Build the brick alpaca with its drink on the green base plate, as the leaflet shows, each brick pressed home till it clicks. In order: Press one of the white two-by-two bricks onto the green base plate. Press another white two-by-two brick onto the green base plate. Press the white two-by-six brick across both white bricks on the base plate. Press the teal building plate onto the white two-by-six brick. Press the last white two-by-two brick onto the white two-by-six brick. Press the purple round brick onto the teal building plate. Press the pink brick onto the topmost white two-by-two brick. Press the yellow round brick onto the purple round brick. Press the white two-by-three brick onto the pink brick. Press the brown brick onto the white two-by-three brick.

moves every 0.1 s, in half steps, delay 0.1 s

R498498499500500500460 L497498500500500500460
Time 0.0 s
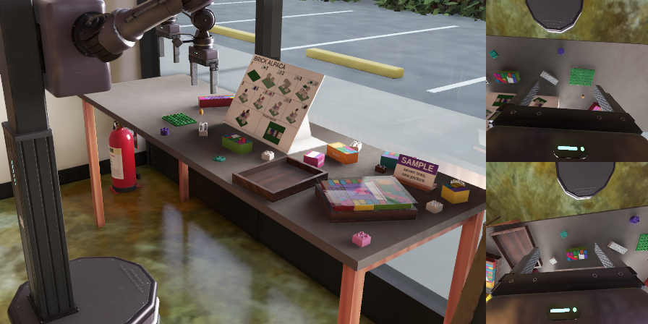C523 R466609668500600500445500583110e465527595 L430602746500600500445500583110e359518769

R505508497498492496460 L509506505504506495460
R519522493498480490460e497486510 L528520513511514491460
R532536490497468485500e497486510 L547536525516522485500
R543546487497458479460e502500507 L566546533523530480460
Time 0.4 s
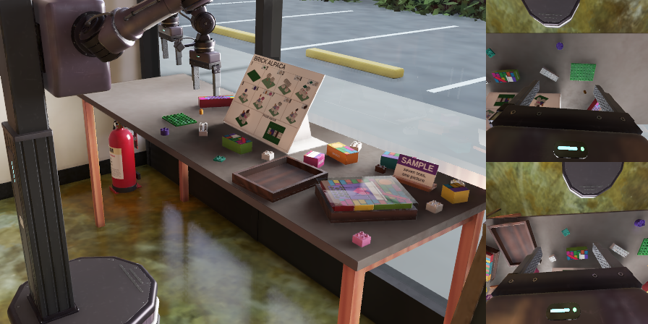C523 R470614667507600499434505575087e465525596 L436607750506600507453497588094e363519768

R546552487498454477463e507518498 L574552537526536475460
R547552488500452476500e512530484 L579552536528538474470
R546550489502454476500e509540474 L579550536528538474500e533538510
R546548489505454475500e508552460 L578550535528538474500e527562523
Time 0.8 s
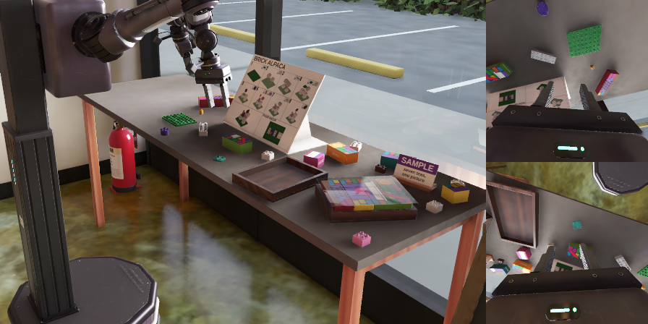C523 R481626665523597505414518547050e467531593 L453618758527594522478484596049e370525769

R539544491505458478500e505562451 L565544532524532475500e519562524
R529534493506466484500e499560455 L547532525518524482500
R518520494505480488500e496540468 L528516513510514488500
R505506497502492494500 L509506505504506495500
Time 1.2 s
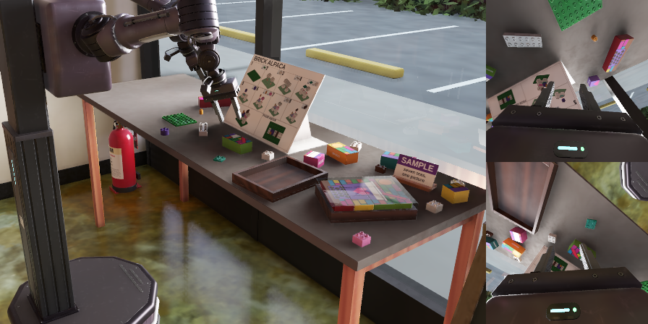C523 R489634663533593516408528526050e467542583 L464626764543586528493472596049e372533772

hold
hold
R499498502 L497498500
hold
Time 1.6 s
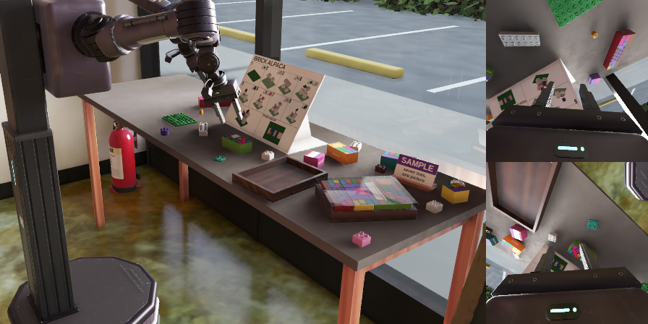C523 R489634663533593516407529525050e467543583 L464626764544585528494472596049e372533772

hold
R496496502 L496496499
R496496502 L496496499
hold
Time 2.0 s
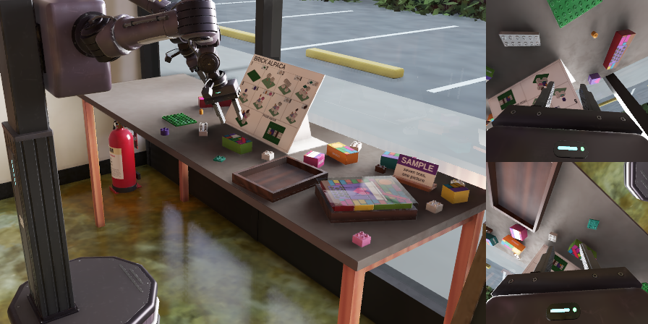C523 R489633664533593516407529525050e467543583 L464626764544585528493472596049e372533772

hold
L483508483499514507500
L466516469500528516500e491518513
L459518462499536520500e491520513
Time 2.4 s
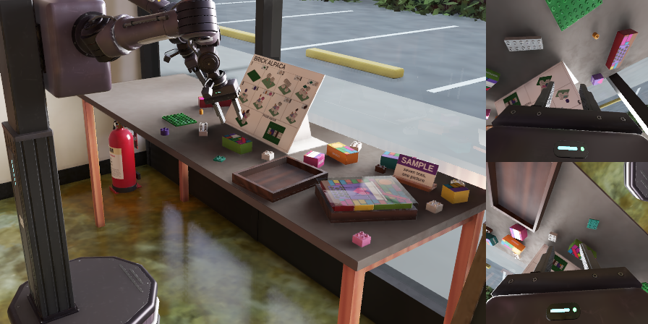C523 R489633664533593516407528525050e467542583 L461627760541588524505472596049e371535773

L456520462499538523500
L453522460499538523500
L456522459499536523500
L456520459499536523500
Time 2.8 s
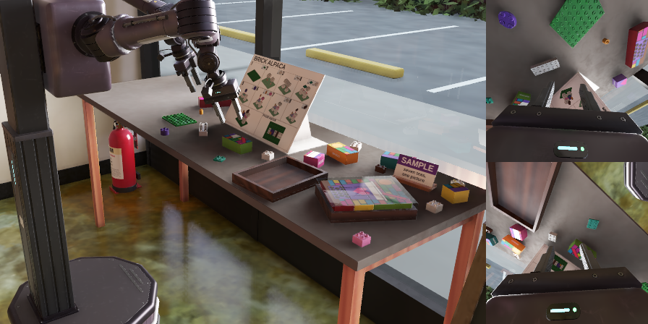C523 R489633664533593516407528525050e467542583 L452632751531594512536477590049e370535774

L454520461499538523500
L454520461500538521500e516492487
L454520461499536523500e521492484
L454518461499536523500e523496485
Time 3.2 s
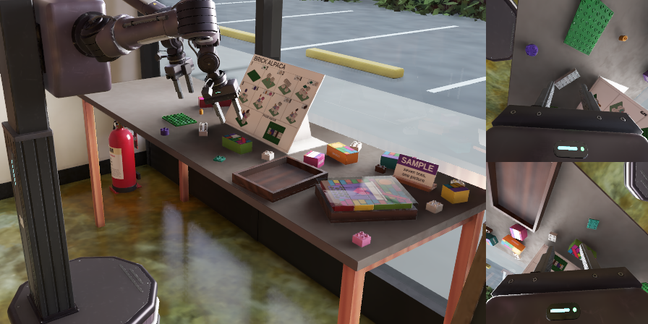C523 R489633664533593516407528525050e467543583 L443637742516599504564486576049e373534772

L455518464497536521500e524498484
L458518466499534520500
L462514470500530518500
L476508482499518510500
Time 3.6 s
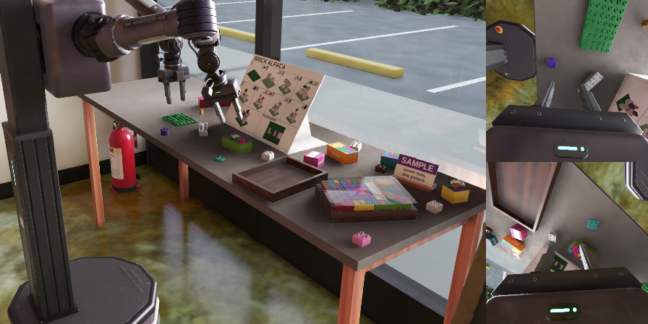C523 R489633664533593516407528525050e467543583 L434641735501600501582498557049e378533768

hold
L497500500500500500500
hold
L497498500
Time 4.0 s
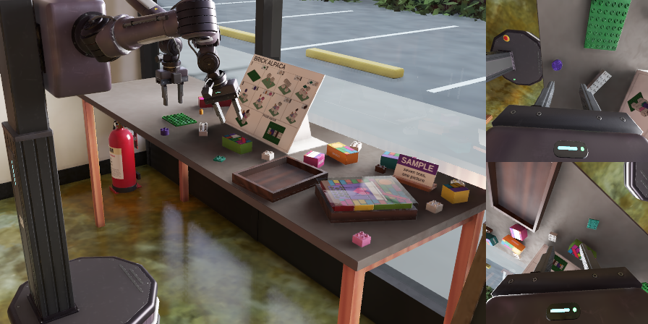C523 R489633664533593516407528525050e467543583 L433641734500600500584500554049e379533768

R497488500e502492501 L497488500e503492500
R497472500e502476501 L497472500e503474500
R497458500e500460503 L497458500e503462500
R496450499e500456503 L497450500e501458498
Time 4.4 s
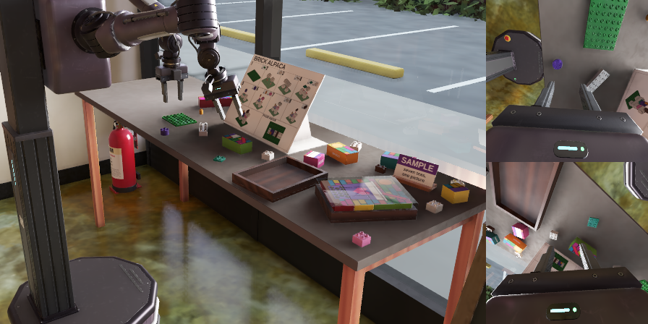C523 R489628664533593517407528525050e467538583 L433636734500600500584500554049e378528768

R497450500e500456503 L499450502e501458498
R497456500e502458504 L499456502e501460498
R497466500e503462505 L497466500e504466498
R497478500e505470507 L497478500e508474499
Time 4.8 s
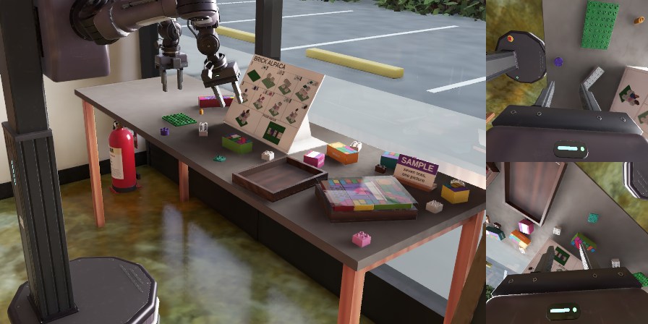C523 R489618664533593517407528525050e466529583 L433626734500600500584500555049e378519768

Re505486504
hold
hold
L497498500
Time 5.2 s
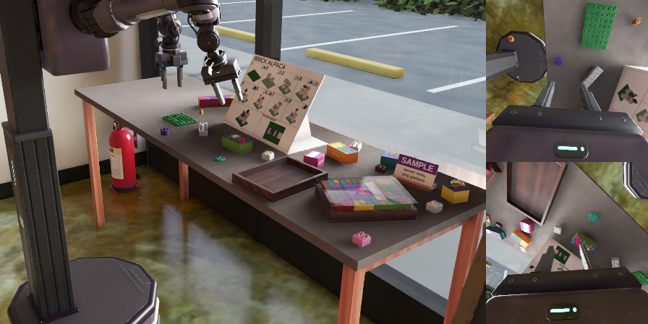C523 R489618663533593516407528525050e467527583 L433626734500600500584500555049e379518768

hold
B501498501
B504493504
B508486508
B512478512
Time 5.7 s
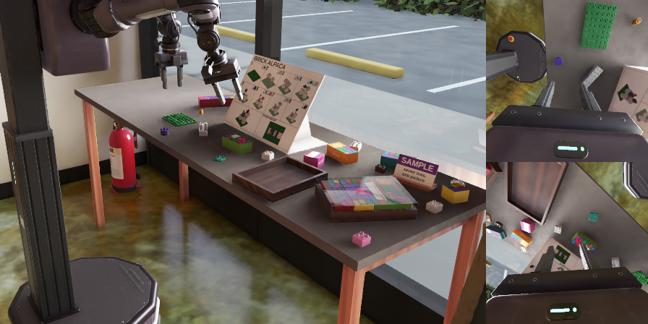C523 R490617664533593517407529524050e471527583 L434625734501600500583499555049e380518767

B515471516
B519465520
B523459523
B526454526
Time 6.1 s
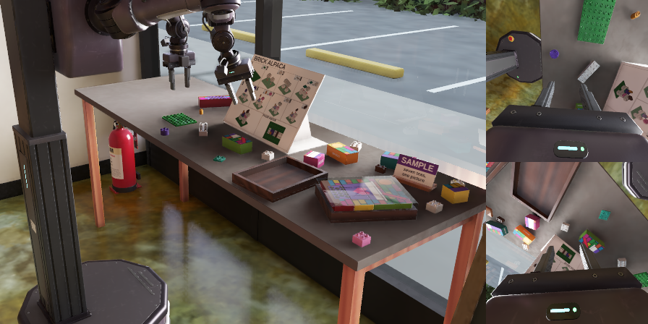C523 R503618664532593518406529519050e490527582 L444626731500600500580500560049e389518760

B528450529
B530446532
B532443533
B533441534
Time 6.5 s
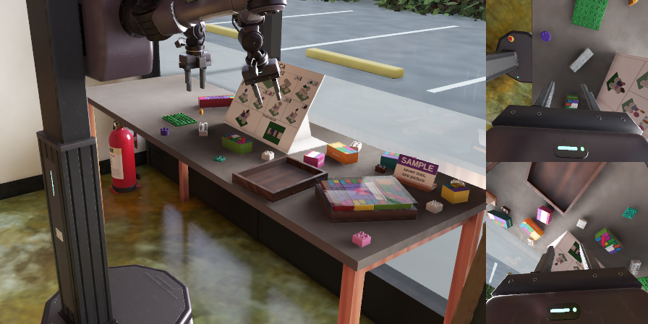C523 R525618666530593521405529510050e520527583 L460626727500600500574500567049e403518751

B534440534
B534440535
B533441534
B533442534
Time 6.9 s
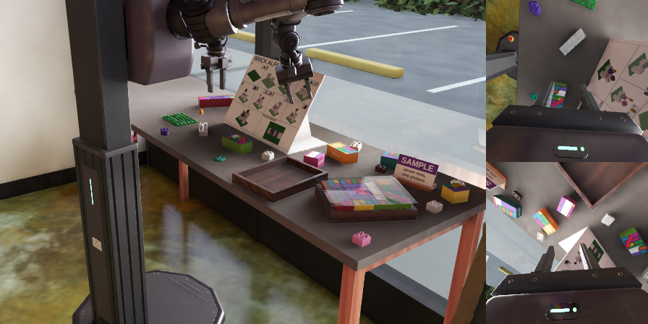C523 R551618670528593524404528500050e554527587 L479626724500600500567500574049e420518742

B531445532
B529448530
B526452527
B524457525
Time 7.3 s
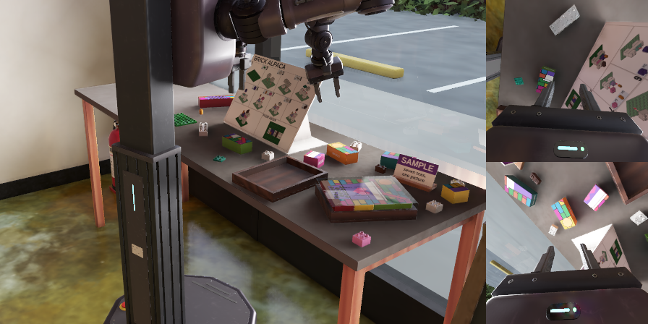C523 R573618677525593527405528491050e584527594 L497626723500600500559500580049e435518736

B521463522
B517469518
B513476514
B510482510
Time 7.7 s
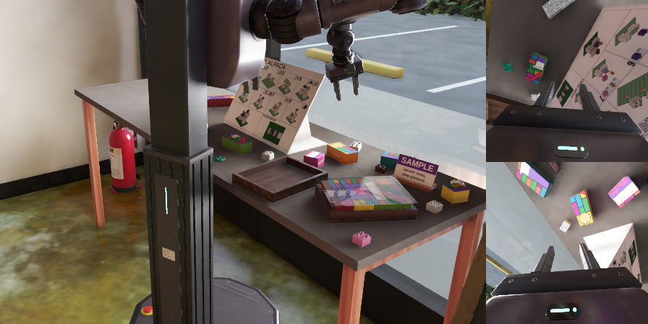C523 R587618682523593528405528485050e601527600 L508626724500600500554500584049e444518733

B506490506
hold
hold
R512506484499490502495e503528466 L497510482
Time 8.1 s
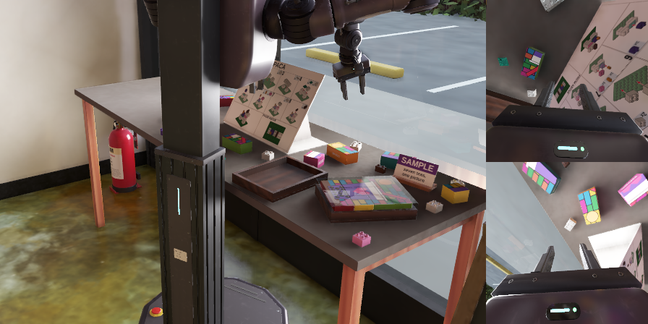C523 R590618684523593529406528483050e604527602 L510626724500600500553500585049e446517732

R533518465495480503500e503554434 L504524461
R555530445493472505500e495562417 L514536438
R566534433492466506500e485552413 L514544425
R570536428490464505500e481544423 L511550420
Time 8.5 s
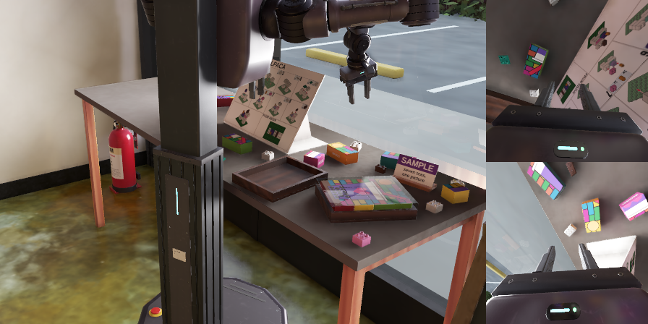C523 R599622675515595528409525467045e603539583 L512632715500600500553500585049e454522732

R567534428490462502500e480532441 L508550420
R566534430490460502500 L507550421
R564534431489460501500 L507550421
R567536428489462501500 L510552421
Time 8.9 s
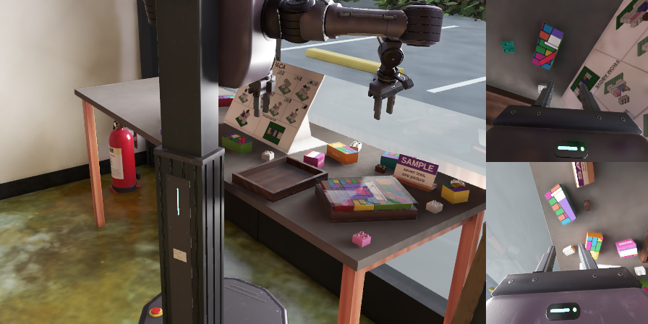C523 R615631660505597524422519440045e599545572 L515643697500600500553500585049e467531730

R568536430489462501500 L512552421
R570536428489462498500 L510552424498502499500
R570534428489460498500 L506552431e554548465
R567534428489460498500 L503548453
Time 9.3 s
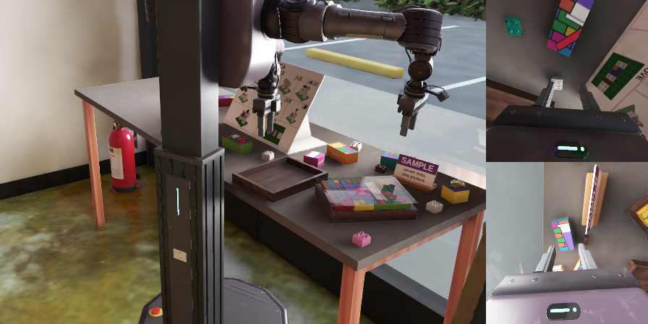C523 R631639645499599516442512419045e599545572 L518655680500600500554500584049e480542724

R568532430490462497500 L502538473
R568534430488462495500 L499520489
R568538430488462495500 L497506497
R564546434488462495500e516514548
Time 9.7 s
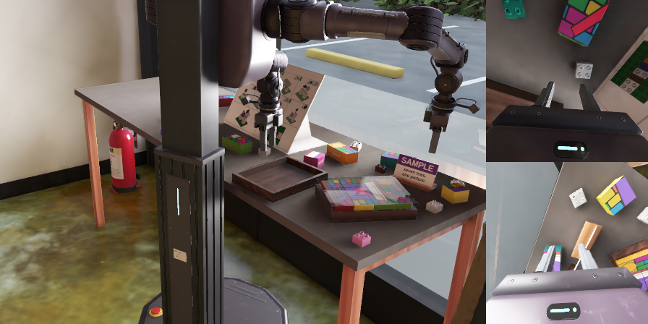C523 R648647630497600507469506405045e602545579 L519662675500600500554500584049e483547721

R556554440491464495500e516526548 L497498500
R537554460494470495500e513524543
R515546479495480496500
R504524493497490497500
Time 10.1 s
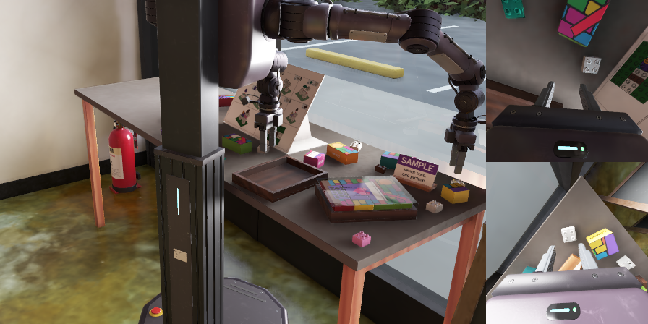C523 R659660619499600501493501400045e604550587 L519662675500600500554500584049e483547721

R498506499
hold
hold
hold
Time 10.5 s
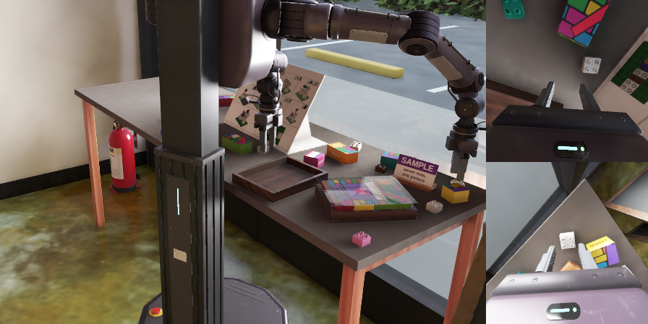C523 R660662619500600500495500400045e605550588 L519662675500600500554500584049e483547721

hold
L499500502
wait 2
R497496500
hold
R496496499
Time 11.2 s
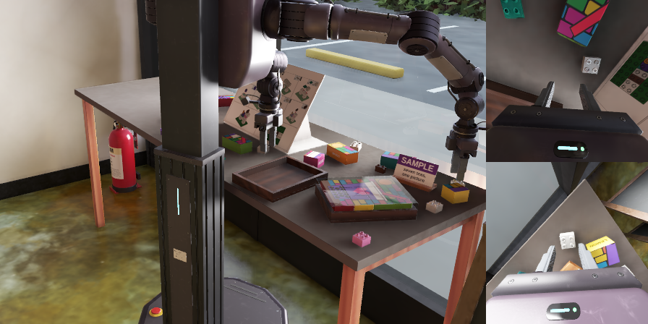C523 R660662619500600500495500400045e605550588 L519662675500600500554500584049e483547721

R496496499 L496494507500500500495
L494484519
L492482538
L488488563
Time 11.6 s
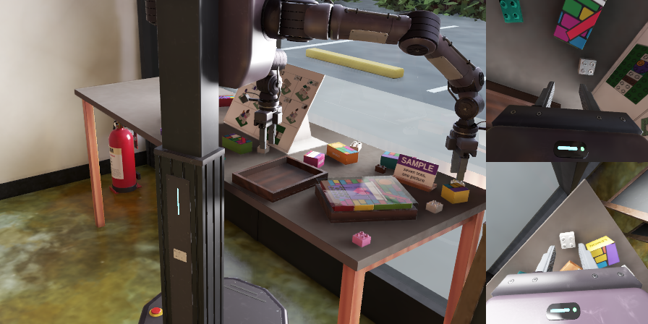C523 R660662619500600500495500400045e604550588 L519660679500600500554500584044e480544724

L485502566e466480524
L490514549500502500500e480502514
L493516526e487518510
L498510509
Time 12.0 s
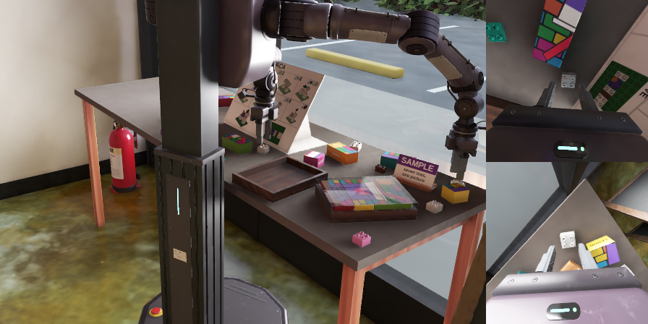C523 R659661619500600500495500400045e604550588 L516662690500600500555500584044e473544728

L499502502
hold
hold
hold
R503512497501494498500 L497512500
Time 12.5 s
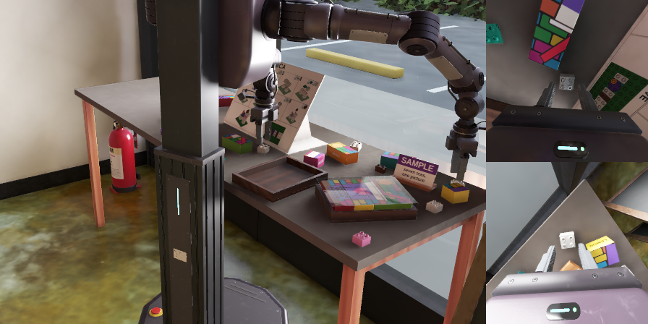C523 R659662619500600500495500400045e604550588 L516662691500600500554500584044e473544728

R510528495501488498500 L498526499e501530498
R507532495 L498532496e492546503
R501528498 L498528499
R497514500 L496516502
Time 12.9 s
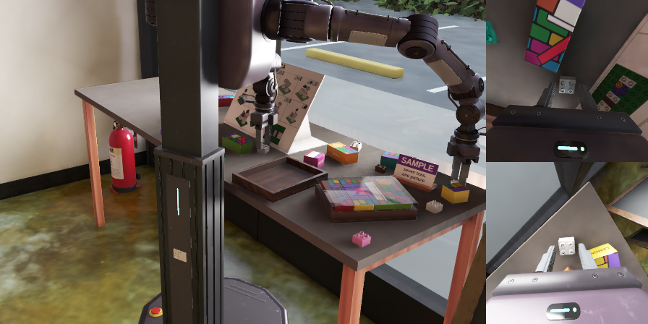C523 R661668618500600500501500400045e605553592 L516668690500600500554500584044e472552728

R496502499
hold
hold
R497496500500500500460 L498500499501500498460
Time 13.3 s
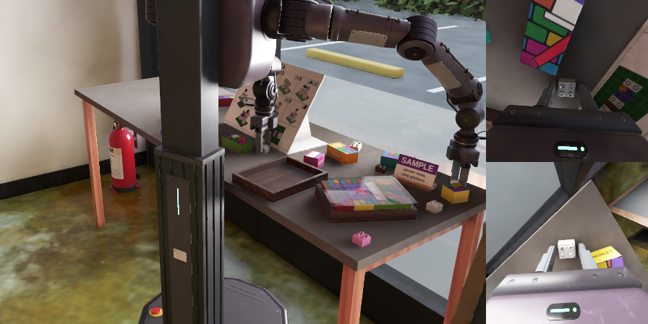C523 R661669618500600500501500400045e605554592 L516669691500600500554500584044e472552728

R497498500500500500460 L498500499500500500460
R497498500500500500460 L496500499500500500460
R496496499500500500460 L497498500
R496496499500500500469 L497498500500500500469
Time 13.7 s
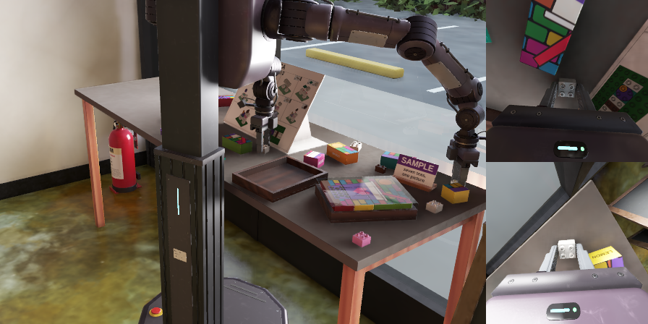C523 R661669618500600500501500400030e605554592 L516669690500600500554500584030e472552728

hold
R497494500 L498496499
R497474500 L498478499
R494450500500502500500 L496456502
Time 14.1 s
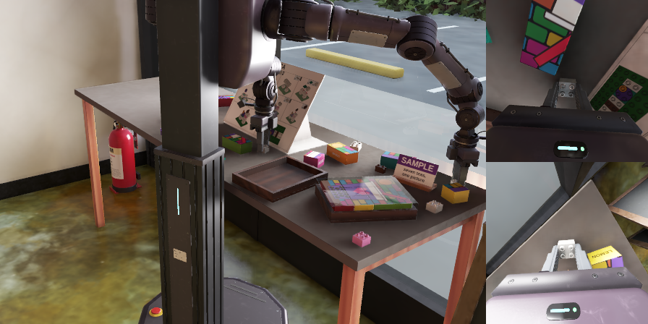C523 R661668618500600500501500400030e605553591 L516668690500600500554500584030e472551728

R480428504500508500500 L490438515500506500500
R463416513500512500500 L480428530500514500500
R441424523500514500500 L472430548500516500500e452436522
R423440531500516500500 L465438562500516500500e443440520
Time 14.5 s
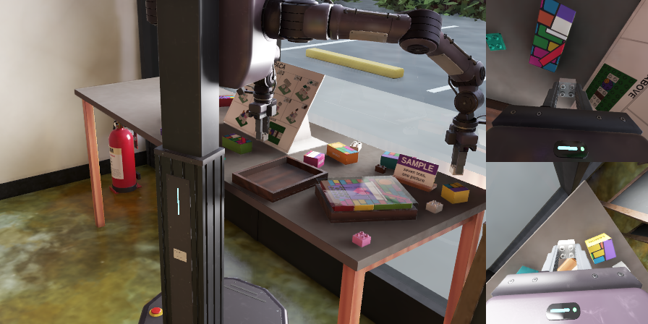C523 R656653621501600501494501400030e602547579 L514655695500600500560500580030e464540732

R413458536499516502500 L464448569500516500500e438448518
R409468538499516502500 L464456567500516500500e440456512
R408472540500516500500 L470466553500512500500
R406474538502514501500 L477474539500508500500
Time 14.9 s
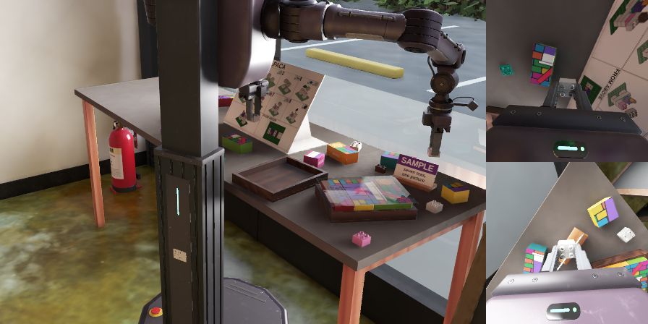C523 R637644628501600500482500402030e598547570 L506644709501600500569500572030e450530735

R406474538502514501500 L489486519
R406474538499516502500
R408474540499516502500 L497500500
R408474540500516500500
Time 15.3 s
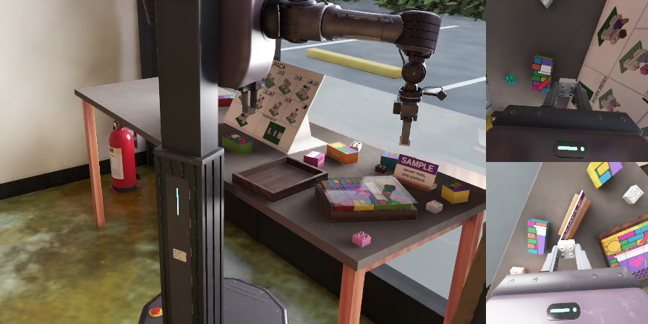C523 R617638636501600500471500404030e598546569 L504641713500600500571500571030e447528735

R407472541502516501500
R406472538502516501500
R408474537499514502500
R413476536499514502500e521488549
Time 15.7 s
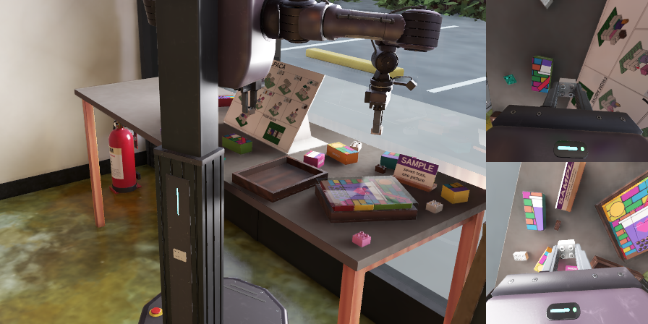C523 R596633644501600500459501409030e601545575 L504641713500600500571500571030e447528735

R430480529500512500500e519486545
R449484522500510500500e513490537
R472492511e508496525
R490496502
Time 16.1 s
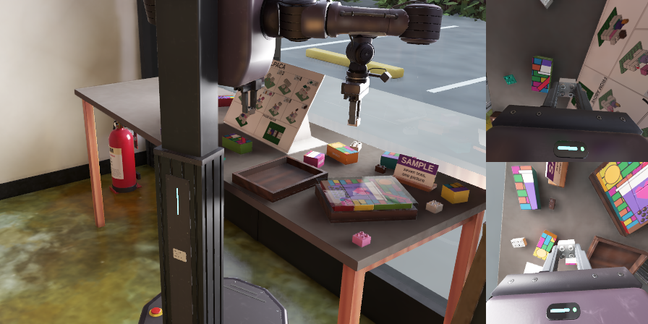C523 R583629650501600500452500412030e603543582 L504642713500600500571500571030e447528735

hold
hold
hold
R497498500
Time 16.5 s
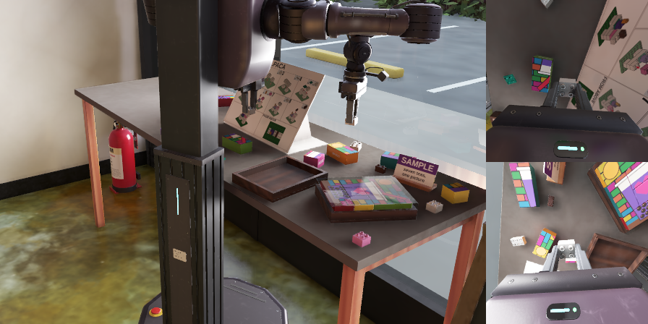C523 R582629650500600500452500412030e603543582 L504641713500600500571500571030e447528735

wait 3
B500502500
L497500500 B500509500
B499519501
B497530501
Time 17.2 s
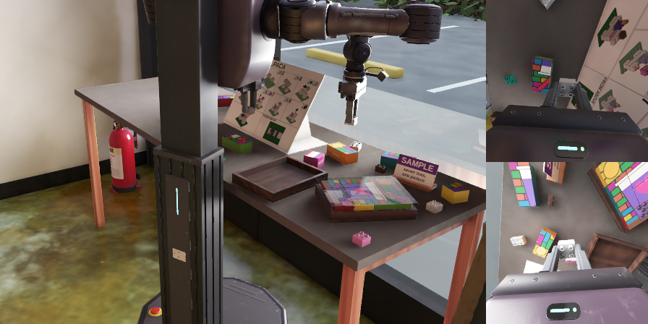C523 R581629651500600500452500412030e600543585 L502641714500600500571500571030e444528737

B496540501
B496548501
B495555501
B495560501
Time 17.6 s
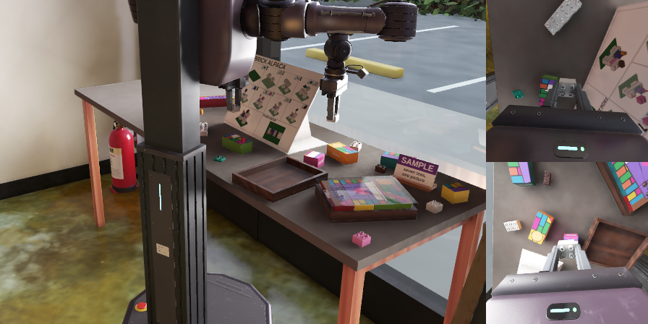C523 R563629660500600500453500412030e582543594 L484642723501600500570500571030e424528746

B495563501
B494565501
B494566501
B494564502
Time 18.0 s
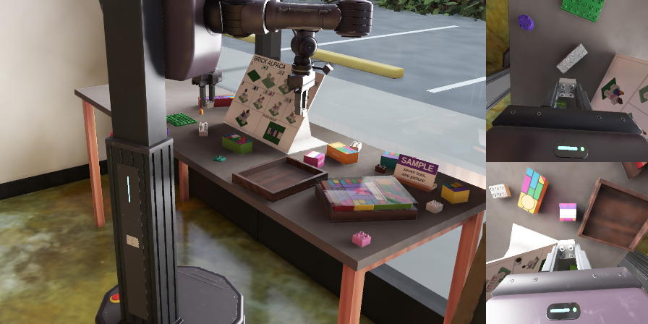C523 R538629673500600500453500412030e556543607 L459642736500600500570500571030e399528759

B494561502
B495557501
L500498497 B496551500
B496544501
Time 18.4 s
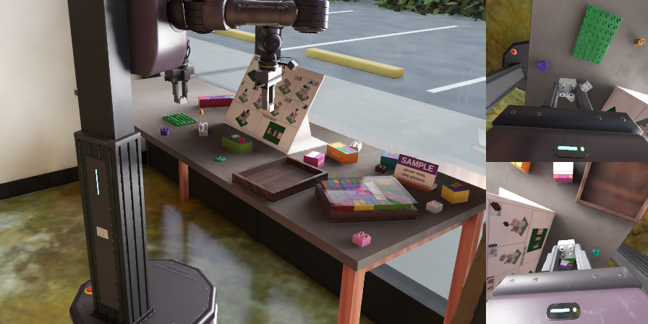C523 R513628685501600500453500412030e533543619 L434642748501600500570500571030e375528770

B497535501
B498525501
R503500497502500501500 B499515500
hold
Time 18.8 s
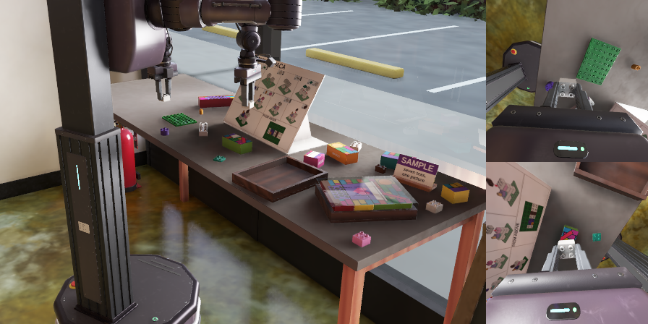C523 R500628692501600500453500412030e522543624 L421642754501600500570500572030e364528775

hold
hold
hold
hold
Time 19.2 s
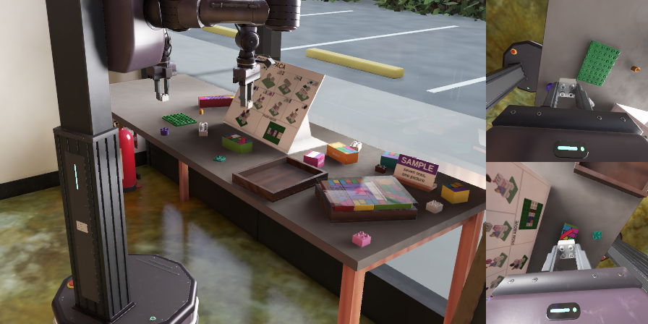C523 R501629692500600500453500412030e522543624 L422641754500600500570500571030e365528775

hold
R496498499
hold
hold
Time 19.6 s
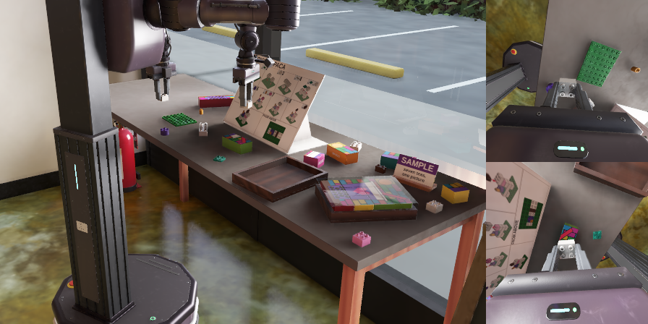C523 R500629692500600500453500412030e522543624 L421641754501600500570500572030e364528775

hold
L503508515500504500500
L508518536500508500500
L516526556500510500500
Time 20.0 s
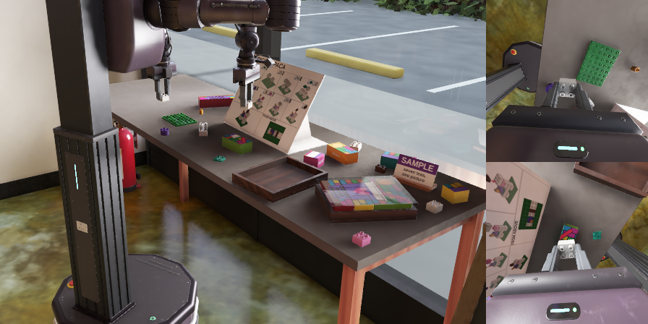C523 R501629692500600500453500412030e522543624 L422643756500600500571500570030e365529775

L522532566501512498500e506534505
L524540573501514498500e512544505
L523544572500516500500e520546501
L519550564500516500500e521550500
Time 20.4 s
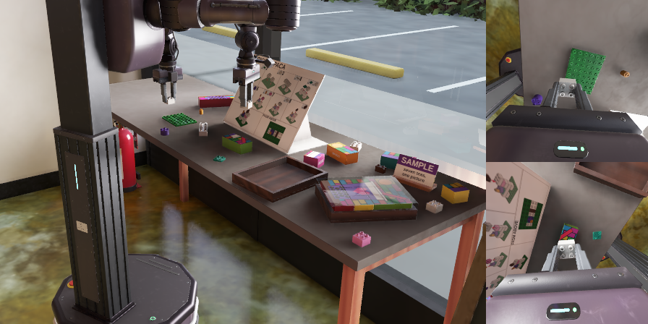C523 R501629692500600500453500412030e522543624 L427651772500600500578500563030e368537776

L517554554501514498500
L510550535501510498500
L504540514501506498500e514536496
L499522504
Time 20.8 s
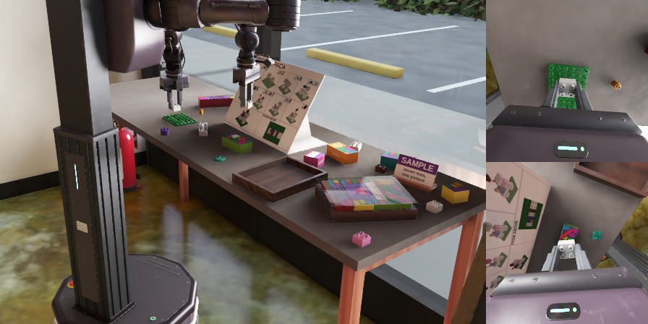C523 R501629692500600500453500412030e522544624 L430662782500600499584500555030e372546776

hold
hold
hold
hold
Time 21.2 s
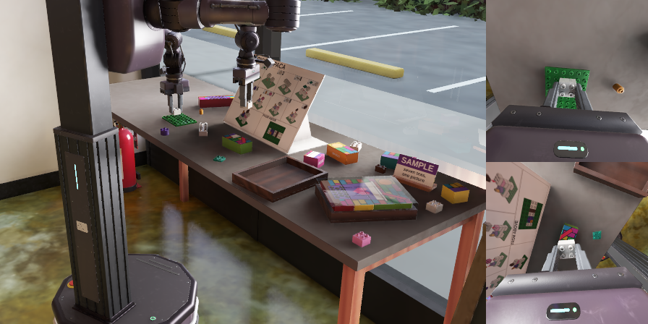C523 R501629692500600500453500412030e522544624 L430664782500600500584500555030e371547776

hold
L497498497
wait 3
L496506499
L496514499500502500500
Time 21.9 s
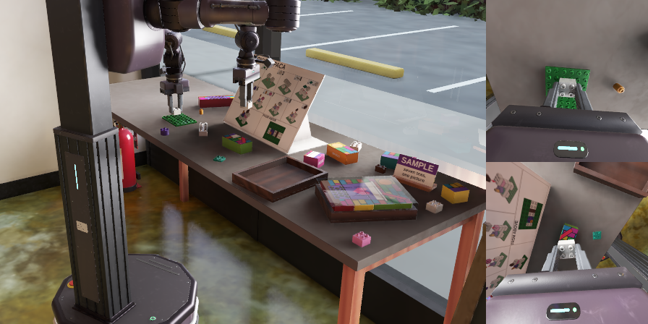C523 R501629692500600500453500412030e522544624 L430665782500600500584500555030e371548776

L496512499
L498506499
L498502499
L497504500
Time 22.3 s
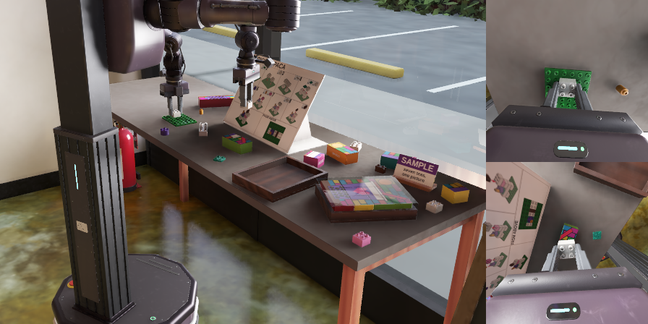C523 R501629692500600500453500412030e522544624 L430667782500600500584500554030e372549776

L497512500
L497522500
hold
hold
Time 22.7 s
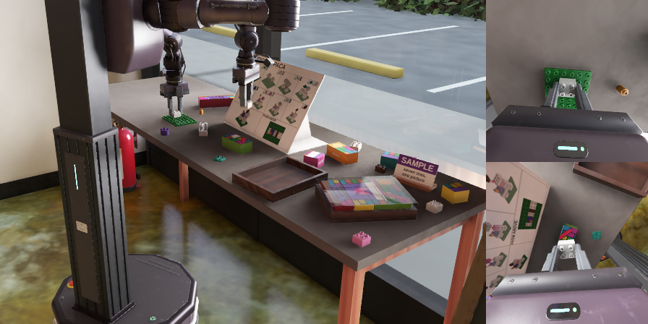C523 R500629691500600500453500412030e522544624 L430667782500600501584499554030e373549775

L497516500
L497508500
hold
hold
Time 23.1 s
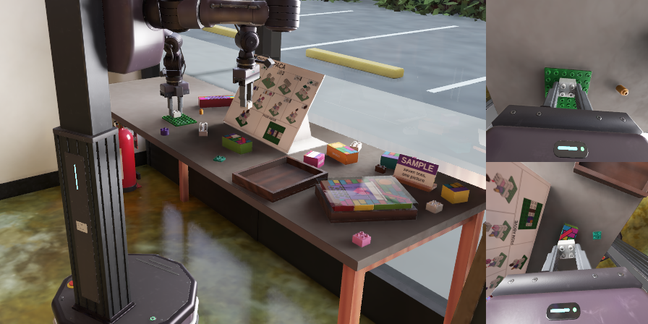C523 R501629692500600500453500412030e522544624 L430667782500600500584500554030e372549776

L496508499
hold
L496506499
L496504499
L496500499
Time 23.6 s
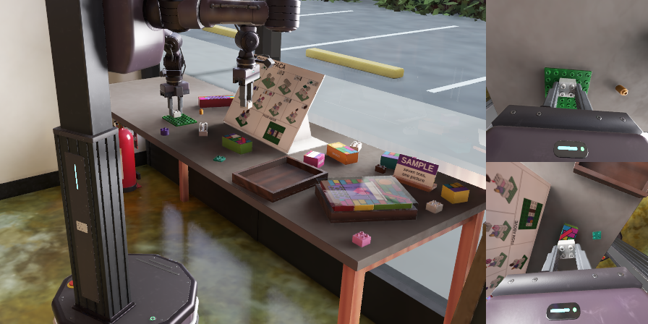C523 R501629692500600500453500412030e522544624 L430667782500600500584500554030e372549776

hold
L496500502
hold
L496502502
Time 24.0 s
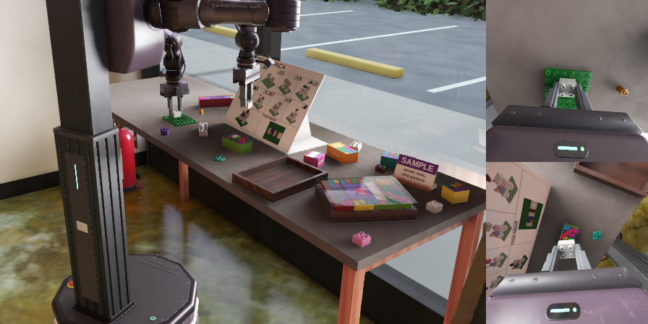C523 R501629692500600500453500412030e522544624 L429667782500600500584500554030e372549776

L497510500
L497520500
L497520500
hold
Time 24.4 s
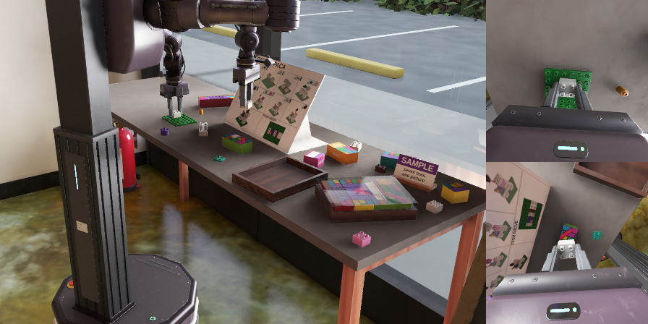C523 R500629691500600500453500412030e522544624 L429668782500600500584500554030e372550775

L496508502
L496502502
L497500500
L496500499
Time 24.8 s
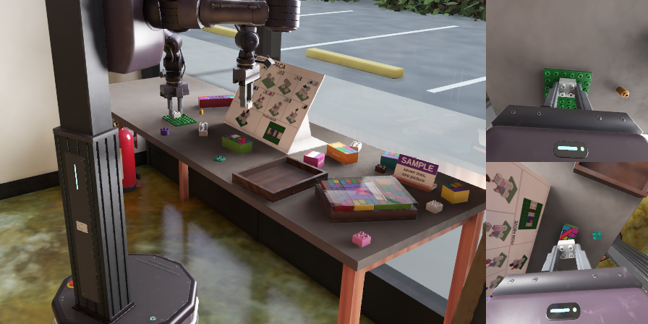C523 R501629692500600500453500412030e522544624 L429668782500600500584500554030e372550776

hold
hold
hold
L498500499500500500520
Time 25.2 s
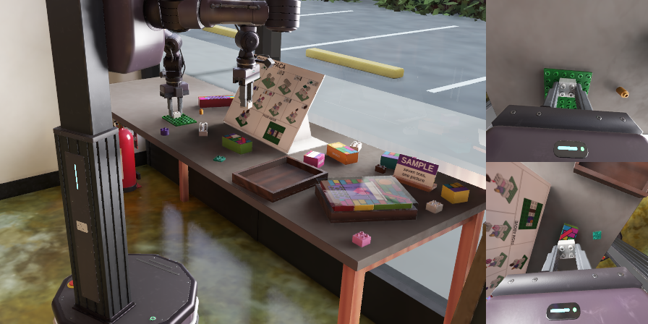C523 R501629692500600500453500412030e522544624 L429668782500600500584500554030e372550776

hold
hold
hold
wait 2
R495500503 L496494499
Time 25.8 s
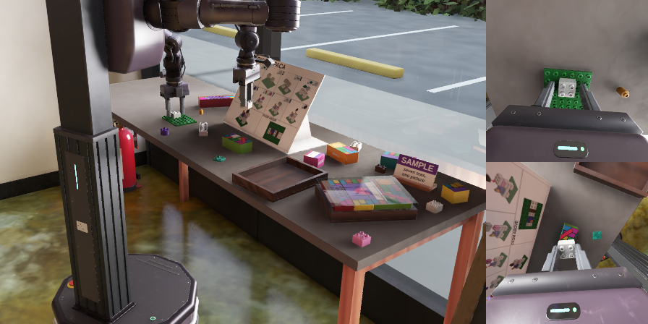C523 R501629692500600500453500412030e522544624 L429668782500600500584500554050e372550776

R482504518500504500500 L496478499
R466512539500508500500 L495460503500502500500
R449520562500510500500e519486601 L481454510500506500500
R439524577500512500500e515478624 L460458519500512500500
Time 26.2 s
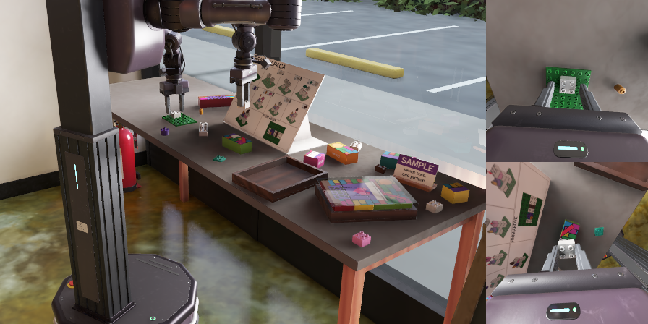C523 R496631698500600500450500414030e525542637 L429662783500600500585500553050e369545776

R436524584501514498500 L438464529500518500500e437482512
R433526582501516498500 L422472536500522500500
R433526582500516500500 L415478538500522500500e418496506
R435524582502514501500 L421480537500520500500
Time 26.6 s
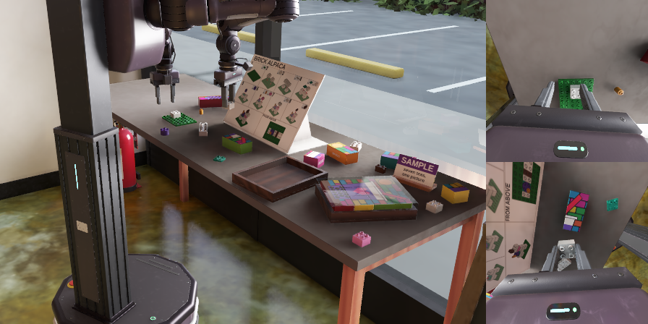C523 R481637716500600500440500420030e522542665 L414655789500600500592500540050e352541778

R435524582502514501500 L436488529499516502500
R435526582500516500500 L455492519500512500500e466502497
R438528581501516498500e448522598 L477494509e480504499
R438526581503514500500e442520590 Le497504500
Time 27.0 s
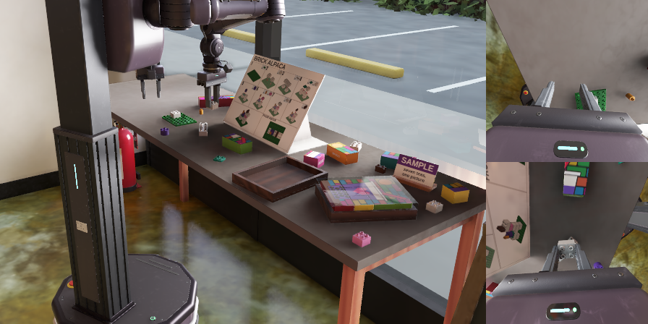C523 R466643734500600499431500427030e512547687 L402653795500600500595500530050e342541777

R437526580502514501500e435522582
R437528580502514501500
R438526581503514500500
R438530579501514498500
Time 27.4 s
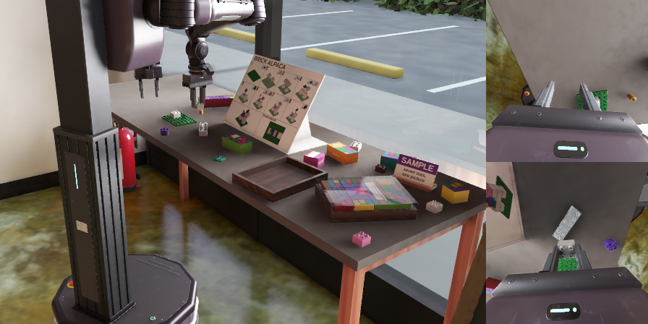C523 R452649752500600500424500435030e496553704 L402653795500600500595500530050e342540777

R441538575500516500500
R448546566502514501500
R467550545503510500500
R485546521503508500500
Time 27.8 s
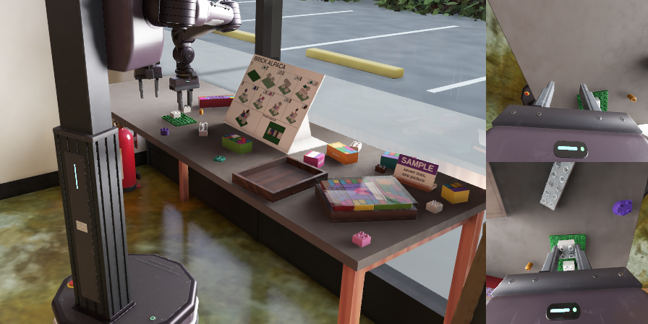C523 R439659768500600499417499444030e477561713 L401653795500600500595500530050e342540777

R499528504
hold
R503498497
hold
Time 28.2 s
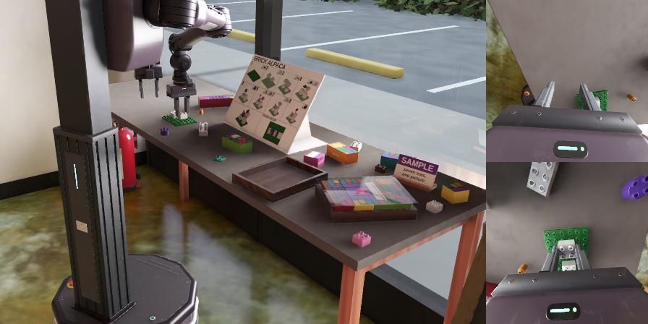C523 R438664769500600500416500446030e475563713 L402652795500600500595500530050e342540777

hold
hold
R501498496
R502500494
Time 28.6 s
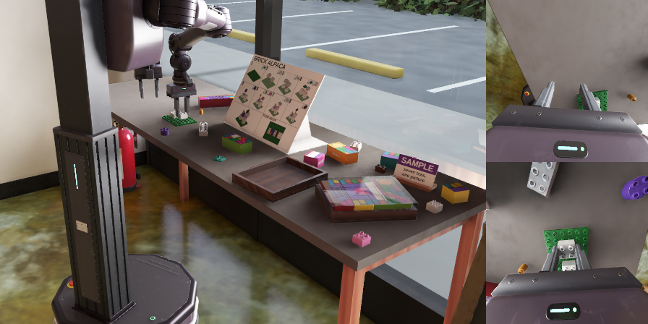C523 R438664769500600500416500446030e475563713 L401653795500600500595500530050e342540777

hold
hold
hold
R500504494
R501512493
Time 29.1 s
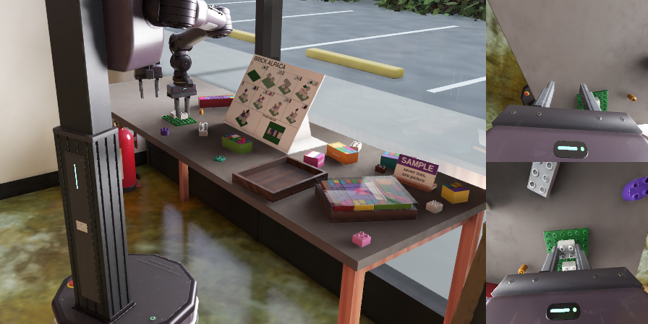C523 R438665769500600500416500446030e475563713 L401653795500600500595500530050e342540777

R501510496
R500504497
R500502497
R501504496
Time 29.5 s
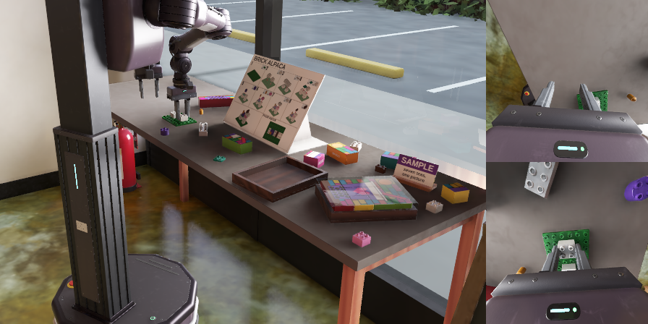C523 R438666769500600500416500446030e475564713 L402653795500600500595500530050e342540777

R501512496
R501520496
R501520496
hold
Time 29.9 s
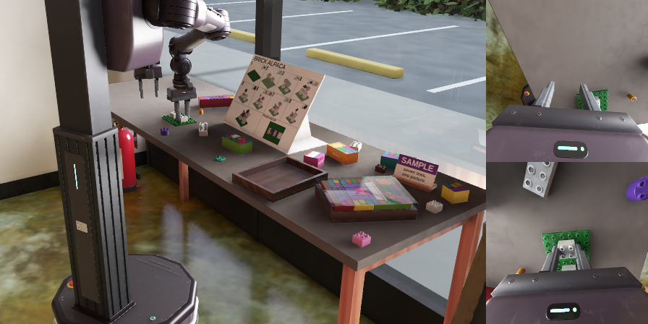C523 R438667769500600501416500446030e474565713 L401652795500600500595499530050e343540777

R501508496
R501502496
R501500496
hold
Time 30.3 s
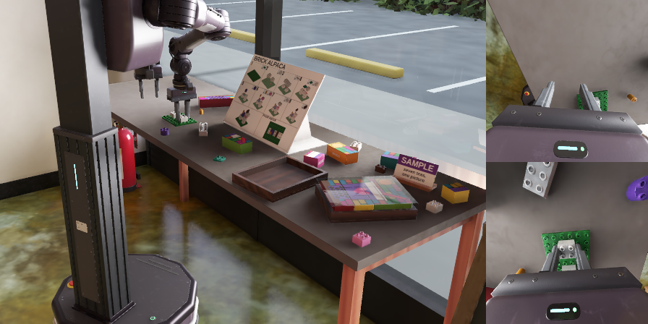C523 R438667769500600500416500446030e475565713 L402653795500600500595500530050e343541777

hold
R501500496500500500520
hold
hold
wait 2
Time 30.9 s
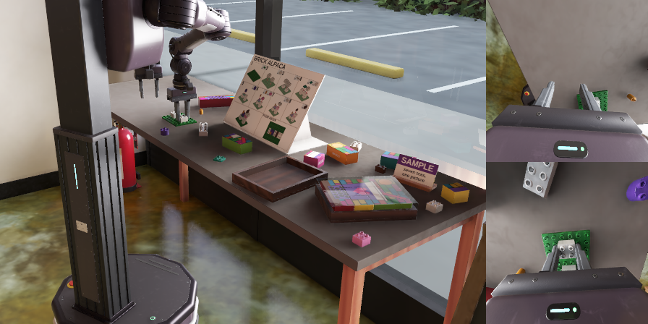C523 R438668769500600500416500446043e475565713 L402653795500600500595500530050e342540777

R500498497
hold
hold
R500486497
R500466497
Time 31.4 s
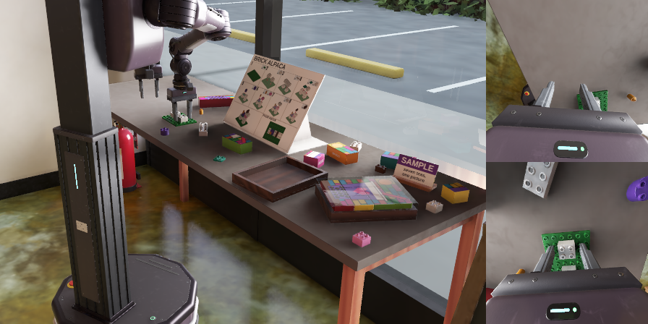C523 R438667769500600500416500446050e475565713 L401653795500600500595500530050e342540777

R506456484500496500500
R514460462500494500500
R522470440500490500500 L510498488500502500500
R529482420500488500500 L529500469500504500500
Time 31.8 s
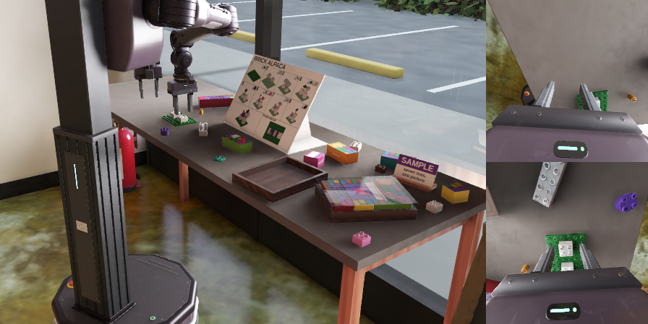C523 R440659762500600500419500442050e485560710 L402653794501600500596499530050e343541777

R535490407500486500500 L547502451502506501500
R536496402500486500500e569488451 L563504436502508501500
R536498402500486500500 L574504426500510500500
R535498404499486502500 L575504425500510500500
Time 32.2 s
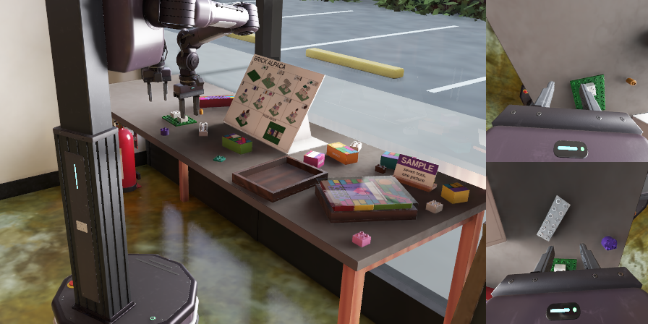C523 R449657741500600501425501434050e501558698 L416654782500600500597500524050e354543778

R534500405497486500500 L575504425500510500500e580512492
R534502405498486499500 L575506425500510500500e587510488
R535500404500484500500 L576506423500510500500
R534500402500484500500 L575506425500510500500
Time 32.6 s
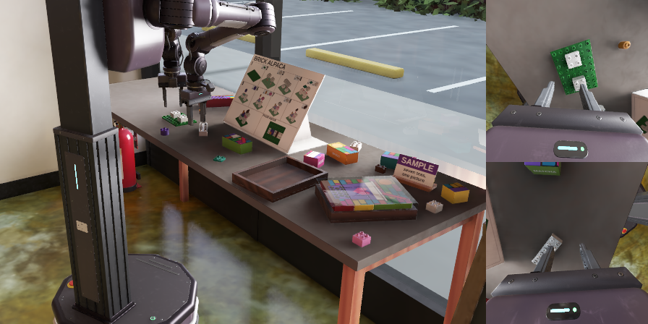C523 R458657721500600500433500426050e513556684 L433655766500600500599500516050e372546776

R534500405500486500500 L575504425500510500500
R534500405500486500500 L575506425500510500500
R534498405498486499500e530486413 L574508426500510500500
R534498405498486499500e525482406 L570512428498510499500
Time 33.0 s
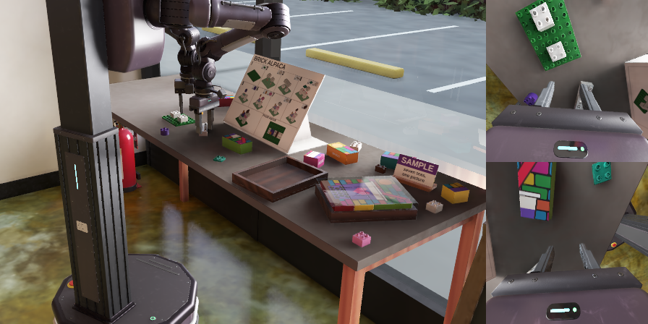C523 R466657700500600501442500419050e522554665 L451657750499600500600501508050e390550768

R533500407500486500500e517488388 L556516440500508497500
R531502405500486500500e507498366 L538524459501506498500
R530508410500486500500e493504354 L518522479
R529516414498486499500e480504364 L504510493
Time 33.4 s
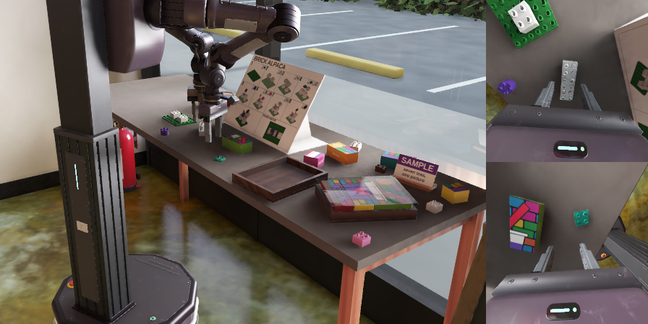C523 R474658680499600501451501413050e524553636 L461662741499600500600501504050e400555761

R525526431498488499500e478496402
R514534459498492499500e487502454 L497498503
R506528484
R501514496500498500500
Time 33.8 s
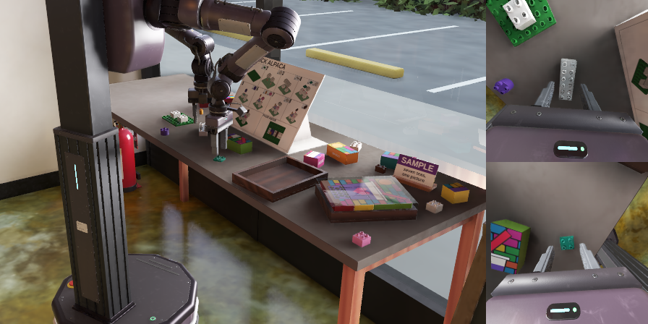C523 R479665670500600500456500410050e521554623 L461662741500600500600500504050e400555761

hold
hold
hold
hold
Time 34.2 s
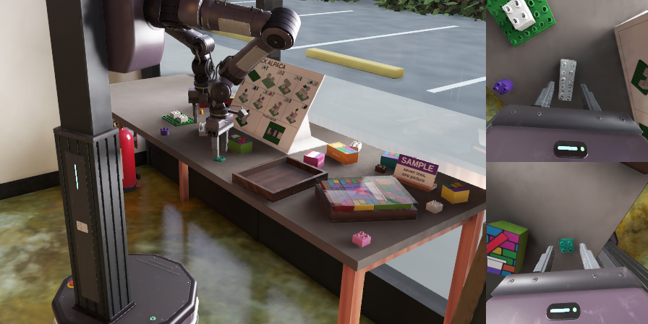C523 R479665670500600500457500410050e521554622 L461662741500600500600500504050e400555761

hold
R496498505 L496500502
hold
hold
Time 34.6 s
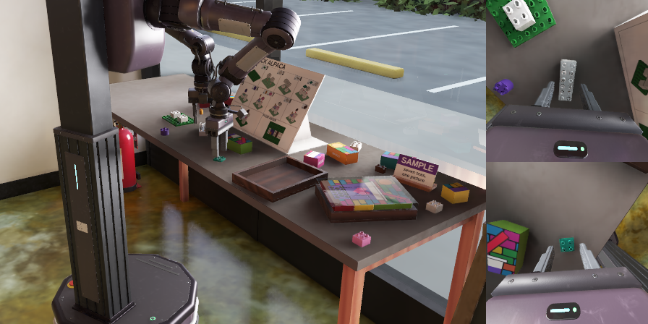C523 R478665670500600500457500410050e521554623 L461662741500600500600500504050e400555761

hold
L497512500
L497526500500502500500
L496530499
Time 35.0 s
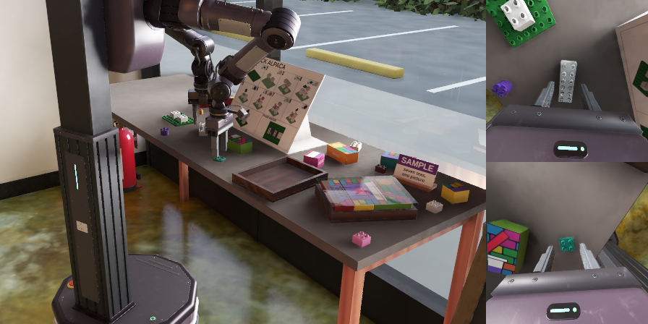C523 R478665670500600500457500410050e521554623 L461665741500600500600500503050e400557760

L497528500
L498516499
hold
hold
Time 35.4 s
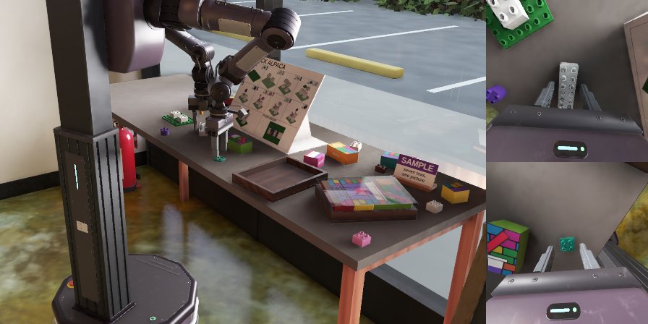C523 R478665670500600500457500410050e521554623 L461669741500600500600500503050e401559759

L497498500
L497500500500500500460
L497500500500500500460
L497498500500500500460
hold
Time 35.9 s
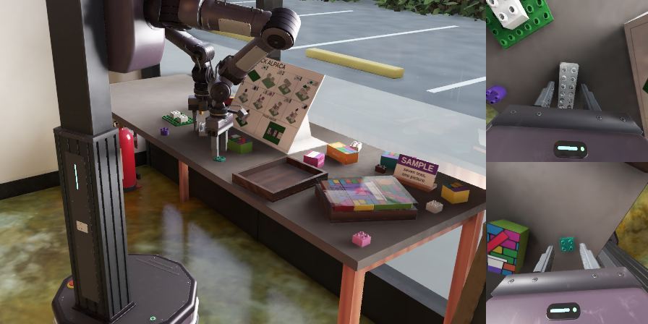C523 R478665670500600500457500410050e521554623 L461669741499600500600500503041e401559759

L498498499500500500460
L497498497498500499490
L496494499498498499490
L496476502500498500490e499482504
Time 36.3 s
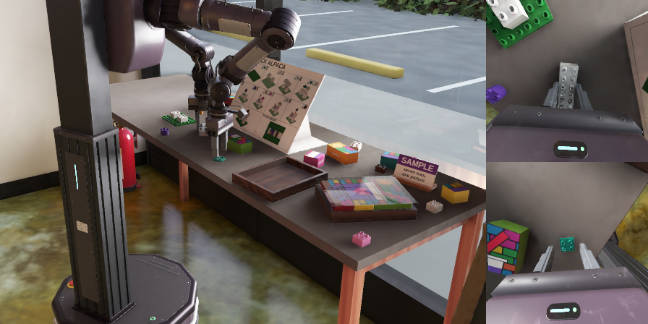C523 R478665670500600500457500410050e521554623 L461669741500600500600500504030e400559760

L495454503500496500500e497468510
L484444518500486500500
L469448536500478500500
L452462559500472500500
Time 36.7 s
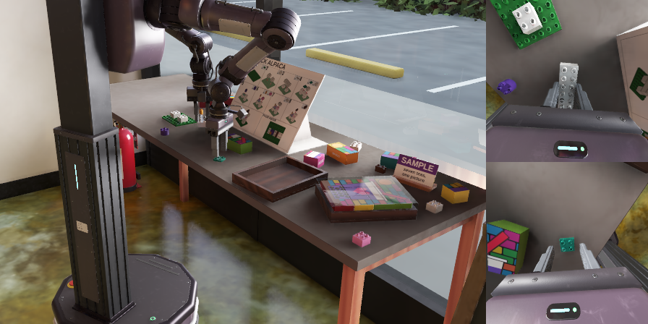C523 R478665670500600500456500410050e521554623 L457658745500600500599500513030e395552765

L442478574500468500500
L437490583500468500500
L437498583500468500500
L439502580500468500500e439492525
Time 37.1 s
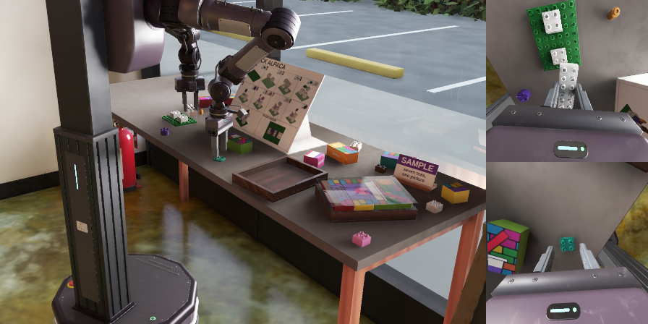C523 R478665670500600500457500410050e521554623 L444655763500600500593500537030e379550773

L442506574500470500500
L455514556502478501500
L470522535502486501500
L486514517500492500500
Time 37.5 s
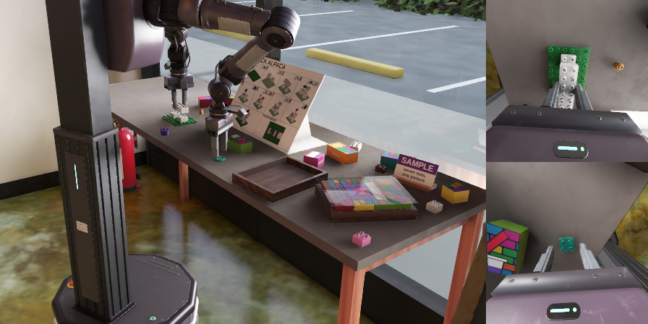C523 R478665670500600500456500410050e521553623 L434658775500600500585500553030e371551776

hold
hold
hold
hold
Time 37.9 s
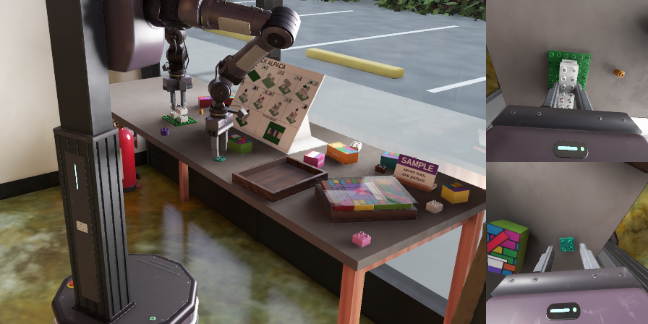C523 R478665670500600500456500410050e521553623 L433659776500600500584500554030e370551776

hold
R497510497 L499506502
R497522497 L499514502
R497526497 L497512500
R498524499 L497506500501502498500
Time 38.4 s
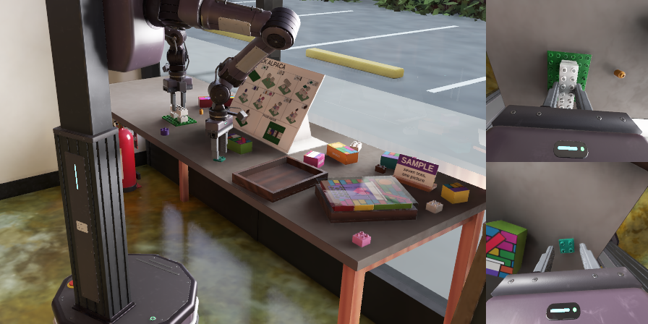C523 R478668670500600500457500410050e522555625 L434661776500600500584501554030e371552776

R498514499
L496506499500500500500
L496520499
L496536499
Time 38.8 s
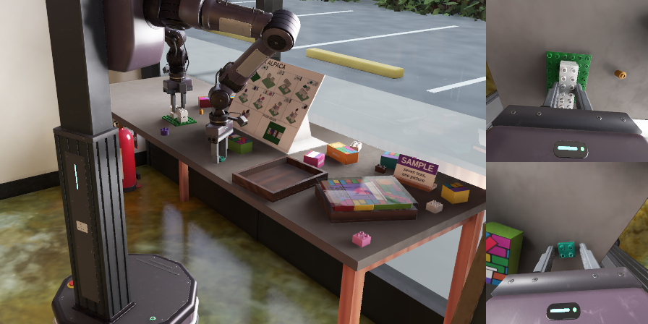C523 R478671670500600500457500410050e522556626 L434662776500600500585500553030e371553775

L496538499
hold
L496522499
L496516499
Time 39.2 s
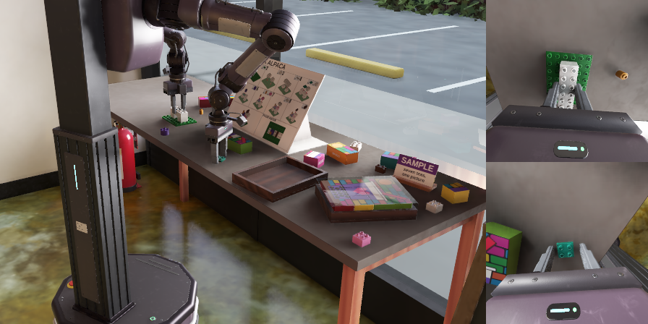C523 R478671670500600500457500410050e522556627 L434663776500600501585500553030e371554775

L496514499
R499498502
hold
hold
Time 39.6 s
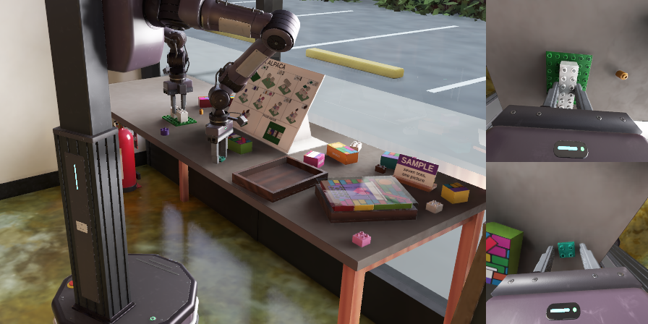C523 R478671670500600500456500410050e522556626 L434663776500600500585500553030e371554775

R497498500500500500460 L496506499498500499520
R497494500500500500460 L496498499
R497472500500500500460 L496486499
R495450503500502500460 L494470500
R487438521500508500469 L485458511500502500500
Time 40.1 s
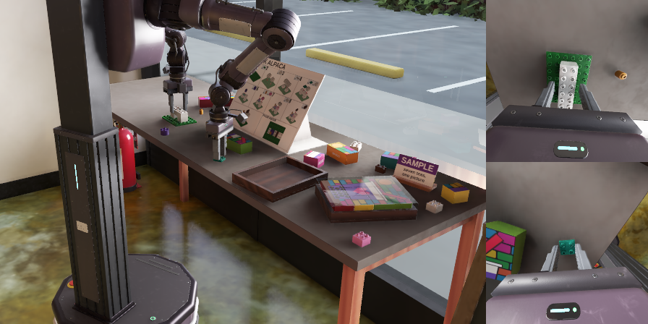C523 R478665671500600500456500410017e521554623 L433660776500600500585500553050e369552776

R479438546500510500500 L471454525
R469454573498512499500 L455464546500504500500
R463472592498514499500 L439480561500506500500e448474508
R459486600500514500500e505518641 L431492568e451480508
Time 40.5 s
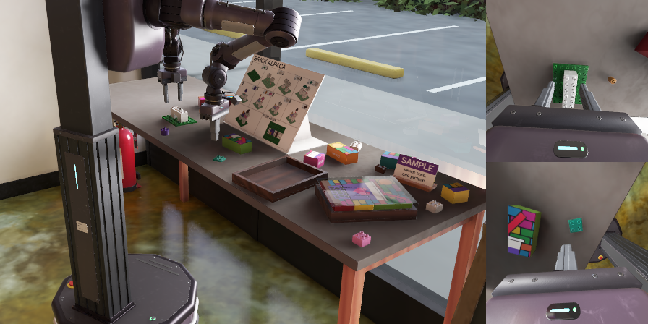C523 R472655685500600500448500415000e524556642 L424652785500600500586500550050e360546778

R458494601500514500500e492514638 L433494569500504500500
R458498598500514500500e480512628 L433496566500506500500
R458498598500514500500 L433498563500506500500
R458496598500514500500 L434498565500504500500
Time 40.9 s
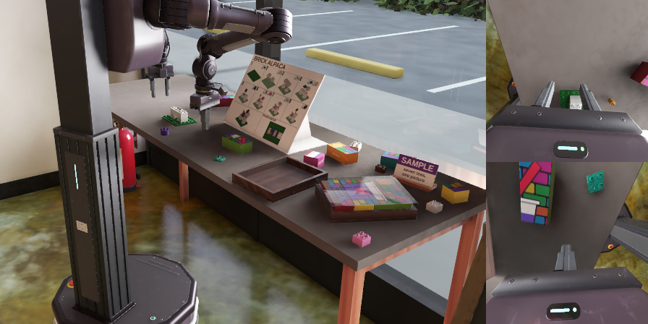C523 R462654707500600500439500421000e520559670 L409652800500600500588500547050e349543778

R458498598500514500500e458492604 L439498561500504500500
R459498600503514500500e455484596 L450498549500504500500
R462496599503514500500 L463498534
R461496598500514500500e442494580 L481498516
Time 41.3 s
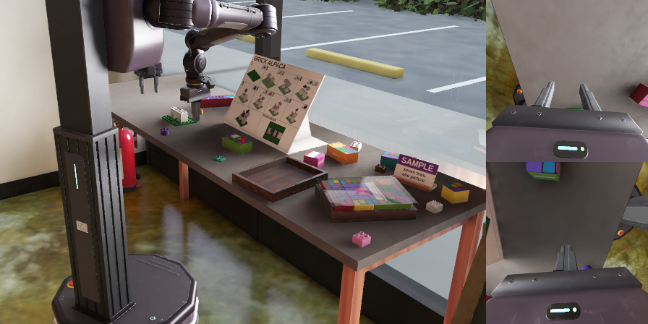C523 R453654730500600500431500428000e509558690 L397652811500600499589500545050e343543777

R461498595500514500500e435486579 L496498502
R461496598502514501500e432490570
R464496598502514501500
R464496598501514498500
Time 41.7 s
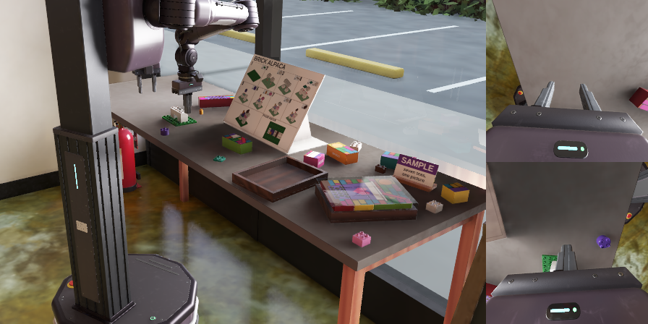C523 R443654752500600499423499436000e493556705 L397652812500600500589500545050e343543777

R462498597501514498500
R461498595503514500500
R464502591502512501500
R474510570500510500500
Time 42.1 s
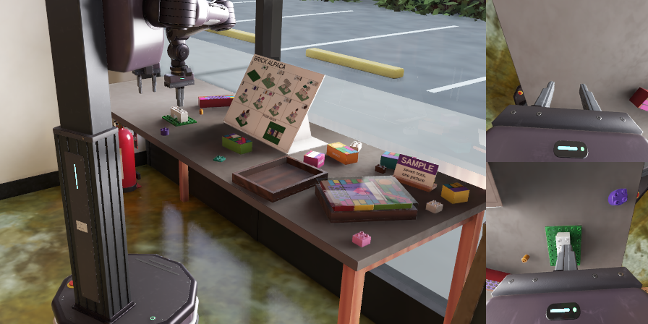C523 R434654773500600499417499444000e472558716 L397652812500600500589500545050e343543777

R484516547501508498500
R495510522503504500500
hold
hold
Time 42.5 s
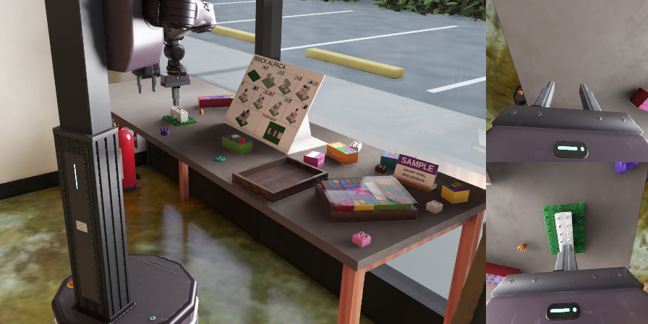C523 R431656779500600500415500447000e462560718 L397652812500600500589500545050e343543777

hold
hold
hold
hold
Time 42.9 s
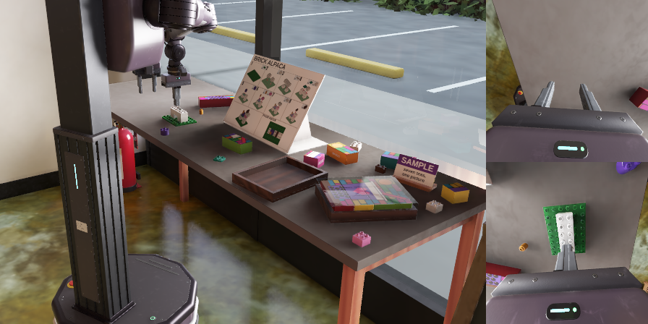C523 R431656780500600500415500447000e462560718 L397652812500600500589500545050e343543777

R502498491 L501498496
hold
hold
R501498496
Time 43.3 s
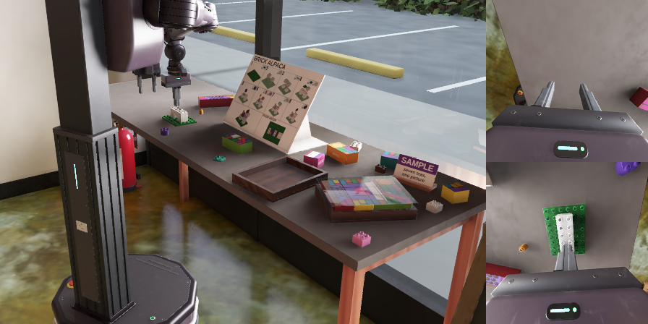C523 R432656779500600500415500447000e463560717 L397652812500600500589500545050e343543777

hold
R501498496500500500540
R501498496500500500540
R501498496500500500540
R501498496500500500540
R501498496500500500540
R498498496500500500540
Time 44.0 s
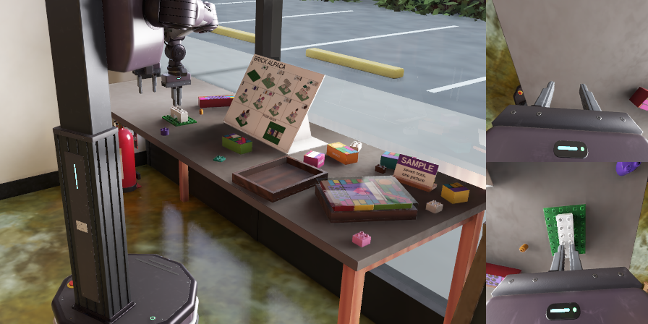C523 R432656779500600500415500447023e463560718 L397652812500600500589500545050e343543777

R498498496500500500539
R501498496
hold
hold
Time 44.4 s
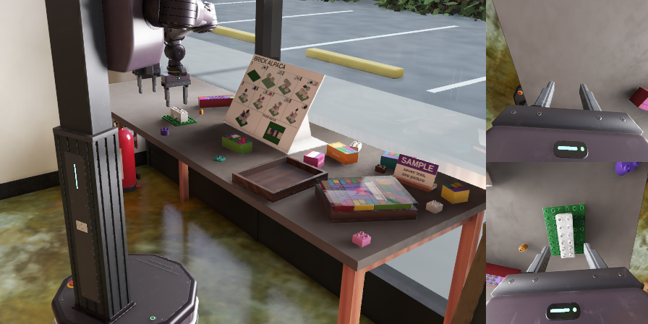C523 R431656779500600499415500447070e463560718 L397652812500600500589500545050e343543777

hold
hold
R502480494503500500480
R505464488502498501500
R518462470500494500500 L501496496
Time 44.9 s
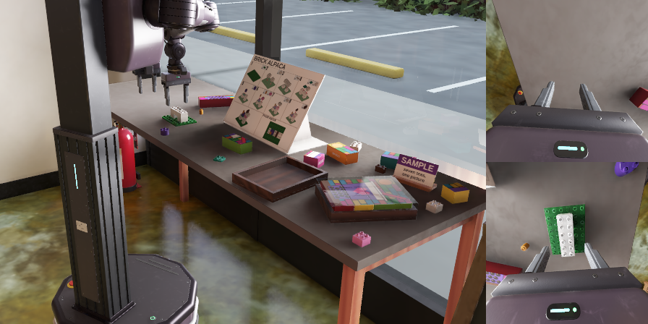C523 R432652778500600500416500446070e467558717 L397652812500600500589500545050e343543777

R530466452500490500500e564462484
R542466436500486500500e576442476
R551464422498484499500e578442467
R553462416497482500500e580454458
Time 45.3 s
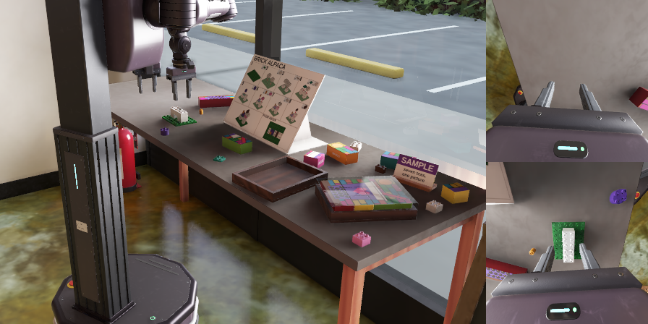C523 R441645766501600501421501438050e484547712 L397652811500600500589500545050e343543777

R552462418499482502500e577462450
R552464418499482502500
R551464420500482500500 L500498497
R551466420498482499500
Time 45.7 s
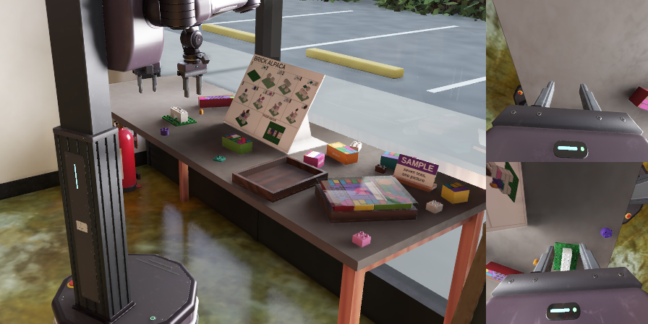C523 R453637749500600501431501428050e501539700 L397652811500600500589500545050e343543777

R552462421498484499500e556468432
R552462421499484502500e547452427
R552464418499482502500e541450422
R552464418500482500500
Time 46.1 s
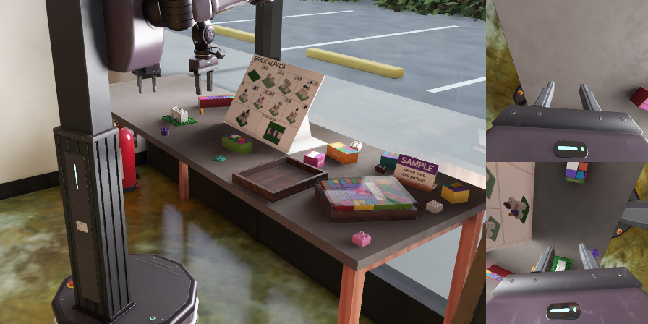C523 R465629732500600501441500419050e513530683 L397652811500600500589500545050e343543777

R552464421498484499500
R551464422498484499500
R548466425500484500500
R539474439500486500500
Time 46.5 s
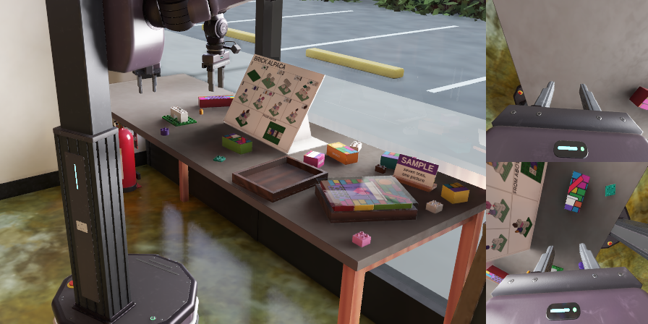C523 R477621716500600501451501413050e521527661 L397652811500600500589500545050e343543777

R528480455498490499500
R514490478e501494477
hold
hold
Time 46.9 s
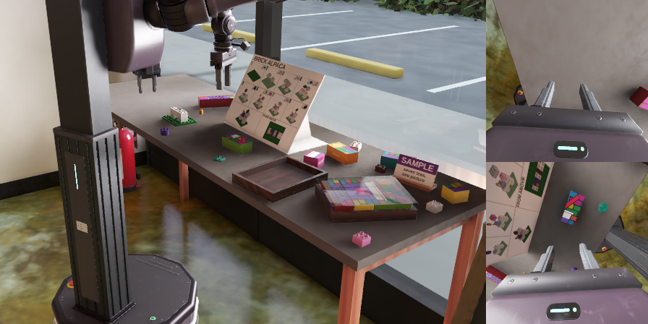C523 R481619710500600500456500410050e522527653 L397652811500600500589500545050e343543777

hold
hold
hold
R497512482
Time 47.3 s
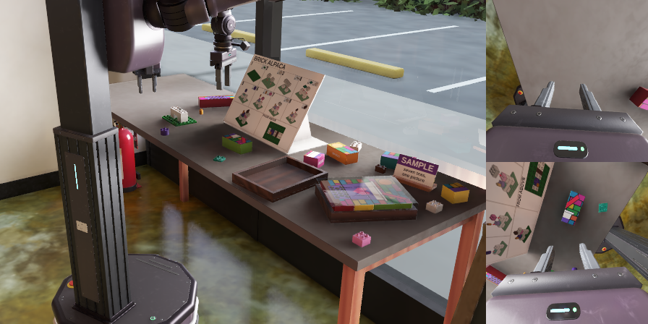C523 R481619710500600500455500411050e522527654 L397652811500600500589500545050e343543777

R496530465
R496546449
R495558438
R493564431500498500500
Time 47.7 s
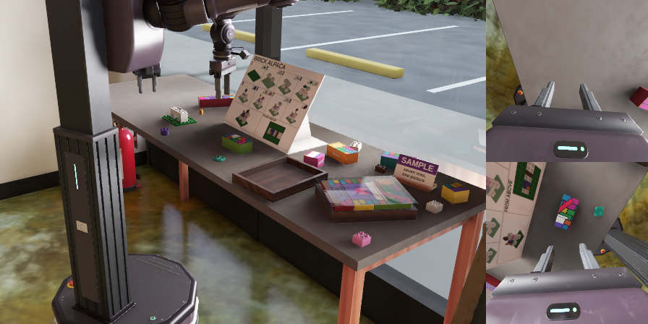C523 R480628700500600500455500410050e524533647 L397652811500600500589500545050e343543777

R493564428
R492564430e501550440
R492564430e493560431
R493566431500500500500e486558430
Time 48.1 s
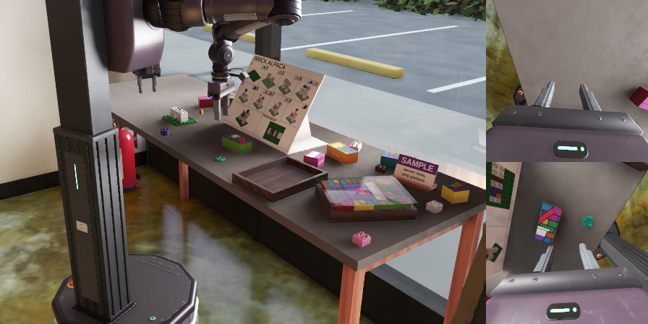C523 R479643685500600500456500410050e524544634 L397652811500600500589500545050e343543777

R495568432e481544433
R497570439e482528447
R495570448e487520460
R496560468
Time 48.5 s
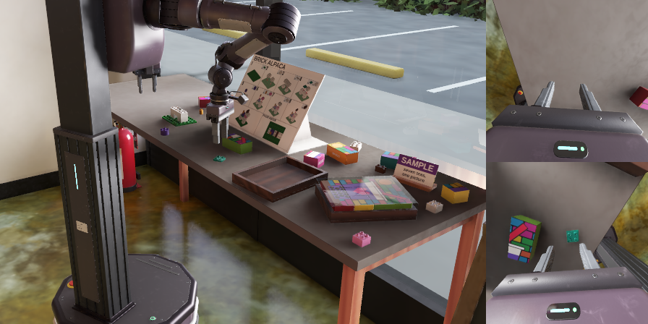C523 R479659671500600500456500410050e521552621 L397652811500600500589500545050e343543777

R497544485
R497522495
R498506499
hold
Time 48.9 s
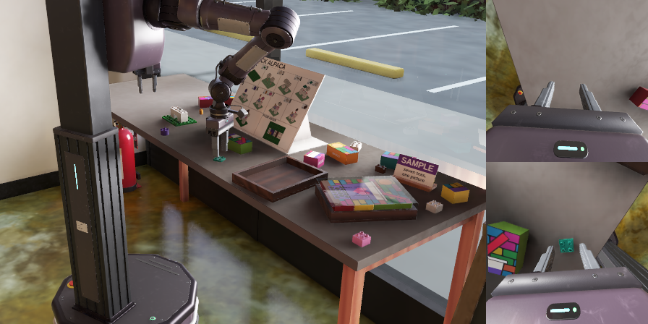C523 R479665670500600500456500410050e521553622 L397652811500600500589500545050e343543777

hold
hold
hold
R497500500
R497500503
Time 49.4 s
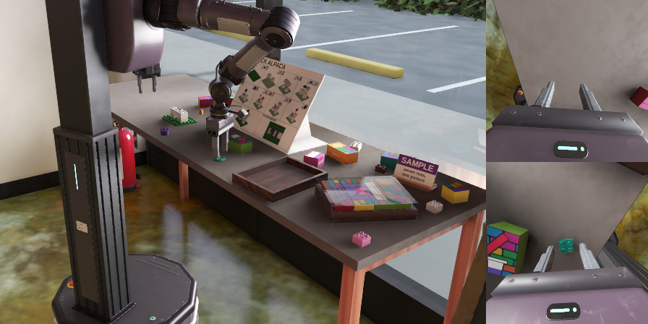C523 R479665670500600500456500410050e521553622 L397652811500600500589500545050e343543777

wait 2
R498498499
hold
R498504499
R498516499
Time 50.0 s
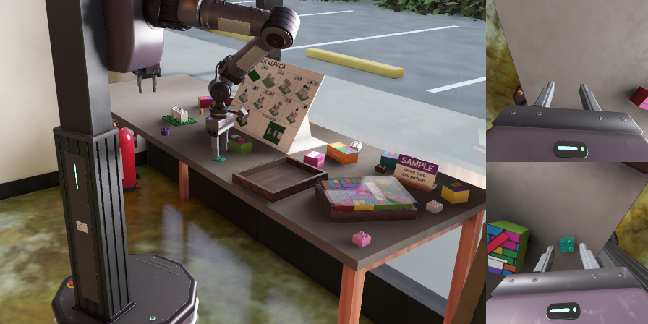C523 R479665670500600500456500410050e521554623 L397652811500600500589500545050e343543777

R496524499
R496526499500498500500
R498520499
hold
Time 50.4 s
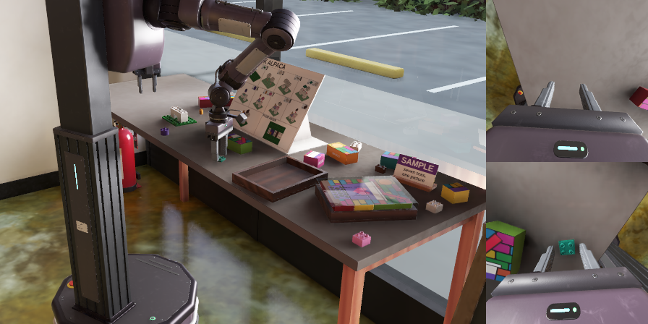C523 R478670670500600500457500410050e522556626 L397652811500600500589500545050e343543777

hold
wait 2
R498500499500500500460
R498500499500500500460
R498500499500500500460
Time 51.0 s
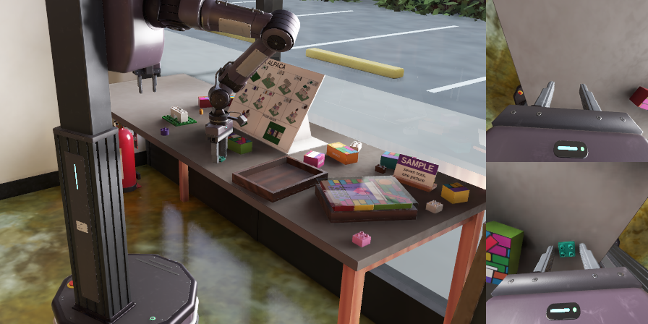C523 R478671670500600500457500410050e522556626 L397652811500600500589500545050e343543777

R500498497500500500460
R500498497500500500469
hold
R498496499
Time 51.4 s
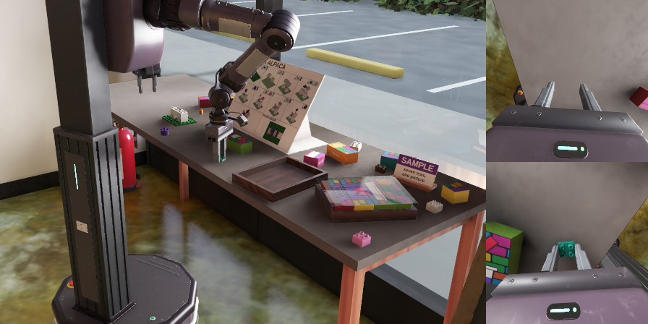C523 R478671670500600500457500410030e522556626 L397652811500600500589500545050e343543777

R499474502500502500500
R498450506
R489438522500506500500
R479438546500510500500
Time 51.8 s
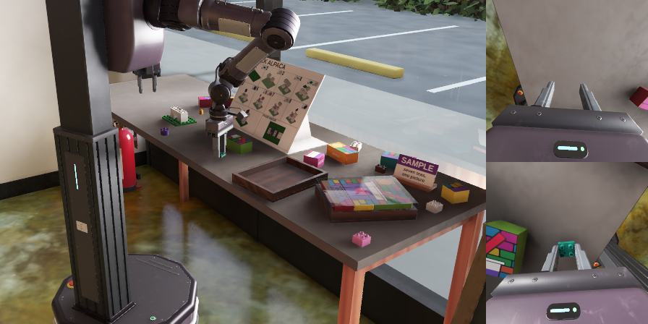C523 R478664671500600500455500411030e522554624 L397652811500600500589500545050e343543777

R470454572500512500500
R464474591498514499500e521516639
R459488600498514499500e507518651
R459494600500514500500e491514637
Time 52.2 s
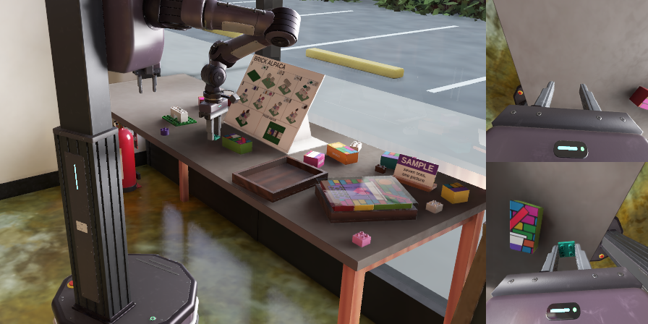C523 R471655688500600500447500415030e524556650 L397652811500600500589500545050e343543777

R458496598502516501500
R458496598503516500500
R458496598500514500500
R458498598500514500500e458496604
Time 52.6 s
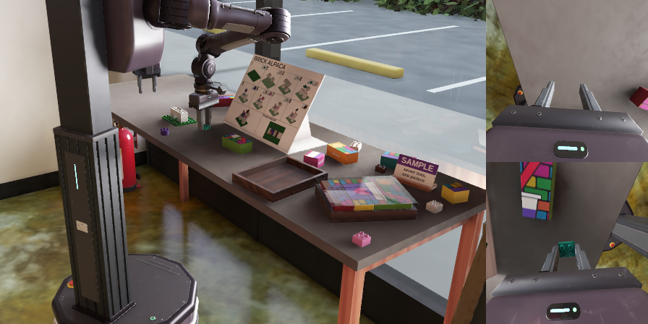C523 R461654710500600500438500422030e517560675 L397652811500600500589500545050e343543777

R459498600500514500500e452486599
R462496599501512498500e449488588
R461496598503512500500
R461496598502514501500
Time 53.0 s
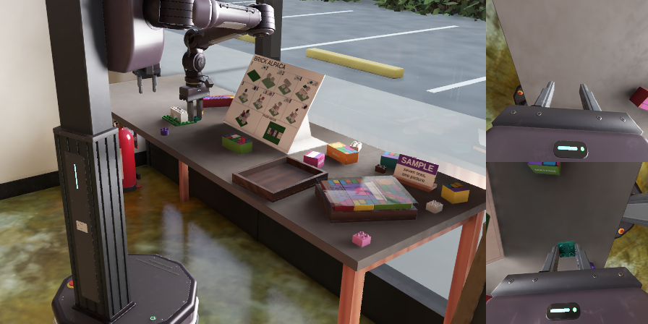C523 R452654732500600499430500428030e505558694 L397652811500600500589500545050e343543777

R462496597502514501500
R462498597501514498500
R461496598501514498500
R461496598502514501500
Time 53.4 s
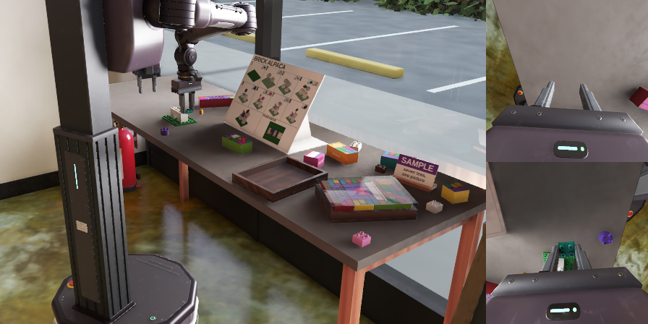C523 R442654754500600499423500436030e489559708 L397652811500600500589500545050e343543777

R462498597502514501500
R466502592503514500500
R474510570501510498500
R484516544501506498500
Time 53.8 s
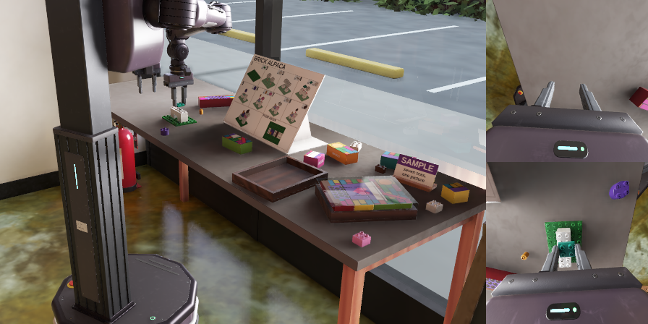C523 R433654775500600499417499445030e467561717 L397652811500600500589500545050e343543777

R495510522503504500500
hold
hold
hold
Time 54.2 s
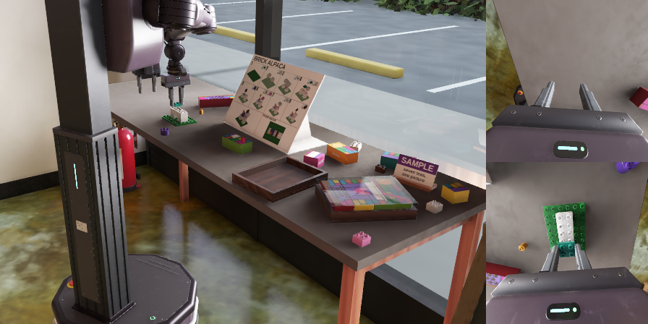C523 R431656780500600500415500447030e463561717 L397652811500600500589500545050e343543777

hold
hold
R501498493
R502498491
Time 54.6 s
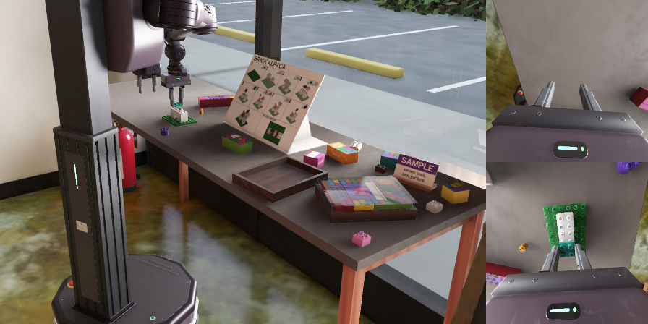C523 R431656780500600500415500447030e463561717 L397652811500600500589500545050e343543777

hold
hold
hold
R500506494
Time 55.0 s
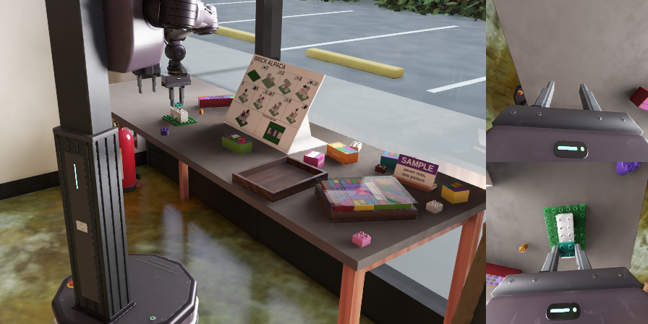C523 R432656779500600500415500447030e464561717 L397652811500600500589500545050e343543777

R498512493
R500510494
R500504497
R500502497
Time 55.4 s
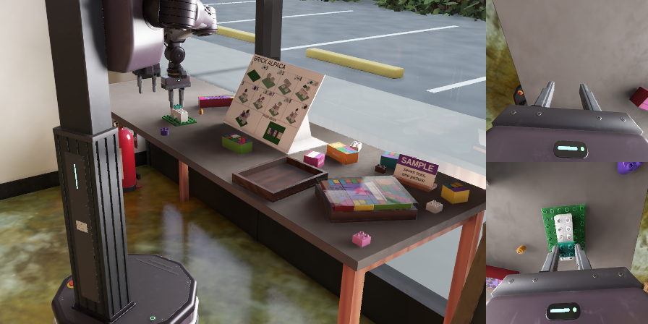C523 R431659779500600500415500447030e463563717 L397652811500600500589500545050e343543777

R501504496
R501512496
R501520496
R501522496
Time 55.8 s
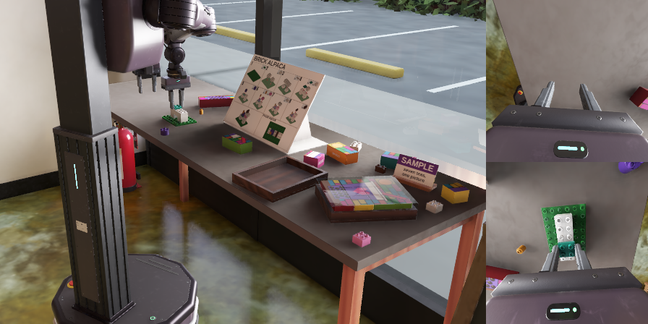C523 R431659779500600500415500447030e462563717 L397651811500600500589500545050e343543777

hold
R501516496
R501508496
hold
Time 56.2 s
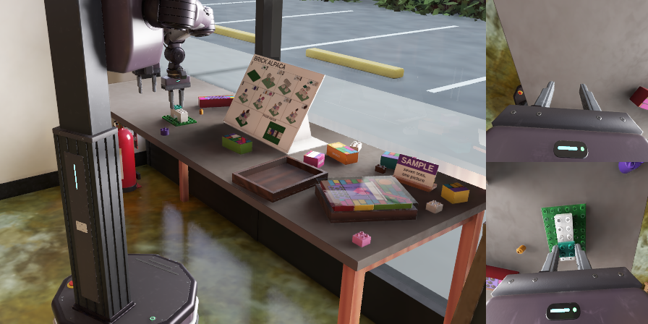C523 R431659779500600500415500447030e462563717 L397652811500600500589500545050e343543777

hold
hold
hold
R502504494
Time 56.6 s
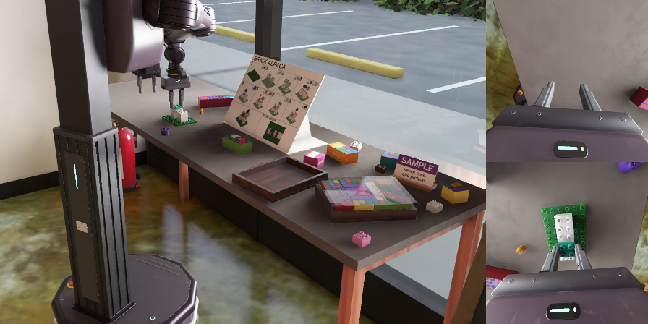C523 R431659779500600500415500447030e462563717 L397652811500600500589500545050e343543777

R502500494
hold
R504500495
R505500497
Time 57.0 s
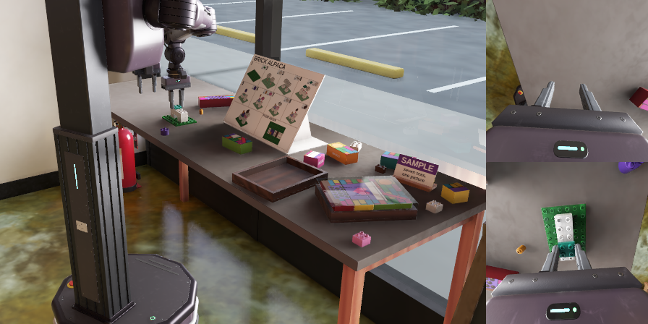C523 R431659779500600500416500446030e463563717 L397652811500600500589500545050e343543777

R504502495
R503510497
R501520496
R502520494
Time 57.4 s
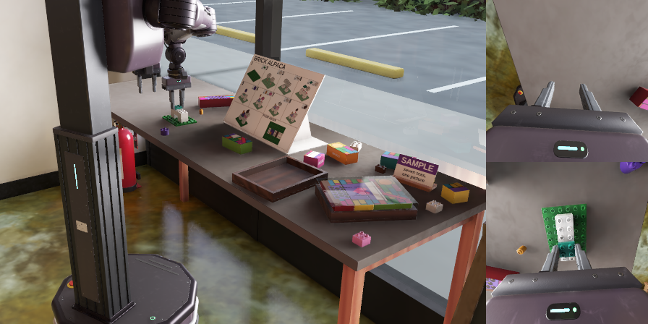C523 R432659779500600500416500447030e462564717 L397651811500600500589500545050e343543777

hold
R502508494
R502500494
hold
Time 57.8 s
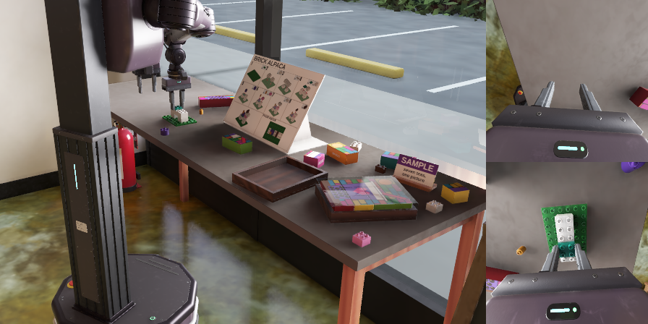C523 R432660779500600500415500447030e462564717 L397652811500600500589500545050e343543777

hold
hold
hold
R501498496
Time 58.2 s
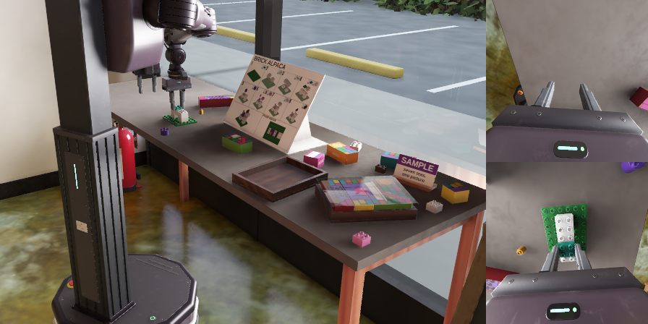C523 R432660779500600500415500447030e463564717 L397652811500600500589500545050e343543777

R501498496500500500520e488494505
hold
hold
hold
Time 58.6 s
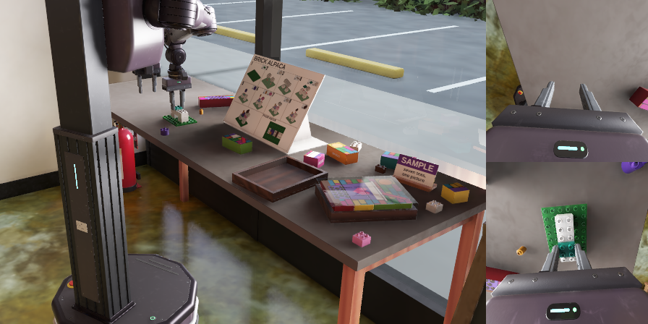C523 R432660779500600500415500447042e462563717 L397652811500600500589500545050e343543777

hold
hold
R501496496 L500498494
R501480496 L490492481501502498500
R504462493 L477486462
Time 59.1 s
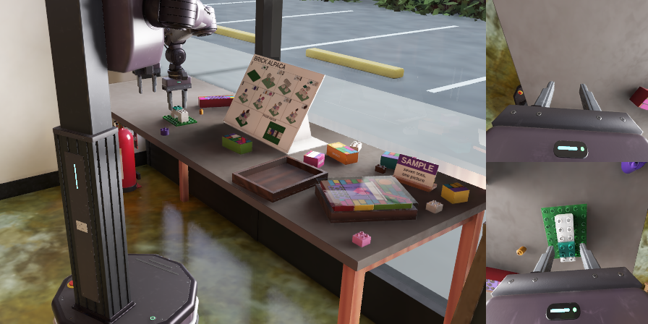C523 R432659779500600500416500447050e463562717 L397652811500600500589500545050e341542777

R518460479500502500500 L466482442500502500500
R534466461500504500500 L460478426
R551470444500504500500 L462476418500502500500
R557472430500506500500e589472463 L466476413
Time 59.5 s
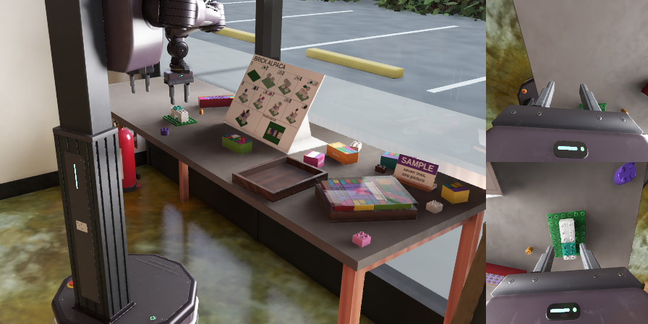C523 R437651774500600500415500448050e478558714 L389648797500600500590500544050e327540773

R542470417500506500500e582454462 L479474411500502500500e453504484
R517470407499506502500e568456464 L489474409499504502500
R494472405499506502500e549464471 L500476408
R483474409500506500500e534466479 L513476411500502500500
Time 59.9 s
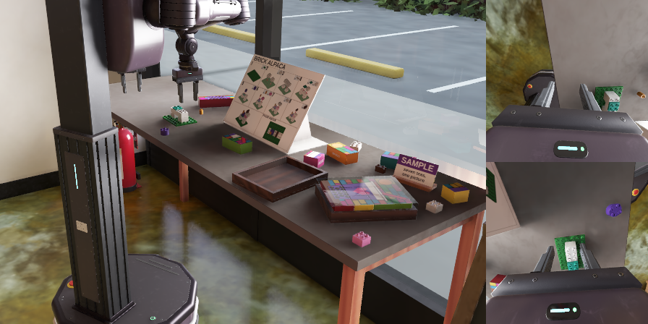C523 R445645756500600501412500452050e495549706 L386642778500600500591500541050e320541770

R480478428500504500500e520476486 L522482413500502500500
R483486449499502502500 L525488419
R492494472e503486497 L521502439500502500500
Re495488503 L513514461
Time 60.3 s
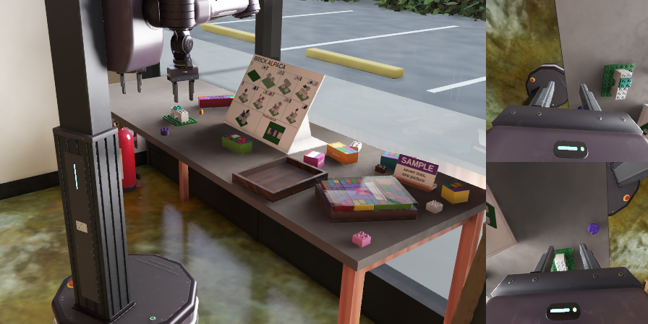C523 R442641742500600501411500455050e498544703 L391639760500600501591500540050e326540773

R498498499498500499500 L506512481
hold
hold
hold
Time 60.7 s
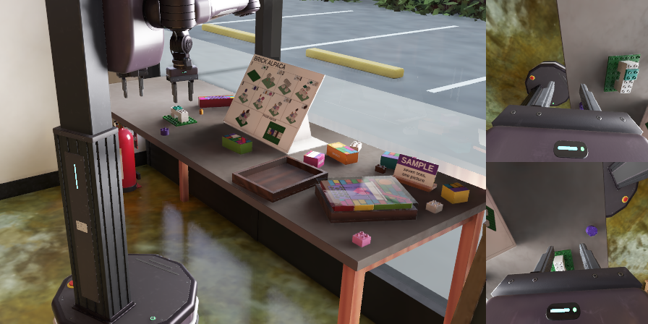C523 R442641742500600500411500455050e497544703 L392641757500600500592499540050e327541773

R501498496
hold
hold
L503500497
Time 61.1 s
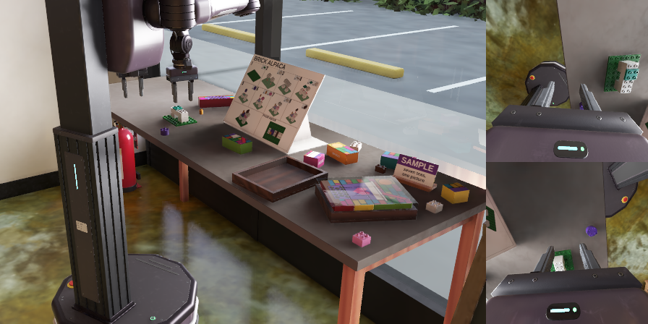C523 R442641742500600500411500455050e497544703 L392641757500600500592499540050e327541773

hold
hold
hold
L500498497 B500499498
B502495493
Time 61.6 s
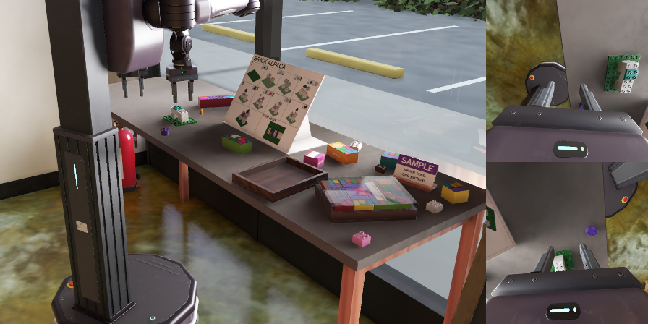C523 R442641742500600500411500455050e498543703 L393641757500600500592499540050e328541773

B504490486
B506485477
B507479469
B508474462
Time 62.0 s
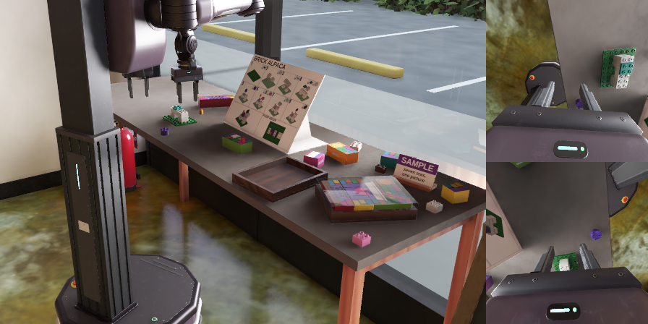C523 R451641738500600500408500460050e507544694 L403641756501600500594499535050e343541776

B510470456
B511466449
B512461444
B513457438
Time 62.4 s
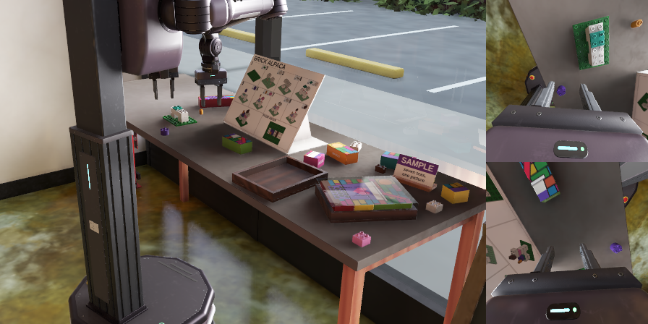C523 R476641725500600500404500473050e526543673 L431641750501600500598499521050e376541778

B514455433
B515452429
B515449425
B515447423
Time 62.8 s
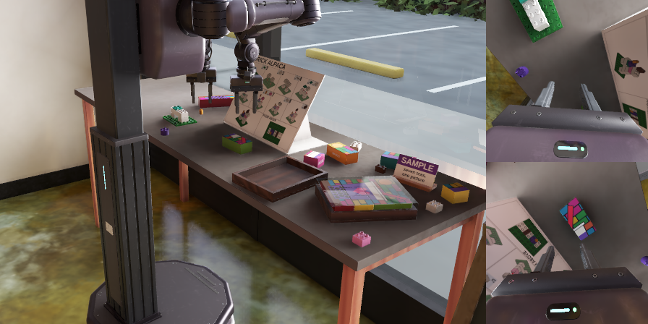C523 R509641700500600500400500494050e547543637 L470641734500600500600500500050e424541773

B516446420
B516445419
B516444418
B516444419
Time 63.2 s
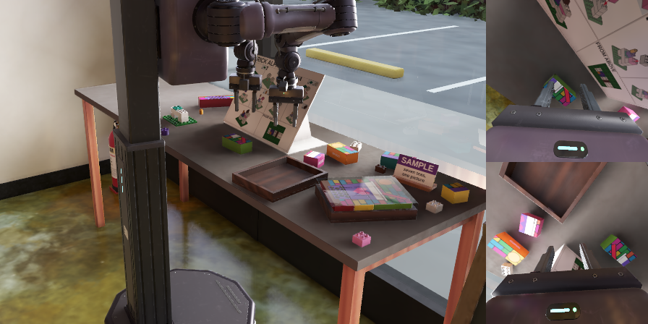C523 R540641663500600500402500519050e561543592 L510641705500600500597500476050e475541754

B516445419
B516446421
B516448423
B515450427
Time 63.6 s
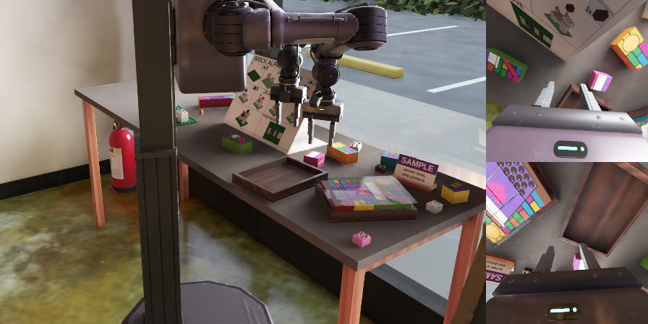C523 R560641619500600500409500542050e564543546 L542641667500600500588500453050e519541724

B514452430
B513455435
B513459439
B512463445
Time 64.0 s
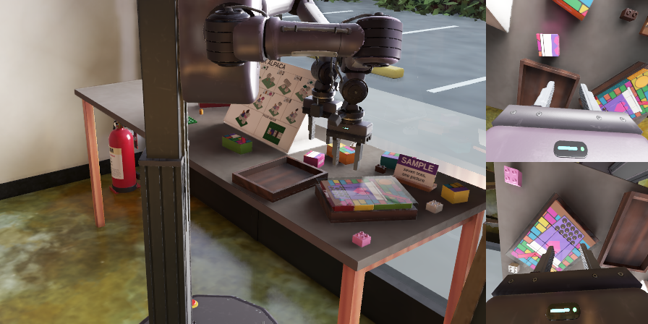C523 R568641578500600500420500560050e557543507 L561641629500600500576500435050e550541691

B510468452
B509472459
L497498503500500500500 B508477465
B507481472
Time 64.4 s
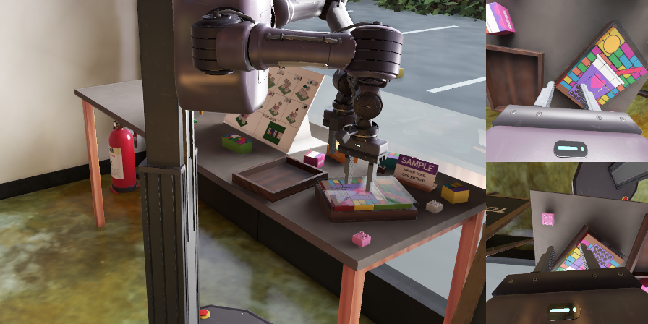C523 R569641550500600500430500571050e549543484 L569641602500600500566500425050e566541667

B505487480
B503492488
hold
hold
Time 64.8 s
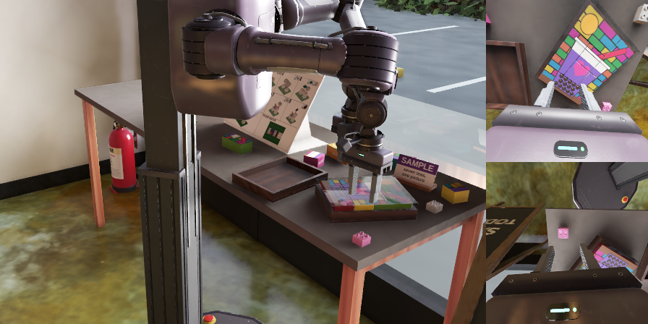C523 R569641539500600500434500575050e546544476 L571641591500600500562500422050e570541658

hold
hold
hold
hold
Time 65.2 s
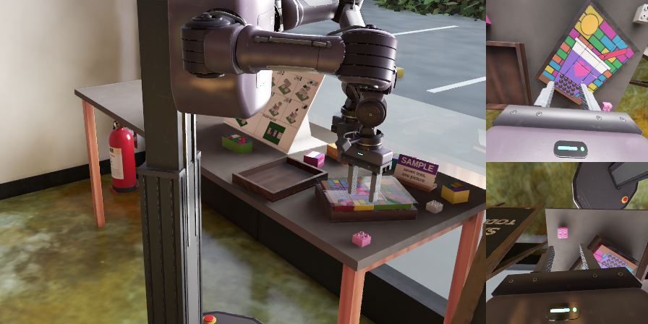C523 R569641541500600500434500575050e546544477 L571641592500600500562500422050e570541659

hold
hold
hold
R500520497500502500500 L520504496
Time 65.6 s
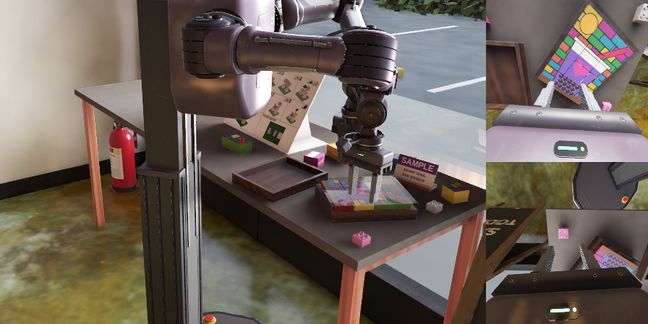C523 R569641540500600500434500575050e546544477 L571641592500600500562500422050e570541658

R502546491500506500500 L543510490
R505568488500510500500 L567518484500502500500
R506578487501512498500 L584522482
R503570490501508498500 L591524480500502500500
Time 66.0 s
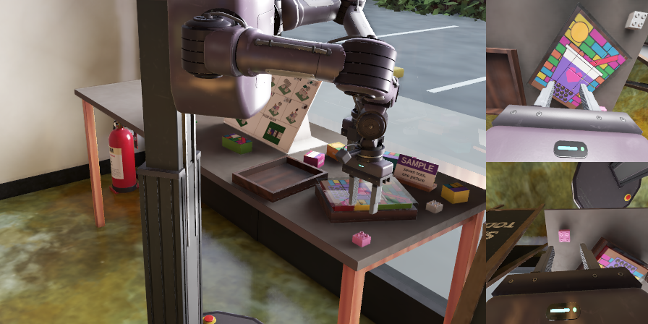C523 R570652539500600500438500578050e546552477 L582644590500600500561500421050e573543654

R500550494500506500500 L591524480e523504454
R497526497 L591522480498502499500e523504449
L591522483
L591524483501502498500
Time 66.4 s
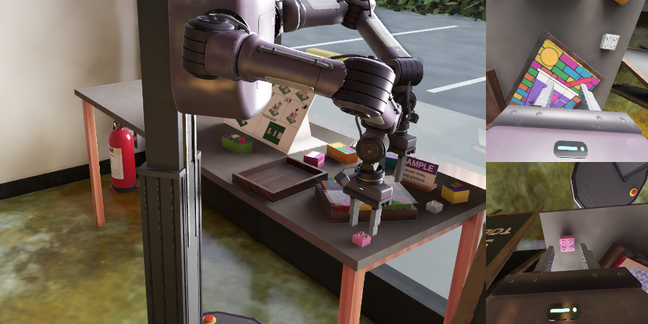C523 R570662538499600500441500581050e546556478 L603650586499600500560500420050e578544644

L591524480501502498500
L588526480
L581530485498502499500
L559532490
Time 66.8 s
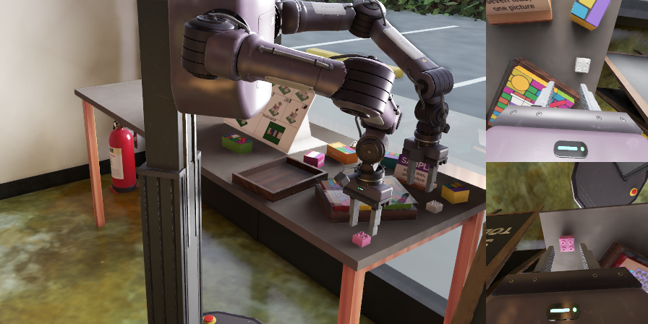C523 R570662538500600500441500581050e546556478 L624656583499600500559500419050e582550630

L535530493
L513518498501500498500
hold
hold
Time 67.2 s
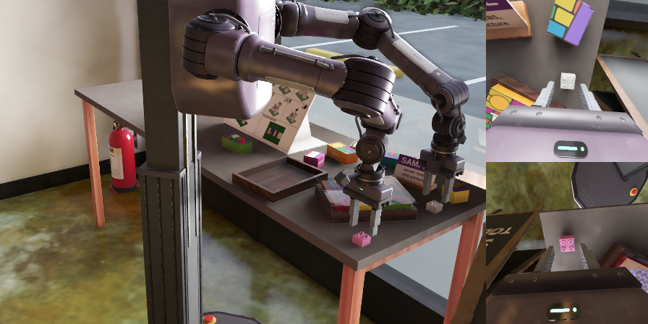C523 R570662538500600500441500581050e546556478 L631662582499600500559500419050e583553625

hold
hold
R498500499
R501500498
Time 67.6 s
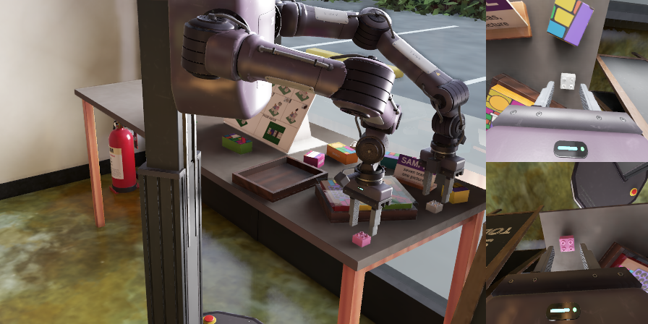C523 R570662538500600500441500581050e546556478 L631662582500600500559500419050e583553625

hold
hold
hold
R494512500e502500504 L497510500
R494526500 L500524500
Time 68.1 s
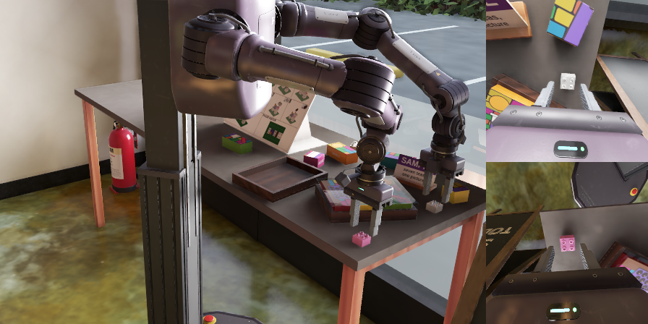C523 R571662538500600500441500581050e546556479 L631662582500600500559500419050e583554624

R496530499 L498530499
R496528499 L498528499
R498516499 L497516500
R497504500501500498500
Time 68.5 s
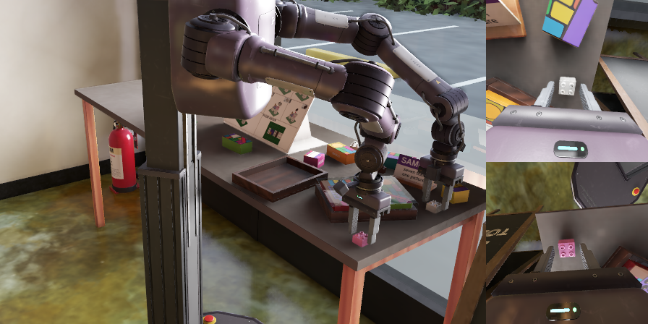C523 R570669538499600500441500581050e546560480 L631669582499600500559500419050e582558622

hold
hold
R498500499500500500460 L498498499500500500460
R498500499500500500460 L498498499500500500460
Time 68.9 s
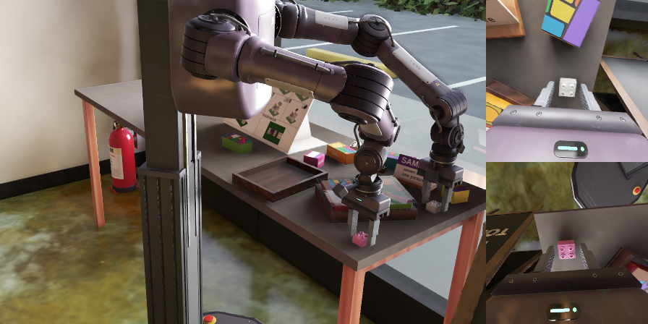C523 R570669538500600500441500581050e546560480 L631669582500600500559500419050e582558622

R497498500500500500460 L497498500501502498460
R497498500 L497498500501500498460
R498498499500500500464 L497498500500500500469
L496498499
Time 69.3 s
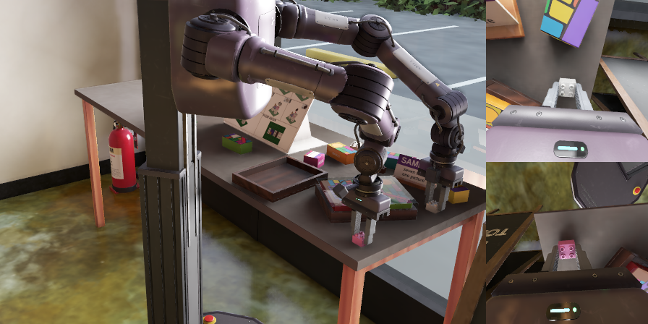C523 R570669538500600500441500581030e546560480 L631669582500600500559500419030e582558622

R498494499 L496494499
R497476500 L496474499
R496452499 L494452500e501468511
R484426494 L475440502498498499500e504458530
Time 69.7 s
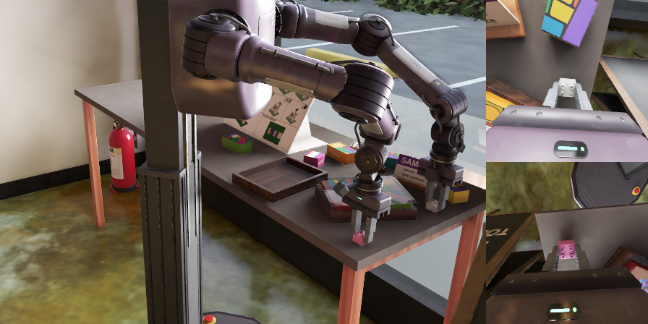C523 R570665538500600500441500581030e546557479 L631665582500600500558500419030e583554624

R474410491 L451438502500498500500
R461408487 L426448503500498500500
R453410484e483448464 L410460504
R450414481 L402472503502498501500
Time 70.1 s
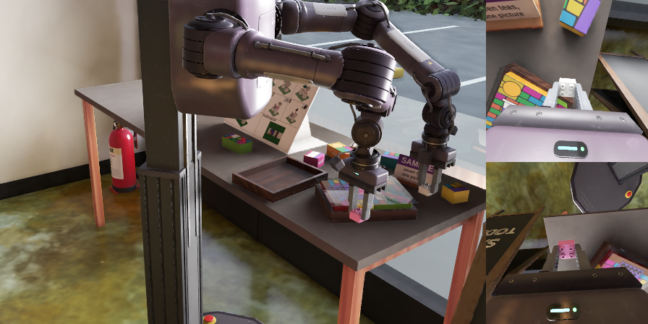C523 R564646536500600500441500581030e543546470 L619654583501600500559499420030e581546637

R449420483e478426473 L400478503502498501500
R456436486e482424487 L398482502
R469452490e484440494 L400480503499498502500
R482476493e490468497 L401480505499496502500
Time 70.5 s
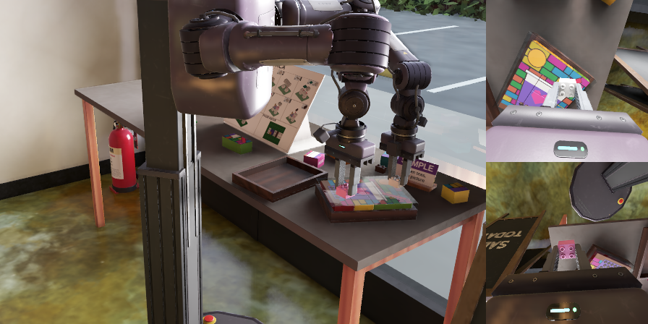C523 R555630532500600500441500581030e538531466 L597649583501600500560500420030e577544646

R494492498500500500500 L400482503
L400482503502498501500e496496507
R498500499 L400482503e500498500
L401482505500498500500e500500500
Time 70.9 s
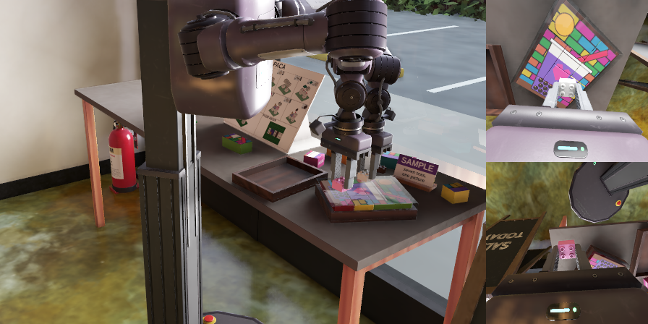C523 R554628531500600500441500581030e538530466 L576645583500600500562500422030e576543649

L405484503e505504491
L422486502500498500500e507504485
L443488502e507502485
L470494501
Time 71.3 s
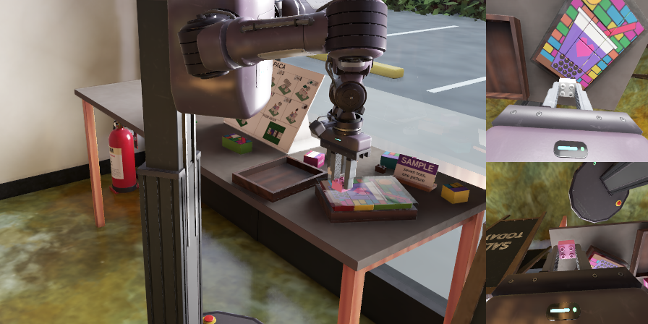C523 R553629531500600500441500581030e538530466 L557642583501600500563499423030e577544647

L492498501
hold
hold
hold
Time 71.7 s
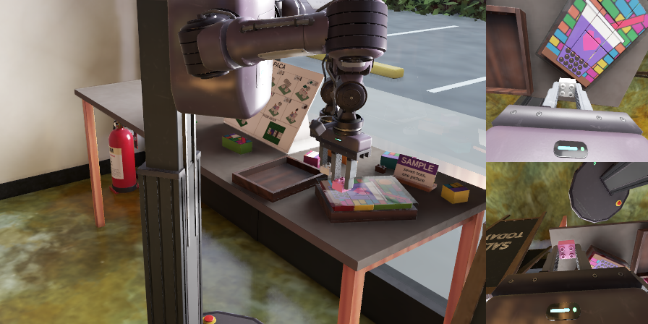C523 R553629531500600500441500581030e538530466 L555641583500600500563500423030e577544647

hold
B500503504
B499507510
B499512518
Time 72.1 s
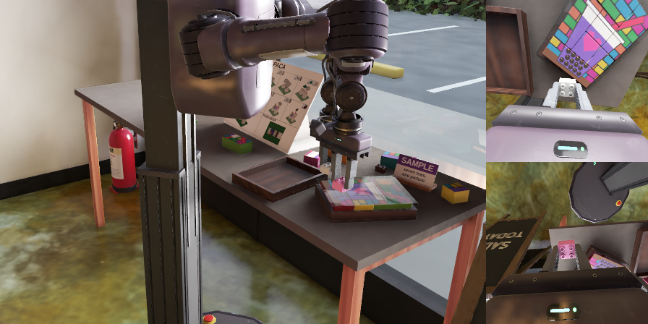C523 R554629533500600500440500580030e539530468 L555641585500600500564500423030e576544650

B499517526
B498522533
B497526539
B497530546
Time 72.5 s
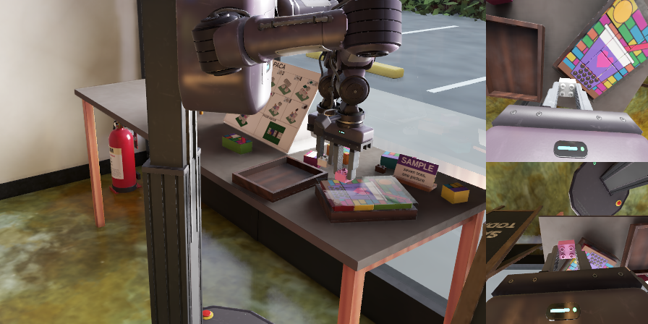C523 R559629550500600500432500574030e550530484 L555641602500600500571500430030e569544668

B496533552
B495537557
B495541562
B494544567
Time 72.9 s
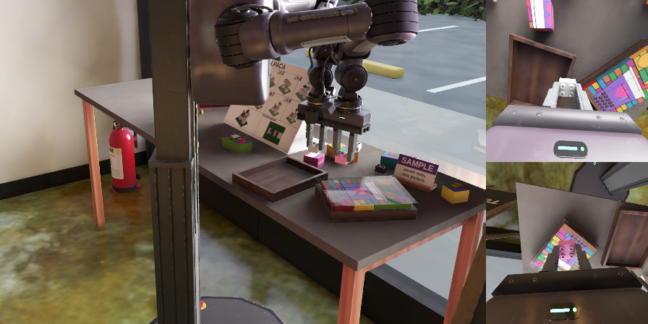C523 R562629581500600500421500561030e566530514 L549641631500600500582500443030e552544699

B494546572
B493548575
B493551578
B493552580
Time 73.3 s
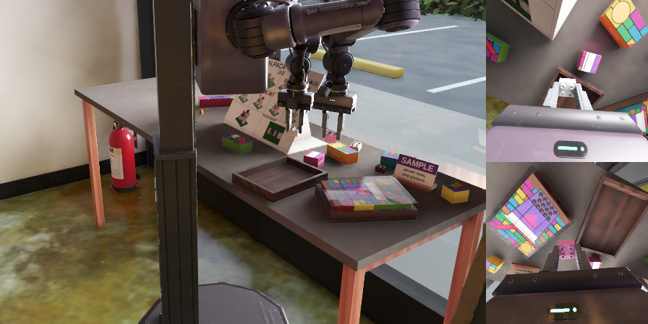C523 R559629622500600500409500541030e577530557 L535641668500600500593500464030e522544734

B492553582
B492553582
B492553582
B492553581
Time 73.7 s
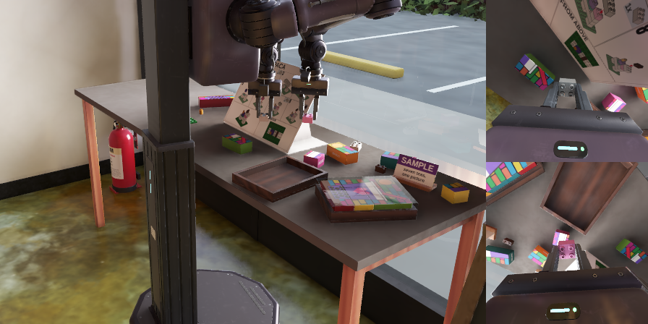C523 R544629665500600500401500517030e578530607 L509641703500600500599500488030e480544764

B492552581
B493551579
B494549576
B494547572
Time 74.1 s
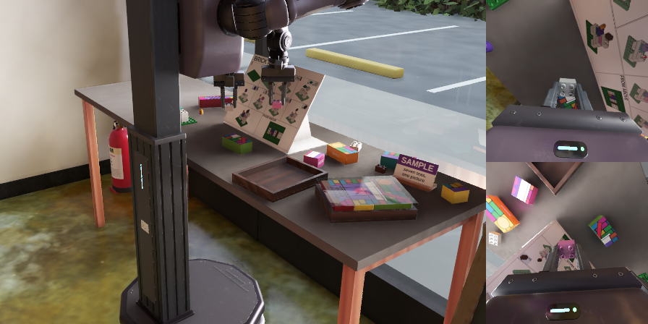C523 R521629701500600500400500493030e568530653 L477641730501600500599499513030e435544782

B494545569
B494542564
B495538559
B496535554
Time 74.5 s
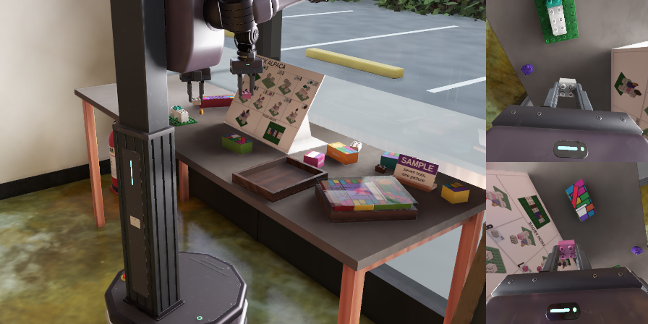C523 R495629726500600500404500473030e551530688 L447641746501600500595499532030e395544788

B497531548
B497527541
B498523535
B498518528
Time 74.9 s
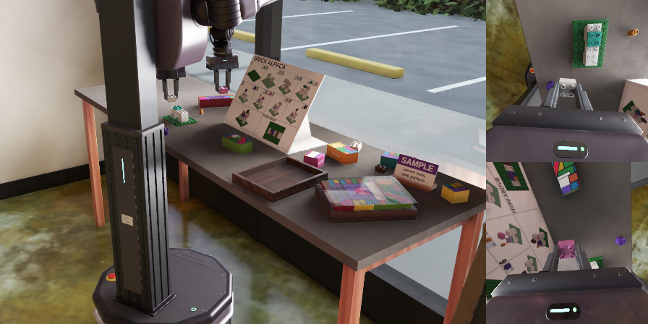C523 R475629739500600500408500460030e536530709 L425641753500600500590499544030e368544788

B499513521
B499509513
B500504506
hold
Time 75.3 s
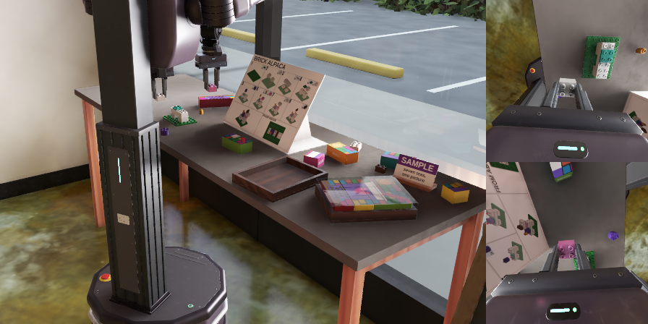C523 R468629743500600500410500456030e530530716 L418641754500600500587499548030e359544787

hold
hold
hold
hold
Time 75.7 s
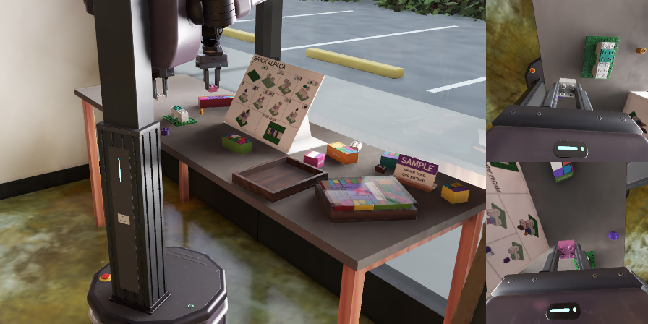C523 R469629743500600500410500456030e530530716 L418641754500600500588500548030e359544787

L513506509
L533514520500498500500
L552524531500496500500
L564530539500494500500
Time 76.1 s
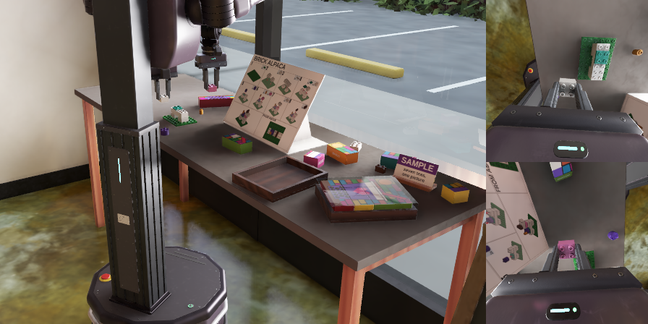C523 R469629743500600500410500456030e530530716 L424644759500600500587500550030e364546788

L566534540500494500500
L560534538
L545532528501496498500
L528526516
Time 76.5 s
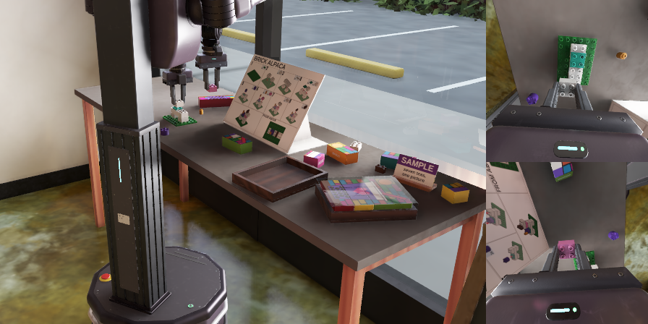C523 R469629743500600500410500456030e530530716 L437652768500600500585500553030e375550789

L510514506
hold
hold
hold
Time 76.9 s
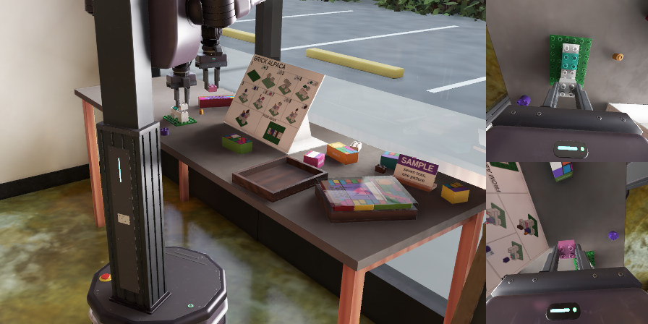C523 R469629743500600500410500456030e530530716 L438654769500600500585499553030e376551789

L500508500e504498501
L500514500
L500510500
L501506498
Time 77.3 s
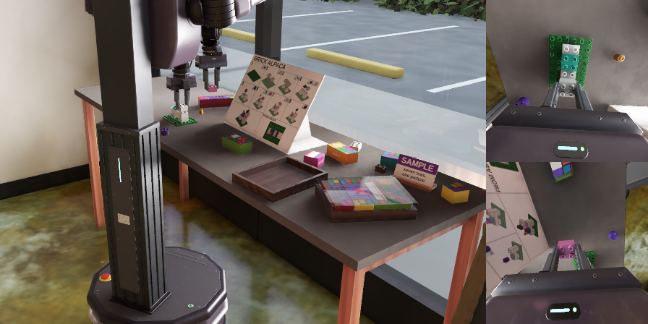C523 R469629743500600500410500456030e530530716 L438656769500600500585500553030e377552789

L500504497
L500504497
L498512499
L498522499
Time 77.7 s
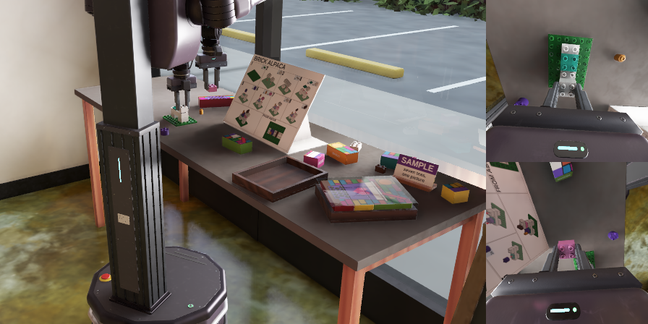C523 R469629743500600500410500456030e530530716 L438657769500600501585499553030e377552789

L498522499
L498516499
L498510499
L498502499
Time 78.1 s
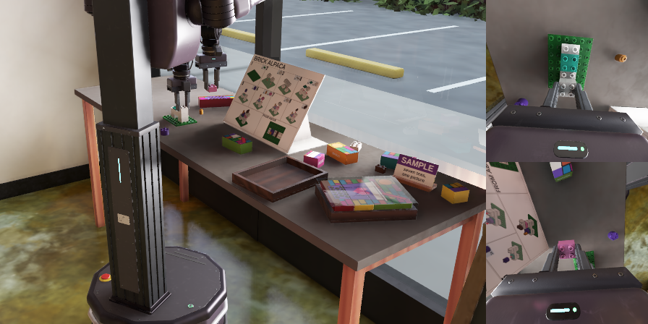C523 R469629743500600500410500456030e530530716 L438658769500600500585500553030e377553789

hold
hold
hold
hold
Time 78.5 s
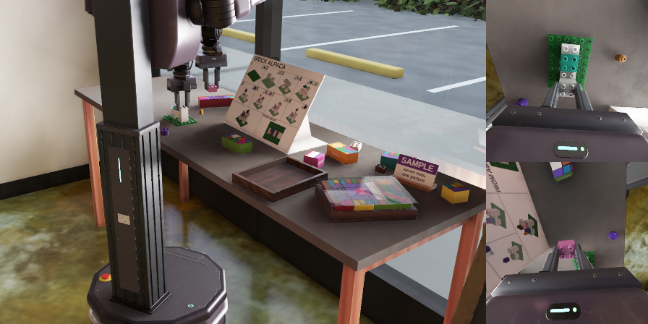C523 R469629743500600500410500456030e530530716 L438658769500600500585500553030e377553789

L497500497500500500520
hold
hold
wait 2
L501500498
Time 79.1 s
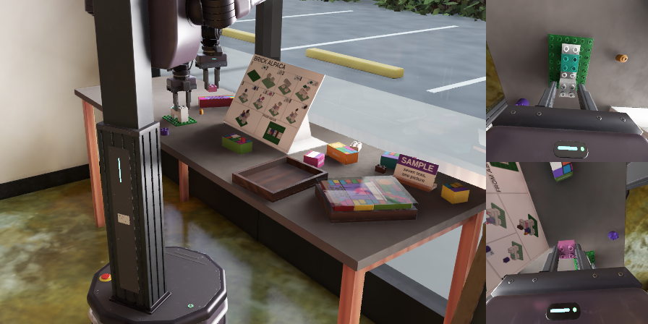C523 R469629743500600500410500456030e530530716 L438658769500600500585500553050e377553789

R503500497500502500500 L501496498
R513500490500516500500 L501478498
R523498483500530500500 L498460496
R532498478500540500500 L491460479500494500500
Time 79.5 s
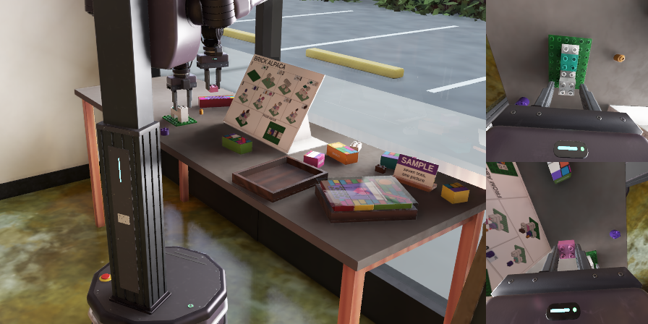C523 R472629742500600500406500467030e533530714 L438654769500600500585500553050e376550789

R535498475500544500500 L484472460500490500500
R532500478500540500500 L474490438500486500500e497502500
R527500481500532500500 L466506420500482500500e503514500
R515500489500520500500 L462518412500480500500e514528496
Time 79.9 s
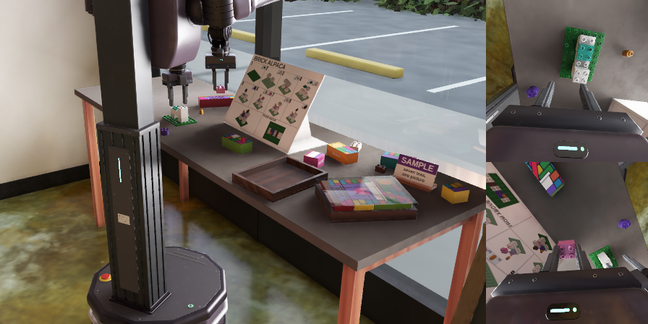C523 R479629737500600500400500496030e539532706 L433651756500600500579500562050e375551789

R504498495 L462526412500478500500e518534497
L462530415500478500500e520542496
L466532420499480502500e522548493
R498500499 L476534442499486502500e518542492
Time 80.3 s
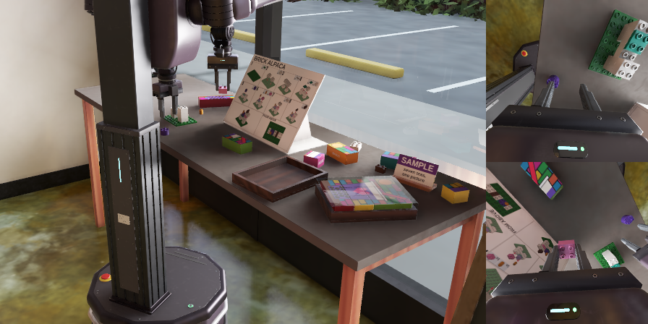C523 R480629737500600500400500499030e540532705 L426657738500600500567500574050e380560788

L485532466500492500500e509530492
L493520484500496500500
hold
hold
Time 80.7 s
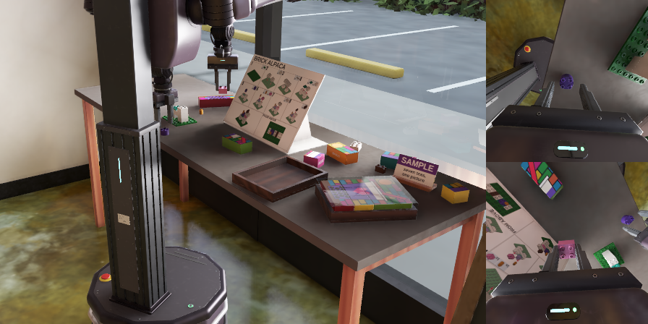C523 R480629737500600500400500499030e540532706 L424662733500600500564500577050e382565786

hold
hold
L498512499
L497526497
L497532497
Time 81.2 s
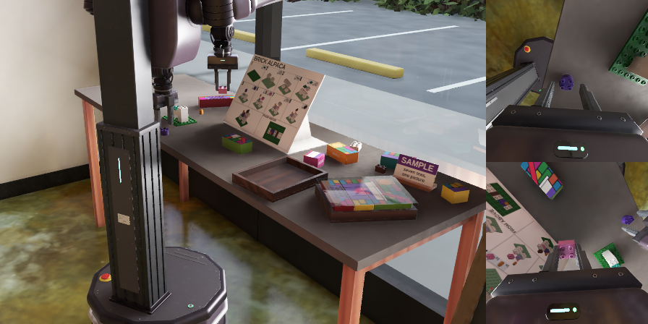C523 R480629737500600500400500499030e540532706 L424665733500600500564500576050e381566786

L498530499
L498518499
L498504499
hold
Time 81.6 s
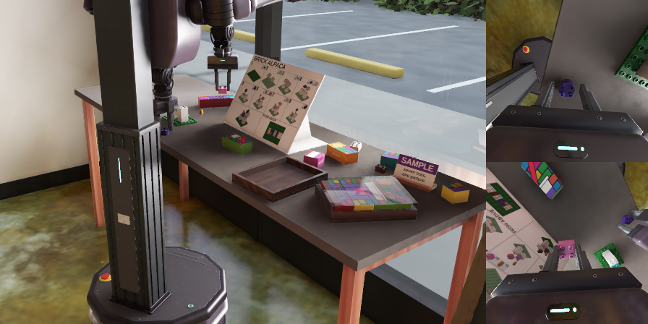C523 R480629737500600500400500499030e540532706 L424669733500600500564500576050e381569785

hold
L498500499500498500460
L498500499500498500460
L500498497500500500460
hold
L498500499501500498460
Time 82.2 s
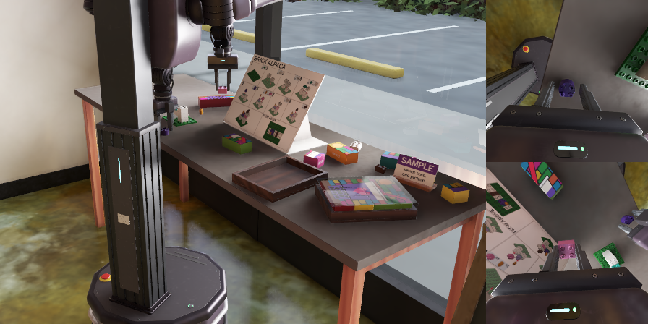C523 R480629737500600500400500499030e540532706 L424669733500600500564500577041e381569785

L498500499501500498466
L498496499
L500478500500502500500
L500458503
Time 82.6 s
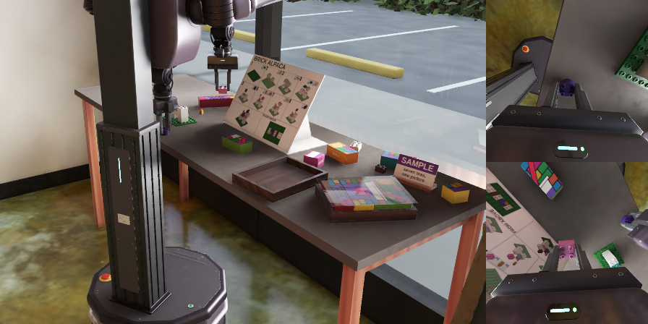C523 R480629737500600500400500499030e540532706 L424668733500600500564500577029e381568786

L503442518500506500500
L506438539500512500500
L512446563500514500500e468438512
L516458580500514500500
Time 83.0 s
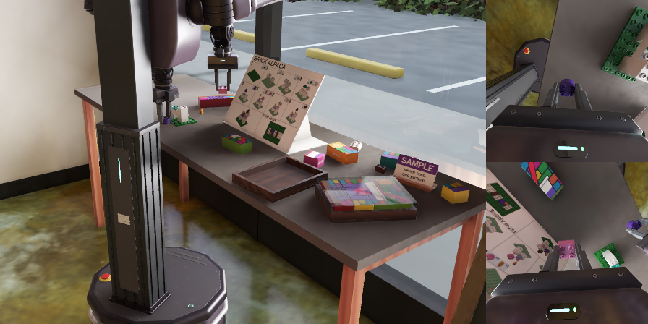C523 R480629737500600500400500499030e540532706 L425656739501600500569500572028e376557788

L520470588500516500500
L518476589500516500500
L520480591500516500500
L518484589502516501500
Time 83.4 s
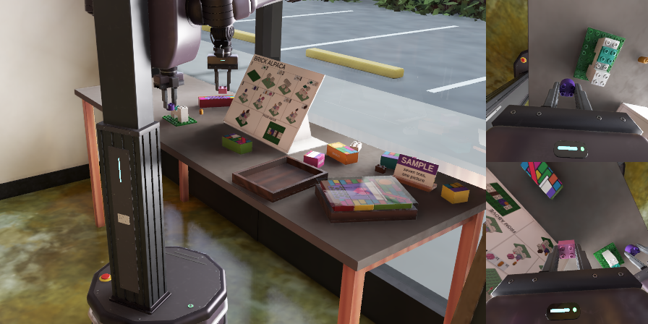C523 R480629737500600500400500499030e540532705 L429649759500600499577500564028e368549788

L516492585503514500500e496480499
L516504574501512498500
L510518550500510500500
L503528524500506500500
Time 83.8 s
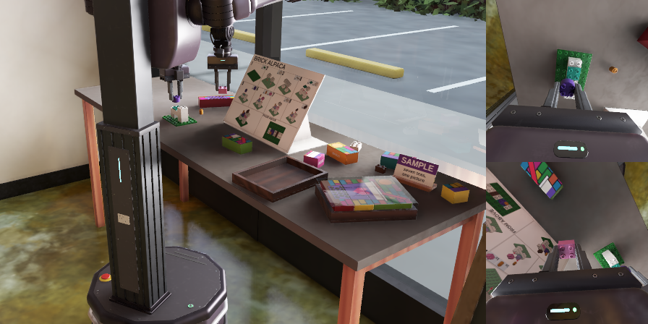C523 R480629737500600500400500499030e540532705 L432649777500600500583500555028e367547788

L502520507
hold
hold
hold
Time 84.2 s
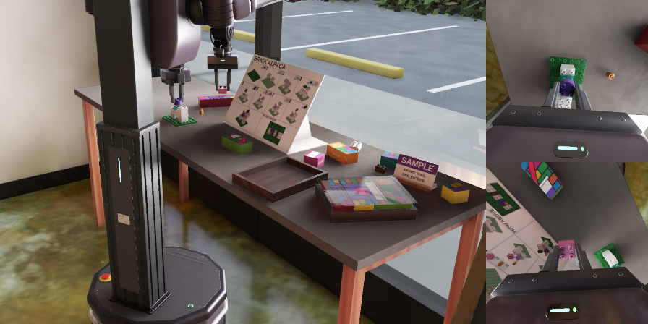C523 R479629737500600500400500499030e540532705 L432653779500600500584500554028e368548788

L497506497
L497512497
L498512496
hold
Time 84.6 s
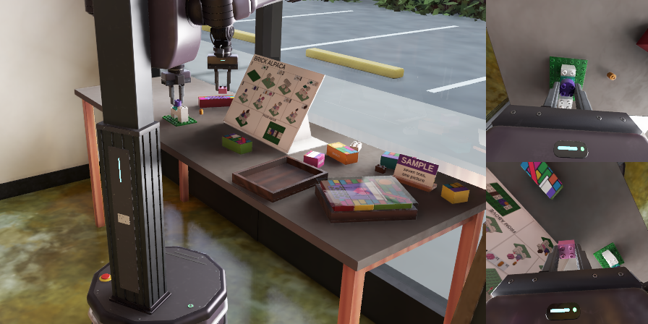C523 R479629737500600500400500499030e540532705 L432655779500600500584500554028e368549788

L500502497
L498504499
L498514499
L498520499
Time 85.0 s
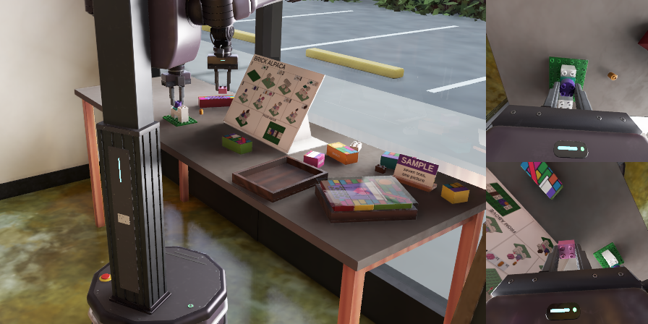C523 R479629737500600500400500499030e540532705 L432656779501600500584500554028e368550788

L498520499
L496516499
L496508499
L496502499
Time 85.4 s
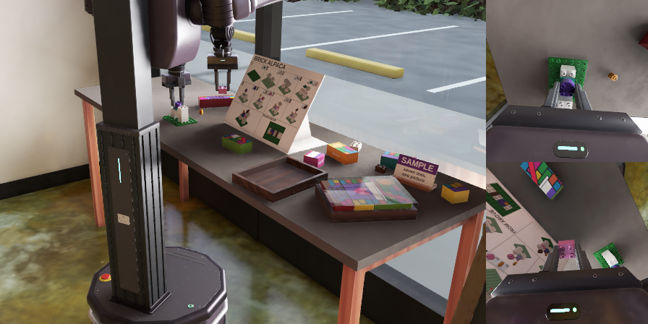C523 R480629737500600500400500499030e540532706 L432656779500600500584500554028e368550788

L497500497
hold
L497500497
hold
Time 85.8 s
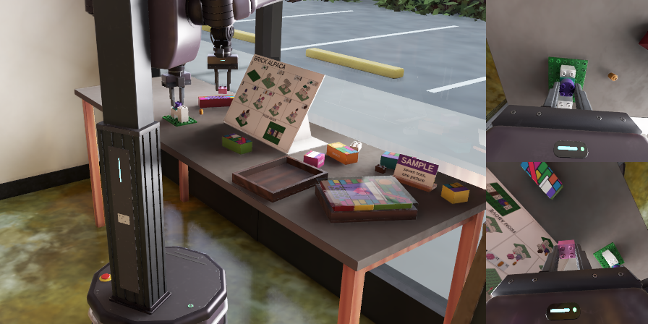C523 R480629737500600500400500499030e540532705 L432656779500600500584500554028e368550788

hold
L498500499500502500521
hold
hold
hold
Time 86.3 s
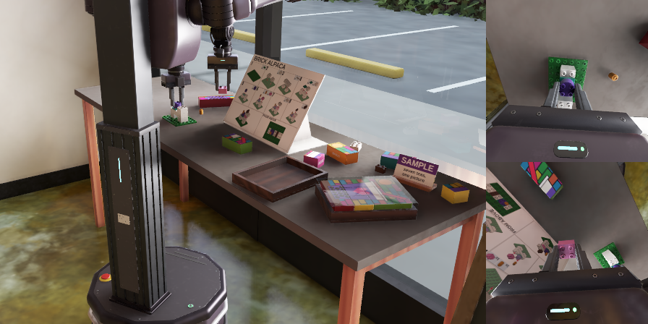C523 R480629737500600500400500499030e540532705 L432656779500600500585500553028e368550788

hold
hold
R497500500 L500496497
R481506513500494500500 L500482497
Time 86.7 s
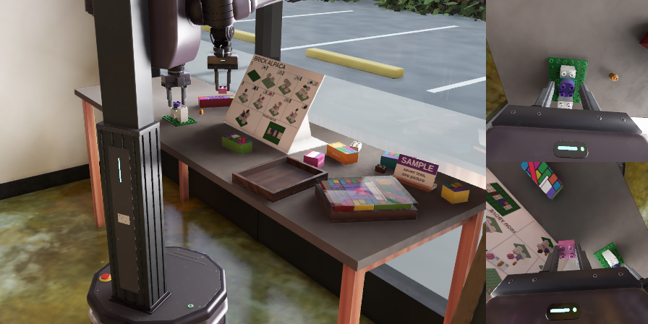C523 R479629737500600500400500499030e540532706 L432656779500600500585500553049e368550788

R464514527500486500500e468504546 L499466502
R444524544501478498500e451508566 L497468516
R429530555501474498500e434516577 L495478533500498500500
R422532560500472500500e429520574 L493486557
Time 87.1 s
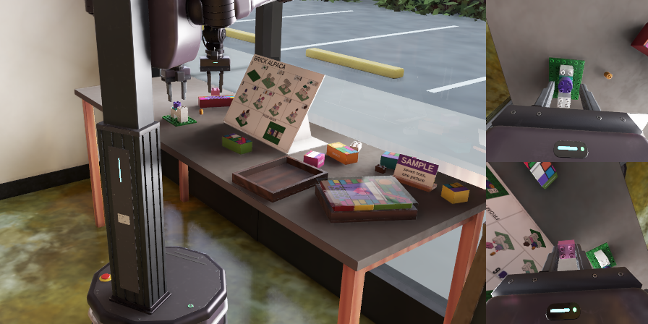C523 R468634746500600500401500484030e528534719 L431650783500600500584500554049e366547788

R425532560502470501500e427520564 L494490574
R425532560502470501500 L495496580
R426532558502470501500 L494502574
R428532557502472501500 L497512553
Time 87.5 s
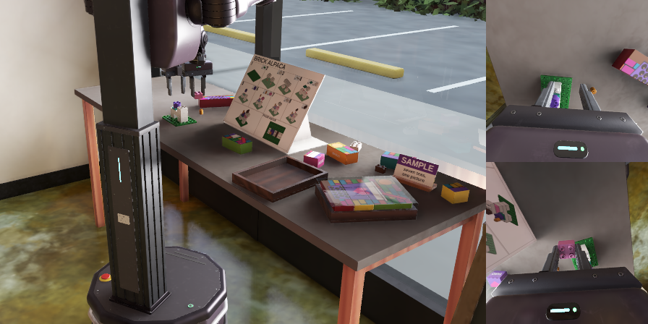C523 R451641759500600499408500462030e511539732 L429650800500600499584500554049e365545788

R430534554503472500500 L500520531502498501500
R448534539501478498500e431518528 L501514511
R469530524500486500500e450516515
R487516510502492501500 Le507494501
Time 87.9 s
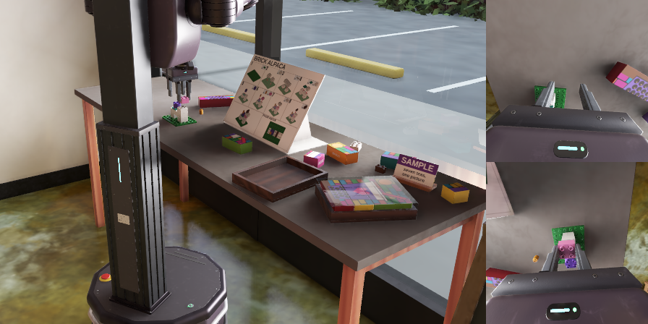C523 R438649769500600499415500447030e495544737 L429653804500600500584500555049e367547788

hold
hold
hold
R500506497500502500500
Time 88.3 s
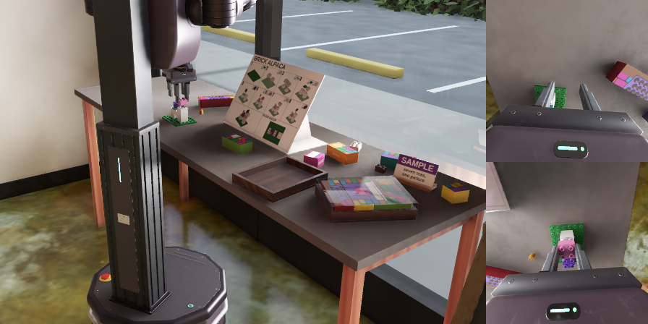C523 R438650769500600500416500446030e495544737 L429652804500600500584500555049e367546788

R500512494 L498498499
R502510494500502500500
R501506496
hold
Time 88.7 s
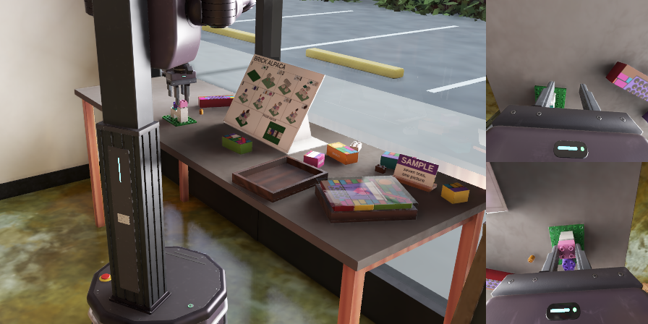C523 R438652769500600500415500447030e495546737 L429652804500600500584500555049e367546788

R500504497
R500512497
R500520497
R500520497
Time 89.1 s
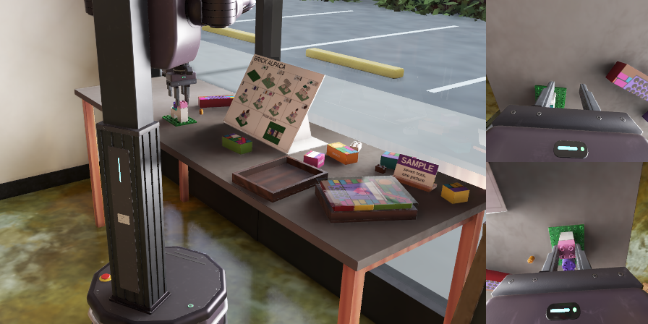C523 R438653769500600500415500447030e494547737 L429652804500600500584500555049e367546788

hold
R501508496
R501502496
R501500496
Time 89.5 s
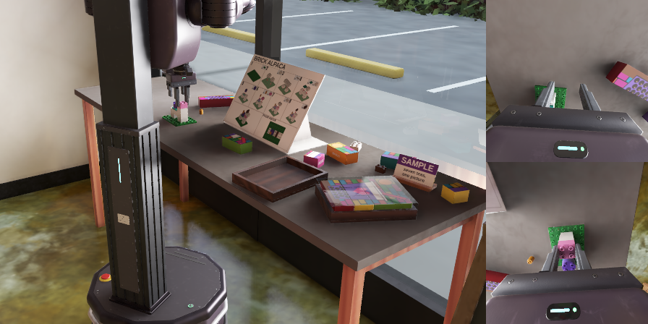C523 R438653769500600500415500447030e494547737 L429653804500600500584500555049e367546788

hold
hold
hold
R500500497500500500520 L500498497500500500486
hold
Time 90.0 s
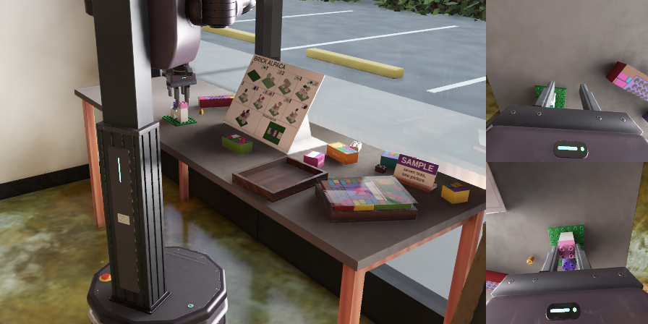C523 R438653768500600500415500447030e494547737 L429652804500600500584500555049e367546788

hold
hold
hold
hold
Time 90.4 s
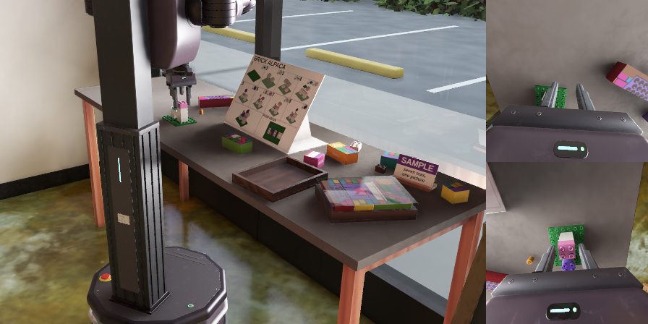C523 R438653768500600500415500447050e494547737 L429652804500600500584500555035e367546788

R503494497
R503472497
R505448494500502500500e511468496 L505500497
R520438480500506500500e526458491 L521502491
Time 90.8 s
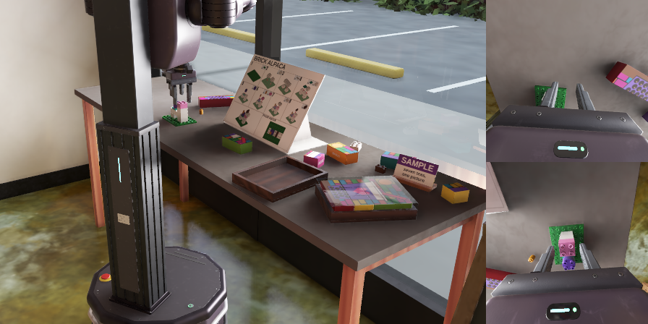C523 R438647768500600500415500447050e496543737 L429653804500600500584500555035e367546788

R537442463500510500500 L541506485
R558460444500512500500 L565510479
R574480432500514500500 L577516474
R581494427500514500500e582490454 L582518475
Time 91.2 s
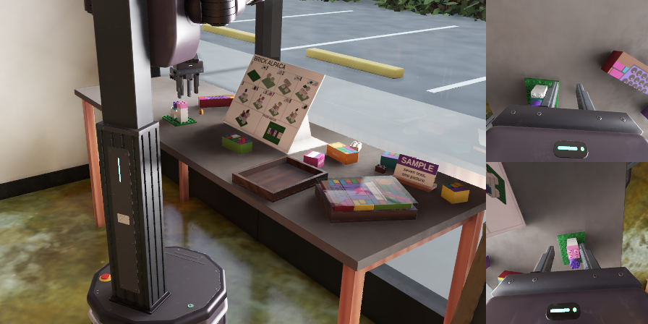C523 R450639758500600500411500455050e511537731 L442655801500600500584500555035e379548789

R579502423500512500500e580490447 L576522476
R576504423500512500500 L554526480
R578502425500514500500 L530526489
R578504425498514499500 L512518495
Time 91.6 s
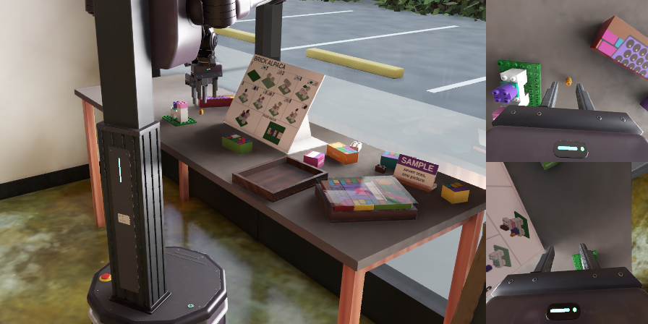C523 R469639742500600501406500465050e530536718 L455661798500600500584501555035e392554787

R578506425498514499500e570496418
R579504426500514500500e565494406
R579504426500514500500e557498396
R578504425500514500500e556516377
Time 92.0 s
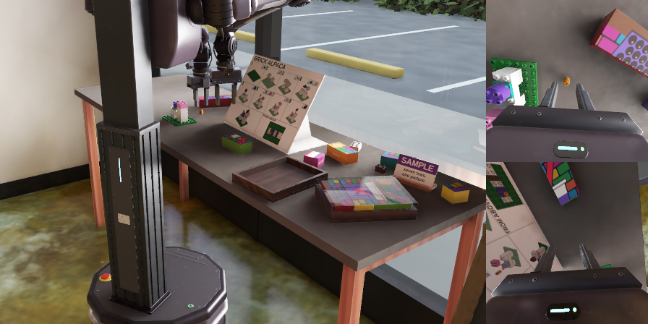C523 R487640726500600501403500475050e545535698 L455662797500600500584500555035e392555787

R578504425498514499500e549528363
R578504425498512499500e533530354
R579504426498512499500e516534340
R578504425500514500500
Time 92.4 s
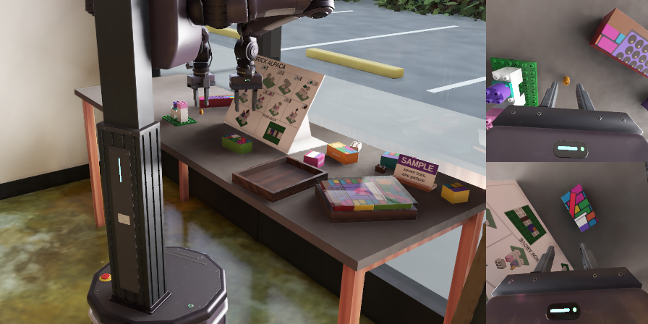C523 R505641711500600500401500484050e554542664 L455662797500600500584500555035e392554787

R578504425500516500500 L497498500
R577504426500514497500
R577504426500514497500
R578504425498514499500
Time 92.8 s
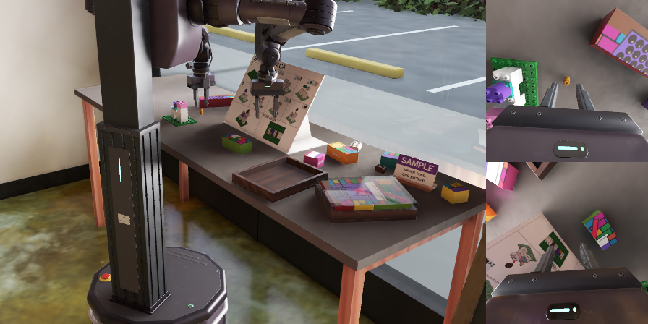C523 R523642695500600501400500495050e545548629 L455662797500600500584500555035e392554787

R578504425500514500500e436502408
R577504426500514500500e444488431
R578502425498514499500
R578502427500514497500
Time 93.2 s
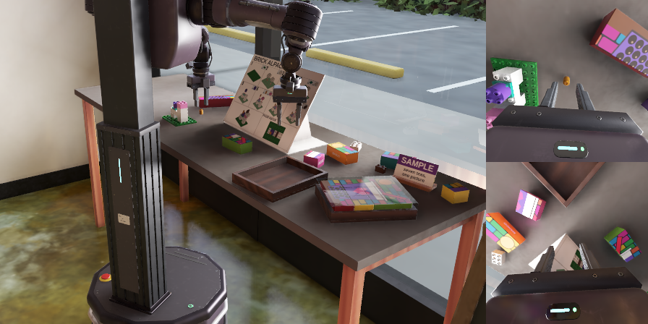C523 R541644679500600500400500506050e532547611 L455662798500600500584500555035e392554787

R577504426498514499500
R578504427500514500500e474500481
R580504434500514500500e486502488
R586506452500512497500e511502509
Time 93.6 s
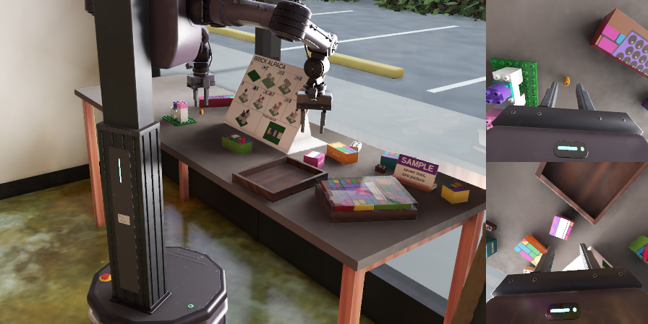C523 R560645664499600500401499517050e525547605 L455662797500600500584500555035e392555787

R589508479500512497500e533506529
R588510517500514500500
R582512552500514500500
R569514573498512499500
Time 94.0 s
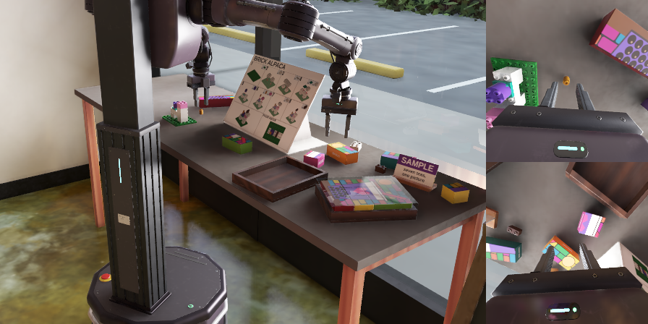C523 R579648667499600501404499526050e536547616 L455662797500600500584500555035e392554787

R562512585500512497500
R558512586500514497500
R556516585500514500500
R554526581500514500500
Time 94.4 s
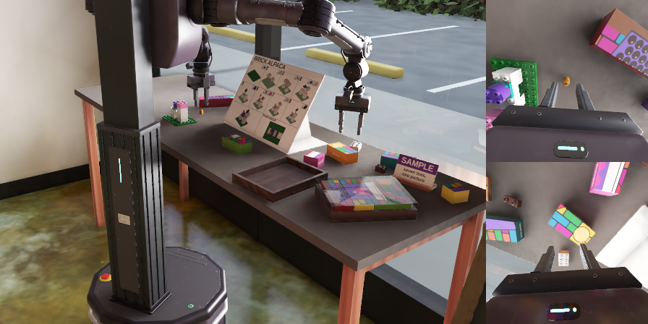C523 R593651686499600500407499536050e549547637 L455662798500600500584500555035e392554787

R551536573500512497500
R532544549500510497500
R513542522501508498500
R502524504
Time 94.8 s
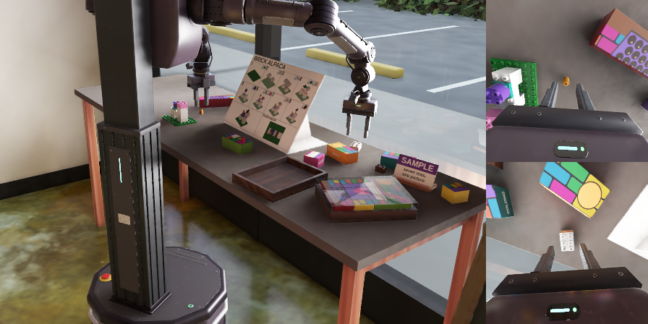C523 R600661698500600500410500543050e553551655 L456662798500600500584500555035e392554787

hold
hold
hold
hold
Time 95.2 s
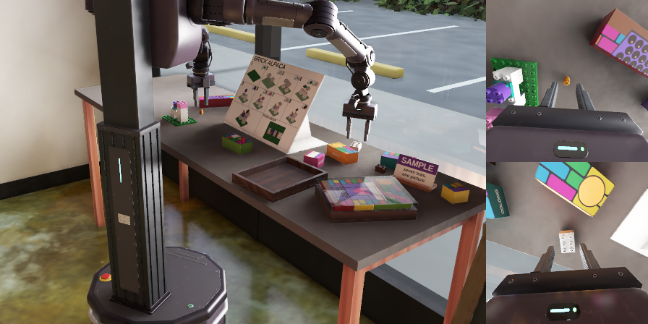C523 R600662698500600500410500543050e553551655 L455662798500600500584500555035e392554787

hold
L496500499
R496496499
hold
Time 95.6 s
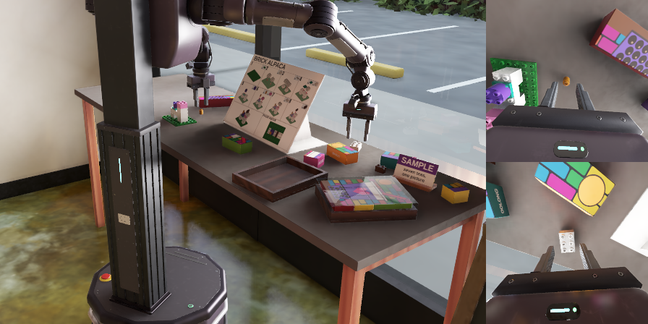C523 R600662698500600500410500543050e553551655 L455662798500600500584500555035e392554787

hold
hold
L497512500
L496526502
L496532499
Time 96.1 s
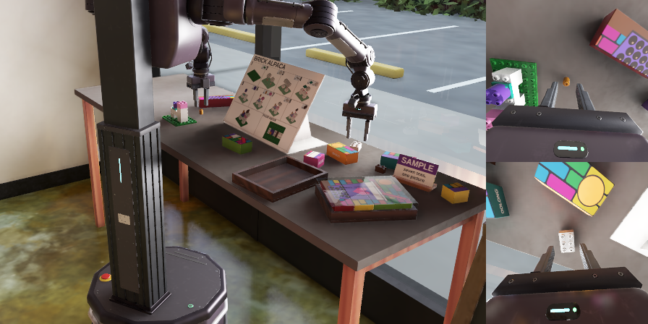C523 R600662698500600500410500543050e553551655 L455664798500600500584500555035e393556787

L497528497
L498516499
hold
hold
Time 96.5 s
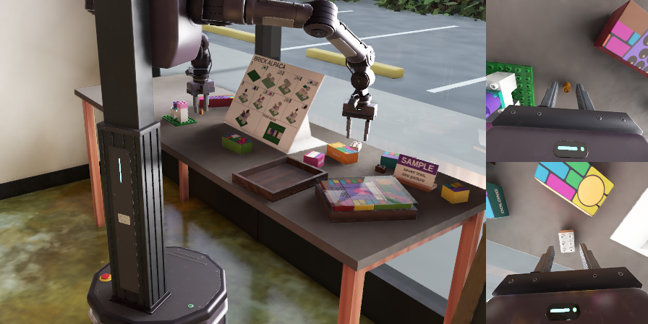C523 R600662698500600500410500543050e553551655 L455669798500600500584500555035e394559786

hold
hold
L496498499501500498464
hold
hold
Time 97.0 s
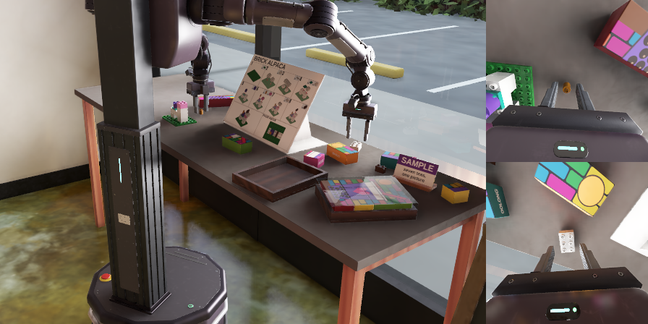C523 R600662698500600500410500543050e553551655 L455669798500600500584500555035e393558786

hold
hold
hold
L498500499
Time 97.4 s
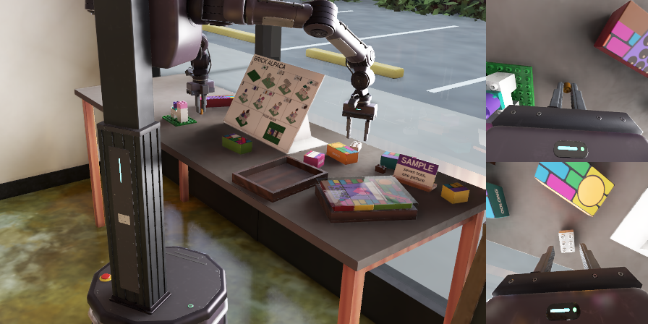C523 R600662698500600500410500543050e553551655 L455669798500600500584500555014e393558786

hold
L498496499
L498478499
L494456498
L481438489
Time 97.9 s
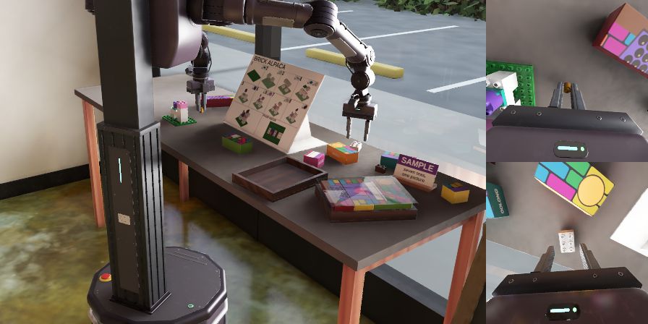C523 R600662699500600500410500543050e553551655 L455664798500600501584499555014e391556787

L467430480
L451434468499502502500
L437442459e438464508
L428452454e435468505
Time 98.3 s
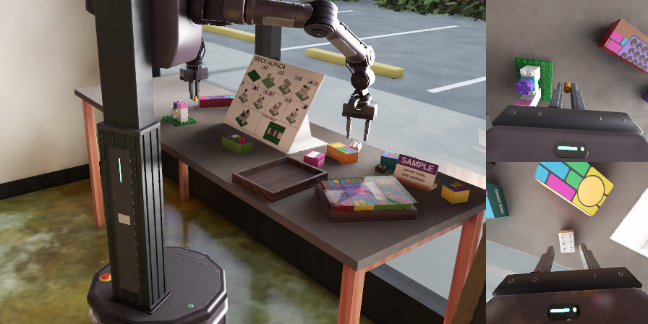C523 R600662698500600500410500543050e553551655 L445650791500600501584500554014e379548789

L427462453e433476501
L433476456498502499500e441486495
L442492461
L460510473
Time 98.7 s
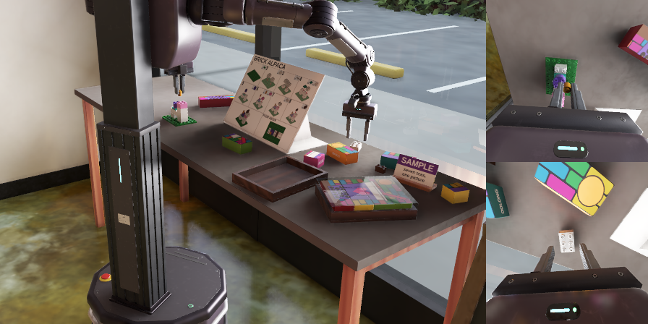C523 R600662698500600500410500543050e553552655 L431645781501600500585499553014e364544788

L479522487
L491518495
hold
L497500500
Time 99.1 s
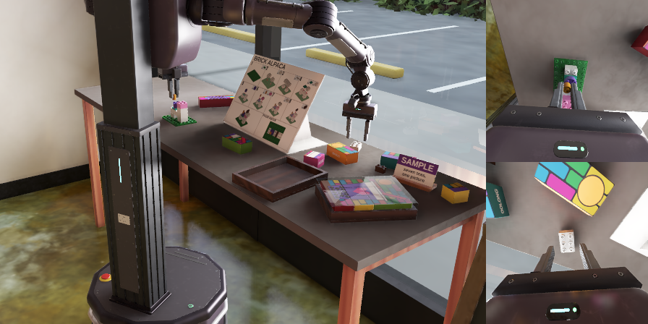C523 R600662699500600500410500543050e553552655 L429648779501600500585500553014e363546788

hold
R496498499 L497500500
R499512502 L497508500
R499526504 L497514500
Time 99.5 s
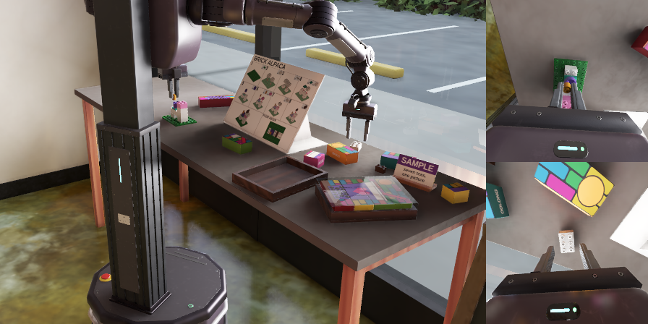C523 R600663699500600500410500543050e553552656 L429649779501600500585499553014e363546788

R499530504 L499512502
R499528502 L497506500
R497516497500500500500 L496502499
L497504497
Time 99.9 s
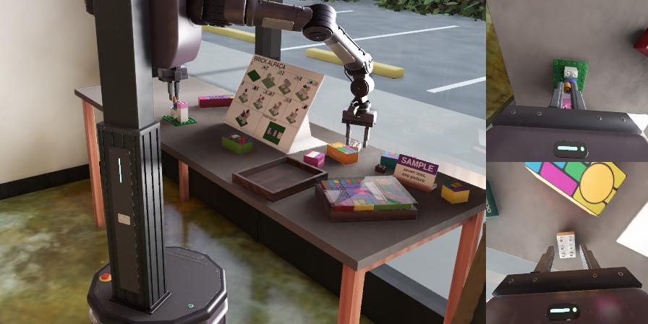C523 R600669699500600500410500543050e553555660 L429651780501600500585499553014e363547788

L497508497
R498496499 L497512497
hold
hold
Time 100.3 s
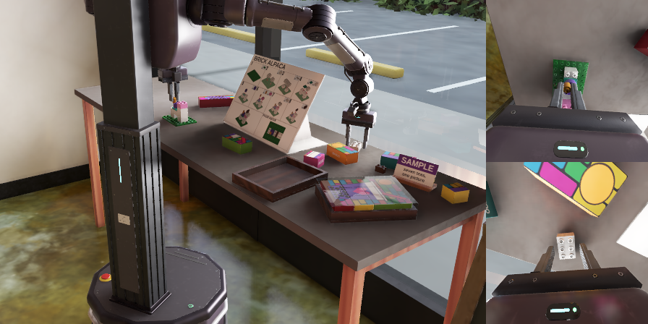C523 R600669699500600500410500543050e553555660 L429651780501600500585499553014e363547788

hold
L496504499
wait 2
R497496500500500500460 L496502499499500502536
R497498500500500500460 L497500500
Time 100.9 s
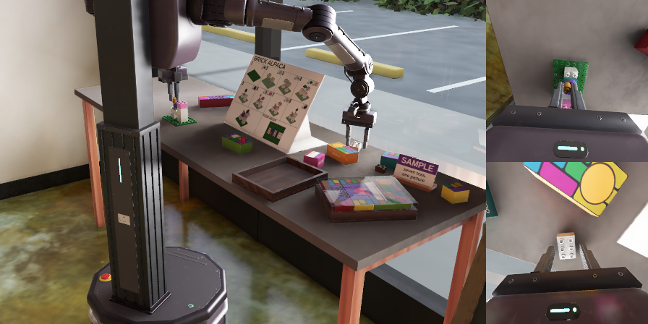C523 R600669699500600500410500543050e553555660 L429651780501600500585500553014e363547788

R498498499500500500460 L498500499500500500500
R497494497 L498498499
R497472497500498500460 L497484497
R494450495500498500469e500474482 L496472502
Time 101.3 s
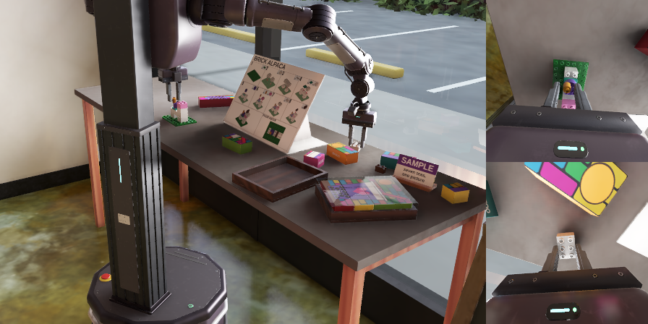C523 R600667699500600500410500543030e553554659 L429650780500600500585500553042e363547788

R481436479500494500500e497468455 L489476509
R467434456500490500500e487470426 L480488520
R454444437500488500500 L466502537
R443458425500488500500 L454514550
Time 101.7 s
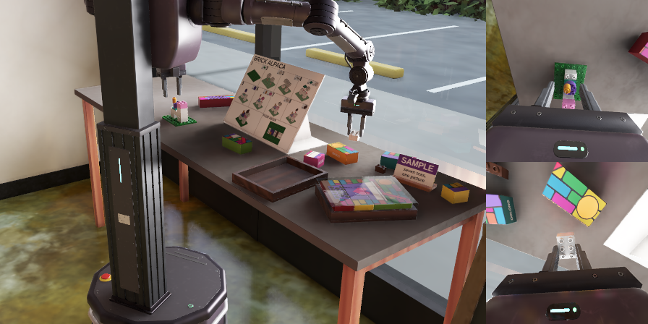C523 R595654690500600500407500537030e550548642 L425647784500600500585500553050e358545787

R438470418500488500500 L449520556
R438476418500486500500 L451520558
R438478418500486500500e444504415 L460518547
R437478420499488502500e437506420 L471514533e495500496
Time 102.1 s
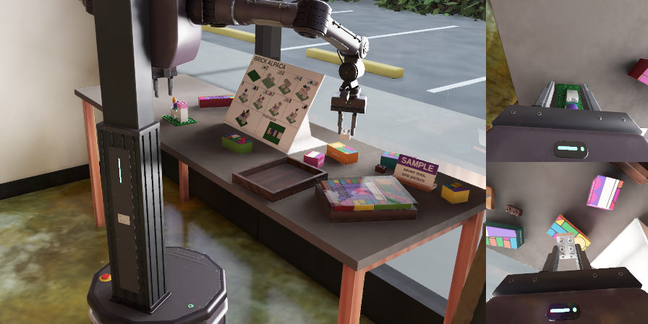C523 R582648672501600500404501527030e539547620 L415652796501600500585500553050e351546784

R427478435499488502500 L486506517
R419478457500488500500
R411482493500488500500
R408484524500488500500e482484484 L497500500
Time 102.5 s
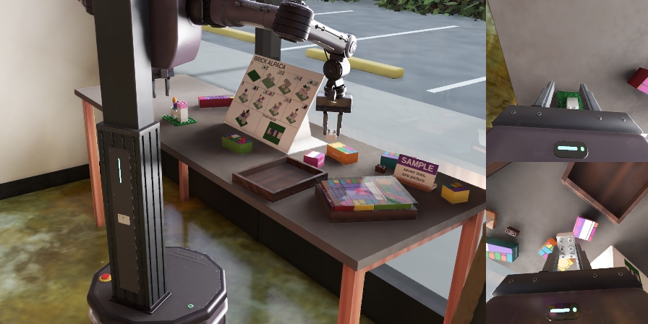C523 R565644662501600500402501518030e526547606 L413653798500600500585500553050e350546784

R413488549499488502500
R418492564500488503500
R422494570502486501500
R422492570500486500500
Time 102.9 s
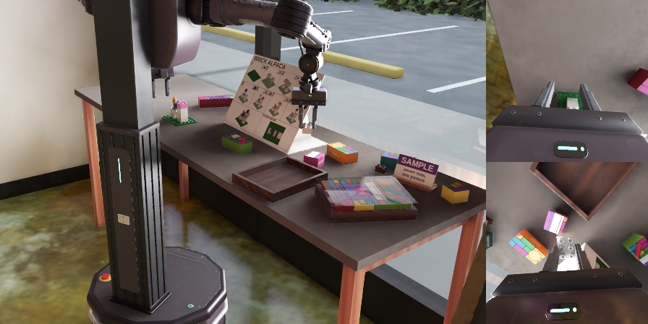C523 R547642675500600500400500508030e529545609 L413653798500600500585500553050e350546784

R422492570500488500500
R422492570500488500500
R422492570502488501500
R422492570502486501500
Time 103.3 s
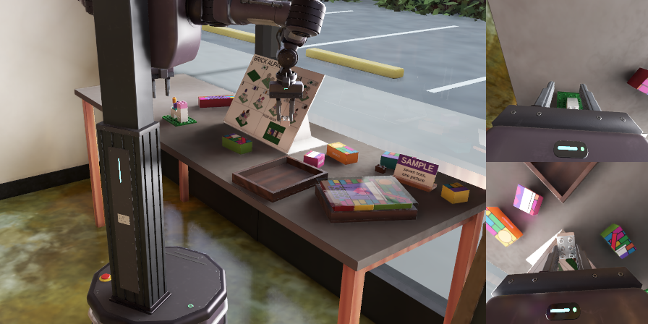C523 R529640690500600500400500499030e541546622 L413653798500600500585500553050e350546784

R422492570500486500500
R422492570500488500500
R422492570500488500500
R422492570500486500500e537496648
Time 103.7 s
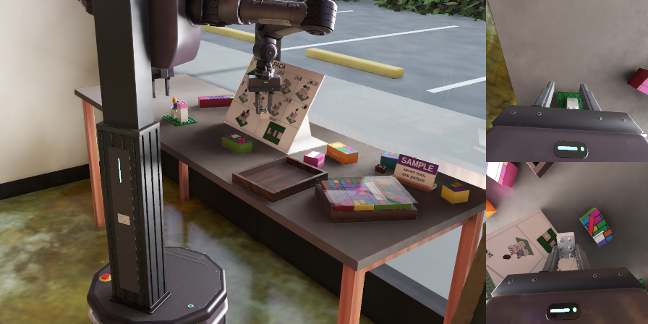C523 R512639705500600500401500489030e552549648 L413653798500600500585500553050e350546784

R422492570502486501500e519486650
R423490571502488501500e500474653
R420492569500488500500e482472656
R420492569500486500500e466470647
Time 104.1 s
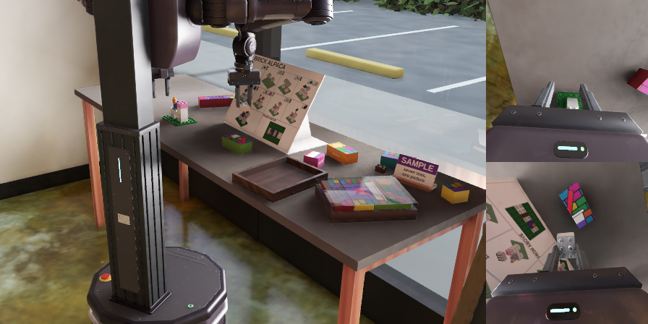C523 R495637720500600500402500479030e551544682 L413653798500600500585500553050e350546784

R420492569500486500500e454472634
R423490568502488501500e448482613
R423492568502488501500e444492599
R421494567502486501500e433488593
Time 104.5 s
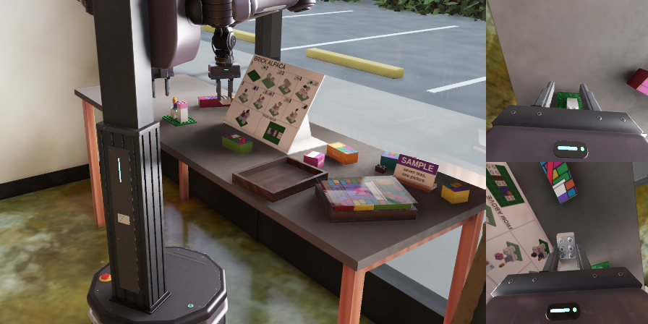C523 R477636735500600500405500470030e539539708 L413653798501600500585500553050e350546784

R423492568500486500500e426476587
R424490570500486500500e421484577
R423492568502488501500e427496564
R423494568502488501500e425504557
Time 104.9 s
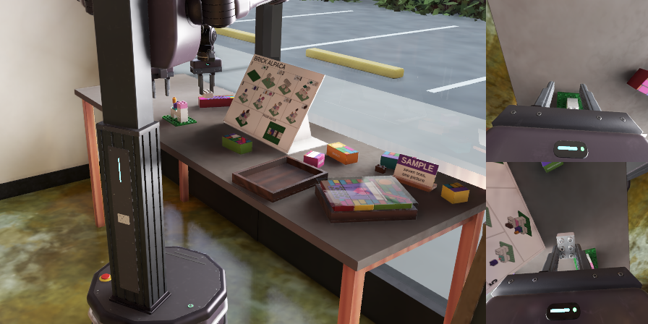C523 R459634750500600500408500460030e521536725 L413653798501600500585500553050e350545784

R426496568502486501500e423504550
R426500565502486501500e420506544
R434518559500488500500e419516539
R446536548500490500500e430522529
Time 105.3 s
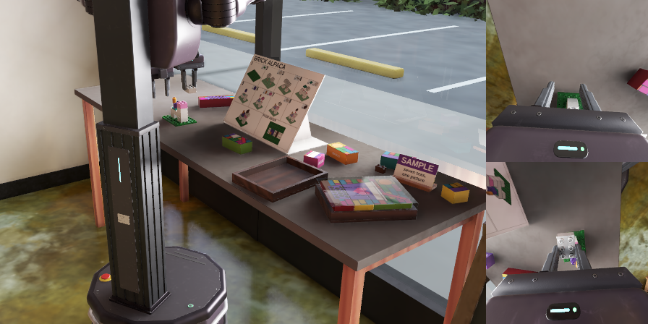C523 R443636765500600499413500451030e503538735 L413653798501600500585500553050e350546784

R467546529502492501500e453528518
R488544511503494500500
R499526502
hold
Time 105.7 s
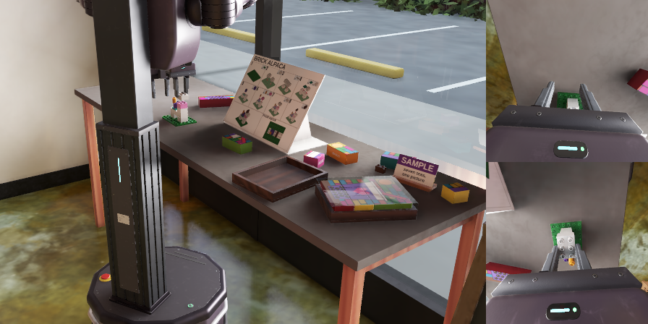C523 R438645769500600500415500448030e496543737 L413653798501600500585500553050e350546784

R501498496
hold
hold
hold
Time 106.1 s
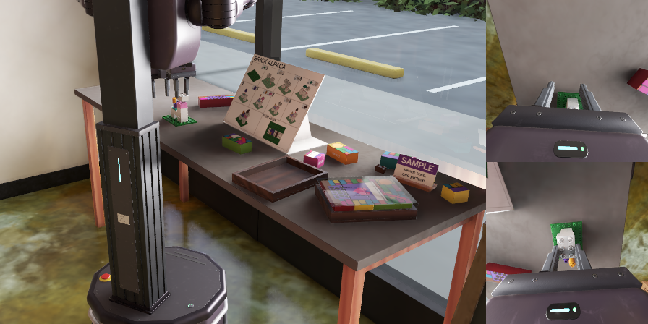C523 R438645769500600500415500448030e496543737 L413653798501600500585500553050e350546784

R503500497 L503498497
R504500495 L504496495
hold
hold
hold
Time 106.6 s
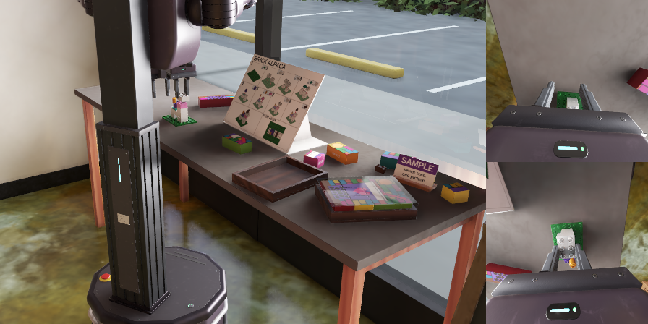C523 R438645769500600500415500448030e496543737 L413653798501600500585500553050e350546784

R500506497
R500512494500498500500
R500510494
R501506496
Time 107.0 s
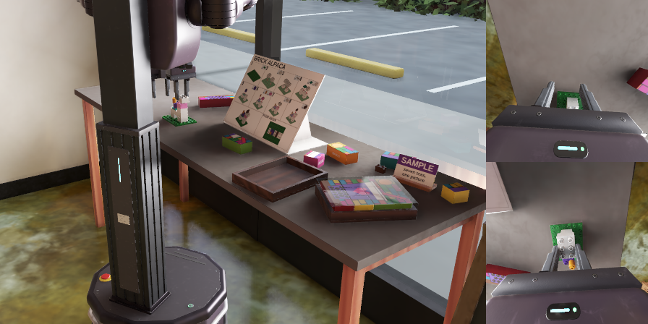C523 R438647768500600500415500447030e496544737 L413653798501600500585500553050e350546784

R503504497
R501504498
R501512498
R501520498
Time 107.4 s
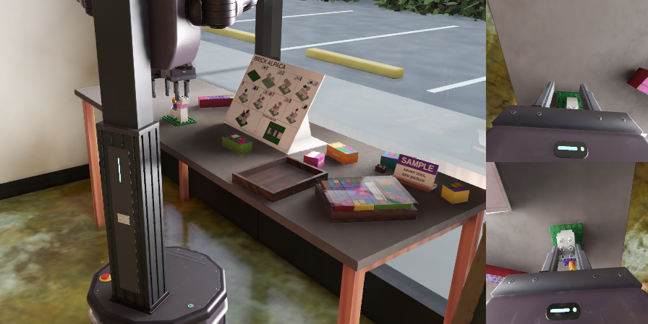C523 R438648768500600500415500447030e496545737 L413652798501600500585500553050e350546784

R501520498
R503516497
R503508497
R503502497
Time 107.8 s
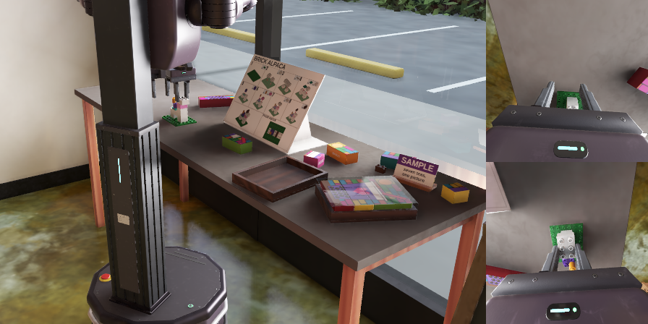C523 R438648768500600500415500447030e496545737 L413653798501600500585500553050e350546784

R503500497 L501498498
hold
hold
R501500496500500500514
hold
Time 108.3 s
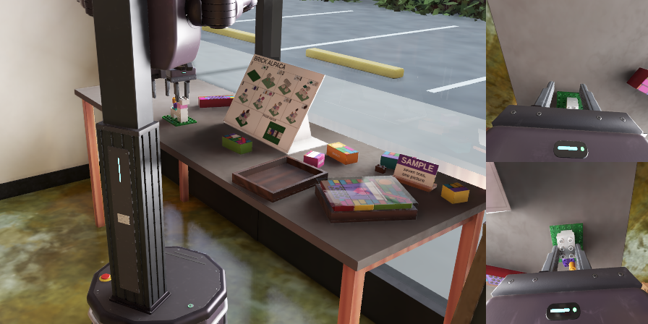C523 R438648769500600500415500447030e496545737 L413653798501600500585500553050e350546784

hold
hold
hold
hold
R501494498
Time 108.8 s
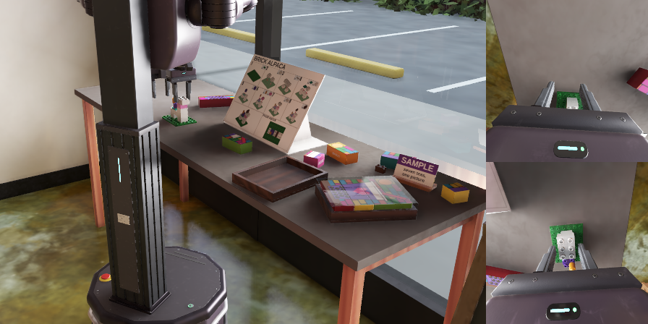C523 R438648768500600500415500447044e496545737 L413653798501600500585500553050e350546784

R501476498500502500500
R505456494500504500500
R522454477500508500500
R544464458500512500500e554474480
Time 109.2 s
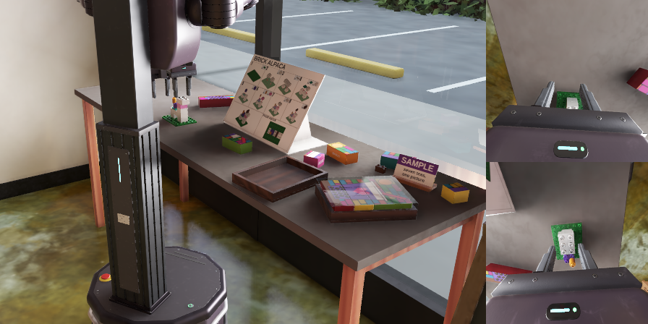C523 R440641767500600500414500450044e500542736 L413653798501600500585500553050e350546784

R562478443502516501500
R577492429500518500500
R579502423500520500500
R578504425500520500500e578496446
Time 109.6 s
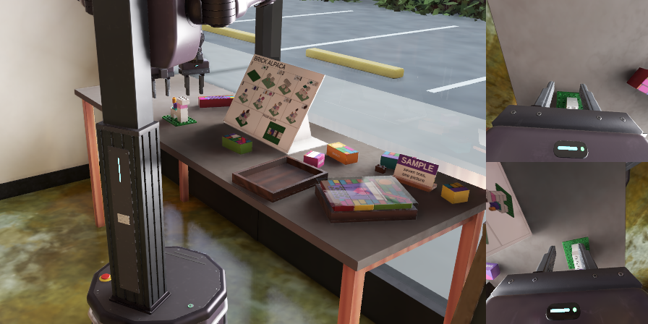C523 R456639753500600500408500462044e518539727 L413653798500600500585500553050e351545784

R579506423498520499500
R579504426498520499500
R579506426500520500500
R581506424500518500500e567500413
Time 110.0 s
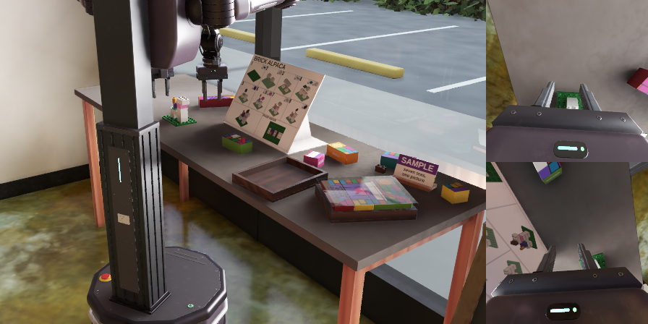C523 R474640738500600500403500476044e536539712 L413653798501600500585500553050e350546784

R581506424500520500500e561498405
R581506424500520500500e556502392
R581506424500518500500e548500383
R579506426498520499500e540504371
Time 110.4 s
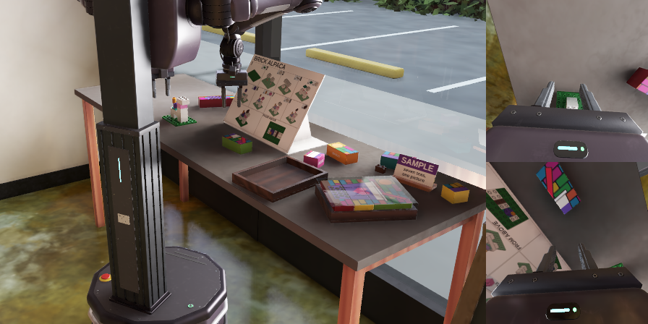C523 R492641722500600500400500491044e549539688 L413653798501600500585500553050e350545784

R578504425498520499500e527522355
R578506425500520500500e512532339
R579504426500520500500e492526338
R578506425500520500500e469526342
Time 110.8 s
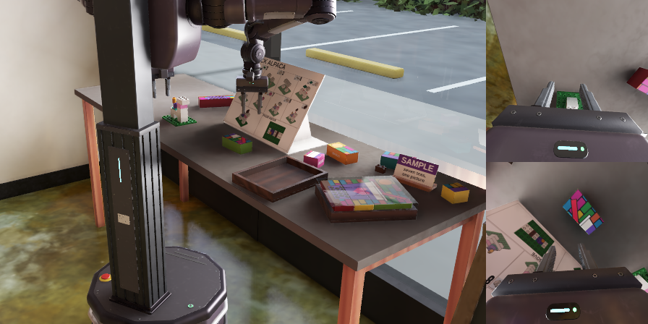C523 R510643706499600500400499506044e553544653 L413652798501600500585500553050e350546784

R581506424498520499500
R578506425498520499500
R577506426498520499500e441508394
R579506426498520499500e442498414
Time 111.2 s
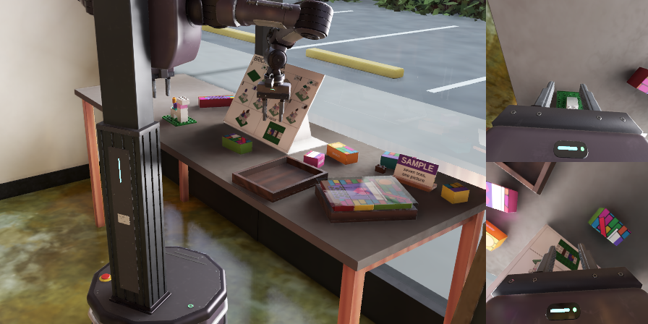C523 R528644691499600500402499521044e541549623 L413652798500600500585500553050e351545784

R581506424500520497500
R578506425501520498500
R578504427500520500500
R578504427498520499500e468504473
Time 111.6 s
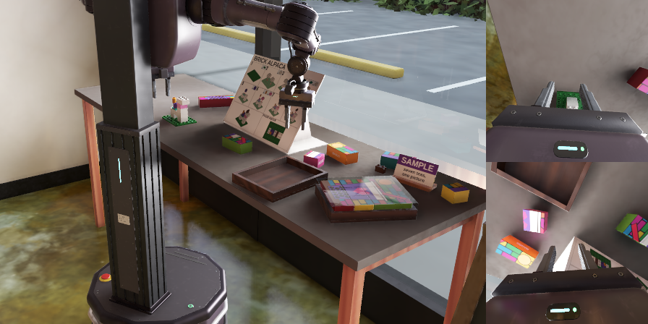C523 R547646675499600500407499536044e529548609 L413652798500600500585500553050e351545784

R578504427498520499500
R578506430500520500500
R583508434501520498500
R588512441500520497500e512506510
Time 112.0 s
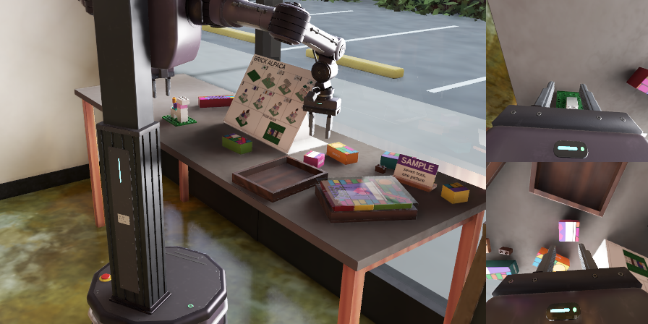C523 R566647660500600500413499550044e526548606 L413652798500600500585500553050e351546784

R591514452498520499500
R595518460500520500500
R598522468500520500500
R599524474498520499500
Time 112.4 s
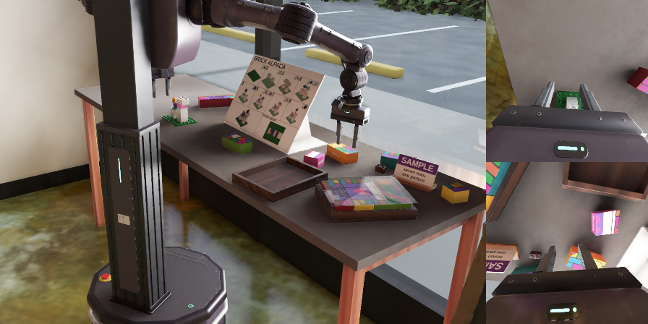C523 R587652651499600500422499562044e534548613 L413652798500600500585500553050e351546784

R598528478498520499500
R592530479500518497500
R570532483500514497500
R540532490500510497500
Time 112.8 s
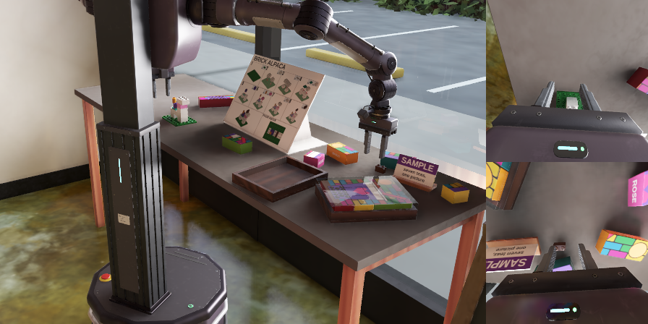C523 R607659648499600500431499572044e546548631 L413653798500600500585500553050e350546784

R515518495500506497500
R501504496
hold
hold
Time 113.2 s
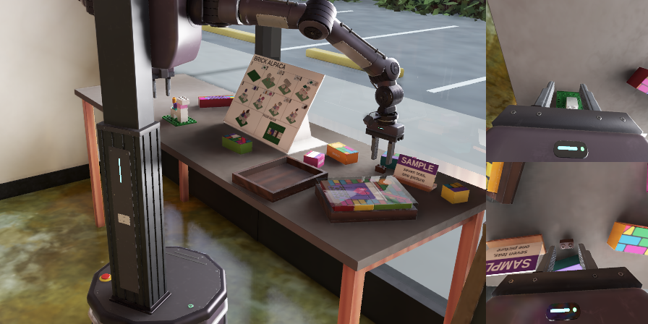C523 R609662648500600500432500574044e548549634 L413652798500600500585500553050e350546784

hold
hold
R496498502
R494496500
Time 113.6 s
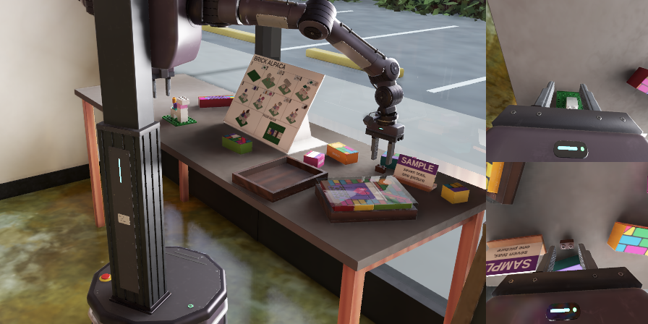C523 R609662648500600500432500574044e547549634 L413653798500600500585500553050e350546784

hold
hold
R496498502
hold
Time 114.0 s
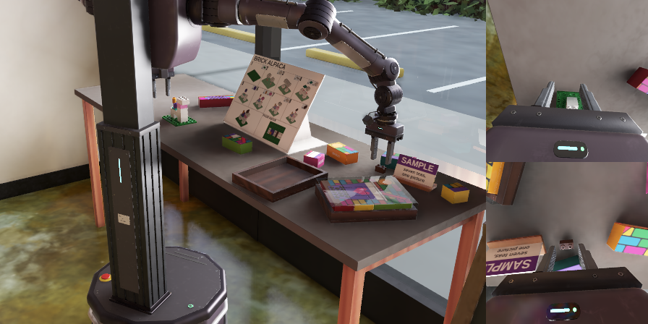C523 R609662648500600500432500574044e547549634 L413652798500600500585500553050e350546784

R500504500500500500497
R503518500
R503528500500498500500
R500530500e509518526
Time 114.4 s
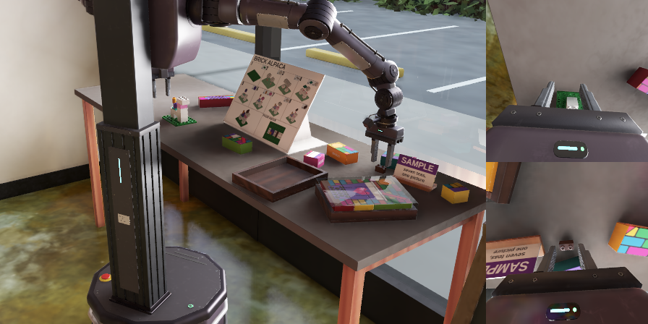C523 R610666648500600500432500573041e549550638 L413652798500600500585500553050e350546784

R497522500e505518515
R494510498
hold
R498496499500500500500
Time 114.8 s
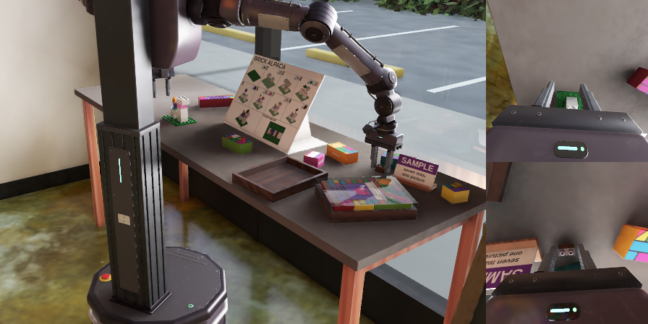C523 R609669648500600500432500573041e549552639 L413652798500600500585500553050e350546784

hold
hold
R497498500500500500460
hold
hold
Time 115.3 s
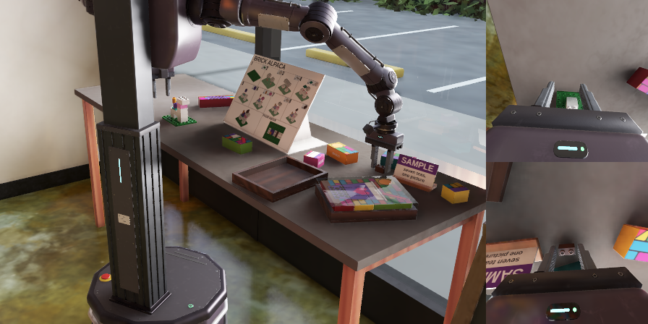C523 R610669648500600500432500573041e549552640 L413653798500600500585500553050e350546784

hold
hold
hold
R498484499
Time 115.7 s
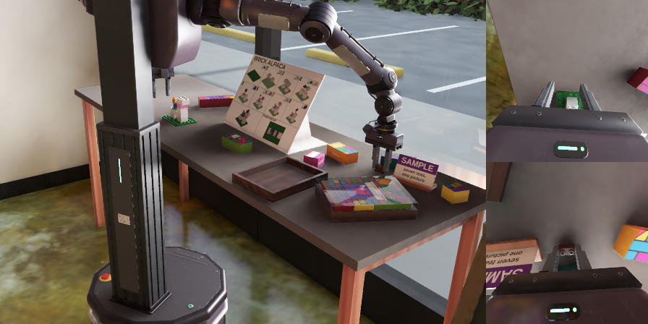C523 R610669648500600500432500573030e549552640 L413653798500600500585500553050e350546784

R497460500500498500500
R483442501500494500500
R458434506500488500500
R434438509500484500500
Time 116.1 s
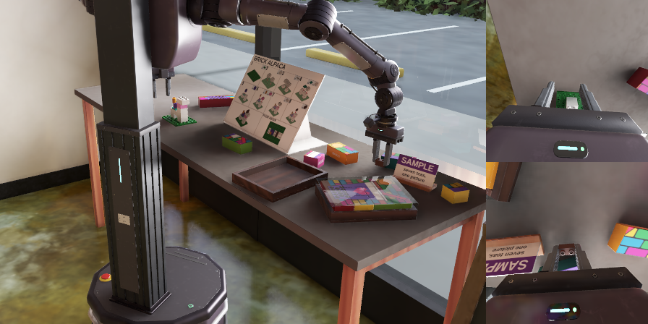C523 R607660649500600500429500571030e545547630 L413653798500600500585500553050e350546784

R416450515500482500500
R405462519500482500500
R401472520500482500500e452488446
R400478528502482501500e455490454
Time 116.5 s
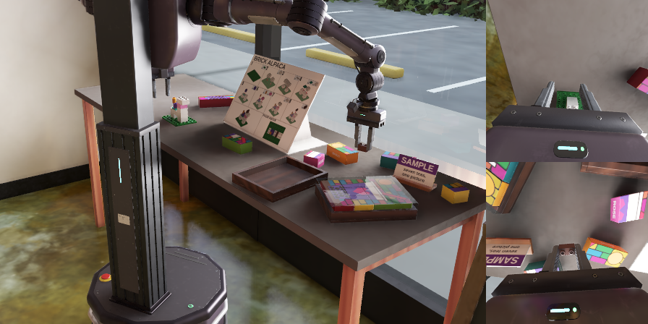C523 R589650651501600499421501561030e534543613 L413652798500600500585500553050e350546784

R402480534502482501500e463492466
R404482541500482503500e476494479
R407486550500482503500e486500488
R412488556500480500500
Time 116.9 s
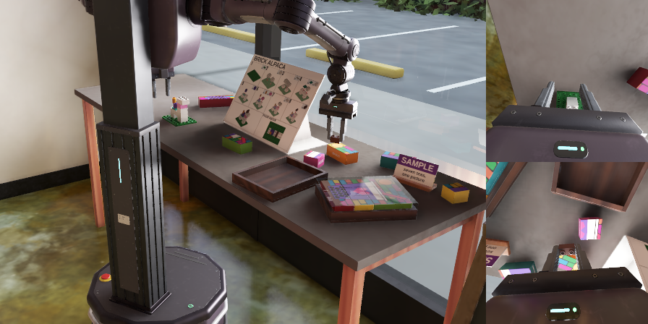C523 R568646659500600500413500549030e528541607 L413653798500600500585500553050e351546784

R418490564500482500500
R421492567500482500500
R422494570502482501500
R422494570502482501500e537514534
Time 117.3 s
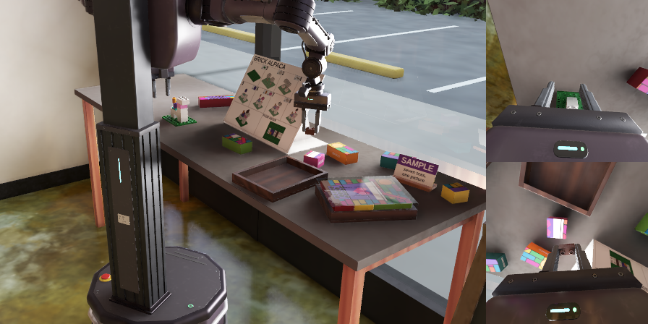C523 R550644673501600500407501536030e531541611 L413653798500600500585500553050e351546784

R422494570500480500500e546516548
R422494570500480500500e553516558
R423494568500482500500e555518571
R423492568500482500500
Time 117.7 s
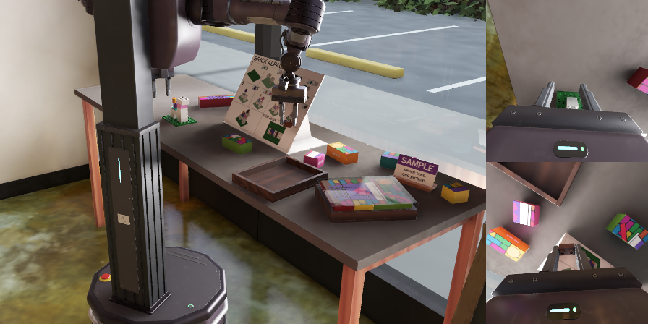C523 R532643688500600500402500522030e541545623 L413652798500600500585500553050e351546784

R422492570502482501500
R422494570502482501500
R422494570499482502500
R423494568500482500500
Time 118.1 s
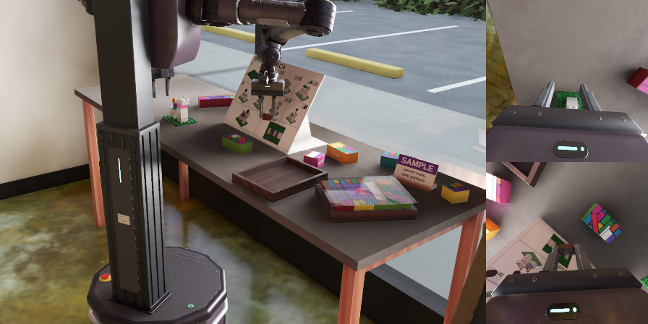C523 R515642703500600500400500508030e552550647 L413653798500600500585500553050e351546784

R422494570500480500500e519514643
R420494569502480501500e503492650
R422492570502482501500e489472651
R423492568500482500500e473462651
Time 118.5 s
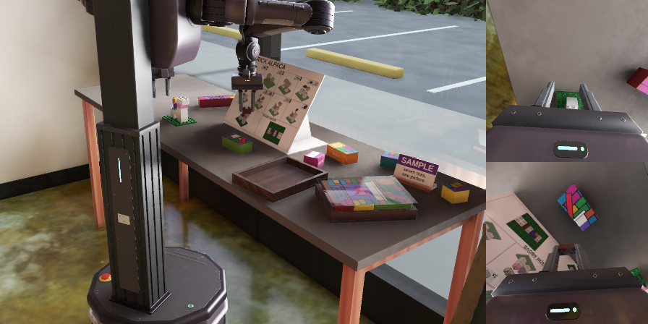C523 R497641718500600500400500494030e552549680 L413653798500600500585500553050e351545784

R421492567500482500500e456462644
R423492568500480500500e446470625
R423494568500480500500e443484607
R423494568502482501500e435494594
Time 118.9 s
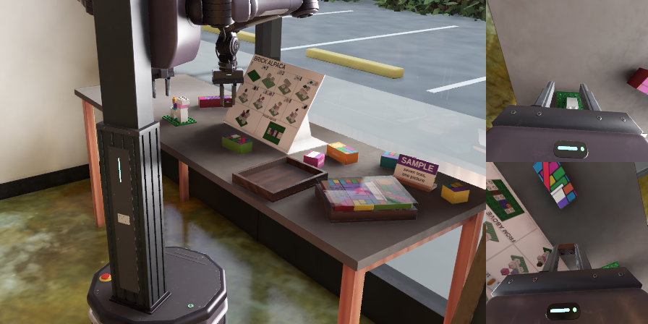C523 R480640733501600500402501480030e540542708 L413653798501600500585500553050e350545784

R423494568502482501500
R424494567500482500500
R424492567500482500500
R424494567502480501500e422492560
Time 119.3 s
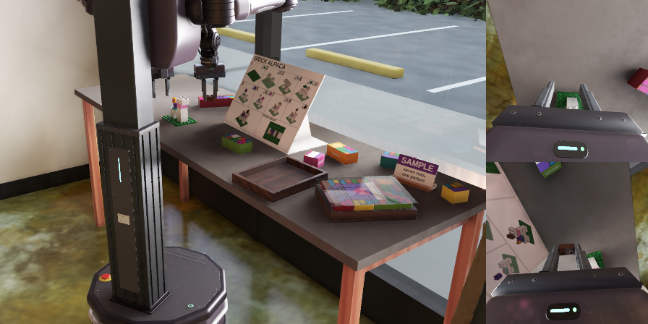C523 R463639748501600499406500467030e523543724 L413653798501600500585500553050e350546784

R424494567502480501500e416474555
R426494568502482501500e411478548
R427496567502482501500e414494539
R439502556502484501500e421506530
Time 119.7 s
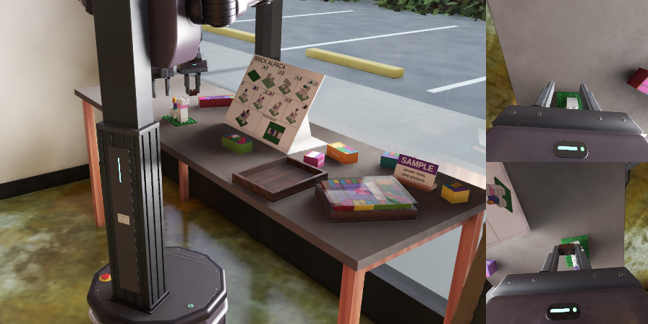C523 R445638763500600499412500453030e504539734 L413653798501600500585500553050e350546784

R458510540502488501500
R476512522
R492506503501498498500
R500500497
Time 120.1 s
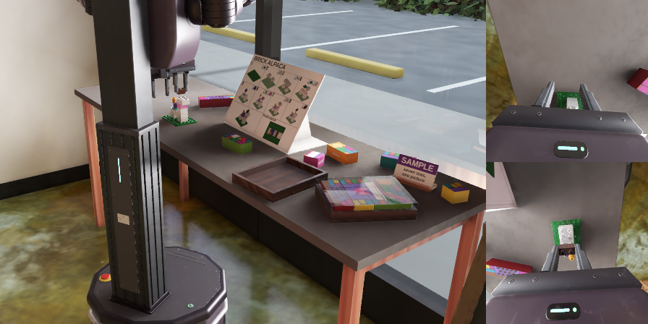C523 R436640771500600500415500447030e495541737 L413653798501600500585500553050e350546784

hold
hold
hold
hold
R504498495
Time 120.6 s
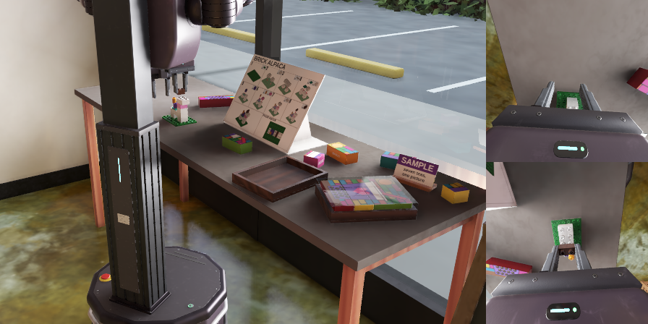C523 R437640771501600500415501447030e495541737 L413653798501600500585500553050e350546784

hold
hold
hold
R501508496
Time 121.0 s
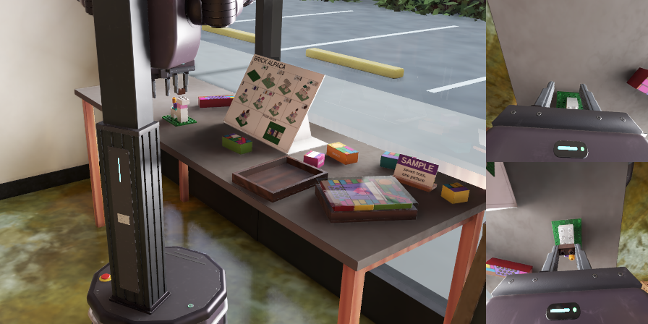C523 R437640770501600500415500447030e495540737 L413653798501600500585500553050e350546784

R501516496
R501512496
R503504497
R501502496
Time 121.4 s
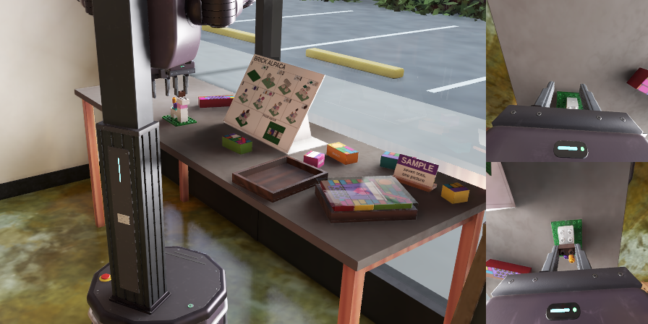C523 R437642770501600500415501447030e495542737 L413653798501600500585500553050e350546784

R500504497
R500510497
R500516497
hold
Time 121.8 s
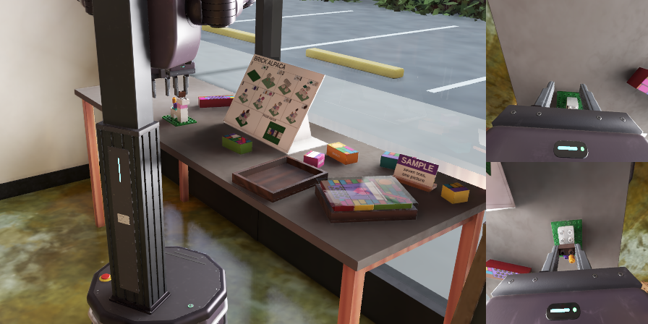C523 R437643770500600500415500447030e495542737 L413652798501600500585500553050e350546784

hold
R500514497
R500510497500500500500
R500508497
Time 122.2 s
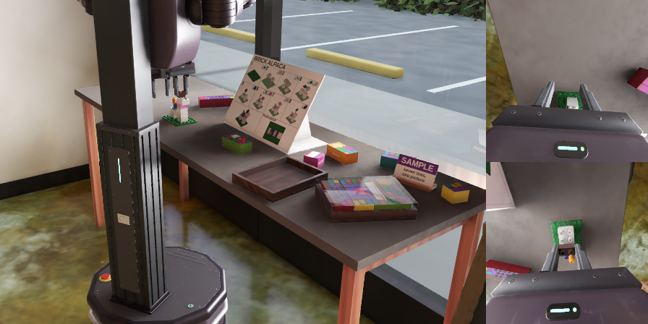C523 R437643770500600500415500447030e495542737 L413653798501600500585500553050e351546784

hold
hold
R500504497
R500502497
hold
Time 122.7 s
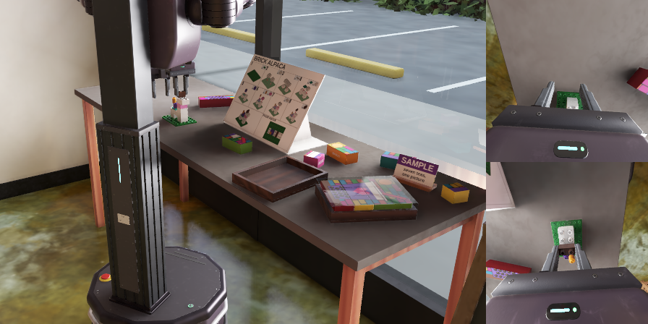C523 R437643770500600500415500447030e495542737 L413653798501600500585500553050e350546784

R498502499
R497502497
R497502497
R497508497
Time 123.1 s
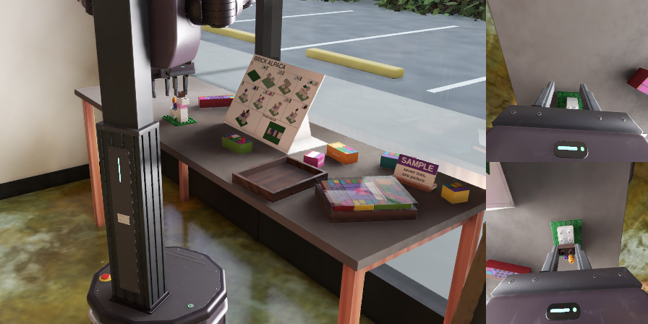C523 R437643770500600500415500447030e495543737 L413653798501600500585500553050e350546784

R500514497
R500512497
hold
R500506497
R500502497
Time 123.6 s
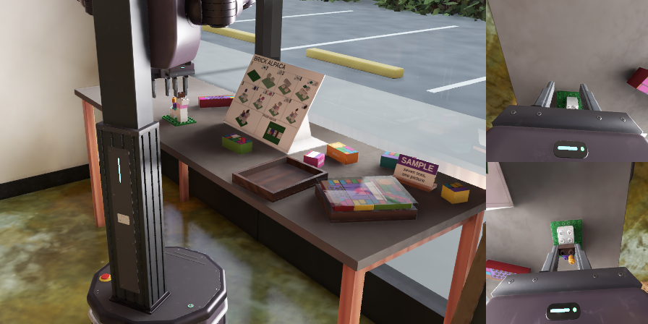C523 R437644770500600500415500447030e495543737 L413653798501600500585500553050e350546784

hold
hold
R501500496500500500520
hold
hold
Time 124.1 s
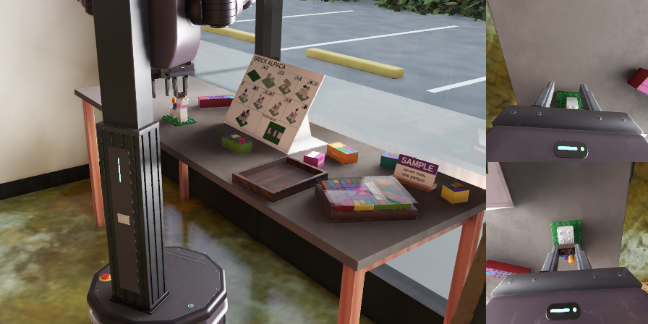C523 R436644770500600500415500447030e495543737 L413653798501600500585500553050e350546784

hold
hold
R500500497
R500496497
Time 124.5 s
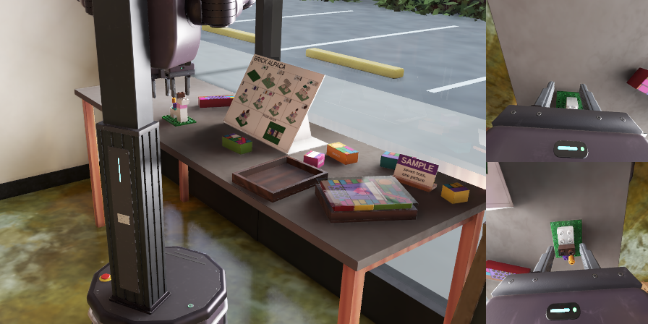C523 R436644770500600500415500447050e495543737 L413653798501600500585500553050e350546784

R500480497
R503460500
R518450507e512468495
R535446517e518462492
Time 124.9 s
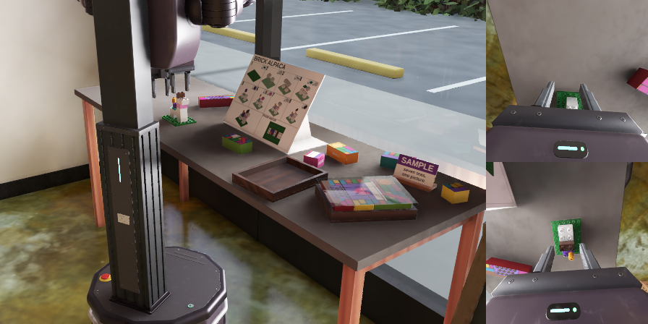C523 R438637771501600500415500447050e496539737 L413653798501600500585500553050e350545784

R549442526
R556438533e524452484
R559434532e518442482
R559434532e512450484
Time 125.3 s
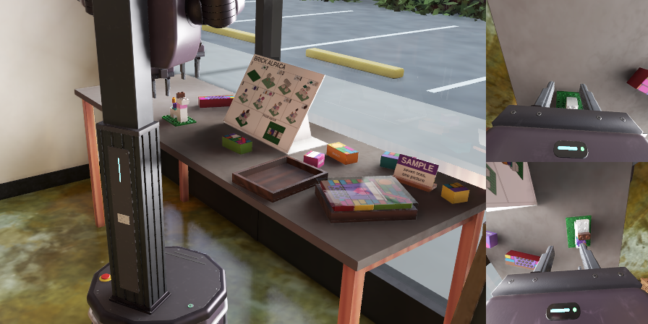C523 R449623779500600500415500447050e502528733 L413653798501600500585500553050e350545784

R558436534e513458482
R555442531e502454483
R546452523500500500500e496460486
R531466516
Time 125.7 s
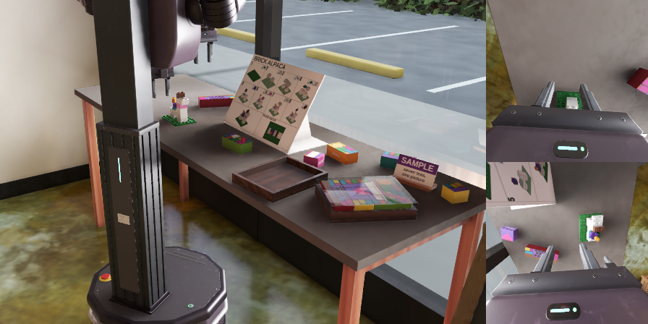C523 R461611786500600500415500447050e504518729 L413653798501600500585500553050e350546784

R516482506
hold
hold
hold
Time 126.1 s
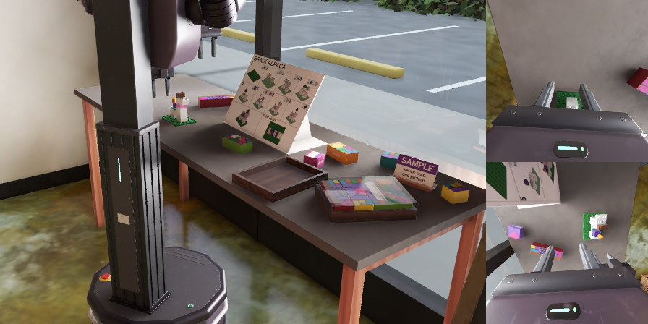C523 R463609788500600500415500447050e504517729 L413653798501600500585500553050e350546784

hold
hold
hold
hold
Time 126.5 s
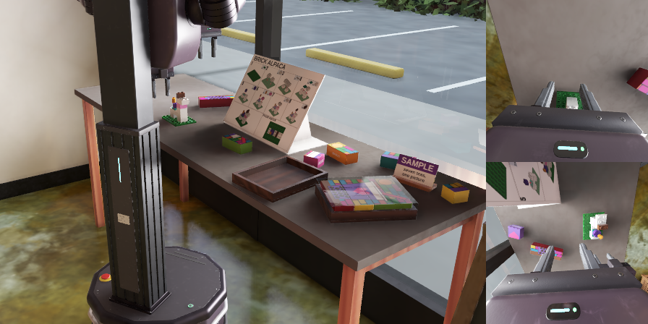C523 R462609788500600500415500447050e504517729 L413653798501600500585500553050e350546784

hold
hold
hold
hold
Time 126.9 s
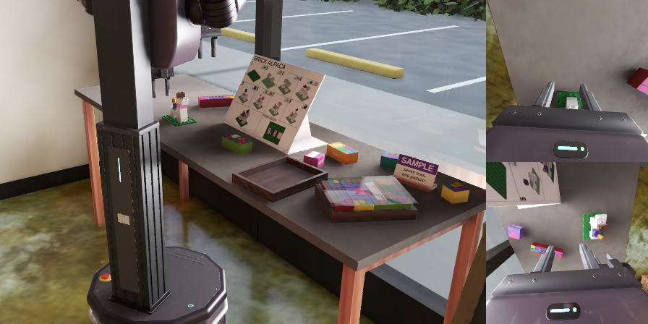C523 R462609788500600500415500447050e504517729 L413653798501600500585500553050e350546784

done
